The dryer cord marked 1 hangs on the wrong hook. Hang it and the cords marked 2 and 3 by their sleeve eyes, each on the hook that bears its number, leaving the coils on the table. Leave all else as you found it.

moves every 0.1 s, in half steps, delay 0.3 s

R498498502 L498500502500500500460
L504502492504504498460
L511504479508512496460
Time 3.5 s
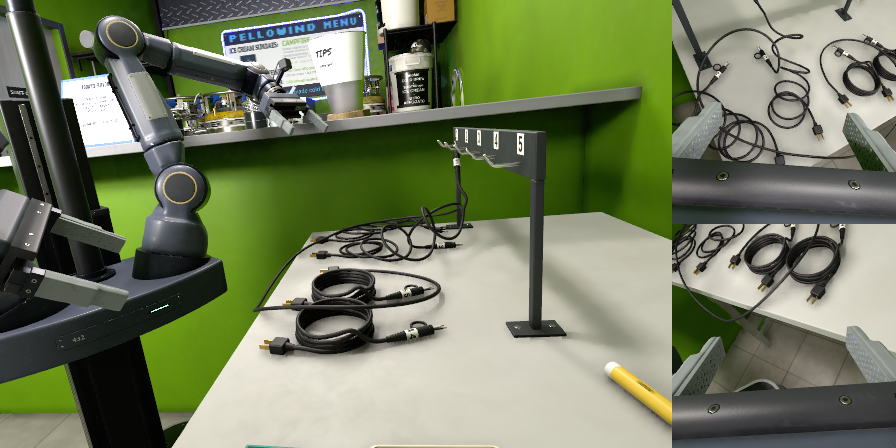C515 R434537353565557550542527414110e338459352 L482504492560562449437497422110e384448479

R500500500 L524512459522526491500
L537520442539542484460
L547528434551552476460
L553534434559560473460
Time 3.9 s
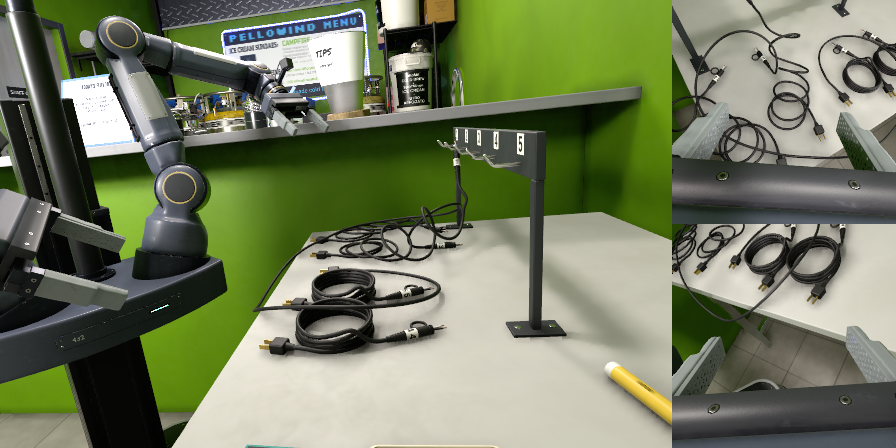C515 R434537353565557550542528414110e338459352 L483505489558563449433502426090e384448480

L557540443563564471467
L563546449564566469500
L566552457560568469500
L570558465557570471500
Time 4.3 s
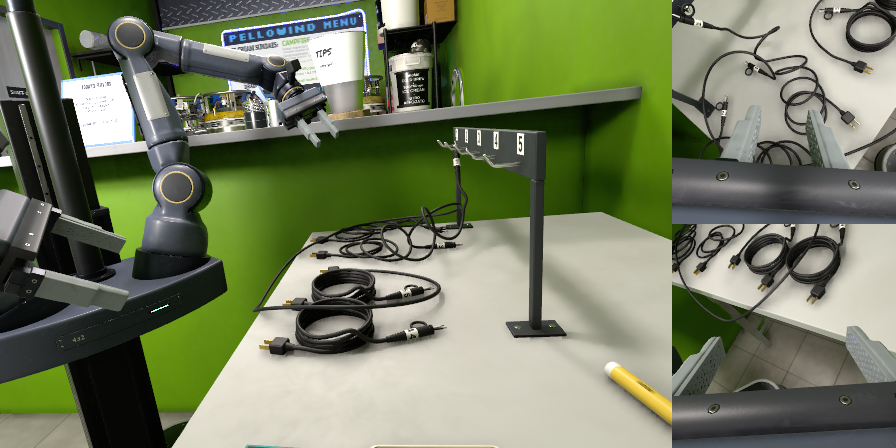C515 R434537353565557550542528414110e338459352 L494511476550574454414536465033e390448485

L571564473555572471500
L573570481553574471500
L575572488551574472500
L577578490551576472500
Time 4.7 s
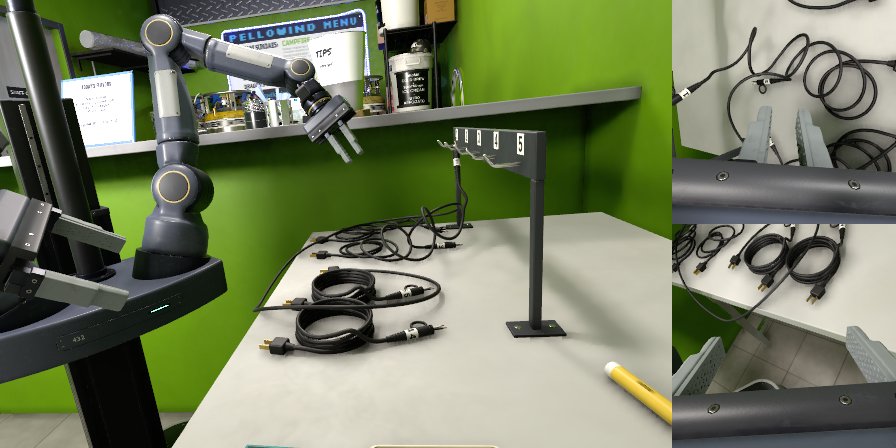C515 R434537353565557550542527414110e338459352 L508523467546582464423556530021e406447490

L575580488551576474500
L573582487549574476500
L573584483541562480500
L567584483531544485500
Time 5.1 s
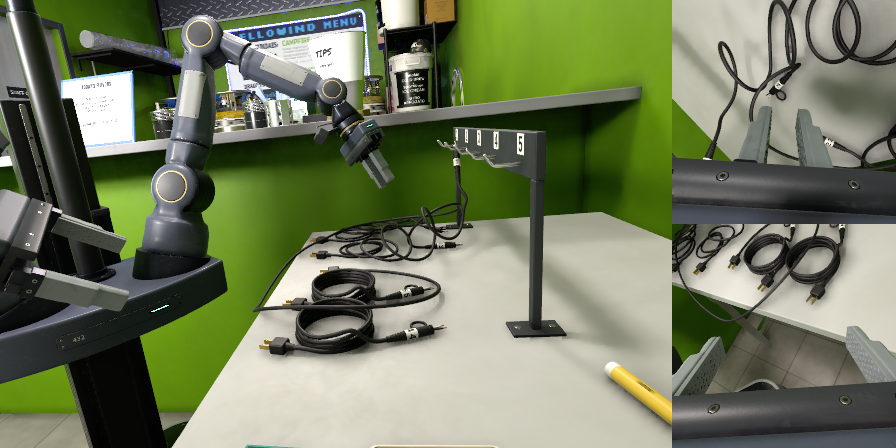C515 R434537353565557550542528414110e338459352 L524539463544585471465546582021e428450490

L553574485518524491500
L537554488508508496500
L520530495
L506510498500498498500
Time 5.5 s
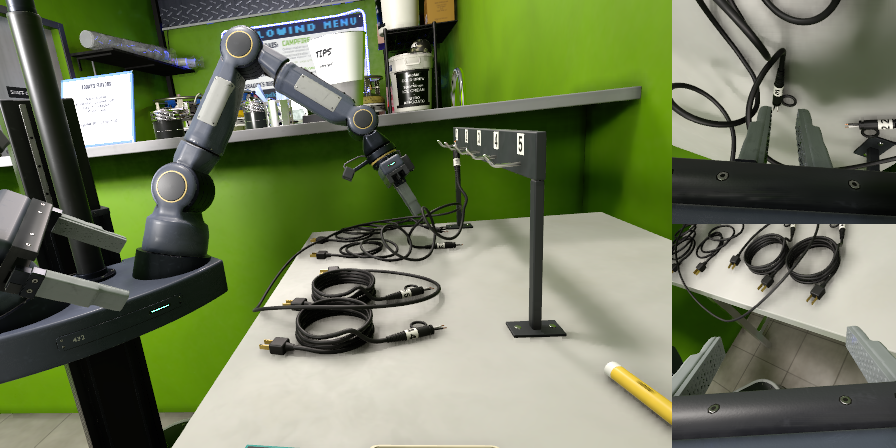C515 R434537353565557550542527414110e338459352 L539557459543587476507523597021e450458487

L498500502
hold
hold
hold
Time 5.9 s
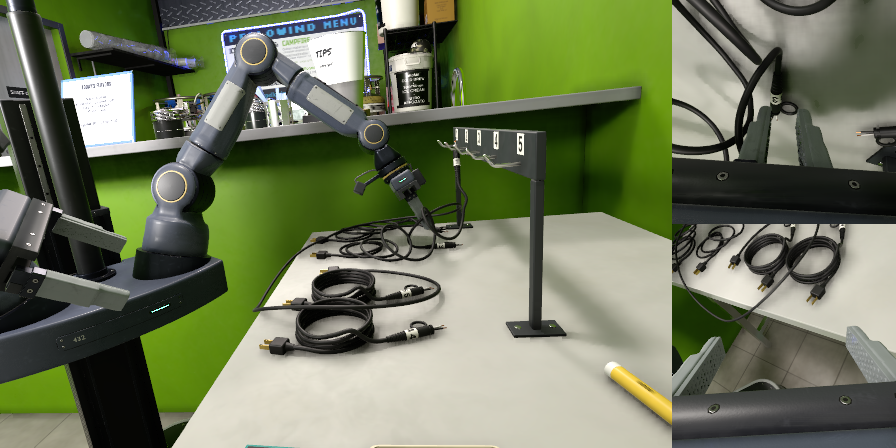C515 R434537353565557550542527414110e338459352 L543562457544587477509521597021e458462485

hold
L498496502
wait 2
L498500500
L500506496
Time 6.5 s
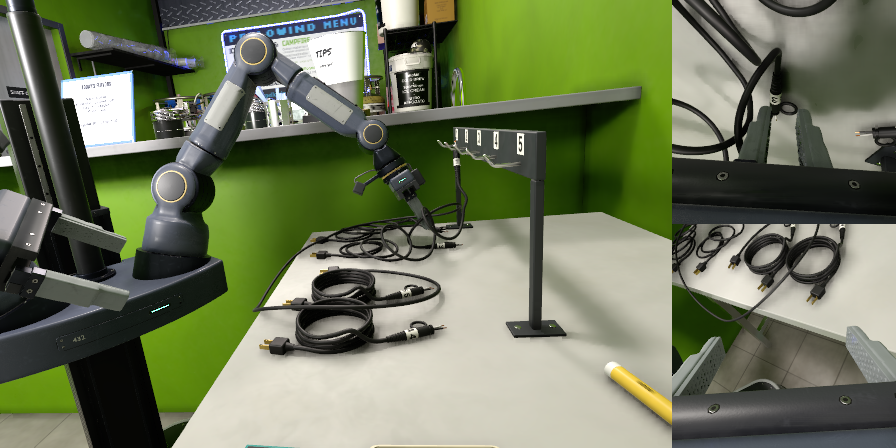C515 R434537353565557550542528414110e338459352 L543562458544587477508521597021e457462485

L502514492
L509524486
L513532481
L515532481
L513526487
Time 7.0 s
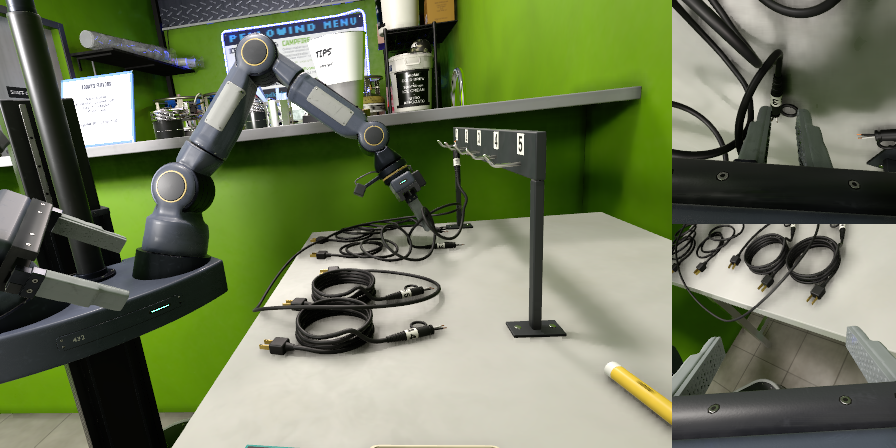C515 R434537353565557550542528414110e338459352 L544564457544587477508521597021e459463485

L506518490
L504510494
hold
L500502498500500500478
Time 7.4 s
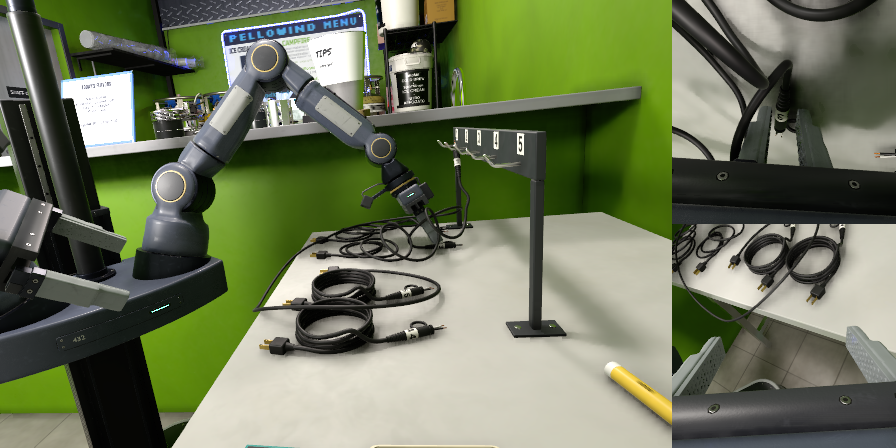C515 R434537353565557550542528414110e338459352 L547570453544587477508521597021e464467482

hold
L500502500
hold
hold
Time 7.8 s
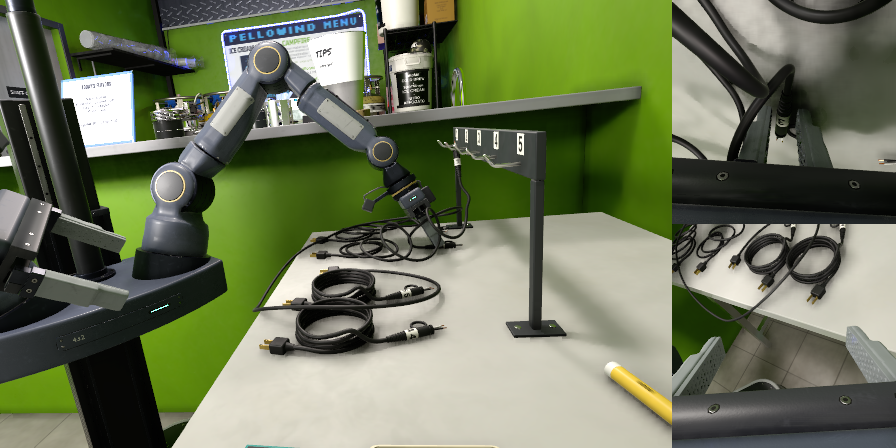C515 R434537353565557550542527414110e338459352 L547572453544587478508521597022e465468481

L500500500
hold
hold
L498492506498492500500
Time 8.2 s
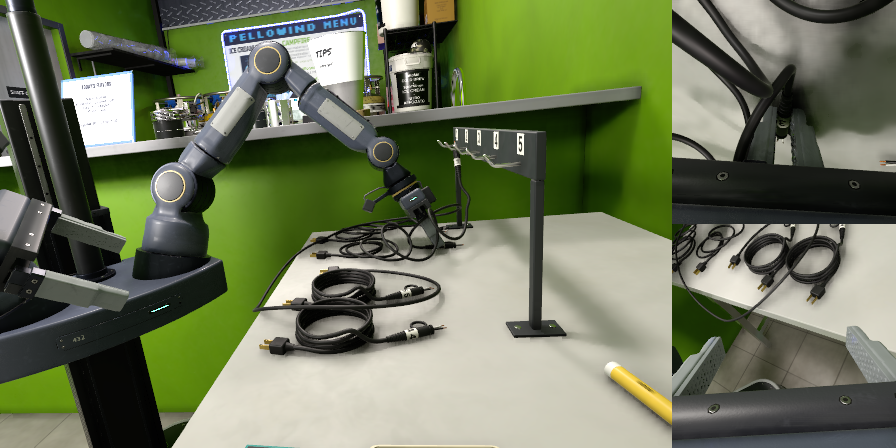C515 R434537353565557550542528414110e338459352 L547572453544587478508521597012e465468481

L495482512498484500500
L487470525498468500500
L480462535500452502500
L474458543498440504500
L472454545498434506500e457466444
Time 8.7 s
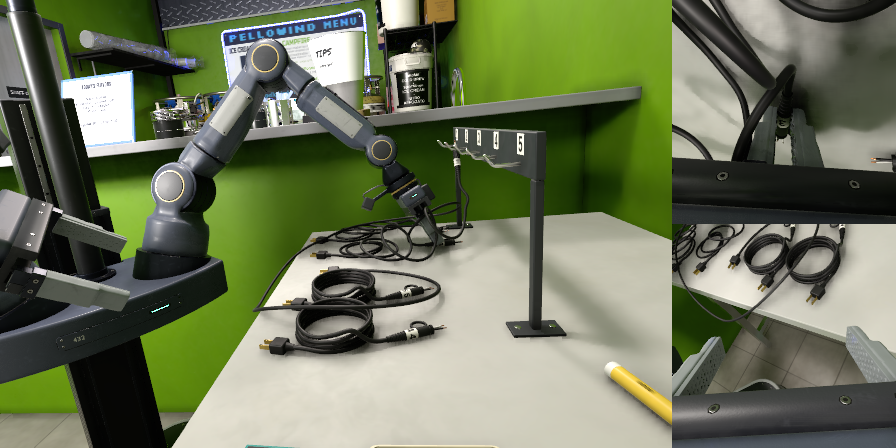C515 R434537353565557550542528414110e338459352 L547570454546587480500522598012e464467480

L468442541498434506500e450466452
L464428532498438506500
L463414520500452504500
L467414510500470502500
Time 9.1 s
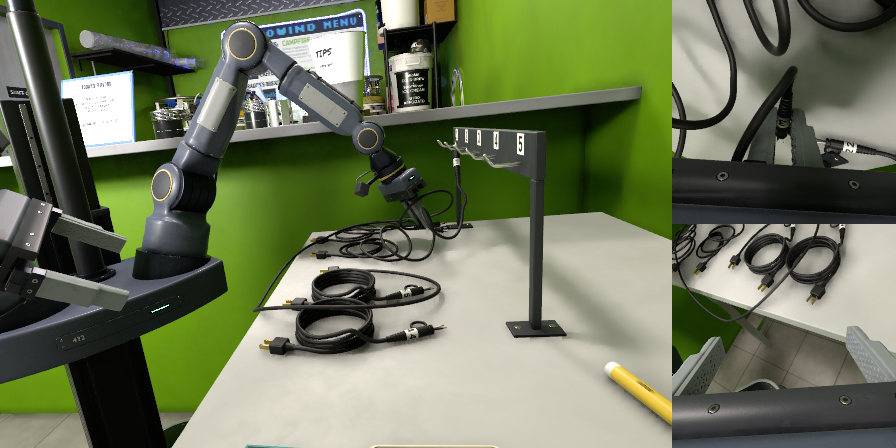C515 R434537353565557550542528414110e338459352 L542561463547588499459523588012e456459470

L476430501500486500500
L484450497
L490472498
hold
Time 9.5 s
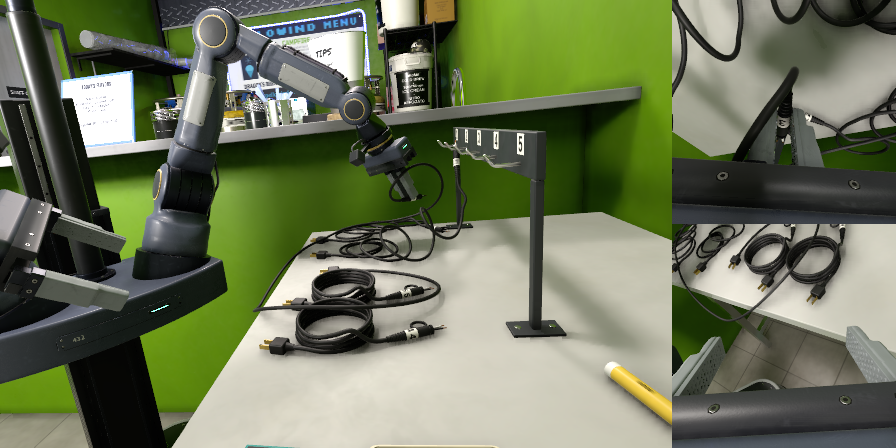C515 R434537353565557550542528414110e338459352 L535545466544589512434523571012e444452467

hold
hold
hold
L496496498490492502500
L492494494476480501500
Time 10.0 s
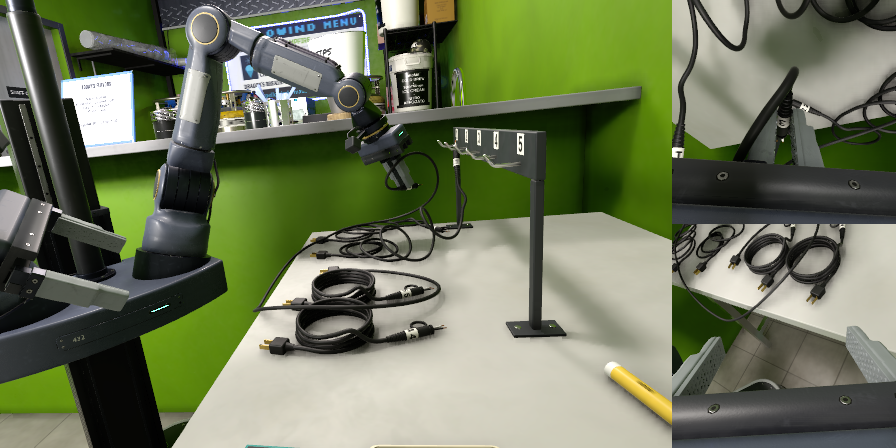C515 R434537353565557550542528414110e338459352 L533540466543589512433523571012e439451469

L486490489456466502500
L481488485440454503500
L477484483430444505500
L477484479426438508500
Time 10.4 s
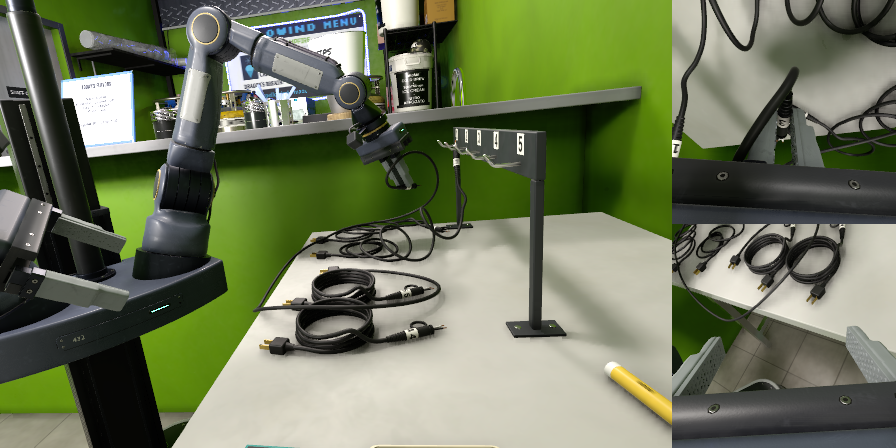C515 R434537353565557550542528414110e338459352 L533539465542590506427530561012e439450471

L479482477425438512500
L479482475427438515500
L481480475431438519500
L481480473429438523500
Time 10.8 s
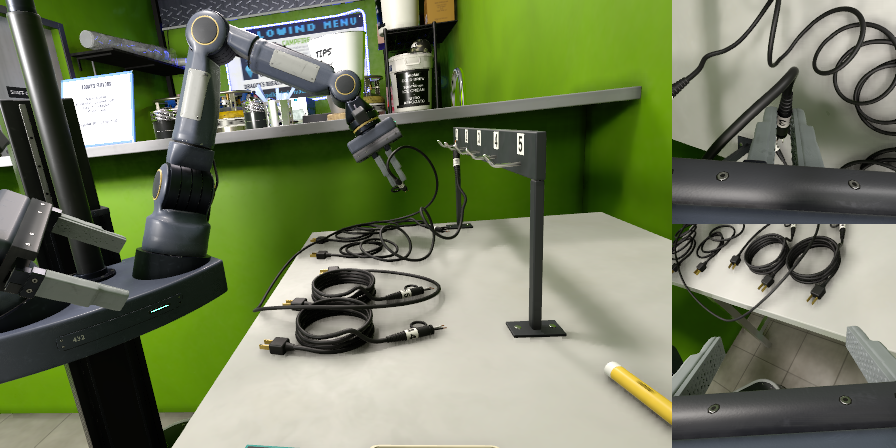C515 R434537353565557550542528414110e338459352 L529537461542588477410544506012e435450481

L485480471429440525500
L487478471429440527500
L489478469433442529500
L492476468430440533500
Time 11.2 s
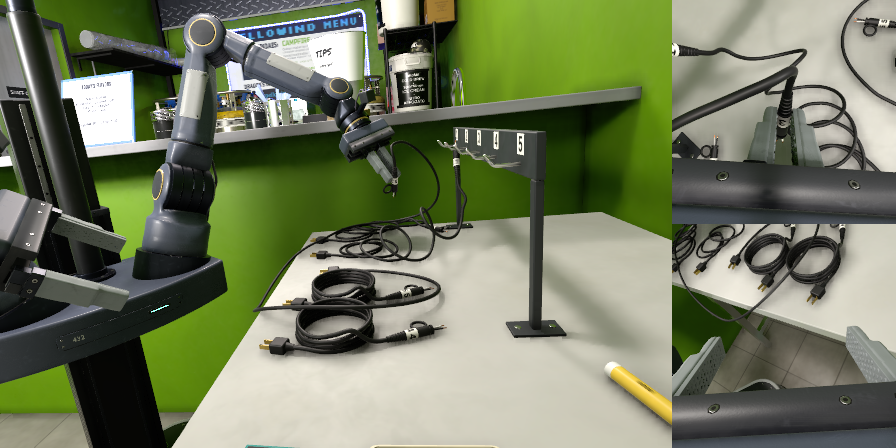C515 R434537353565557550542528414110e338459352 L525533455546576454417518448012e431449487

L496478468430444535500
L498478468430446537500
L502478468430448537500
L506478466430448539500
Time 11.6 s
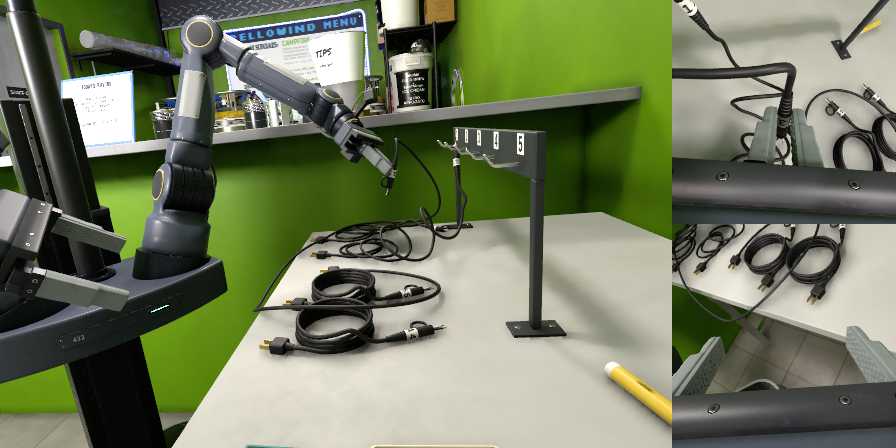C515 R434537353565557550542528414110e338459352 L524528448554560441448468421012e428449491

L510480466430448543500
L514480467428450543500
L519480471428452543500
L523484473428454545500
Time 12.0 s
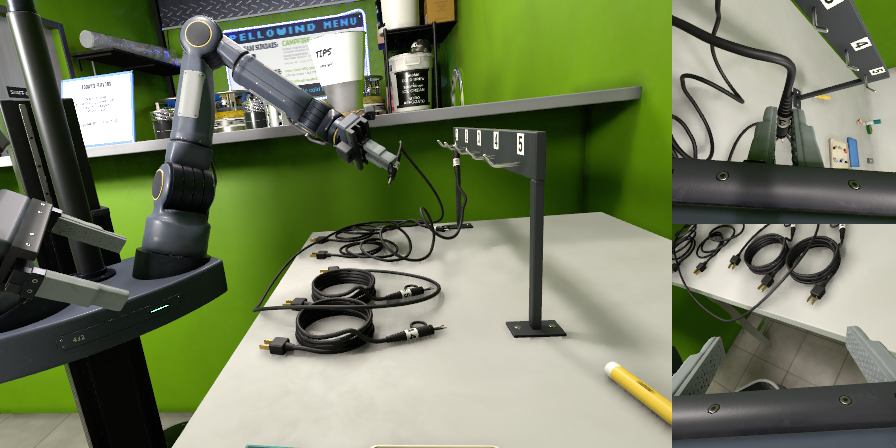C515 R434537353565557550542528414110e338459352 L525524441563544437493421438012e427449491

L527486475428454545500
L531488479428454545500
L533490482426456546500
L535492486426458546500
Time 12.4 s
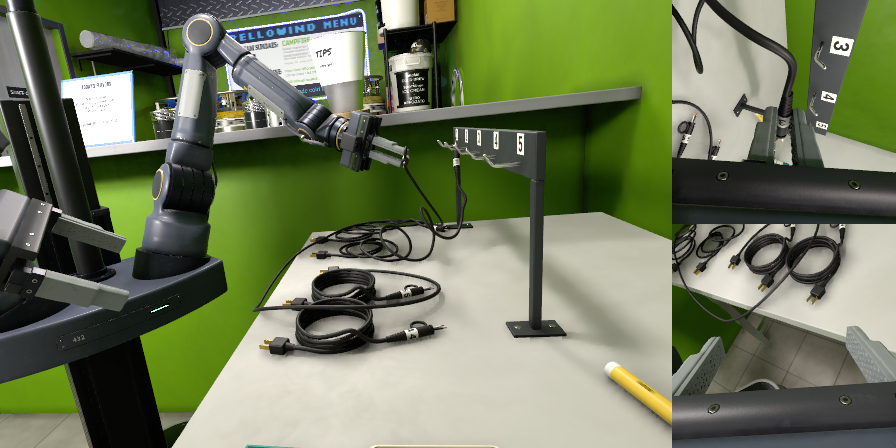C515 R434537353565557550542528414110e338459352 L529521435572534440535407490012e430449488

L537496490430462543500e524504461
L538498492436466537500e524504461
L534498492453474526500e523506473
L524498497471484517500e520508497
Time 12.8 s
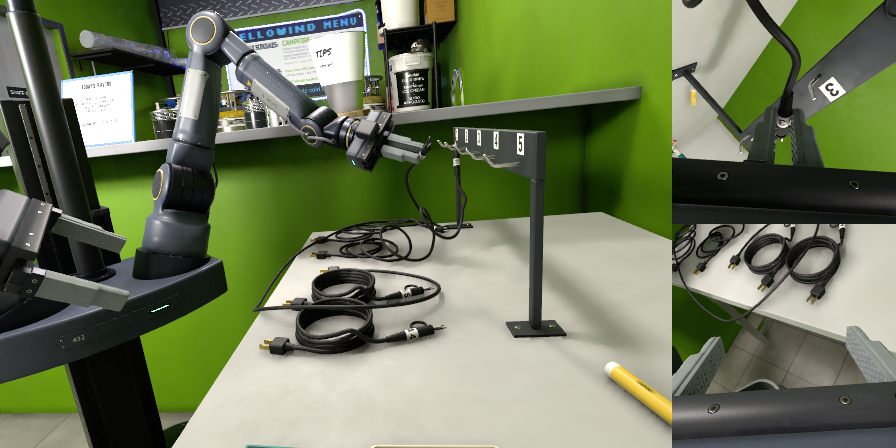C515 R434537353565557550542528414110e338459352 L537520431580529447556434549012e435450482

L512498501486492507500e512506507
Le504502504
hold
hold
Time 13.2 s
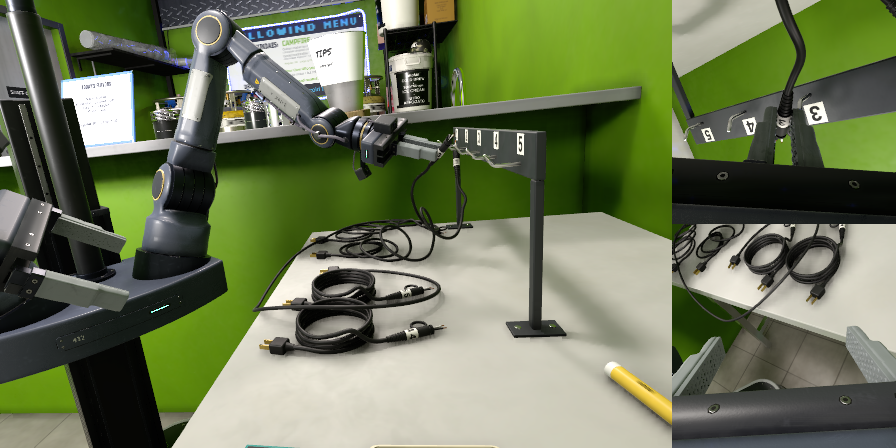C515 R434537353565557550542528414110e338459352 L543520430583528452555463574012e439451477

hold
hold
hold
hold
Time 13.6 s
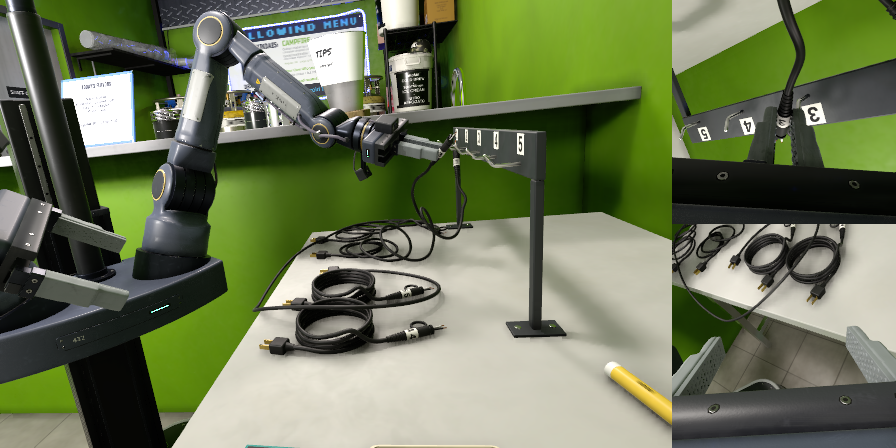C515 R434537353565557550542528414110e338459352 L544520430584527452555463575012e440451478

hold
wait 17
L502504500
L508508500
L512514501500498500500
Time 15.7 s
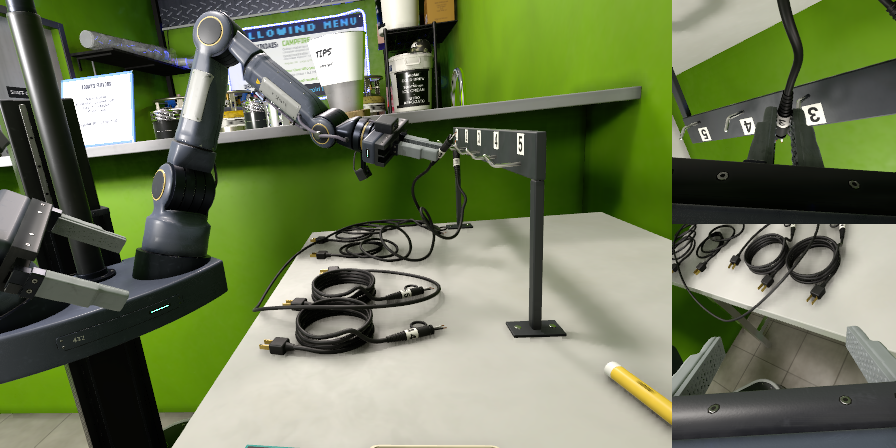C515 R434537353565557550542528414110e338459352 L544520430584527452555463575012e440451478

L514518501500498498500
L516520499500498494500
L518520499501500488500
L520516499499500482500
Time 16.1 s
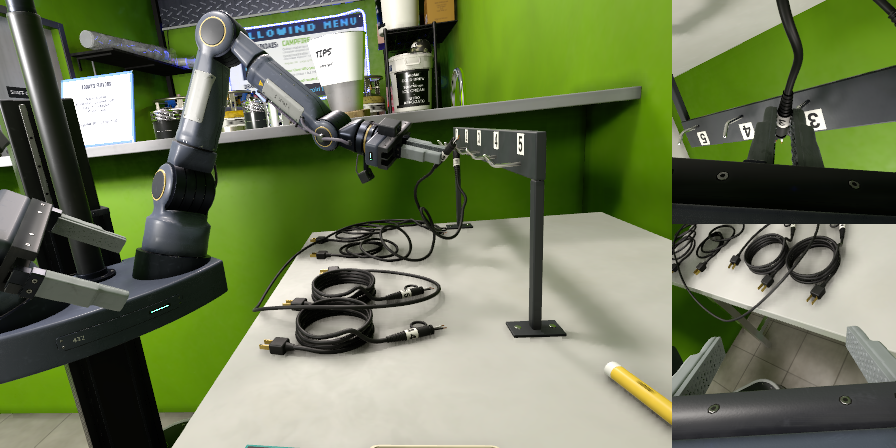C515 R434537353565557550542528414110e338459352 L545522429584528453555463575012e442452476

L522512499497500478500
L522508499497500474500
L520506499497500474500e547532474
L518506499497500478500e543530488
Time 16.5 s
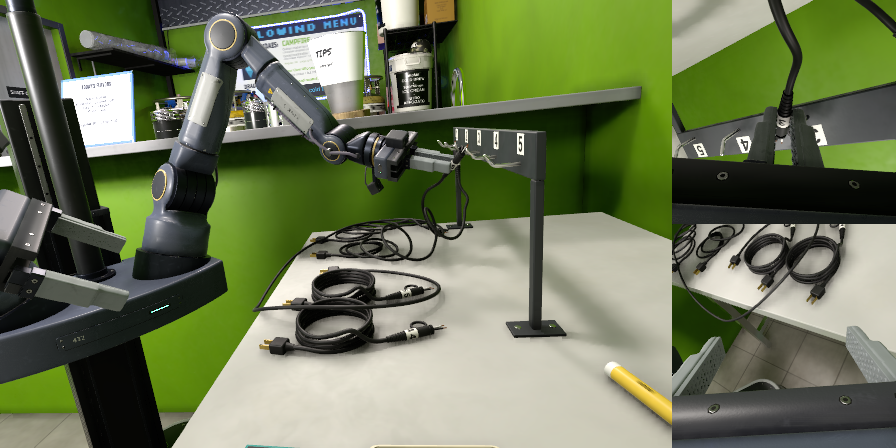C515 R434537353565557550542528414110e338459352 L549526429586521453551458575012e449455470

L514504501497500484540e532524494
L508500500498500490540e518514495
L502498500500500498540
L498498500500500500540
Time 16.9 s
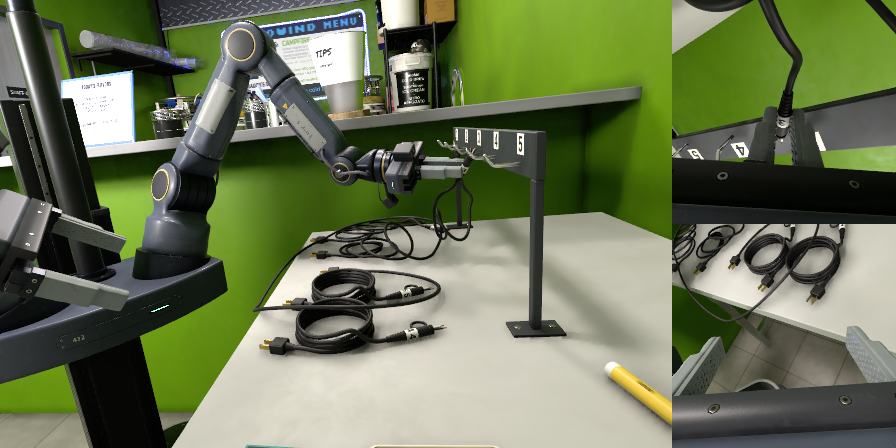C515 R434537353565557550542527414110e338459352 L554528428588505453544452576012e458461464

L496498500500500500538
hold
hold
hold
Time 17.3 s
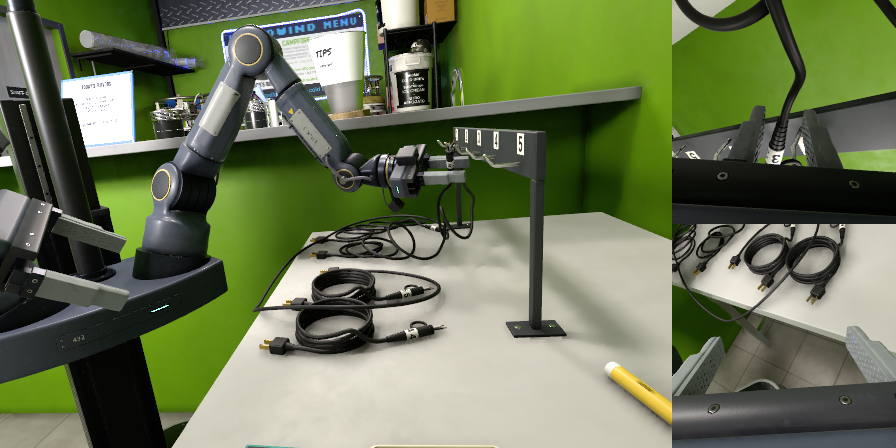C515 R434537353565557550542528414110e338459352 L555528428588501453542450576040e460463464

hold
hold
hold
hold
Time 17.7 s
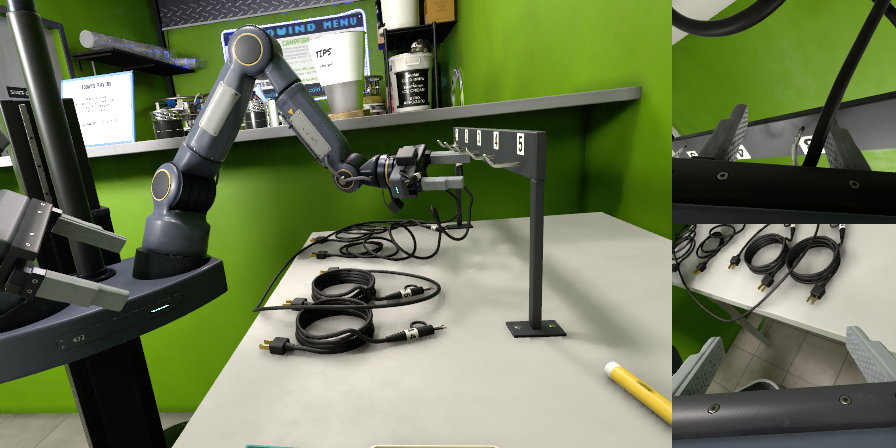C515 R434537353565557550542528414110e338459352 L555529428588501453542450576063e460463464

hold
hold
R512496511496496494460
R529492523493492486460
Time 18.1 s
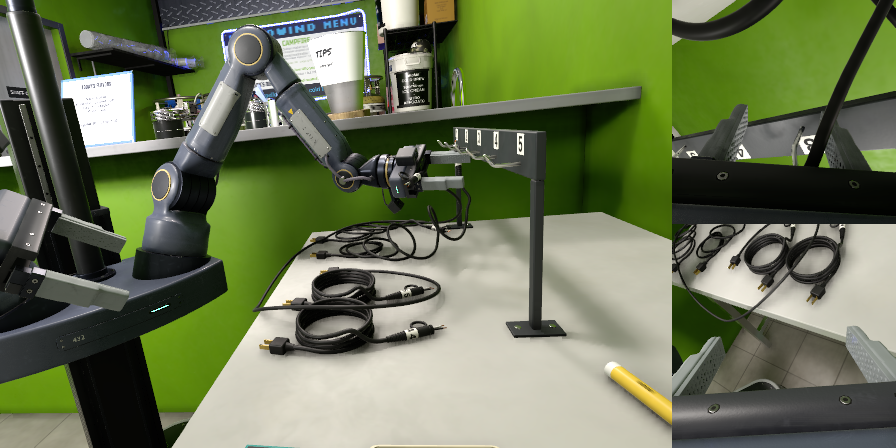C515 R434537353565557550542528414110e338459352 L555529428588501453542450576063e460463464

R552488541487486477460
R573484556482482467500
R587482566478480461500
R593480571476480459460
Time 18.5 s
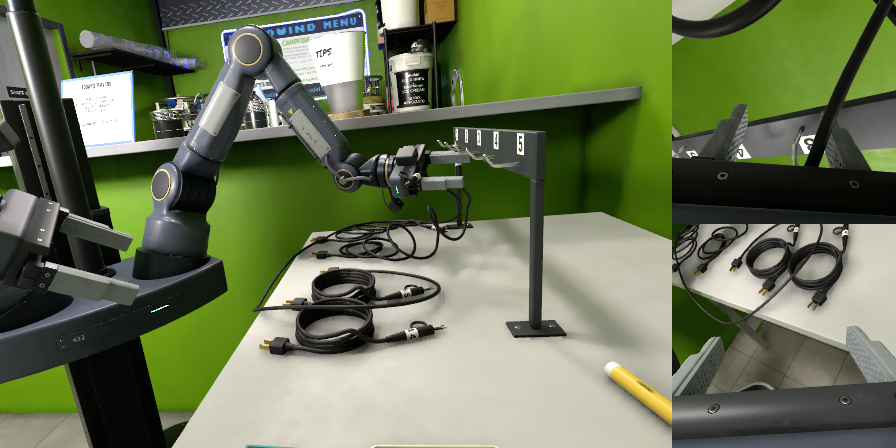C515 R437537355566556550546523414110e339459352 L555529428588501453542450576063e460463464

R595480571474480457460 L498498502
R593480569474482457462
R593482569474484457500
R595482569472486455500
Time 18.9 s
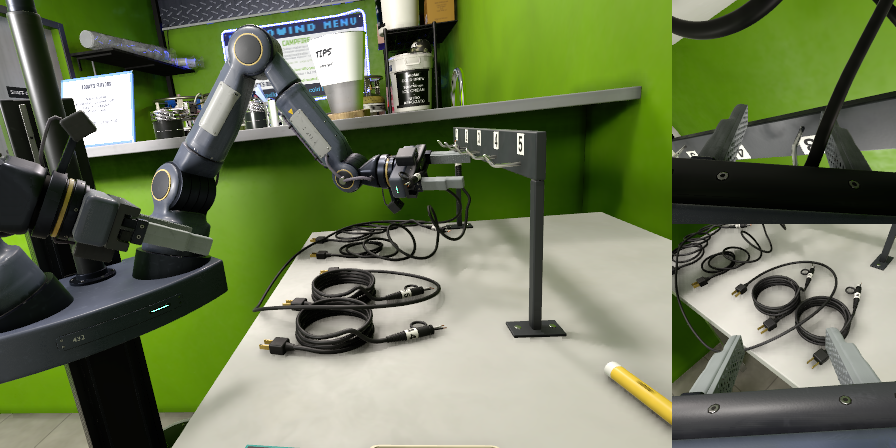C515 R454533368572546553560497420066e347464347 L555529428588501453542450576063e460463464

R597486569472488455500
R595486569472490455500
R595488569470490455500
R595490567470492457500
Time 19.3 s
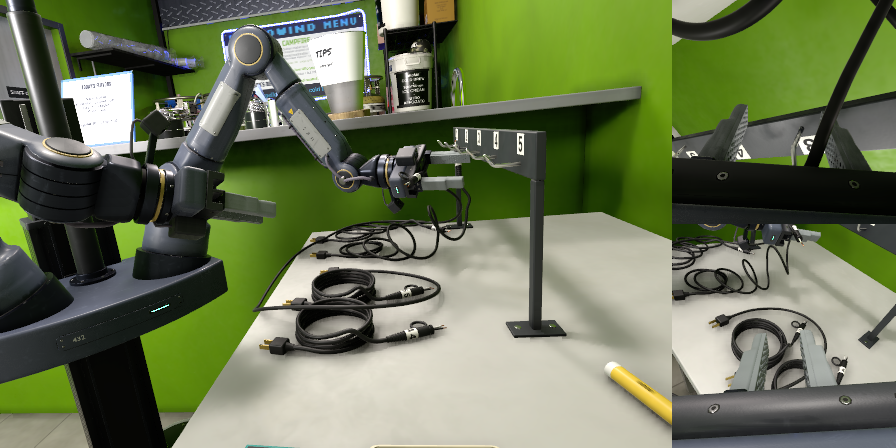C515 R474530383577533555564464432028e360474340 L555529429588501453542450576063e460463464

R595492567472494459500
R595496569472496459500
R591500564478498465500
R583504556485500475500
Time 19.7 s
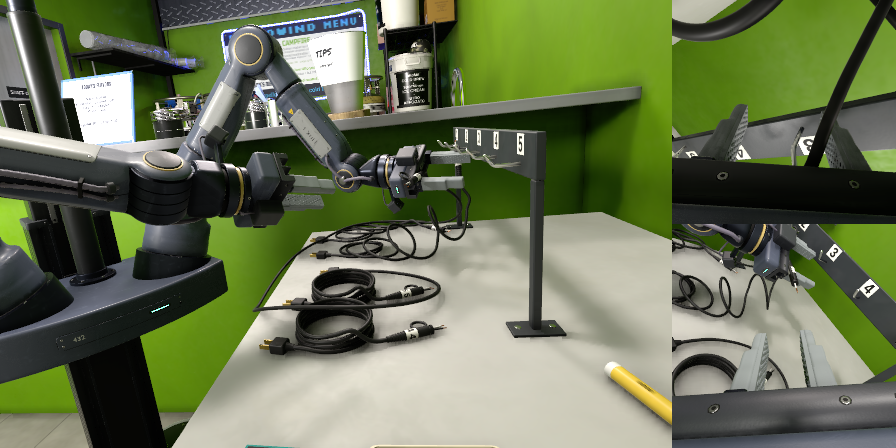C515 R494528397581520555552432448028e378493335 L555529429588501453542450576063e460463464

R564506543491500488500
R541504528496502494500
R517500513
hold
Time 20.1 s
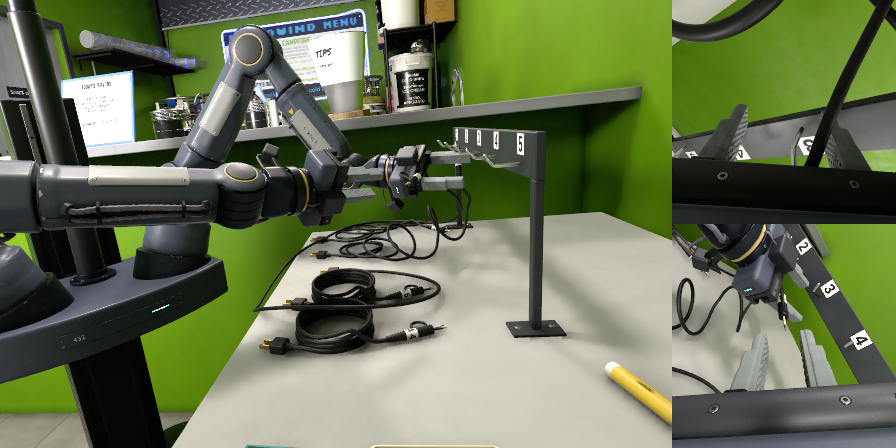C515 R514528411583509555535415461028e396511343 L555529429588501453542450576063e460463464

R500496500500500500500
hold
hold
R496498500
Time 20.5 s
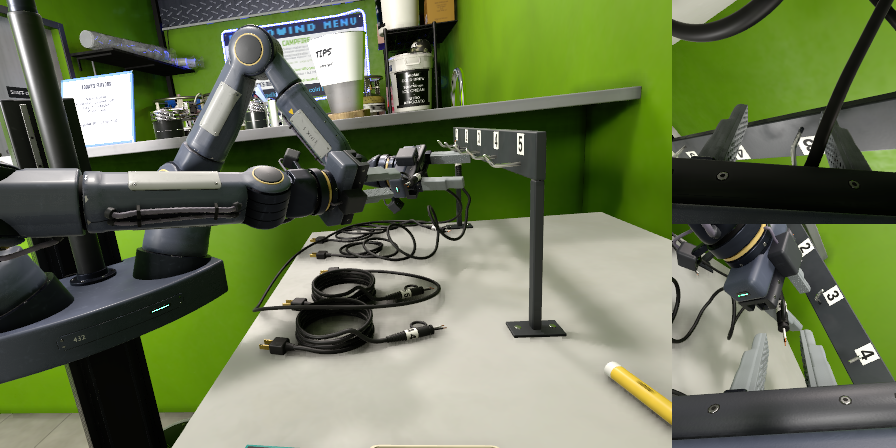C515 R520529415584507554532413462028e401514348 L555529429588501453542450576063e460463464

hold
R494498500
R494496500
hold
hold
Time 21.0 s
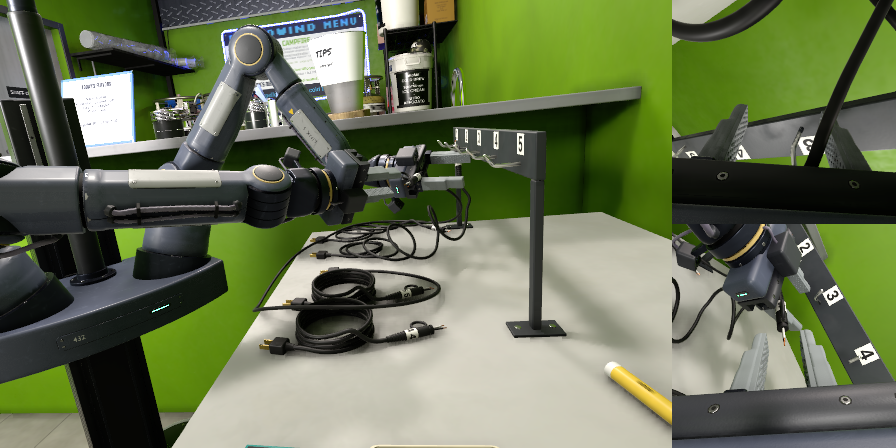C515 R520529414583508555533413463028e401513348 L555529429588501453542450576063e460463464

R496498500
hold
R500498502
R508500508500498502500
R519504515502498506500
R531504522502496508500
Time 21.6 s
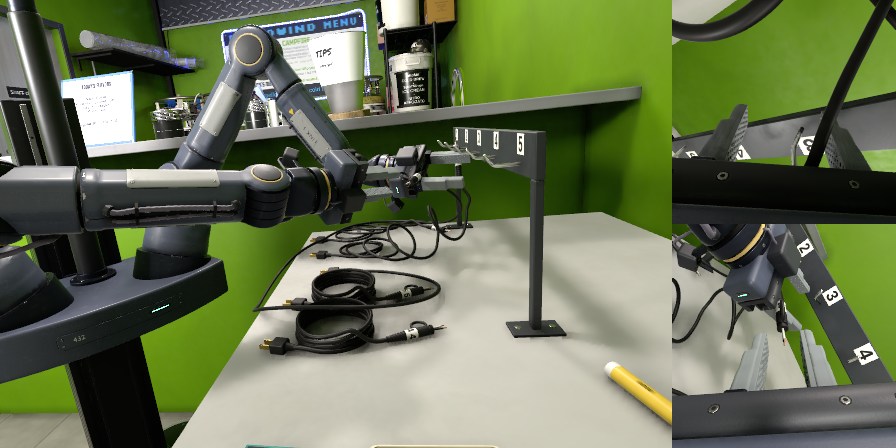C515 R519529414583508555533413463028e401513348 L555529429588501453542450576063e460463464

R533502526502496506500
R529498523500498504500
R519502515
R512500509
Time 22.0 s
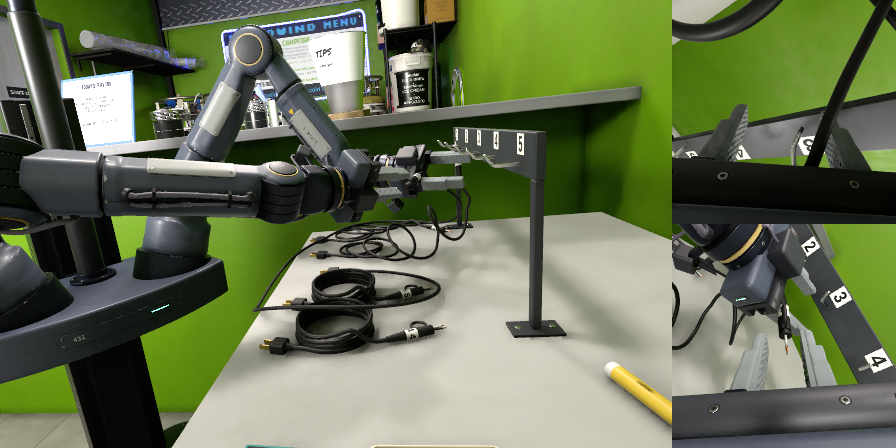C515 R525530418582511557537415463028e404509354 L555529429588501453542450576063e460463464

R506500506
R500498502500500500500
hold
R496498500
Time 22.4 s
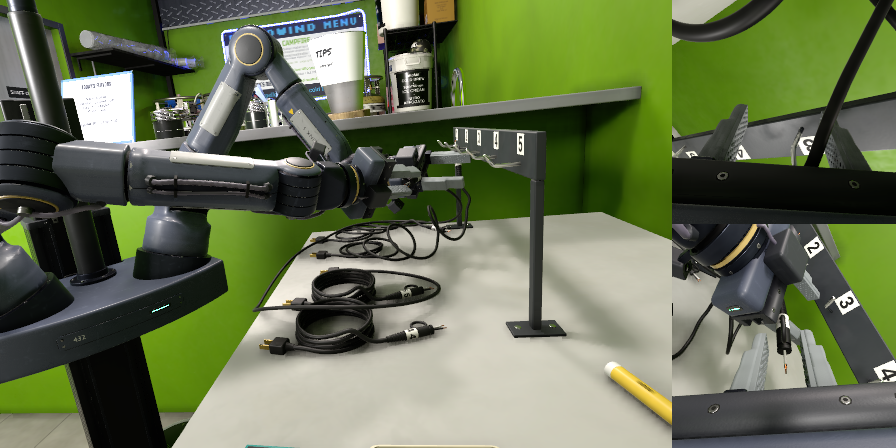C515 R529530421581512557538415463028e408507363 L555529429588501453542450576063e460463464

R498498500500500500472
hold
hold
hold
hold
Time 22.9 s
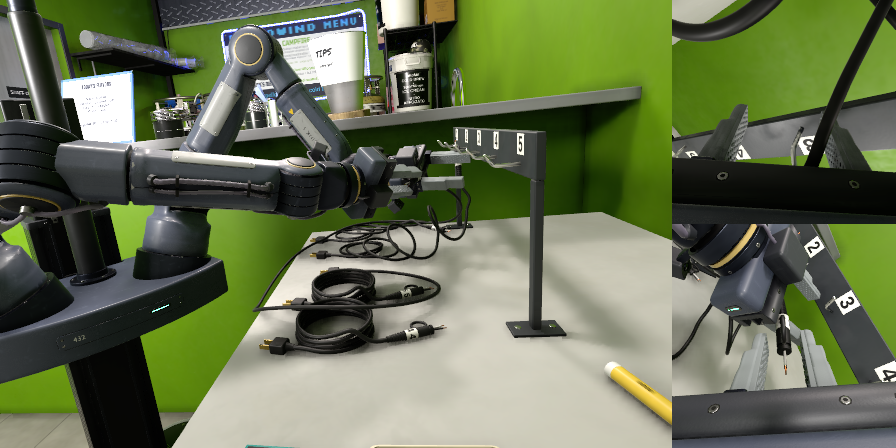C515 R530530421581512557539416463028e409507363 L555529429588501453542450576063e460463464

hold
hold
hold
hold
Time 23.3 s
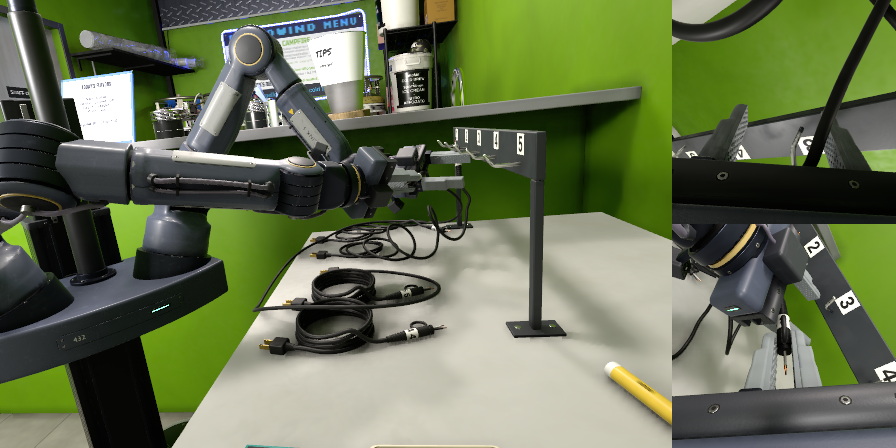C515 R530530421581512557539416463012e409506363 L555529429588501453542450576063e460463464

hold
R496498500502500502500 L492498502502500498500
R496496500504500506500 L484498503506502496500e499500514
R496496502506498510500 L472498505517506489500e499498522
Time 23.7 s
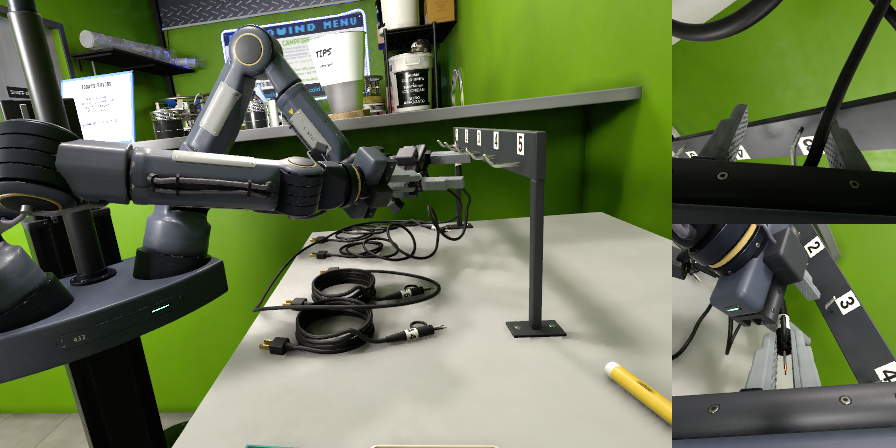C515 R530530421581512557539416463012e409506363 L555529429588501453542450576063e460463464

R496494502509498512500 L466498506527510479500
R498492498511498515500 L460498502540514468500
R498494500511498517500 L458498498548516462487
R496494500509496516500 L458496494552518458500
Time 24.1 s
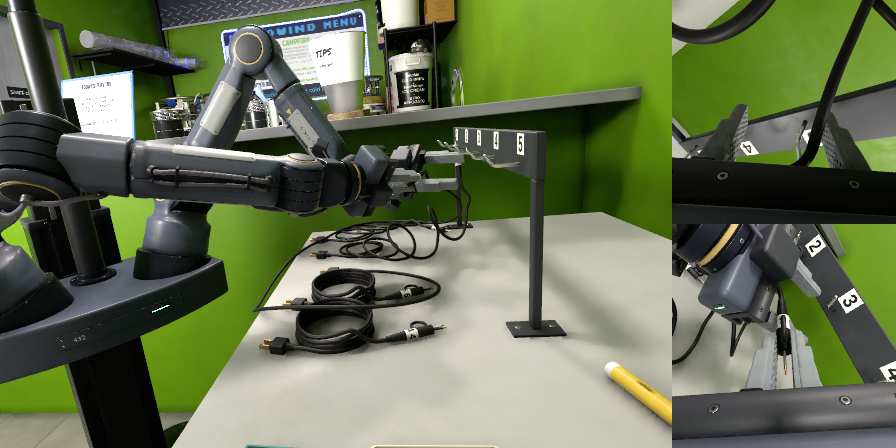C515 R529530421580515558544419461012e409504365 L552529429587500450541442571063e459462467

R496494502509496514500 L458494494552518454466
R496494498508498510500 L458494490548516452500
R496498500504500508500 L461496488546516452500e505506480
L463496488542514452500
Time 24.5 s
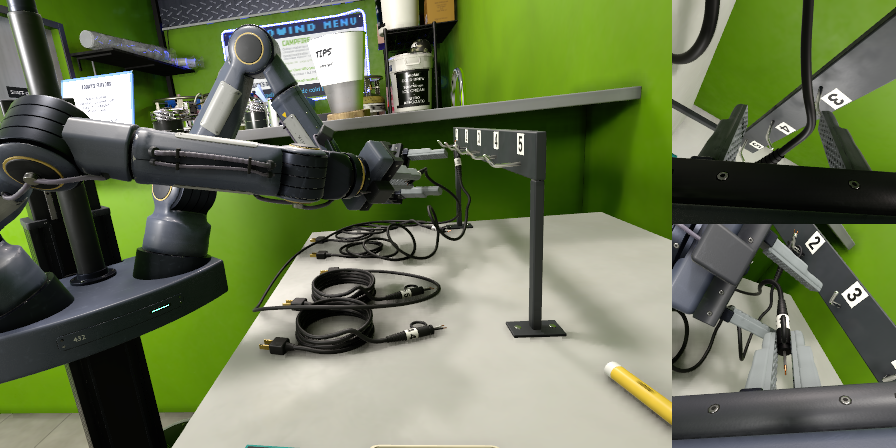C515 R529529421577519561553428456012e409500370 L544529429580497440527413540063e459462467

L465496488538512454500
R498498502 L472496491530510463500
L480496493519506477500
L490496496509504488500
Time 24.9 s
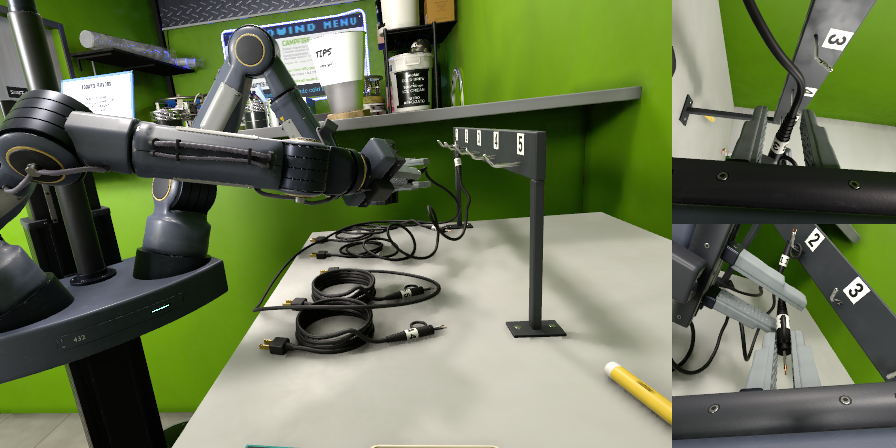C515 R529529421575522562557432454012e410498372 L536528427571492430496400508029e459462464

hold
hold
hold
L496498500500500500470
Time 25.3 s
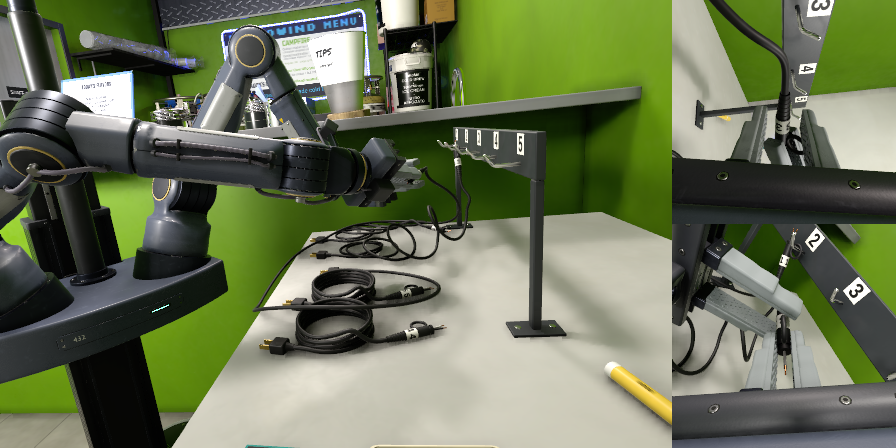C515 R530529421576522562557432454012e410498372 L533528425566491426482402496029e459463463

hold
hold
L498498502
hold
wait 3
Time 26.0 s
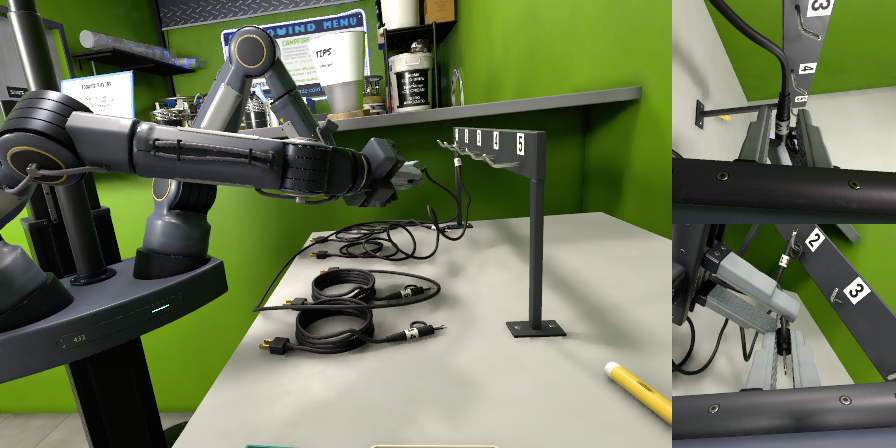C515 R530529421575522562557432454012e410498372 L533528425566491426482402496014e460463463

R496498500500500500522
hold
hold
hold
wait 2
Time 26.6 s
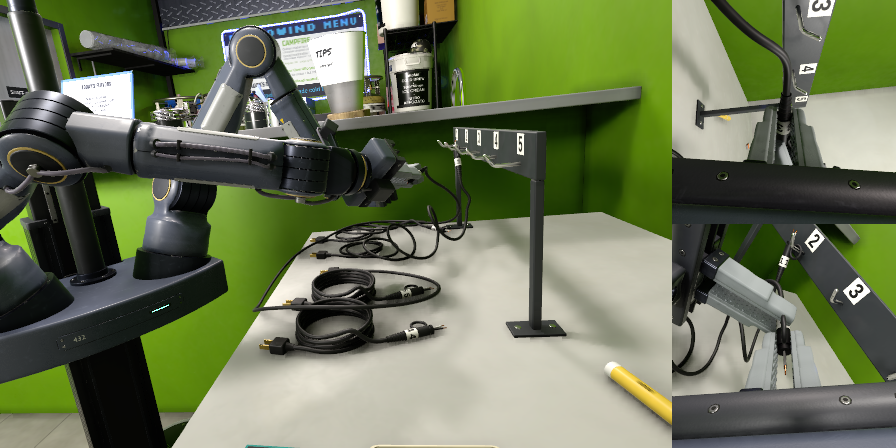C515 R530529421575521562557432454012e410498372 L533528425566491426482402496012e460463463

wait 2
R490496494
R481494487 L498496498
R467488474 L498496500
R456486466 L500496502
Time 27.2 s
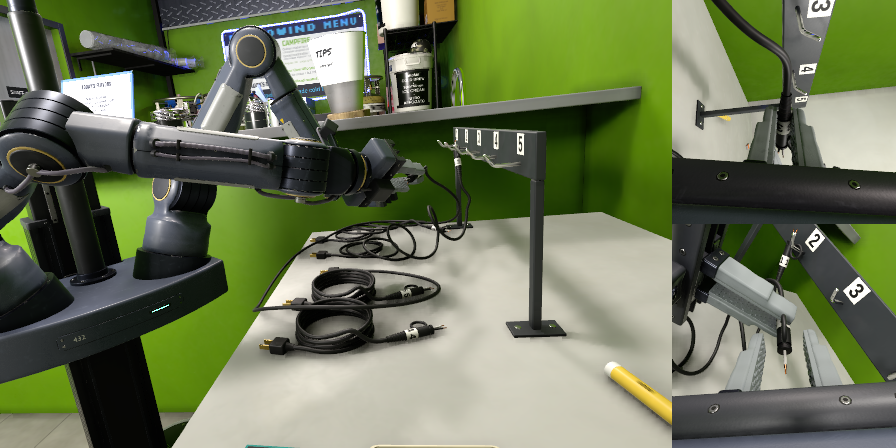C515 R529529421575522562557432454034e410498372 L533528425566491426482402496012e460463463

R440486453502500502500 L502496506498498504500
R427486444504502506500 L504494506493496512500
R409486434507504512500 L506490504485494529500
R397492429513506521500 L510486504474490549500
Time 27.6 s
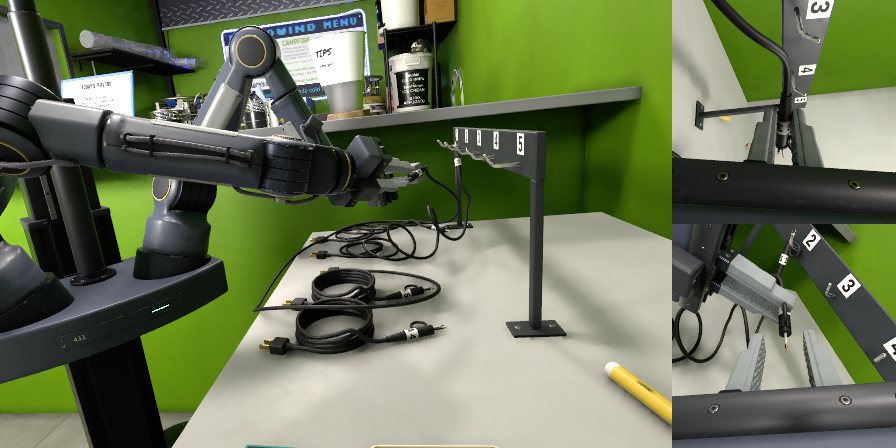C515 R522527416576521562557432454034e405494365 L533528426566491426482402496012e460463463

R392498425519508529500 L514484505463486562500
R390504423522510537500 L516482505457480570500e451468530
R392510423522514539500 L518484505452476572500
R390512425522516539500 L520484505450474572500
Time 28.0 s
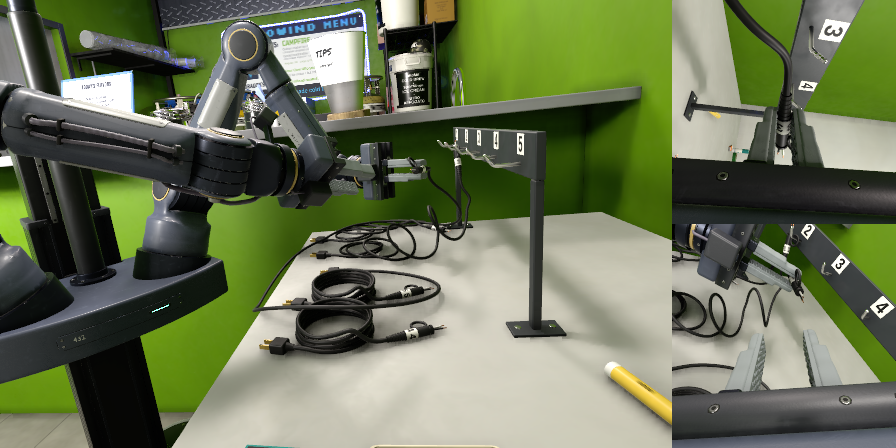C515 R504525401575525561562442447034e390485351 L536526427572498430508401510012e456460467

R391514427522516537500 L520486505451470570500
R391516427522516537500 L520488503451466566500
R397518429522516535500 L518490501453466556500
R401518433520516535500 L518494501456468550500e491498516
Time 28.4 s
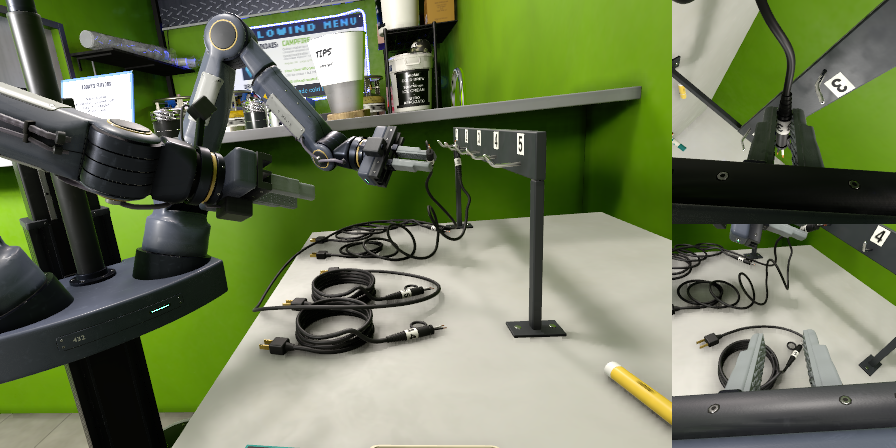C515 R481528385573536558568470433034e370472347 L540523428580515441549426547012e446454474

R399520433520518535500 L516496501466474538500e501502518
R395520433520520535500 L512496503477480525500e505504516
R395522431520522535500 L504496500487490513500
R399522433518522533500 L500498500
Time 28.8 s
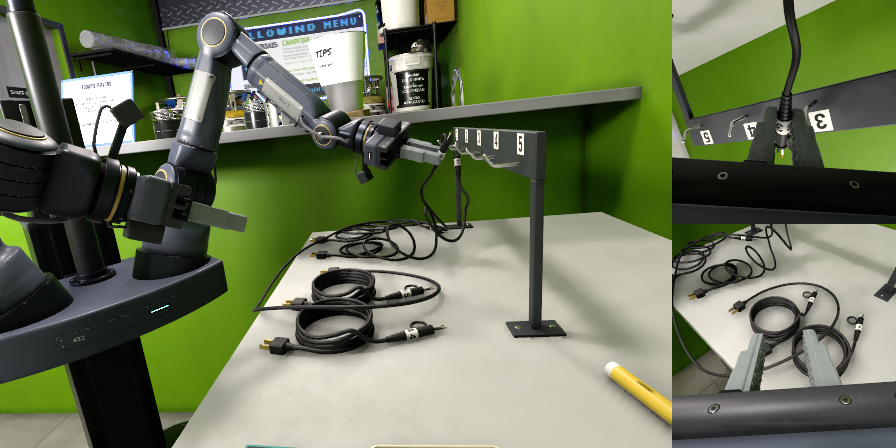C515 R460531371570546555563497422034e355464349 L545522428583530453555469578012e442452478

R417518446515518527500
R442512463509512518500
R467508480505506512500
hold
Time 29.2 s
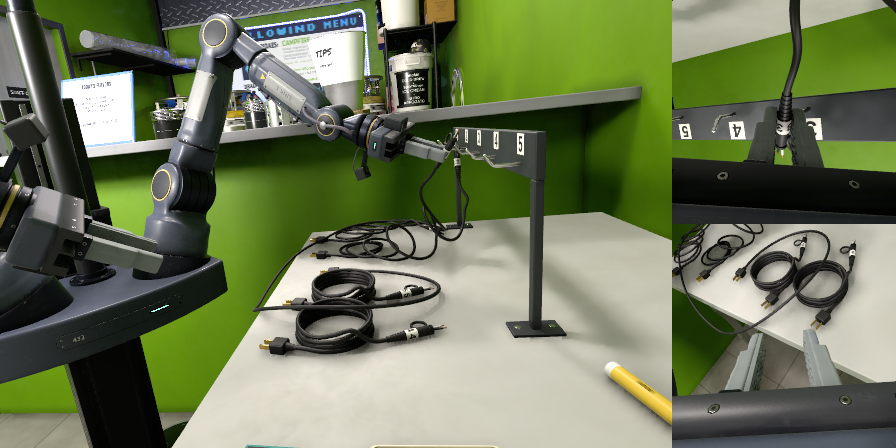C515 R439536357567554551548522415034e343459353 L546521428583534456552480583012e442452480

hold
R500498500
hold
hold
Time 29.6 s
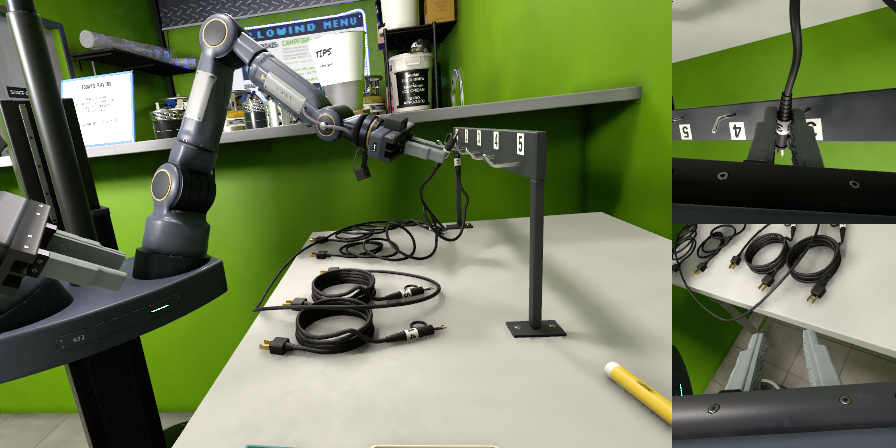C515 R434537353565557550542528414034e340457354 L546522428583534456552480583012e442452480

hold
hold
hold
hold
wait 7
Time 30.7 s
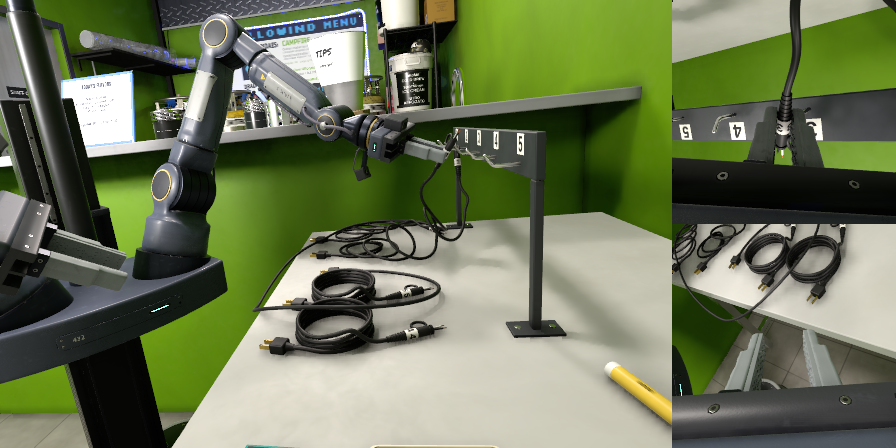C515 R434537353565557550542528414034e340458354 L546522428583534456552480583012e442452480

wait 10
L502502500
L506508500502502498500
L512514501504506494500
L514518503504508492500
L518520503505508488500
L518518499503506484500
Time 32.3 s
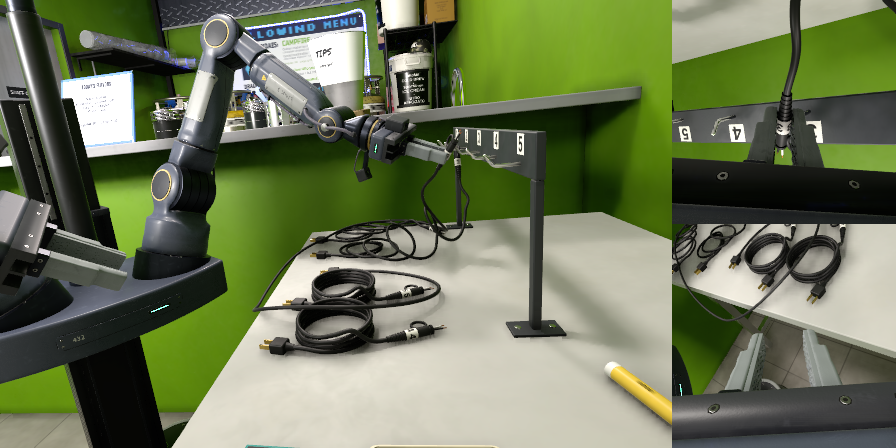C515 R434537353565557550542528414034e340458354 L547523428583534456553479583012e443453480

L518516497499504478500
L518510499495504472500
L518506499492500468500
L518502499488498463500
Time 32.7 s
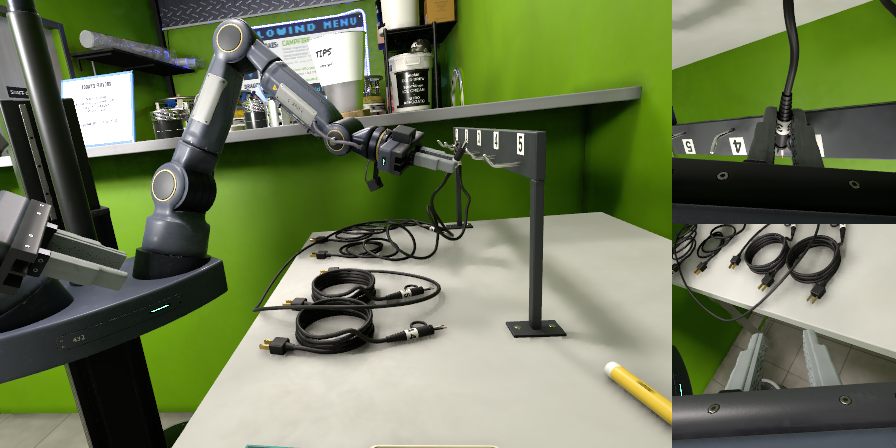C515 R434537353565557550542528414034e340458354 L551527428583528452555472579012e450456479

L518500495484494463500e561548481
L518500495482492465500e562556493
L516500499483490471500e556554503
L510500500487492477500e542546508
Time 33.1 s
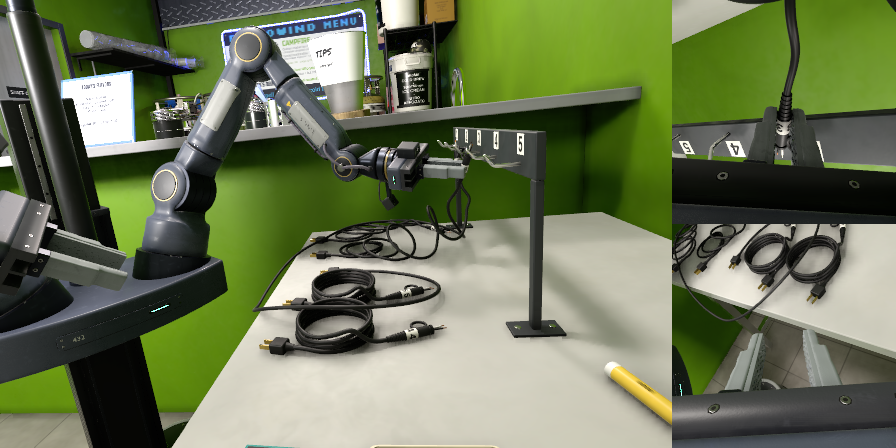C515 R434537353565557550542528414034e340457354 L555529427587507451548465580012e460463474

L504498500493496488500
hold
hold
hold
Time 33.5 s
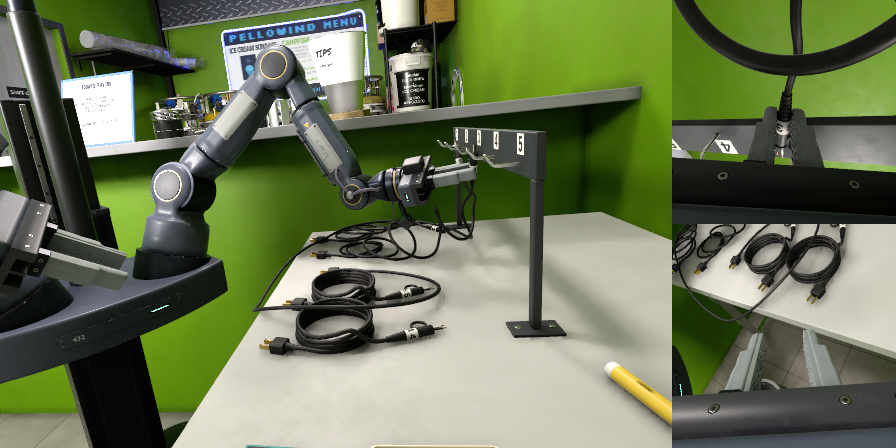C515 R434537353565557550542528414034e340457354 L559529426588483456536465587012e471473474

hold
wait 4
L498500500500500500530
hold
hold
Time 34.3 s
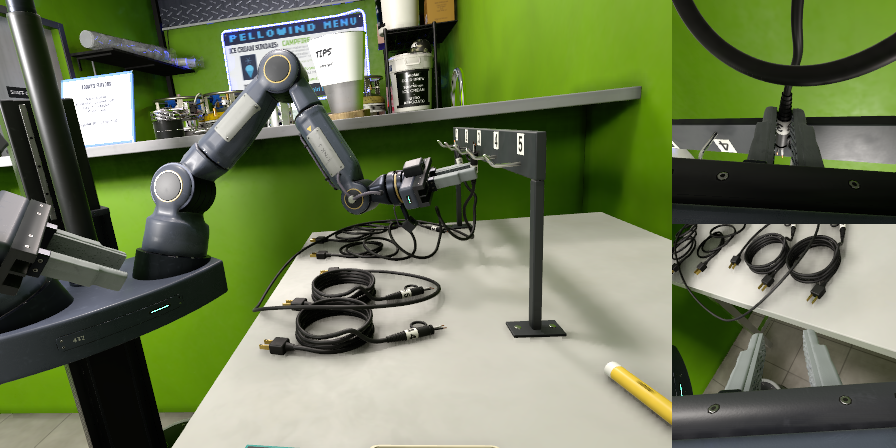C515 R434537353565557550542528414034e340458354 L559529426588481457535465587012e472474475

hold
hold
hold
hold
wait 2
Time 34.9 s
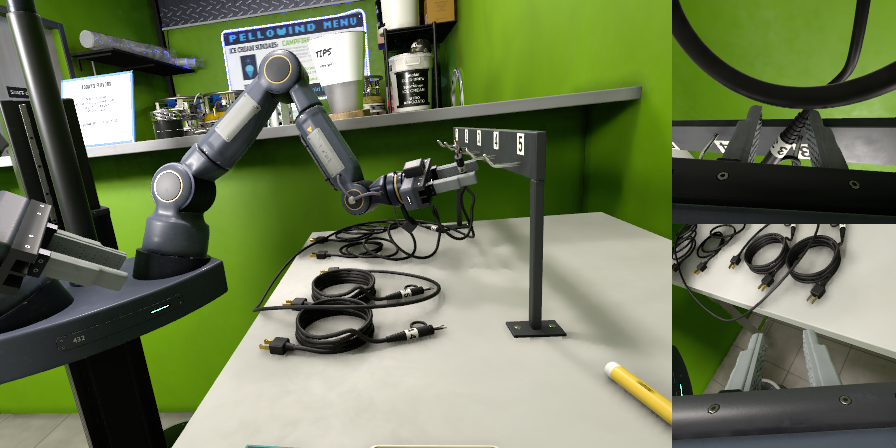C515 R434537353565557550542528414034e340458354 L559529426588481457535465587042e472474474

hold
L492498504504500504500
L486500509507500512500
L471500517513500523500
L457502524519500529500
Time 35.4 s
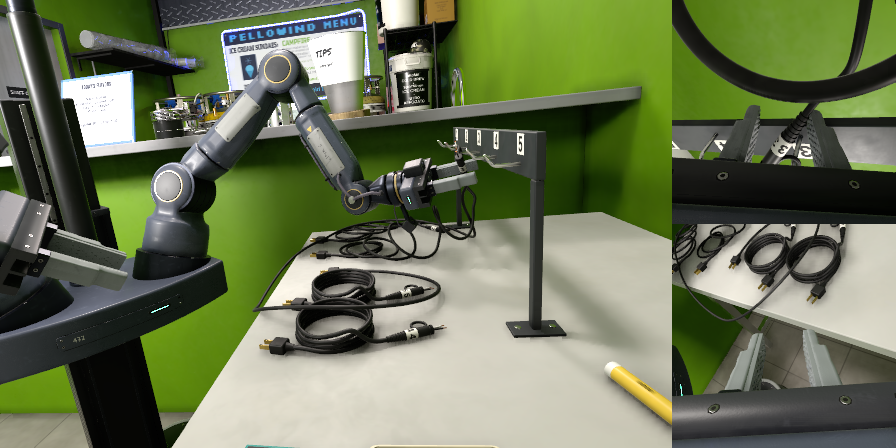C515 R434537353565557550542528414034e340458354 L559529426588481457535465587042e472474474

L446498531533500524500
L448496536547498512500
L456490536566500493500
L466488536579502478488
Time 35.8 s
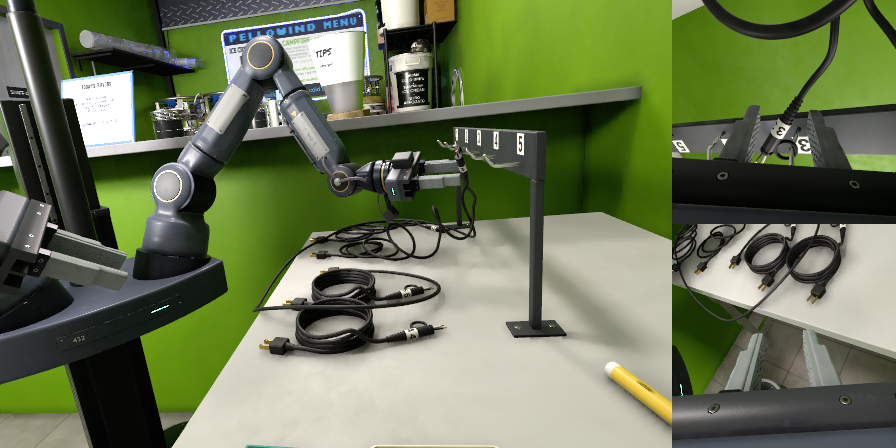C515 R434537353565557551543528414034e340458354 L552530430590501456541462583042e463466478

L478488539585506472500
L484488543590508470500
L490488546590508470500
L494488544588510470500
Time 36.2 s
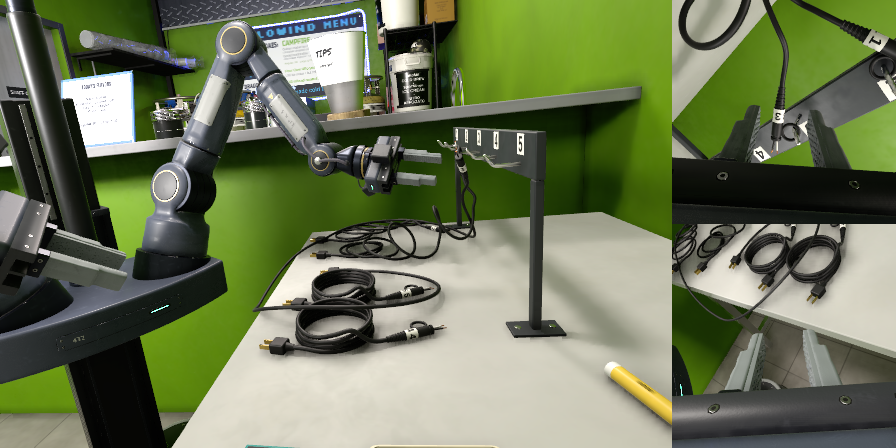C515 R434537353565557551543528414034e340458354 L544528437590516460537424554042e450457481

L500490546589512472500
L504492546589512474500
L508492544591512476500
L514496541589512478500
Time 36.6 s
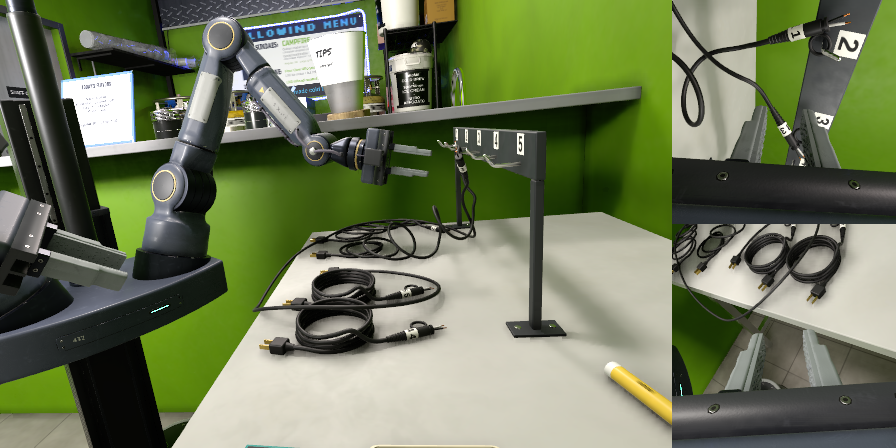C515 R434537353565557551543528414034e340458354 L542526447592521466519402493030e443453483

L524500535585514478500
L531506528575514482500
L529508515555510489500
L524506505532506494500
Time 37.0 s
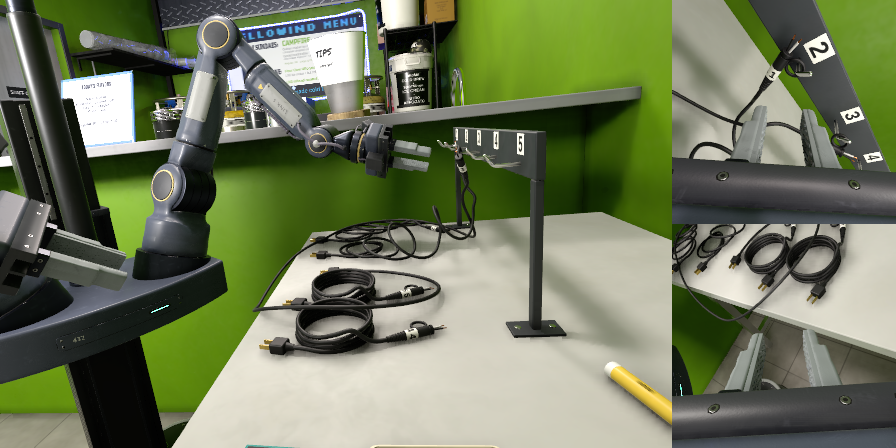C515 R434537353565557550542528414034e340458354 L545525456593526473501425433030e439452484

L512502503514502497500
hold
hold
hold
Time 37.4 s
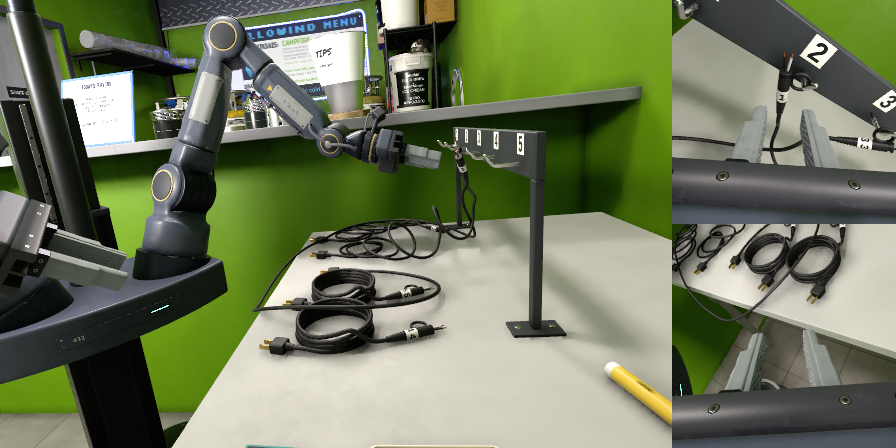C515 R434537353565557550542528414034e340458354 L551527458593528476491453412030e443453481

R511494513500504498500 L508500498
R529488527502508496500 L518504495
R556480549502512494500 L528510493
R577474566504516492500 L536510492502500498500
R588470578504518492500 L534508492
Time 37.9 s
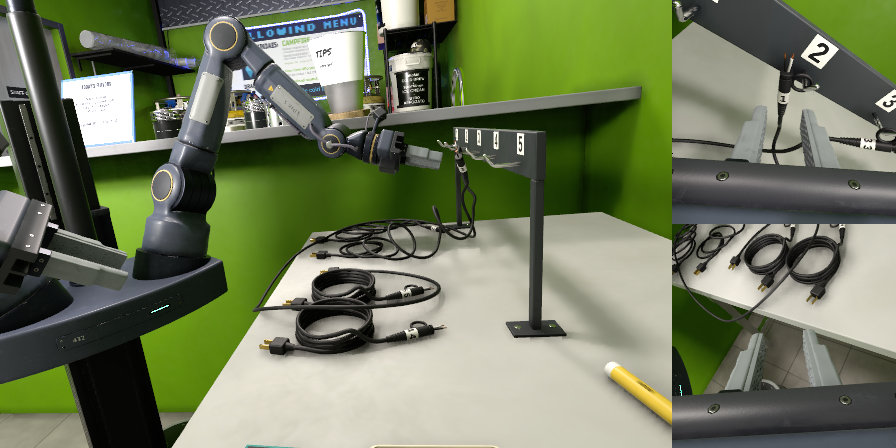C515 R435537354566557550542528413034e340457355 L552527458593528476491454412030e444454480

R594468581504520490466 L526506491
R598466585507520488500 L516504495
R596468581506520490500 L508502498500500500470
R596468579506520490500 L502498500
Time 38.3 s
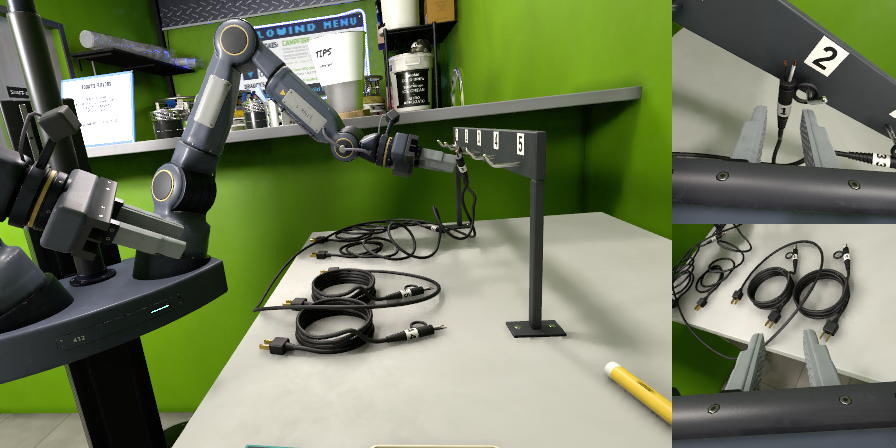C515 R450532366573552544534529410034e345457357 L559530456593527476491455411030e450456476

R593470575507518488500e564542463
R575480562504514490500e558574423
R550486538504510494500e544590410
R537482522502510494500e537580432
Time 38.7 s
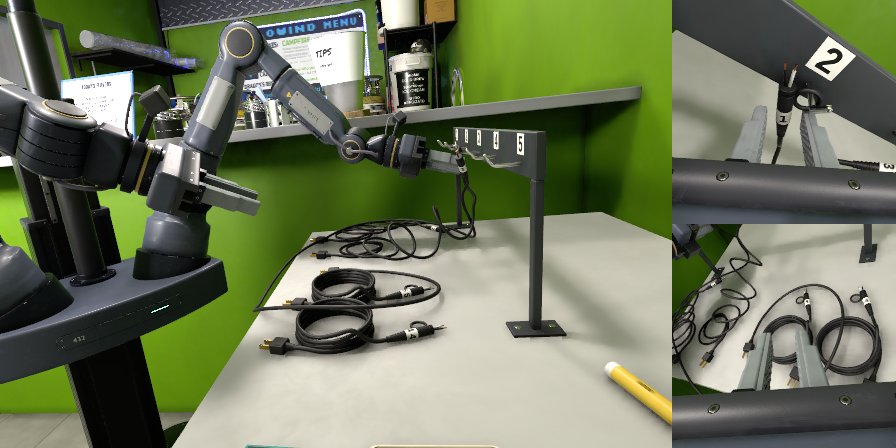C515 R470526383582545536523531408013e356458357 L562530456593527476491454411026e453458475

R535482524502508494500e542564460
R537484526504508494500
R546486534504508494500
R574480554504512490500
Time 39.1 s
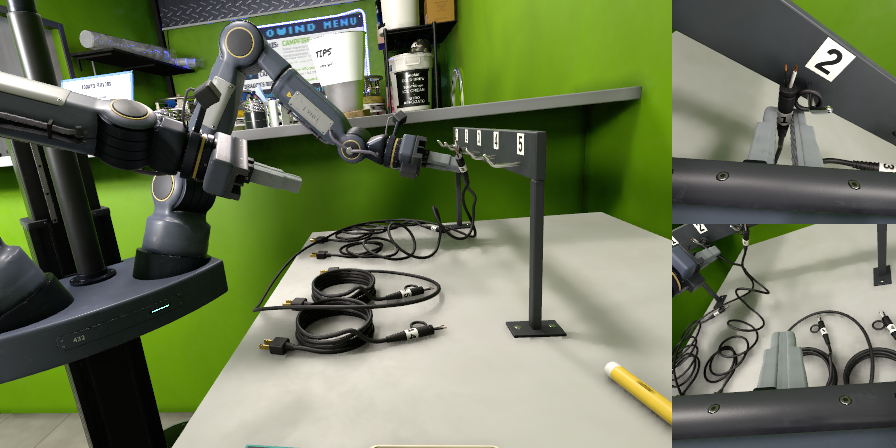C515 R483523394586541530517532407000e366473343 L562530456593527476491455411012e453458475

R595476571507516488500
R606476575509520486500
R607478571509518486500
R609482569507516488500
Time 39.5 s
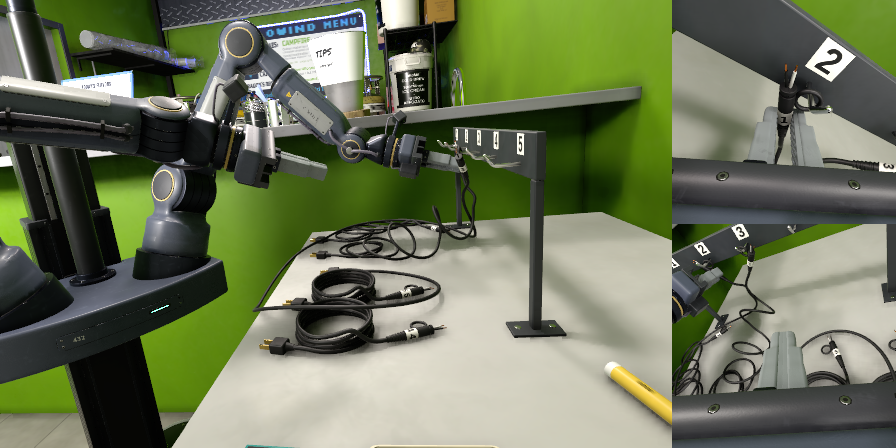C515 R494520401590536525512534407000e379483343 L562530456593527476491455411012e453458475

R609486563504514490500
R609490557504510492500
R606496547502506494500
R594500537
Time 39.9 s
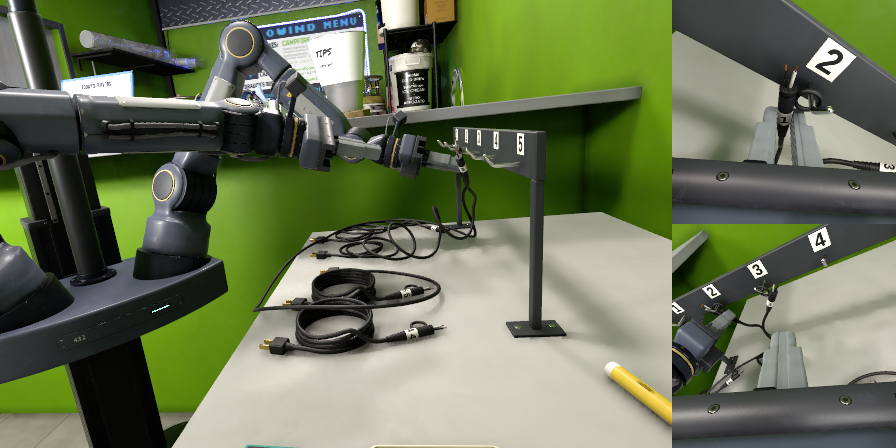C515 R518516417595527515503539408000e401493359 L562530456593527476491454411012e453458475

R575502526
R549500512
R530500505
R516498501
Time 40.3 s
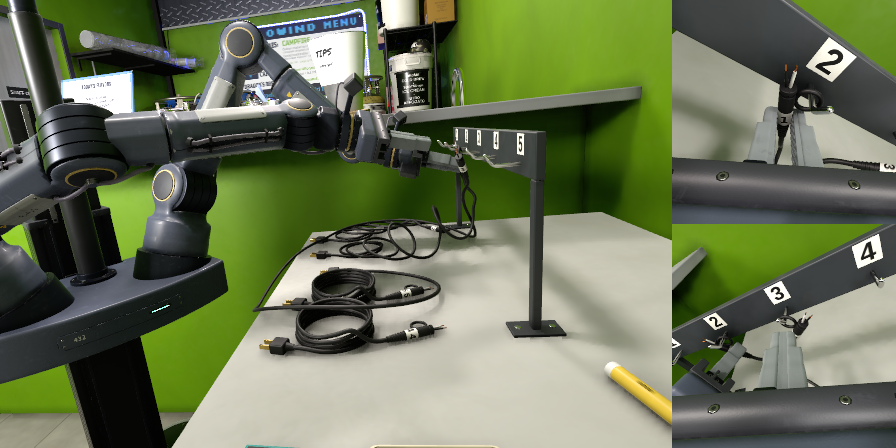C515 R540516427596524511500541409000e414503383 L562530456593527476491454411012e452458475

R506498500
hold
R498496500
hold
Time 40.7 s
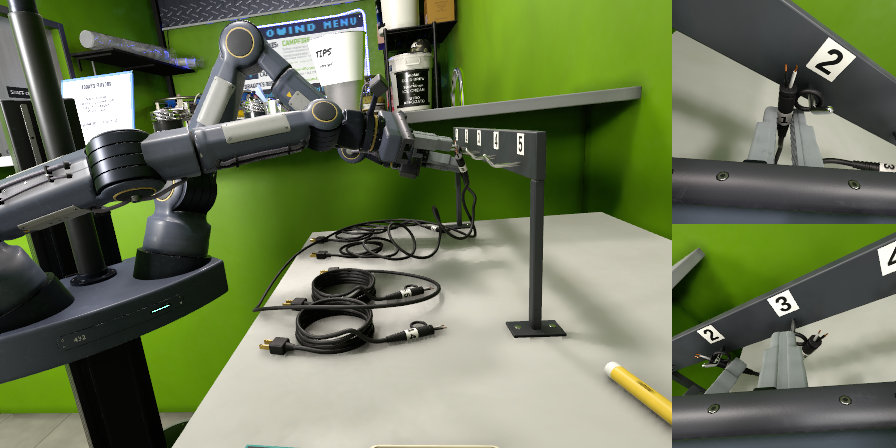C515 R549517429596524511500541409000e418510396 L562530456593527476491454411012e452458475

hold
L492498500500500506500
R494498500 L486496501499500514500
L478496501501500524500
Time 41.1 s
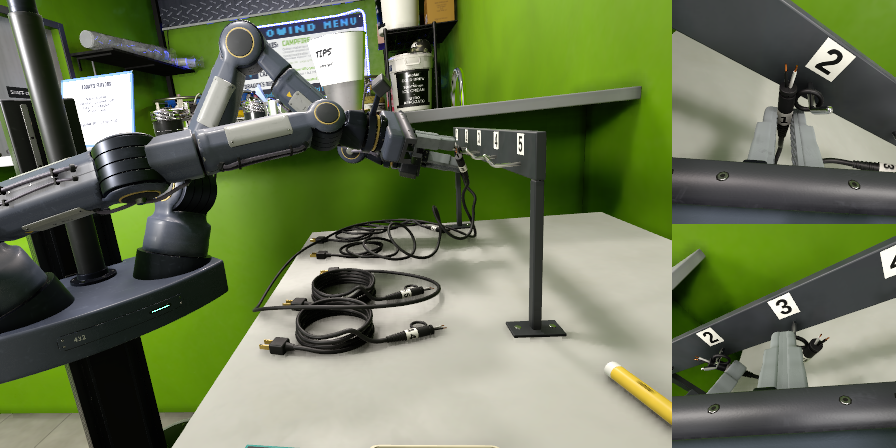C515 R549517429597524511500541409000e418511398 L562530456593527476491454411012e452458475

L474494501501500528500
L476494501501500524500
L482494501501502518500
L484498499501502516500
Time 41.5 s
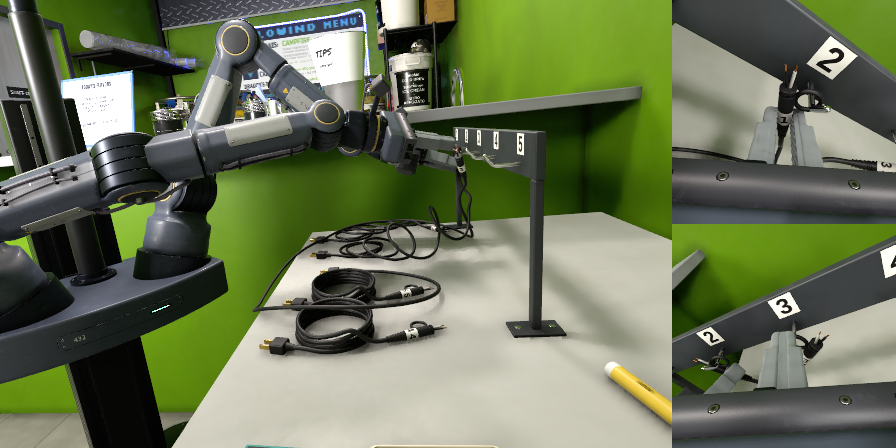C515 R549517429597523511500541409000e418511398 L560530456590536476495454411012e449456477

L484496501501502516500
L484490501501502512500
L486484503502500508500
L484482499500500506500
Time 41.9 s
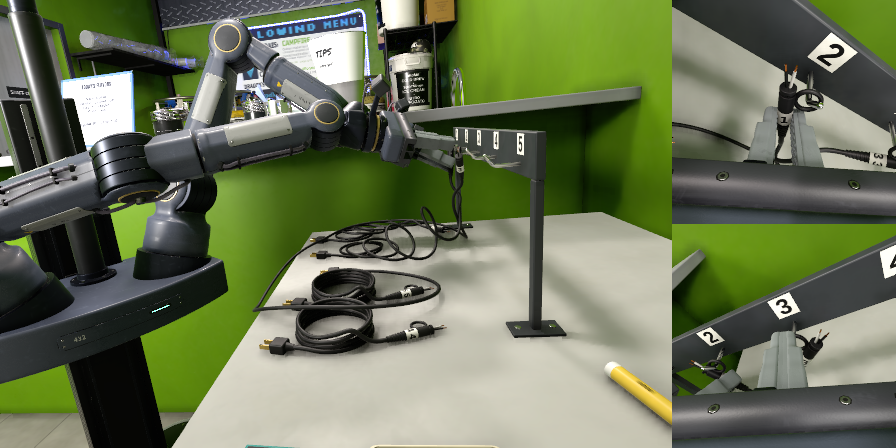C515 R549517429597523511500541409000e418511398 L556530456583550476502454411012e445454484

L482482499500502506500e490506536
L478478507500500506500e483500527
L473474519498494504500e471492513
L476476539494486504500
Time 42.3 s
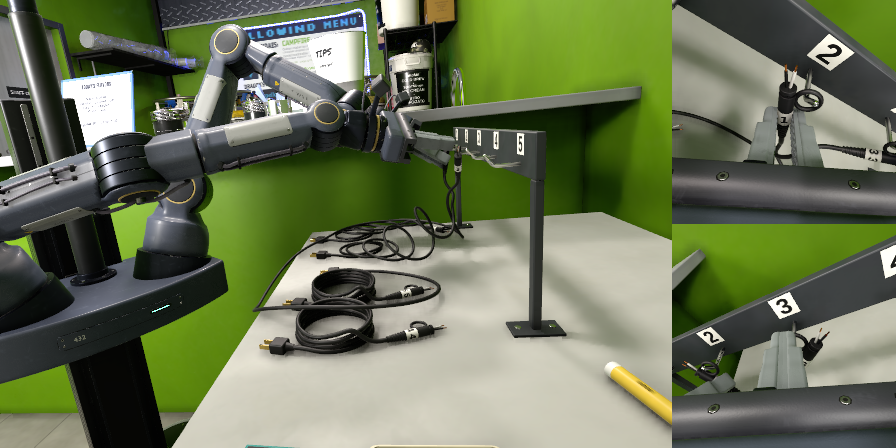C515 R549517429597523511500541409000e418511398 L554528457580556476505455411012e442455492

L489484568490478504500
L502494586486474501500
L510498593486472499500e495502514
L512502579488474499500e505506514
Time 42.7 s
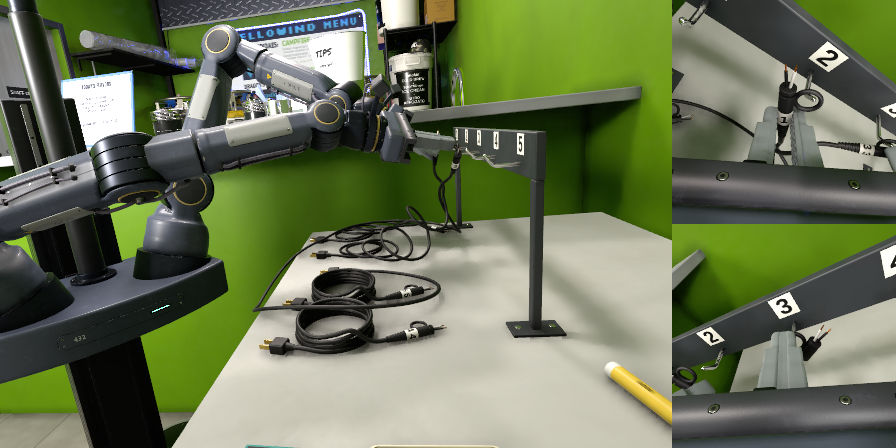C515 R549517429597523511500541409000e418511398 L549523461579558479511454412012e436454496

L513502559492480502500
L509500530496488500500
hold
hold
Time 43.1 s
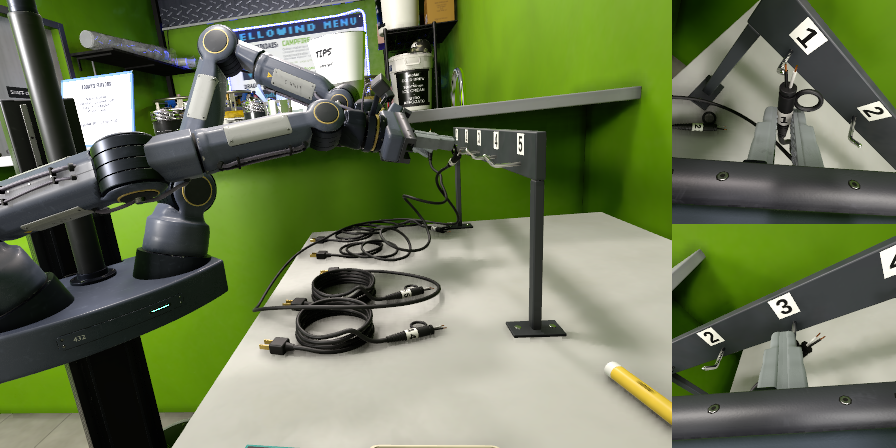C515 R549516429597523511500541409000e418510398 L551523479581557489527446420012e434454498

hold
hold
hold
hold
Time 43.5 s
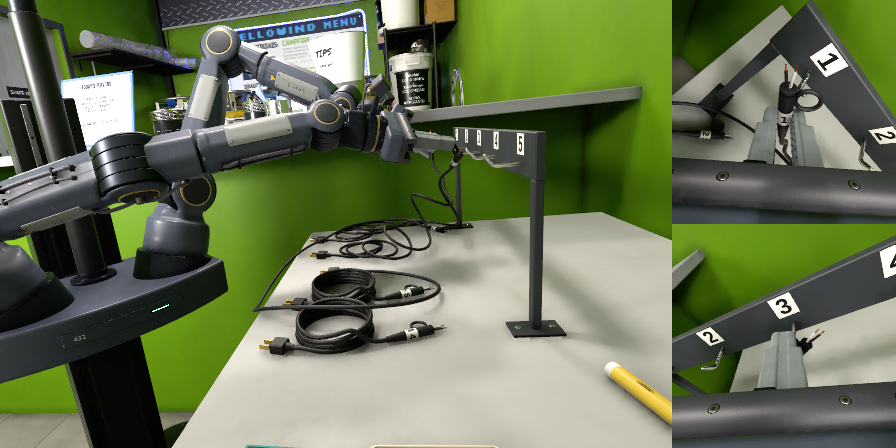C515 R549517429597523511500541409000e418511398 L553524482582557492531444423012e435454497

L496496500
R496498500
hold
hold
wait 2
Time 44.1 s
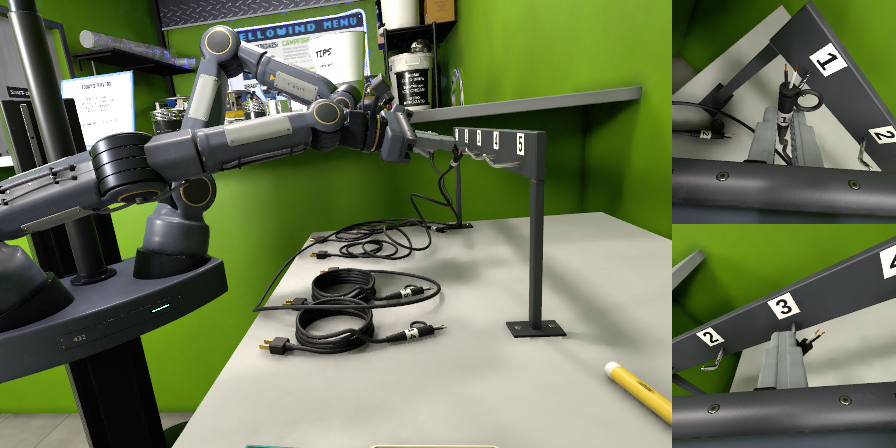C515 R549517429597523511500541409000e418511398 L552523482582557492531444423012e435454497

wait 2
L502502500500500502500
L506506500500502504500
L510510500
L514514501498500500500
L518518499498498494500
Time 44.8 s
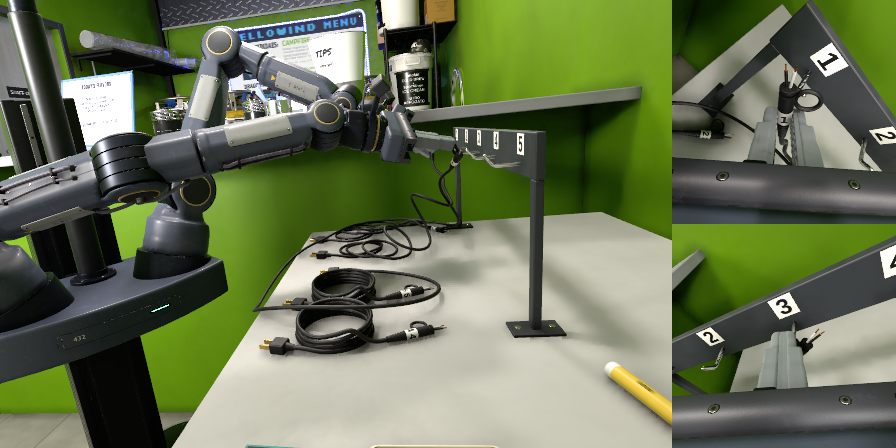C515 R549517429597523511500541409000e418511398 L553524482581558492531445423012e436454498

L516518497500500492500
L512514493500502490500
L508506498498500490500
L504498498498500490500
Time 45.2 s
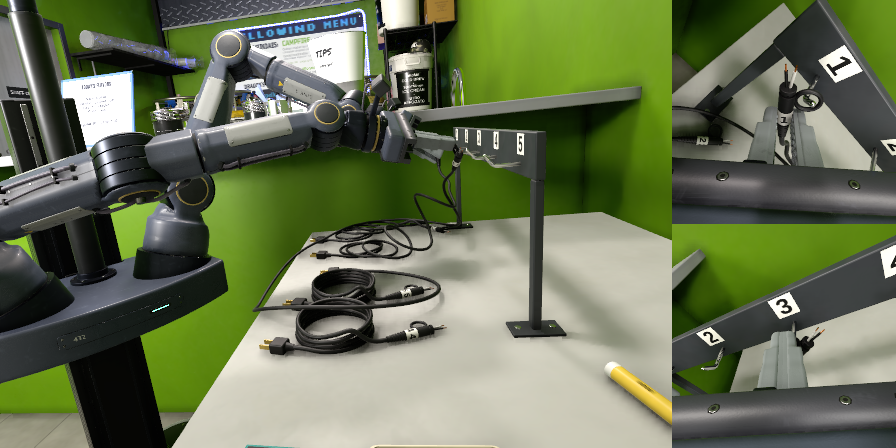C515 R549517429597523511500541409000e418511398 L557528482582556491531443423012e440456499

L504498500498500490500
L504498500501500488500
L510500502499500484500e522504467
L516502499499500478500
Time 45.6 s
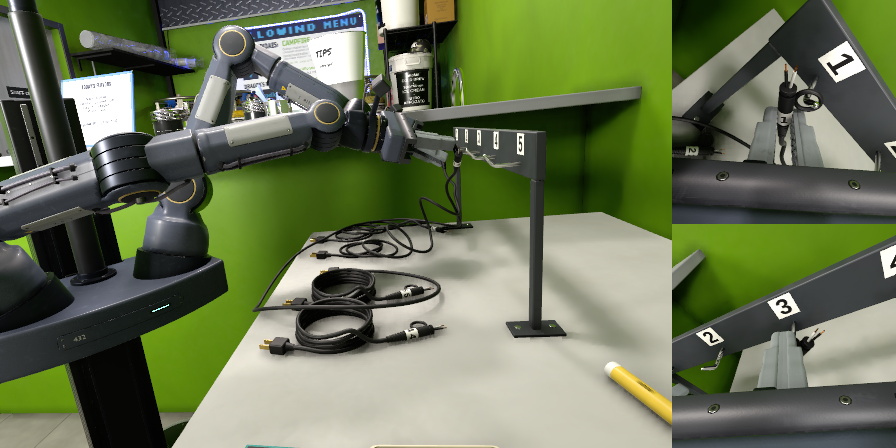C515 R549517429597523511500541409000e418511398 L559529481586551490526441424012e443456492

L518504499499500478500
L516502501499500480500
L510500500499500486500
hold
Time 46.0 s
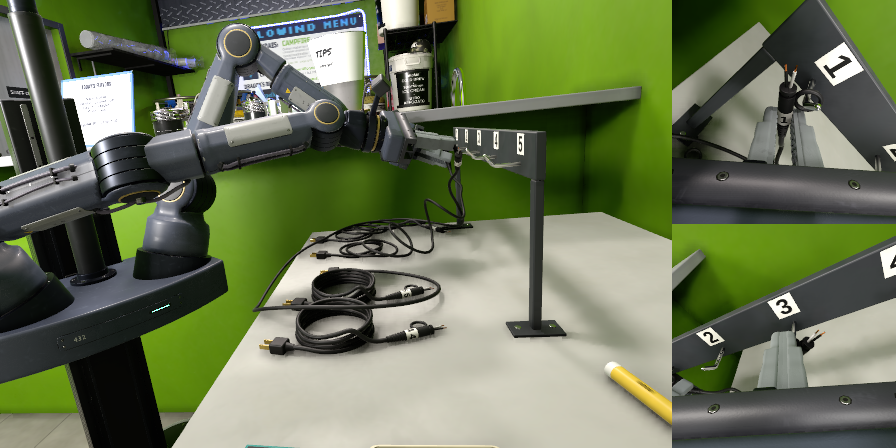C515 R549517429597523511500541409000e418511398 L562530481591539489518437424012e447456486

hold
hold
L496498500500500500538
hold
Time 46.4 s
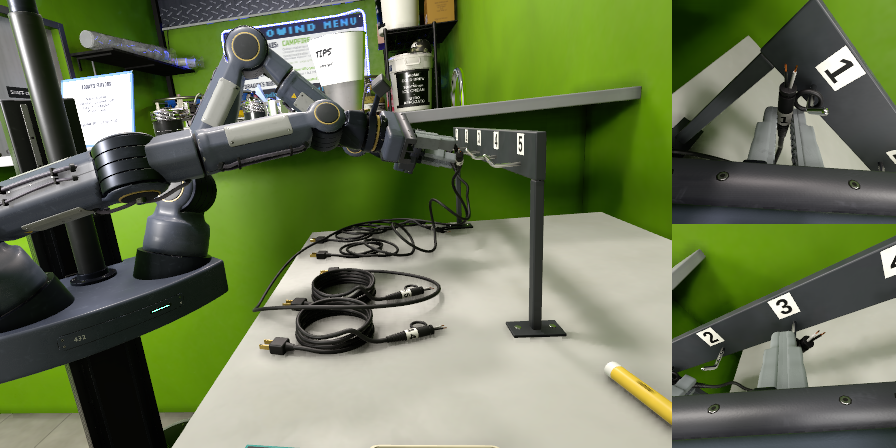C515 R549517429597523511500541409000e418511398 L564530481594532489513436425012e452458484

hold
hold
hold
hold
hold
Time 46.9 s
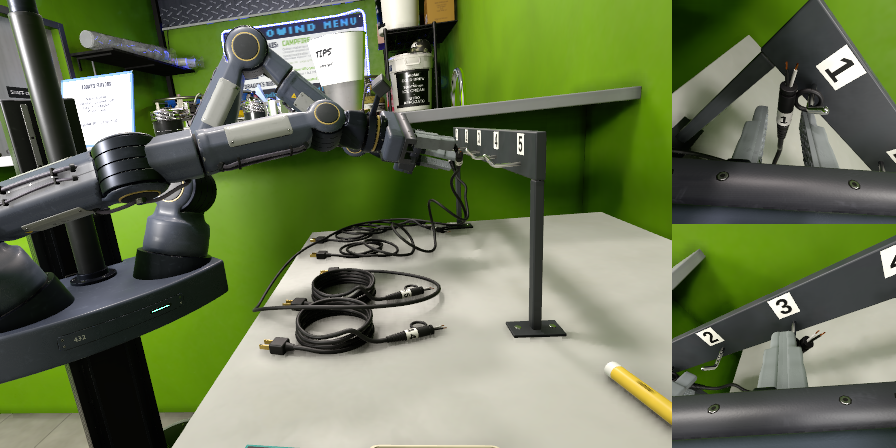C515 R549517429597523511500541409000e418511398 L564531481594532489513436425035e451458484

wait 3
L488498501
L474498503
L450498502502504500500
L430500499506512502500
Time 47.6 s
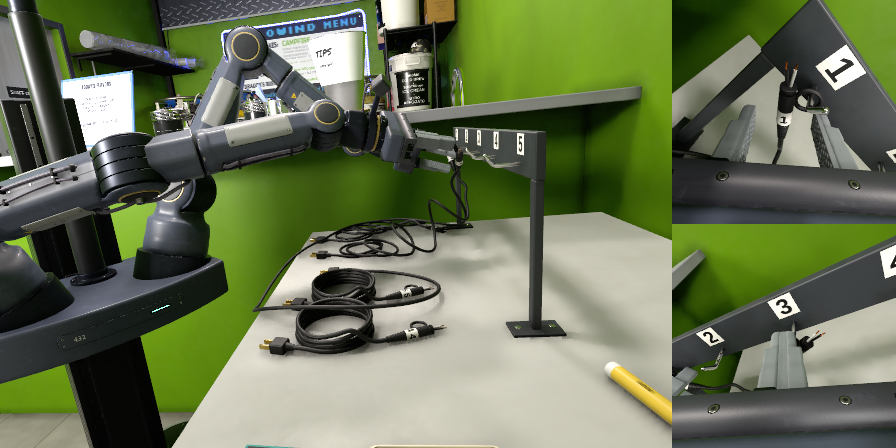C515 R549517429597523511500541409000e418511398 L564531481594532489513436425050e451458484

L418506492520524509500
L419514486535536514486
L435526483551542518500
L451536486561544521474
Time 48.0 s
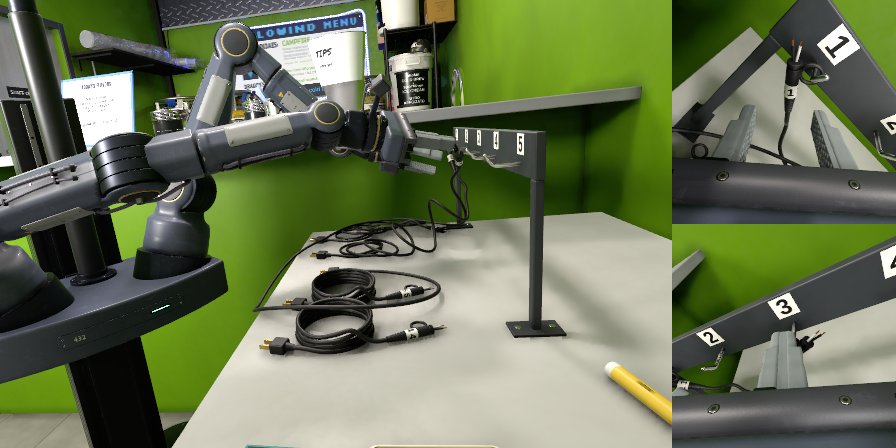C515 R549517429597523511500541409000e418511398 L553531481593534485510439422050e446455486

L466542490561542521500
L478544499555538519500
L486546501553538519500e525504481
L494548506551540520500e540508462
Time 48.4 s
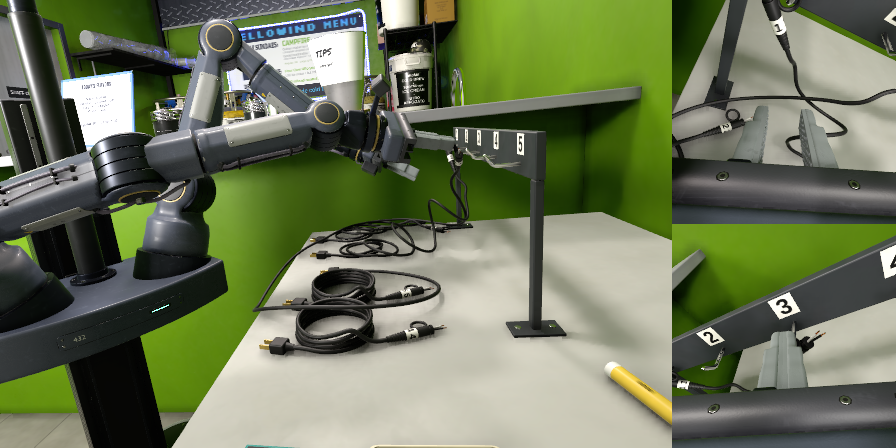C515 R549517429597523511500541409000e418511398 L541537478581553476490472405024e437452489

L498552506553546525500e553514448
L503560514557552529500
L513562523558560533500
L525560531552562535500
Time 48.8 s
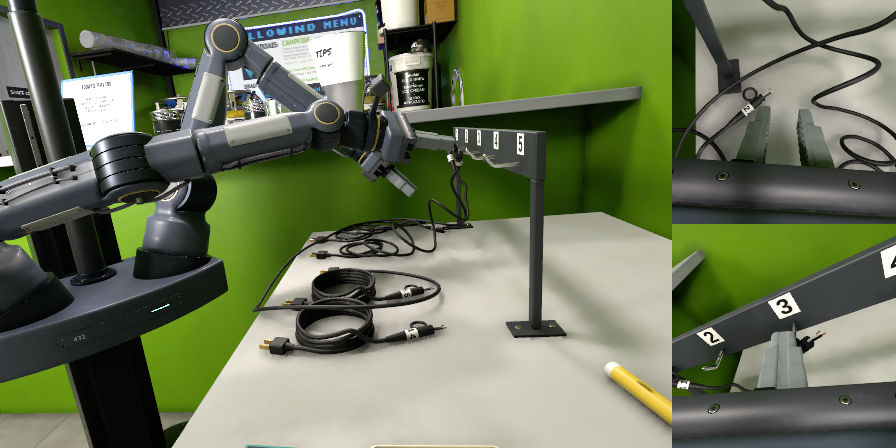C515 R549517429597523511500541409000e418511398 L539547479565573479464505407024e441453485

L532554536542558536500
L534544536531544530500
L531530530519528521500
L519514519510514510500
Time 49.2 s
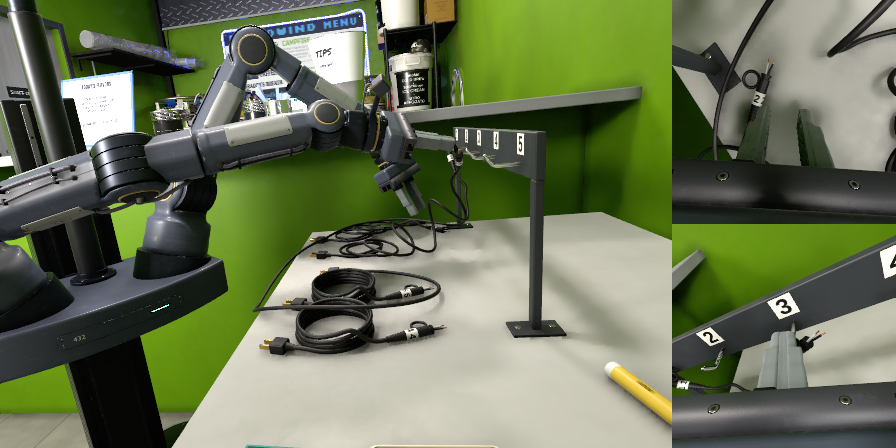C515 R549517429597523511500541409000e418511398 L543560484538592489426523437024e456460473

L508504508
hold
hold
L502504500
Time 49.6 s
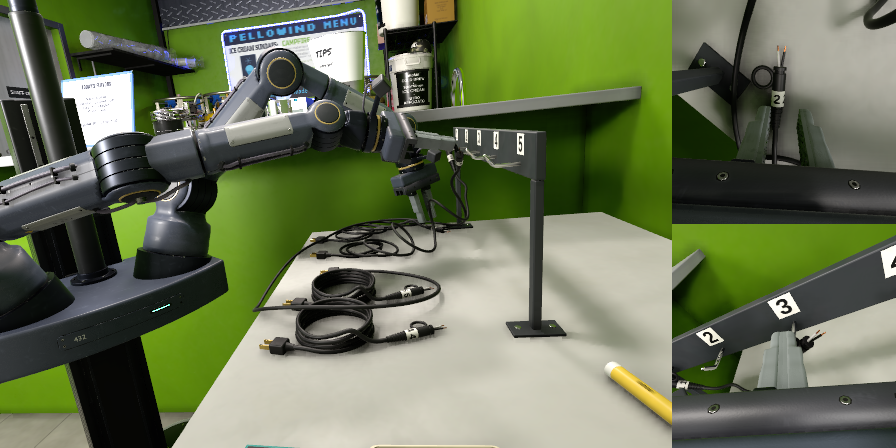C515 R549517429597523511500541409000e418511398 L549566489523597495413518455024e470471469

L508512500
L512522499
L512526499500500498500
L506520498
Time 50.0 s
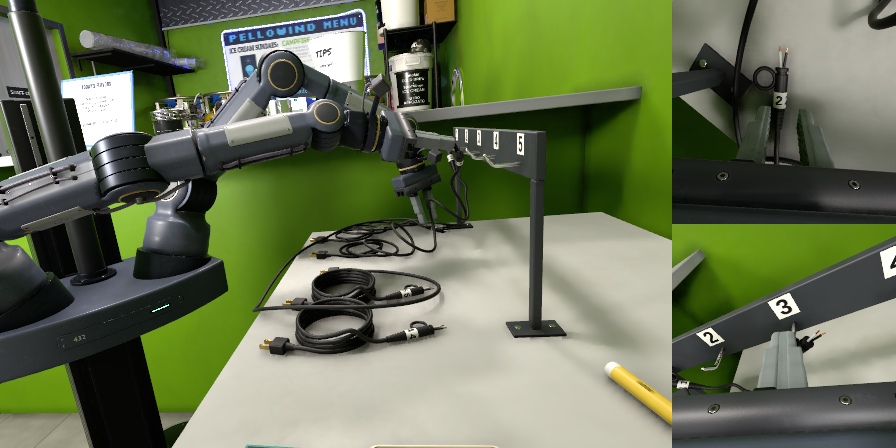C515 R549517429597523511500541409000e418511398 L550567489523597495413519454024e470472469

L502512500
hold
L498500500
L498500500500500500476
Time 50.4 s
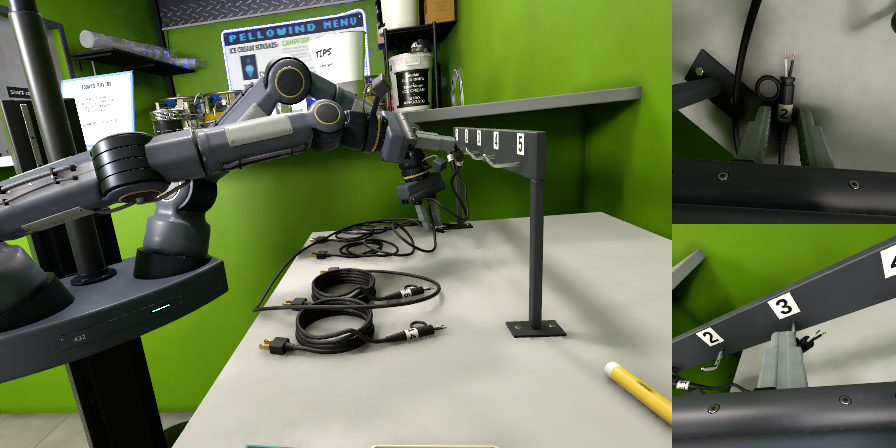C515 R549517429597524511500541409000e418511398 L552572489524597495413519455024e473476469

hold
hold
hold
hold
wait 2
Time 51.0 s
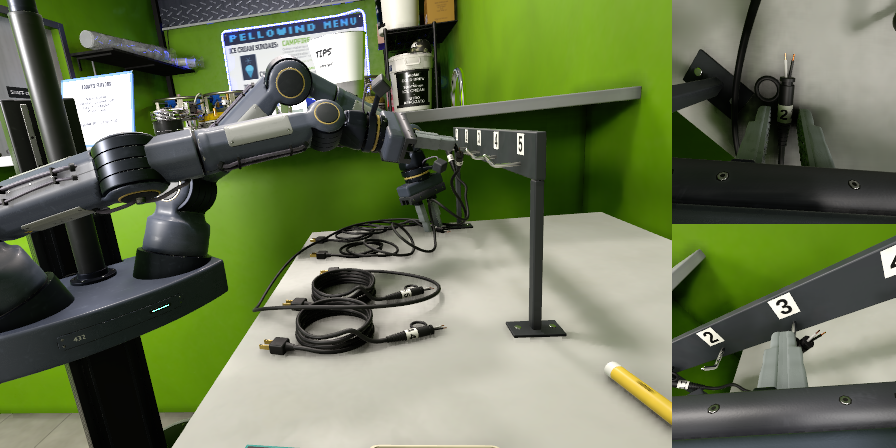C515 R549517429597523511500541409000e418511398 L552572489524597495413519455019e474476469

hold
L492490500500498498500
L486482499500494496500
L472464495497486486500
L457446488493478476500
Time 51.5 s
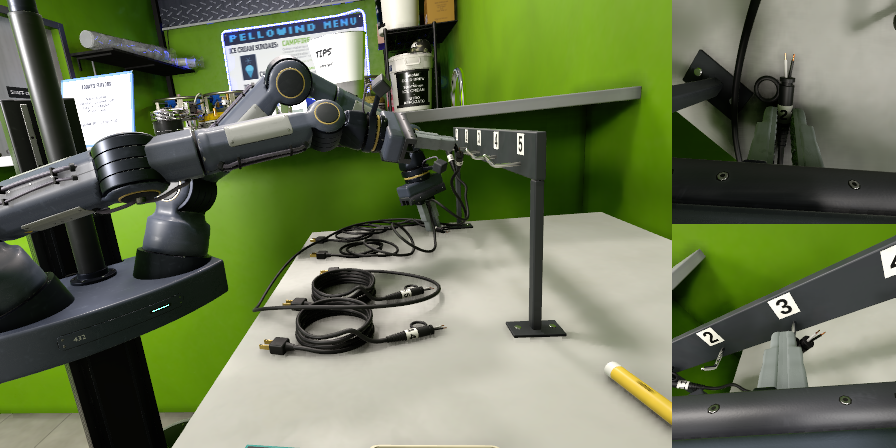C515 R549517429597523511500541409000e418511398 L552572489524597495413519454012e474476469

L443428477490470461500
L439420469488468449500
L444412459487474443500
L456412456489484445500
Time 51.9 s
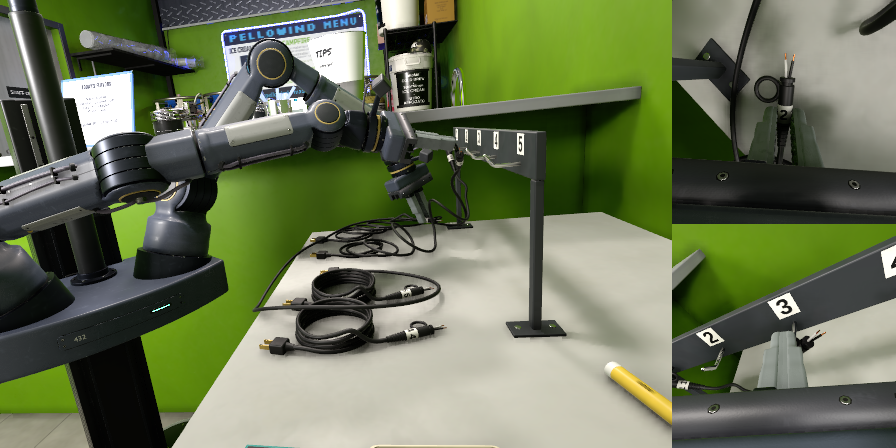C515 R549517429597523511500541409000e418511398 L546564487537593496422528444012e465467469

L472422459490492451500
L486434463492498460500
L492436468492502464500
L502430456490506457500
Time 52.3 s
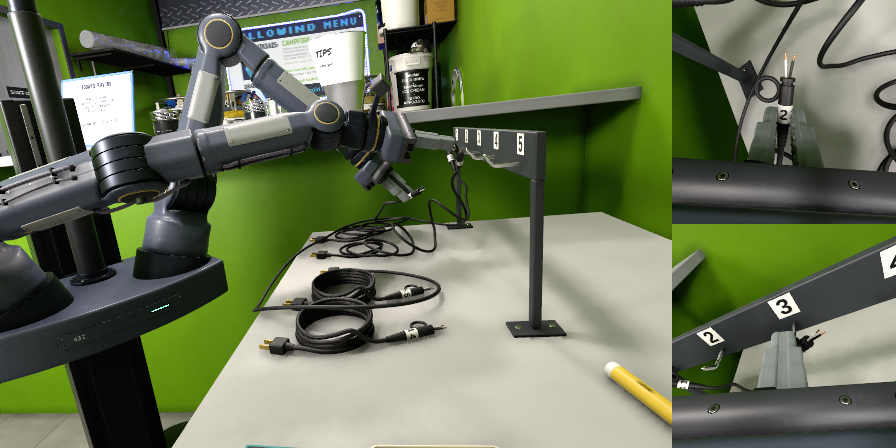C515 R549517429597523511500541409000e418511398 L536547479571571497448548429012e440451480

L517420443486512449500
L537424434482516449500
L551440434482520455500
L553462448487518469500
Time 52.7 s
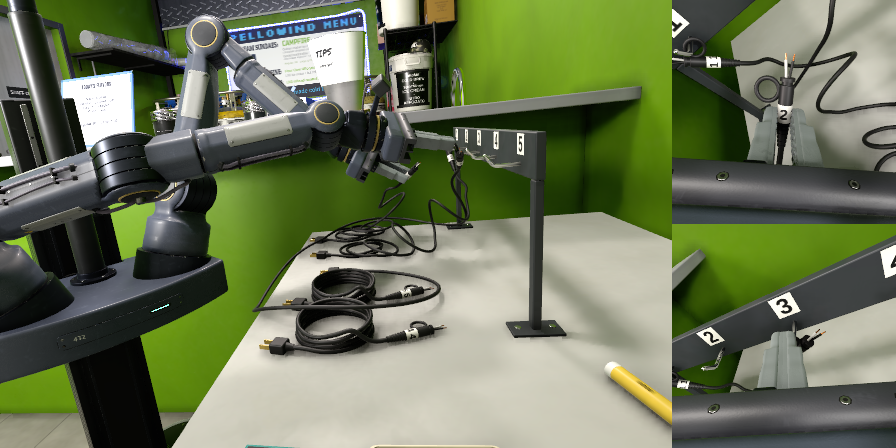C515 R549517429597523511500541409000e418511398 L536533471588547491462557427012e431450489

L542478464495514484500
L525488483498508494500
L508494494
hold
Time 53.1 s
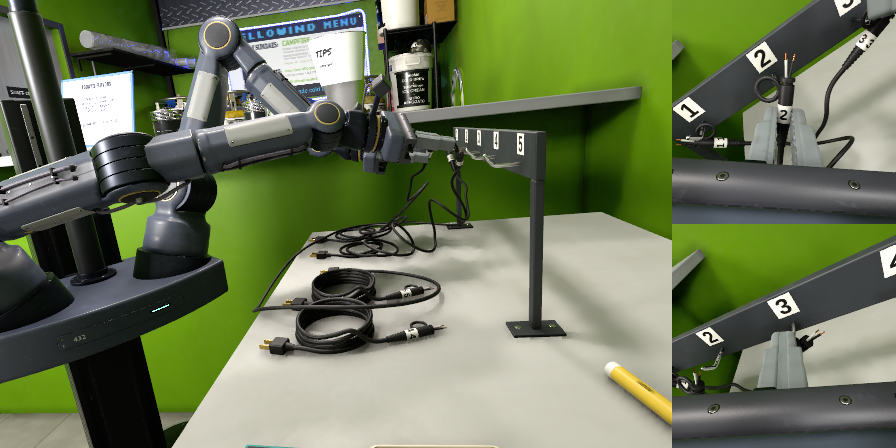C515 R549517429597524511500541409000e418511398 L546523459595520476469559425012e439452486

hold
hold
L500504500500502500500
L506510500
L512516501498502498500
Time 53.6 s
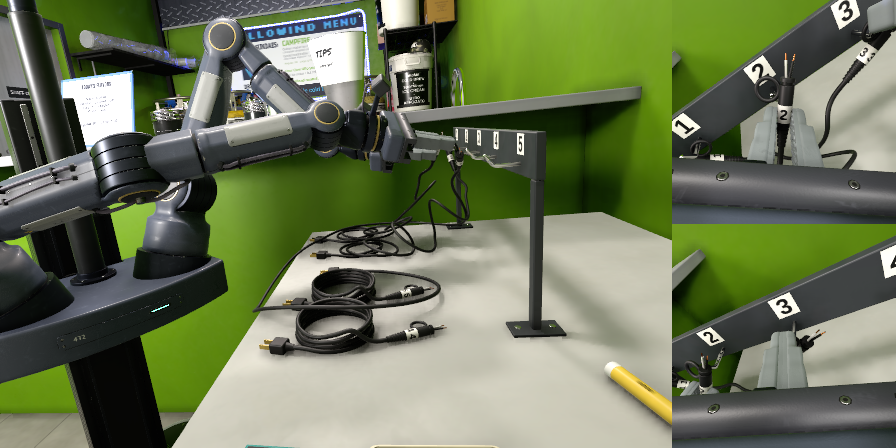C515 R549517429597523511500541409000e418511398 L549522457595519474468559426012e441453485

L516518499498502496500
L518520497498502492500
L522518497498502490500
L524512499497502484500
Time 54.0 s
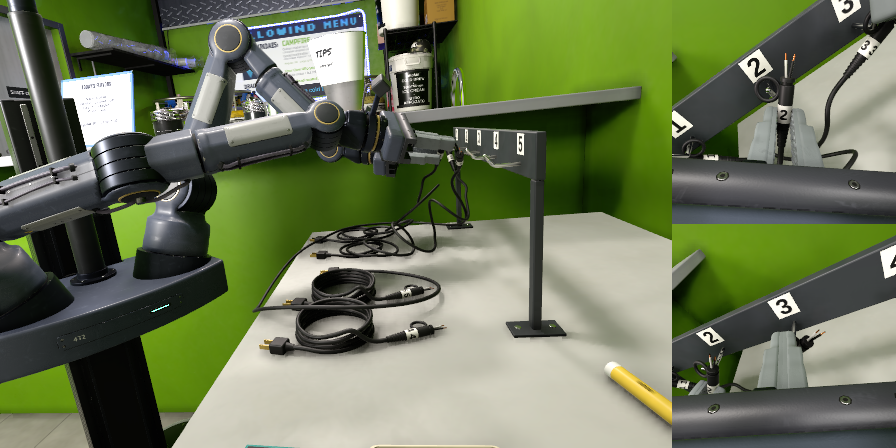C515 R549517429597523511500541409000e418511398 L551525457594518472467558426012e445454484

L522508497495504482500
L518506497495502482500
L514502497497502486500
L508500498
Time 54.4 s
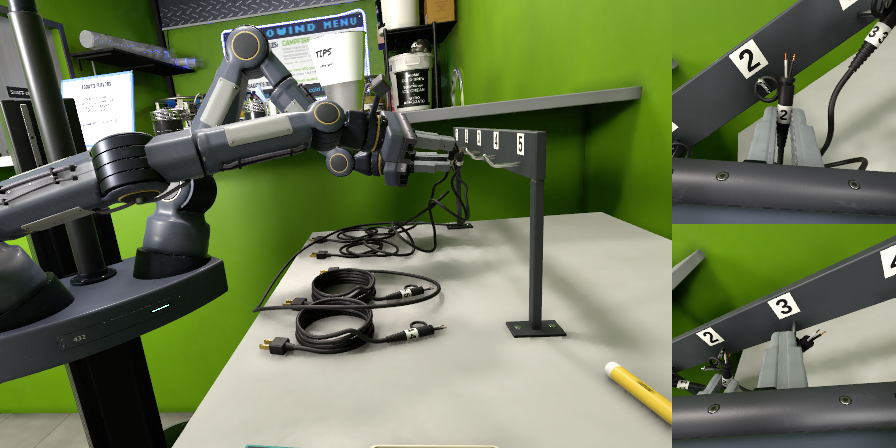C515 R549517429597523511500541409000e418511398 L556529457595509470471560425012e453459481

hold
hold
L494498502506500508500
L492496502509500516500
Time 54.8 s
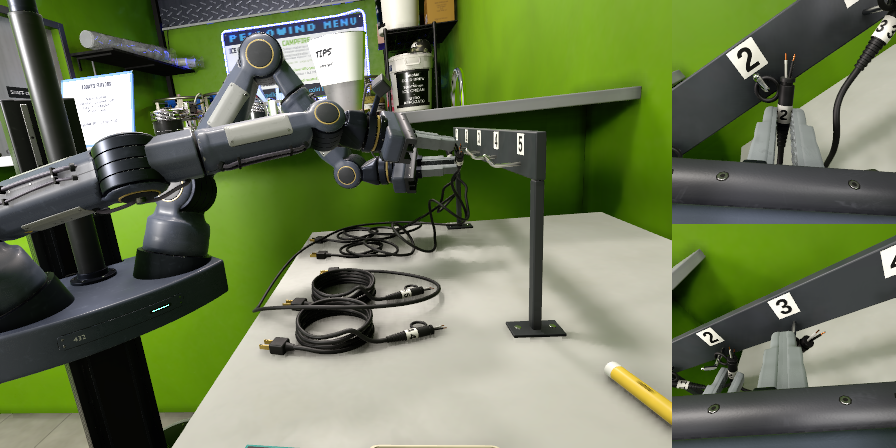C515 R549517429597523511500541409000e418511398 L559530456595501469475560424012e460463480

L490496502511500521500
L492498502511500519540
L494498502507500512500
hold
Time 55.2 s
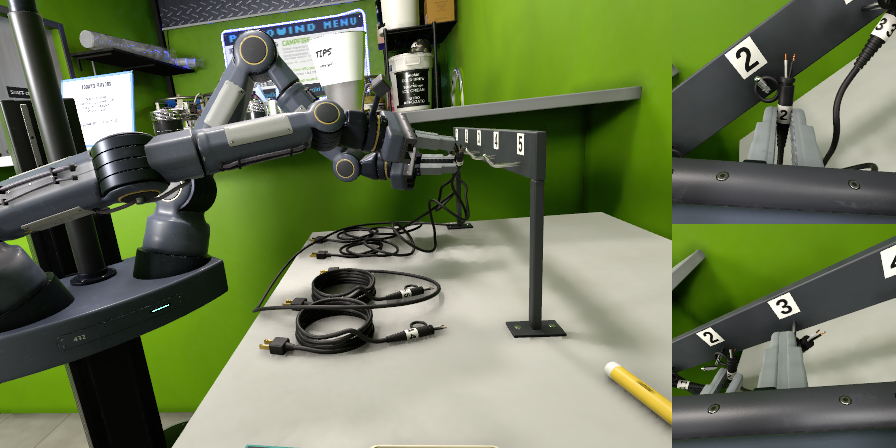C515 R549517429597523511500541409000e418511398 L559529457595509469470561427012e457461480

hold
hold
hold
hold
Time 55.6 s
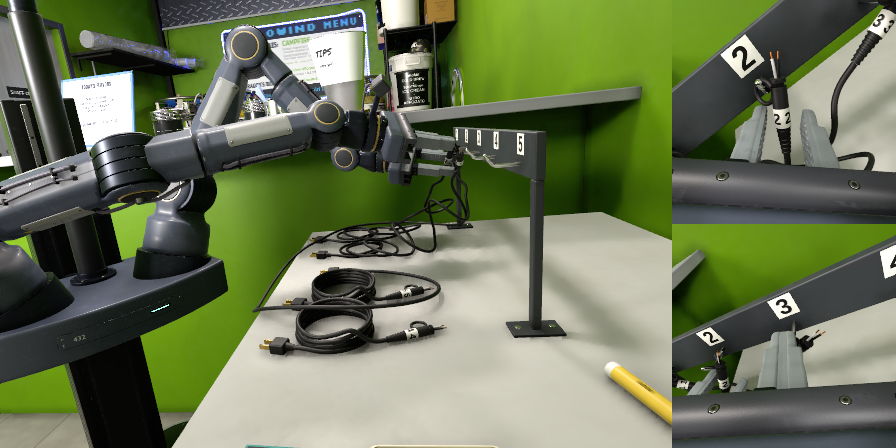C515 R549517429597523511500541409000e418511398 L558530457594518470465562430037e453458481

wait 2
L488498501
L478498501
R490496500 L460496504
R484494499 L446494505
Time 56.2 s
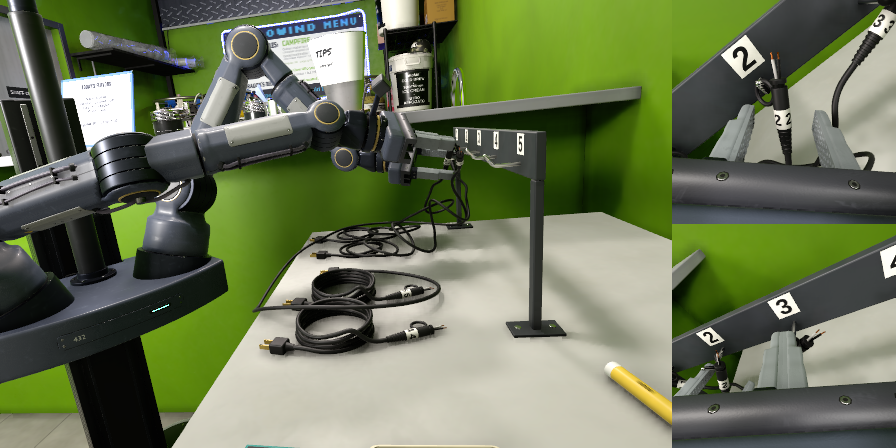C515 R549517429597523511500541409000e418511398 L558529457594518470465562430052e453458481

R468490490 L436490503504500498500
R449488482 L438488497508500496500
R428486454 L449486482514498495500
R415488434498502502500 L463486470516498493476
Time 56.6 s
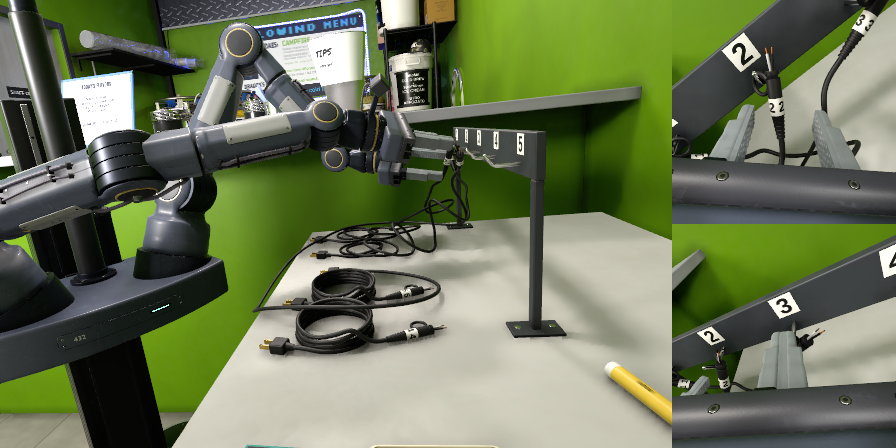C515 R548516429597523511500541409000e418509396 L551529458594518470465562430052e449456483

R410488410494504508500 L474488459518498493500
R415492402489506512540 L484488455518496493500
R415496394485508515540 L492488450520496493500
R413502398483510517540 L498488450520496495500
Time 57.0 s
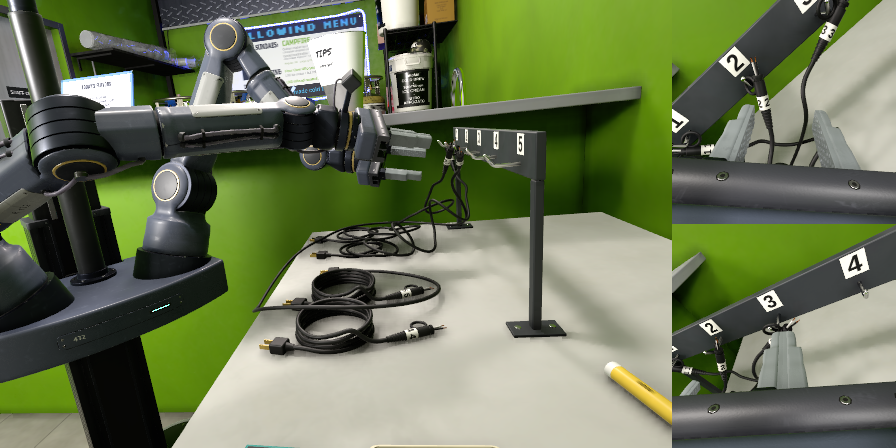C515 R535514420597523510499540408000e410497375 L541527454595517472468569435052e442453484

R409506403483510519540e423454440 L504490452520498495500
R398510407483510519540 L510492452518498495500
R394514415485508519533 L520496459518496495500
R392516421485508519500 L526496467516496495500
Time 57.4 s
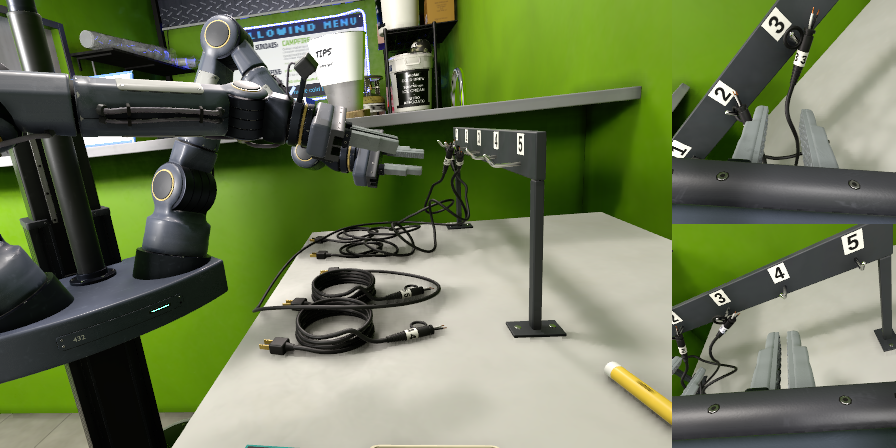C515 R518513399594533502491531405013e396486358 L539525444596516477473579445028e442452482

R390518425485508519500 L523498479510498496500
R387520428483508519500 L517498489506500498500
R389520435485508519500
R397520441487506519500 L500498500
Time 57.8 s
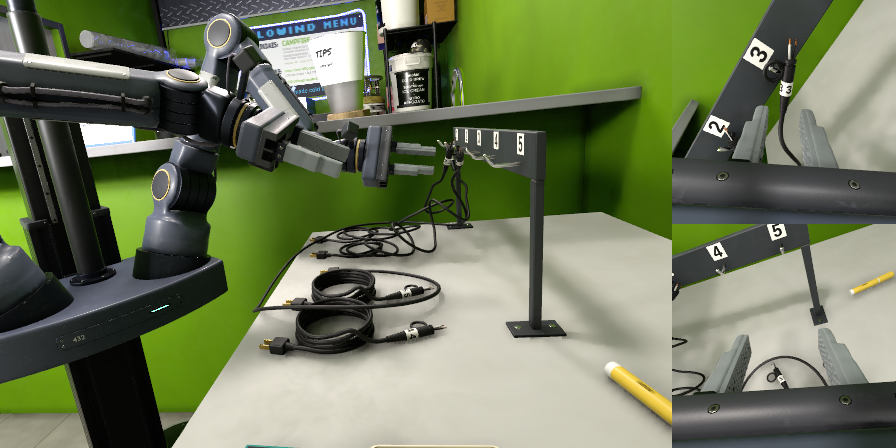C515 R497516381589544491481518403060e377476348 L543524436597516482477587456028e446454475

R418516456489504515500e436478499
R447510473494502510500
R475504487496502506500
hold
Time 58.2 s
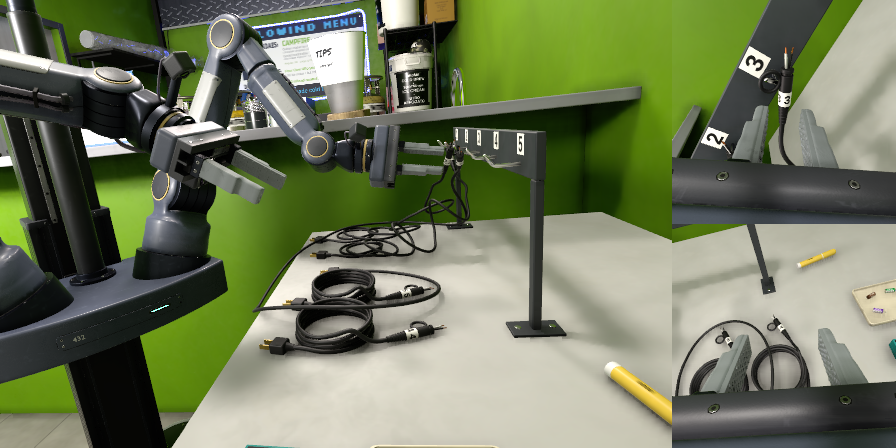C515 R474521366582554481474505403060e358467346 L546524434597516482478588458028e448455474

hold
hold
hold
hold
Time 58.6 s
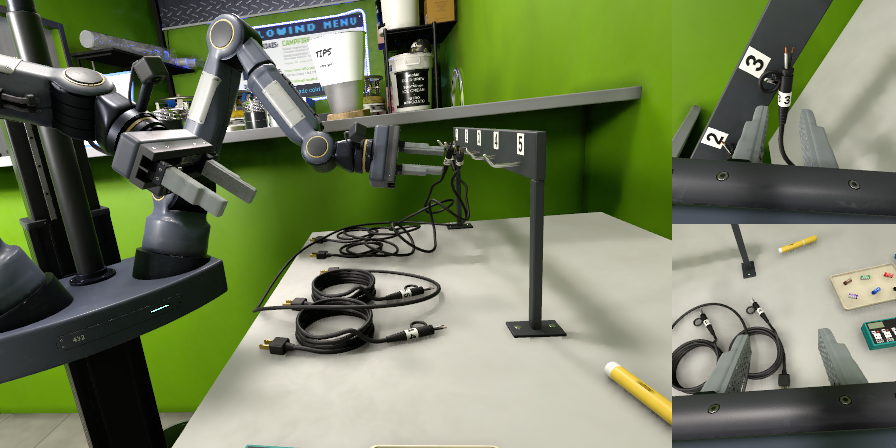C515 R467523362579557478473500404060e352465346 L546524434597516482478588458028e448455474

R498498502
hold
R500498502
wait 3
L508500498
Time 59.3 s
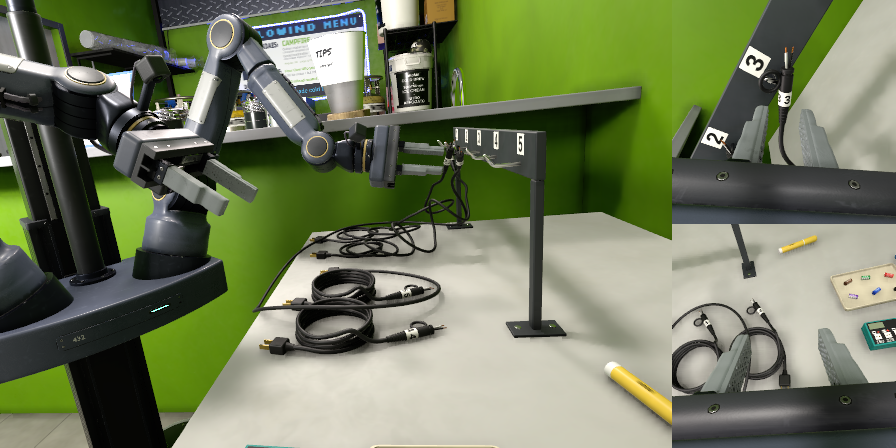C515 R468522363579557478473500404060e353465346 L546524434597516482478588458028e448455474

L520502497
L530504493
L534504494
L526502495
L514500499
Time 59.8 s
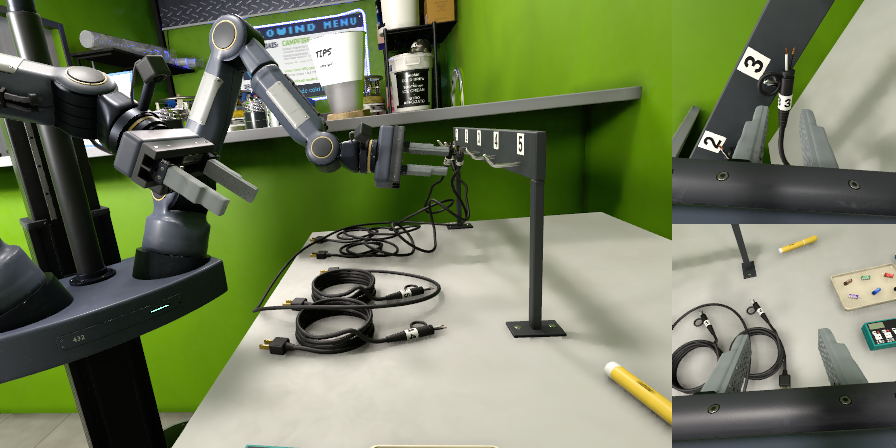C515 R468522363579557478473500404060e353465346 L549525434597516482478588458028e449455473

hold
hold
L498498500498500500472
hold
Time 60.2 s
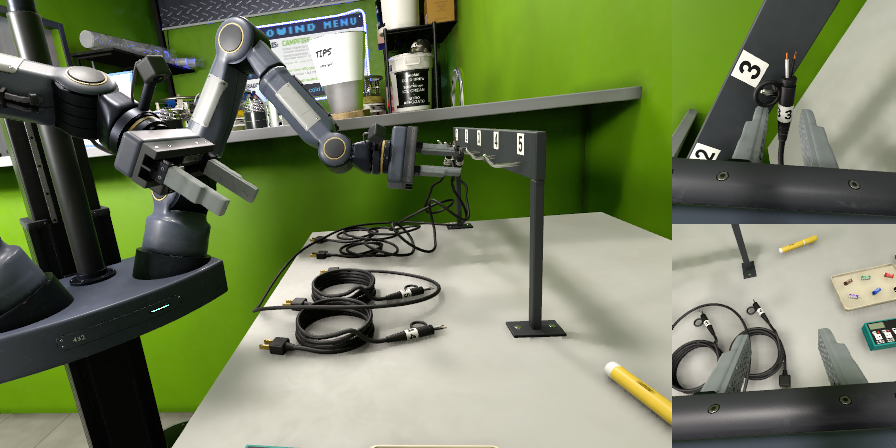C515 R468523363579557478473500404060e353465346 L554526433597516482478588458028e453457471

hold
hold
hold
hold
hold
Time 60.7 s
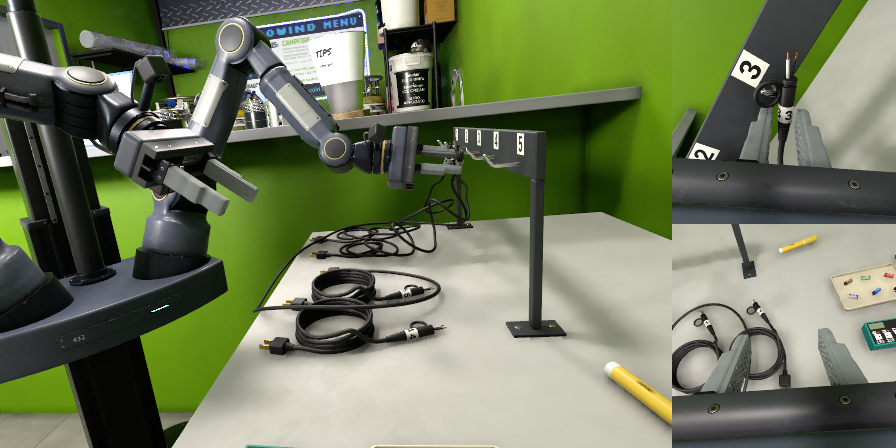C515 R468522363579557478473500404060e353465346 L554526433597516482478588457013e453458471

hold
L496500500502500508500
L496502500501498520500
L496504500501498530500
L498508500499500530500
L502508498
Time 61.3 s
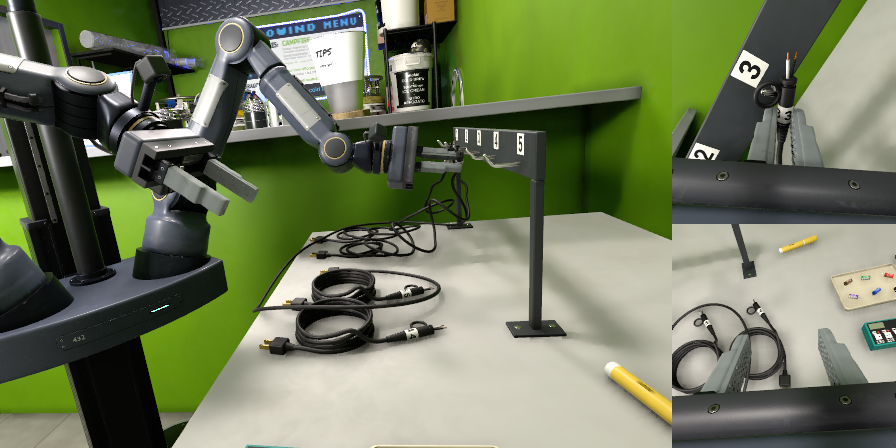C515 R468522363579557478473500404060e353465346 L554526433597518482476587457012e452457471

L510508498498498500500
L518508499499496482500
L522504499500496468500
L518502499500496468500
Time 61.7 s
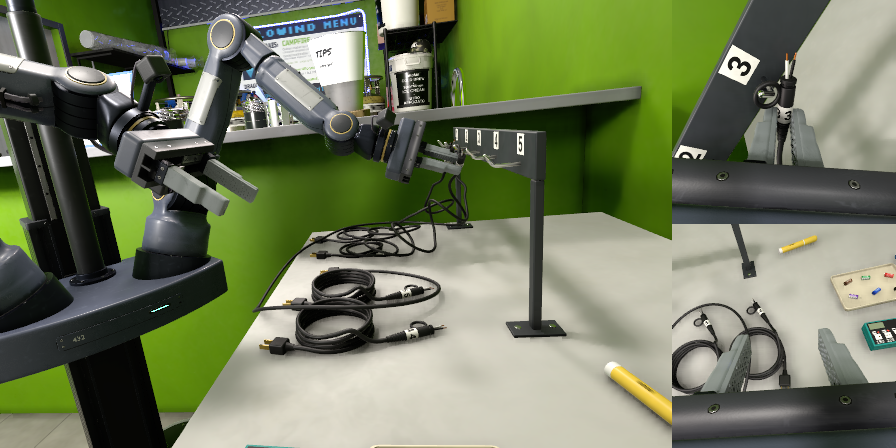C515 R468523363579557478473500404060e353465346 L554527432592535482461581457012e449455472

L512498499497498476500
L506498498499498486500
hold
hold
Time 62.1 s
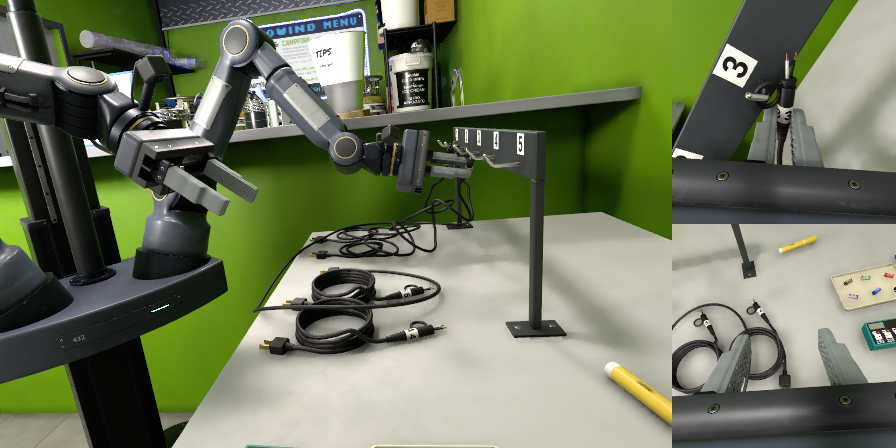C515 R468523363579557478473500404060e353465346 L559529432597518485477587456012e456460468

hold
L498500500500502500526
hold
hold
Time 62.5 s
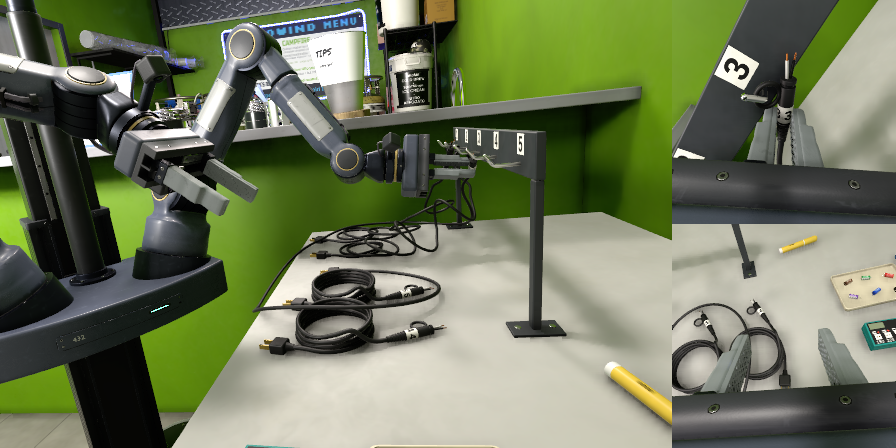C515 R468522363579557478473500404060e353465346 L560529432598512486483588455012e459462466

hold
hold
L496496502
hold
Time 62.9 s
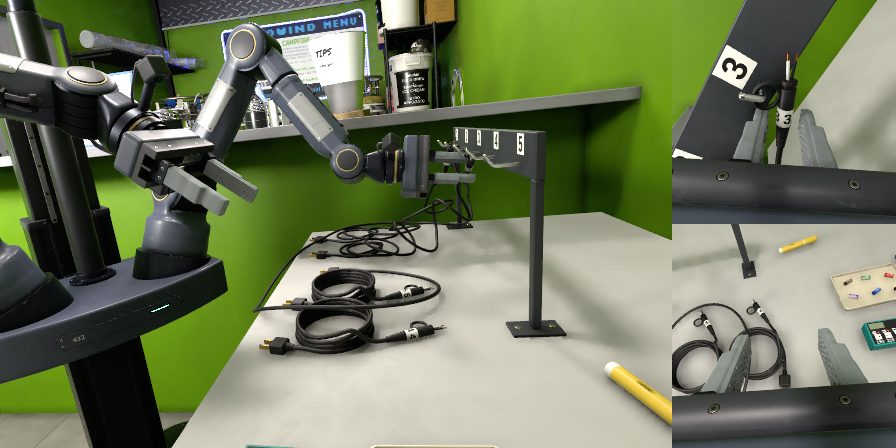C515 R468523363579557478473500404060e353465346 L560529432598512485482587455034e459462466

hold
hold
L490498502
L480498503
L460498504
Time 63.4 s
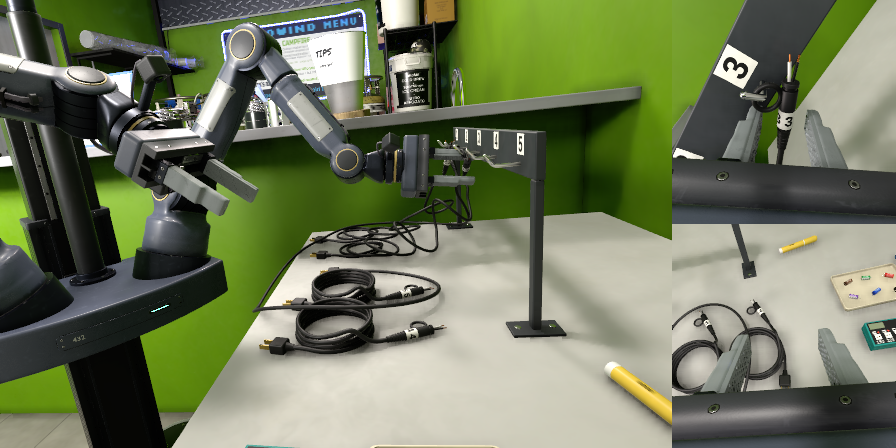C515 R468522363579557478473500404060e353465346 L560529432598512485482587455038e459462467

L440494505500498500540
L422486500500498500540
R496498500 L412474496500500500540
L413460486500500500540
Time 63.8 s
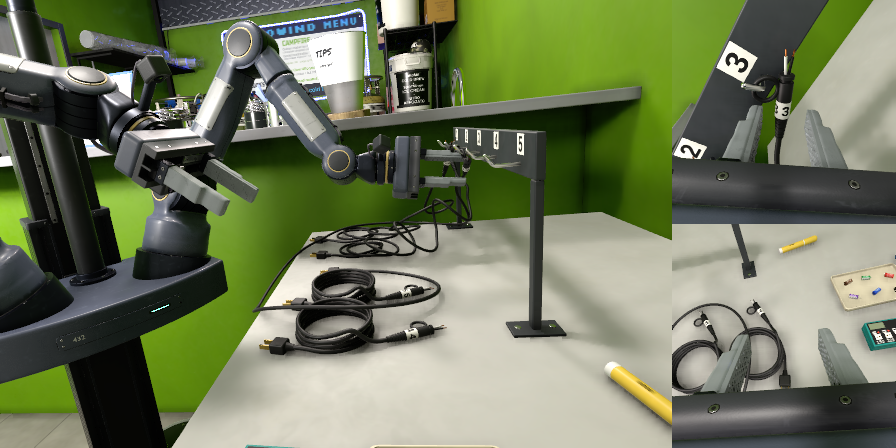C515 R468523363579557478473500404060e353465346 L554529433598512485482588455038e457460468

L421452478500500500536
L441456477
L465468484
L482482491
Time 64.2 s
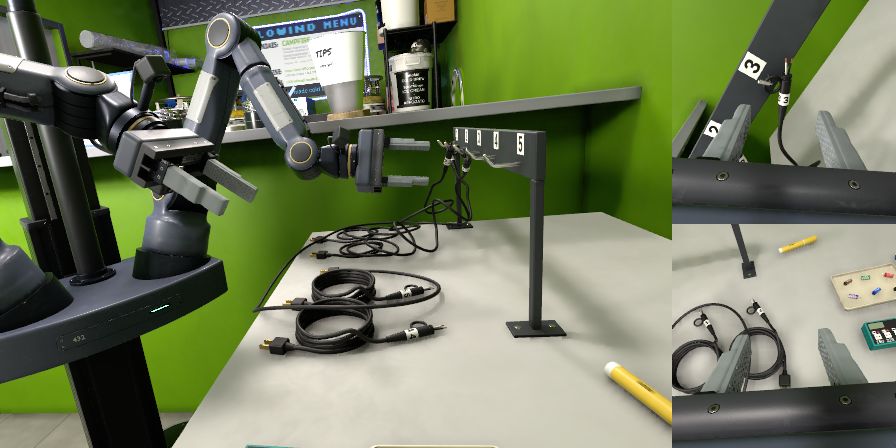C515 R468522363579557478473500404060e352465346 L537523431598512485482587455066e448454473

hold
hold
hold
hold
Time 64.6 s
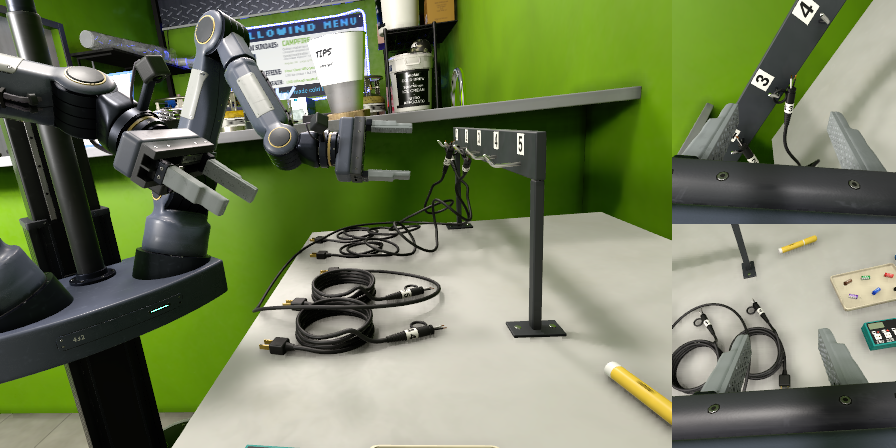C515 R468522362579557478473500404060e353465346 L530518428598513485482587455080e441451477

hold
hold
hold
hold
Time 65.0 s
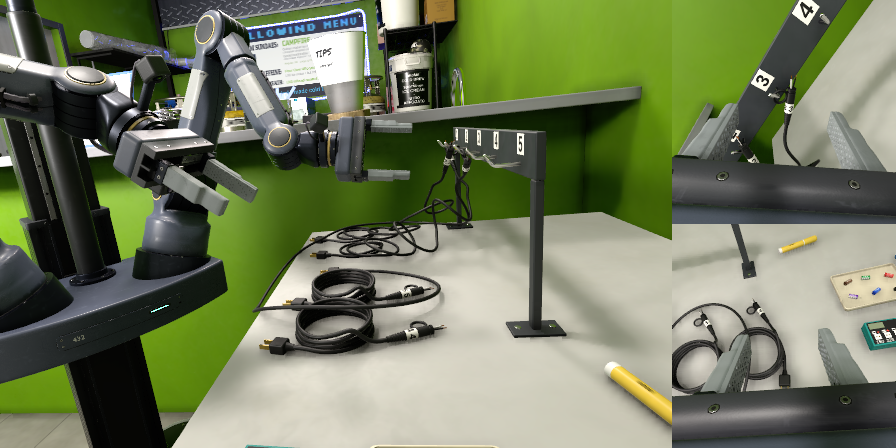C515 R468522362579557478473500404060e353465346 L530518428598512485482587455080e441451477

hold
hold
hold
hold
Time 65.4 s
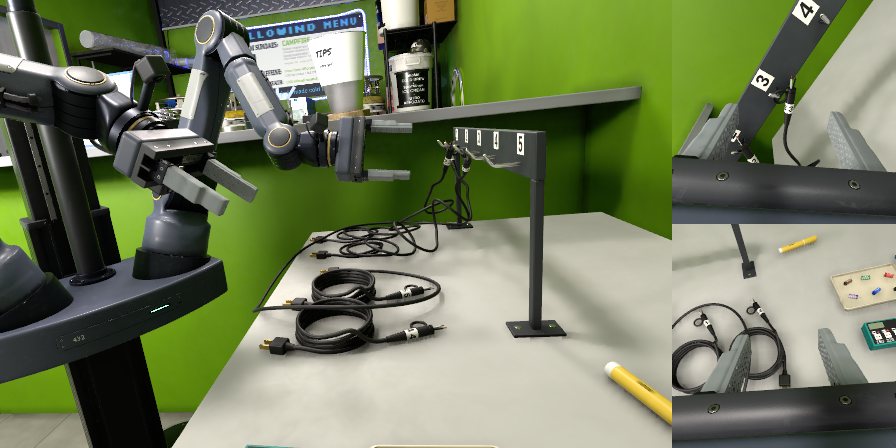C515 R468522362579557478473500404060e353465346 L530518428598512485482587455080e441451477

done
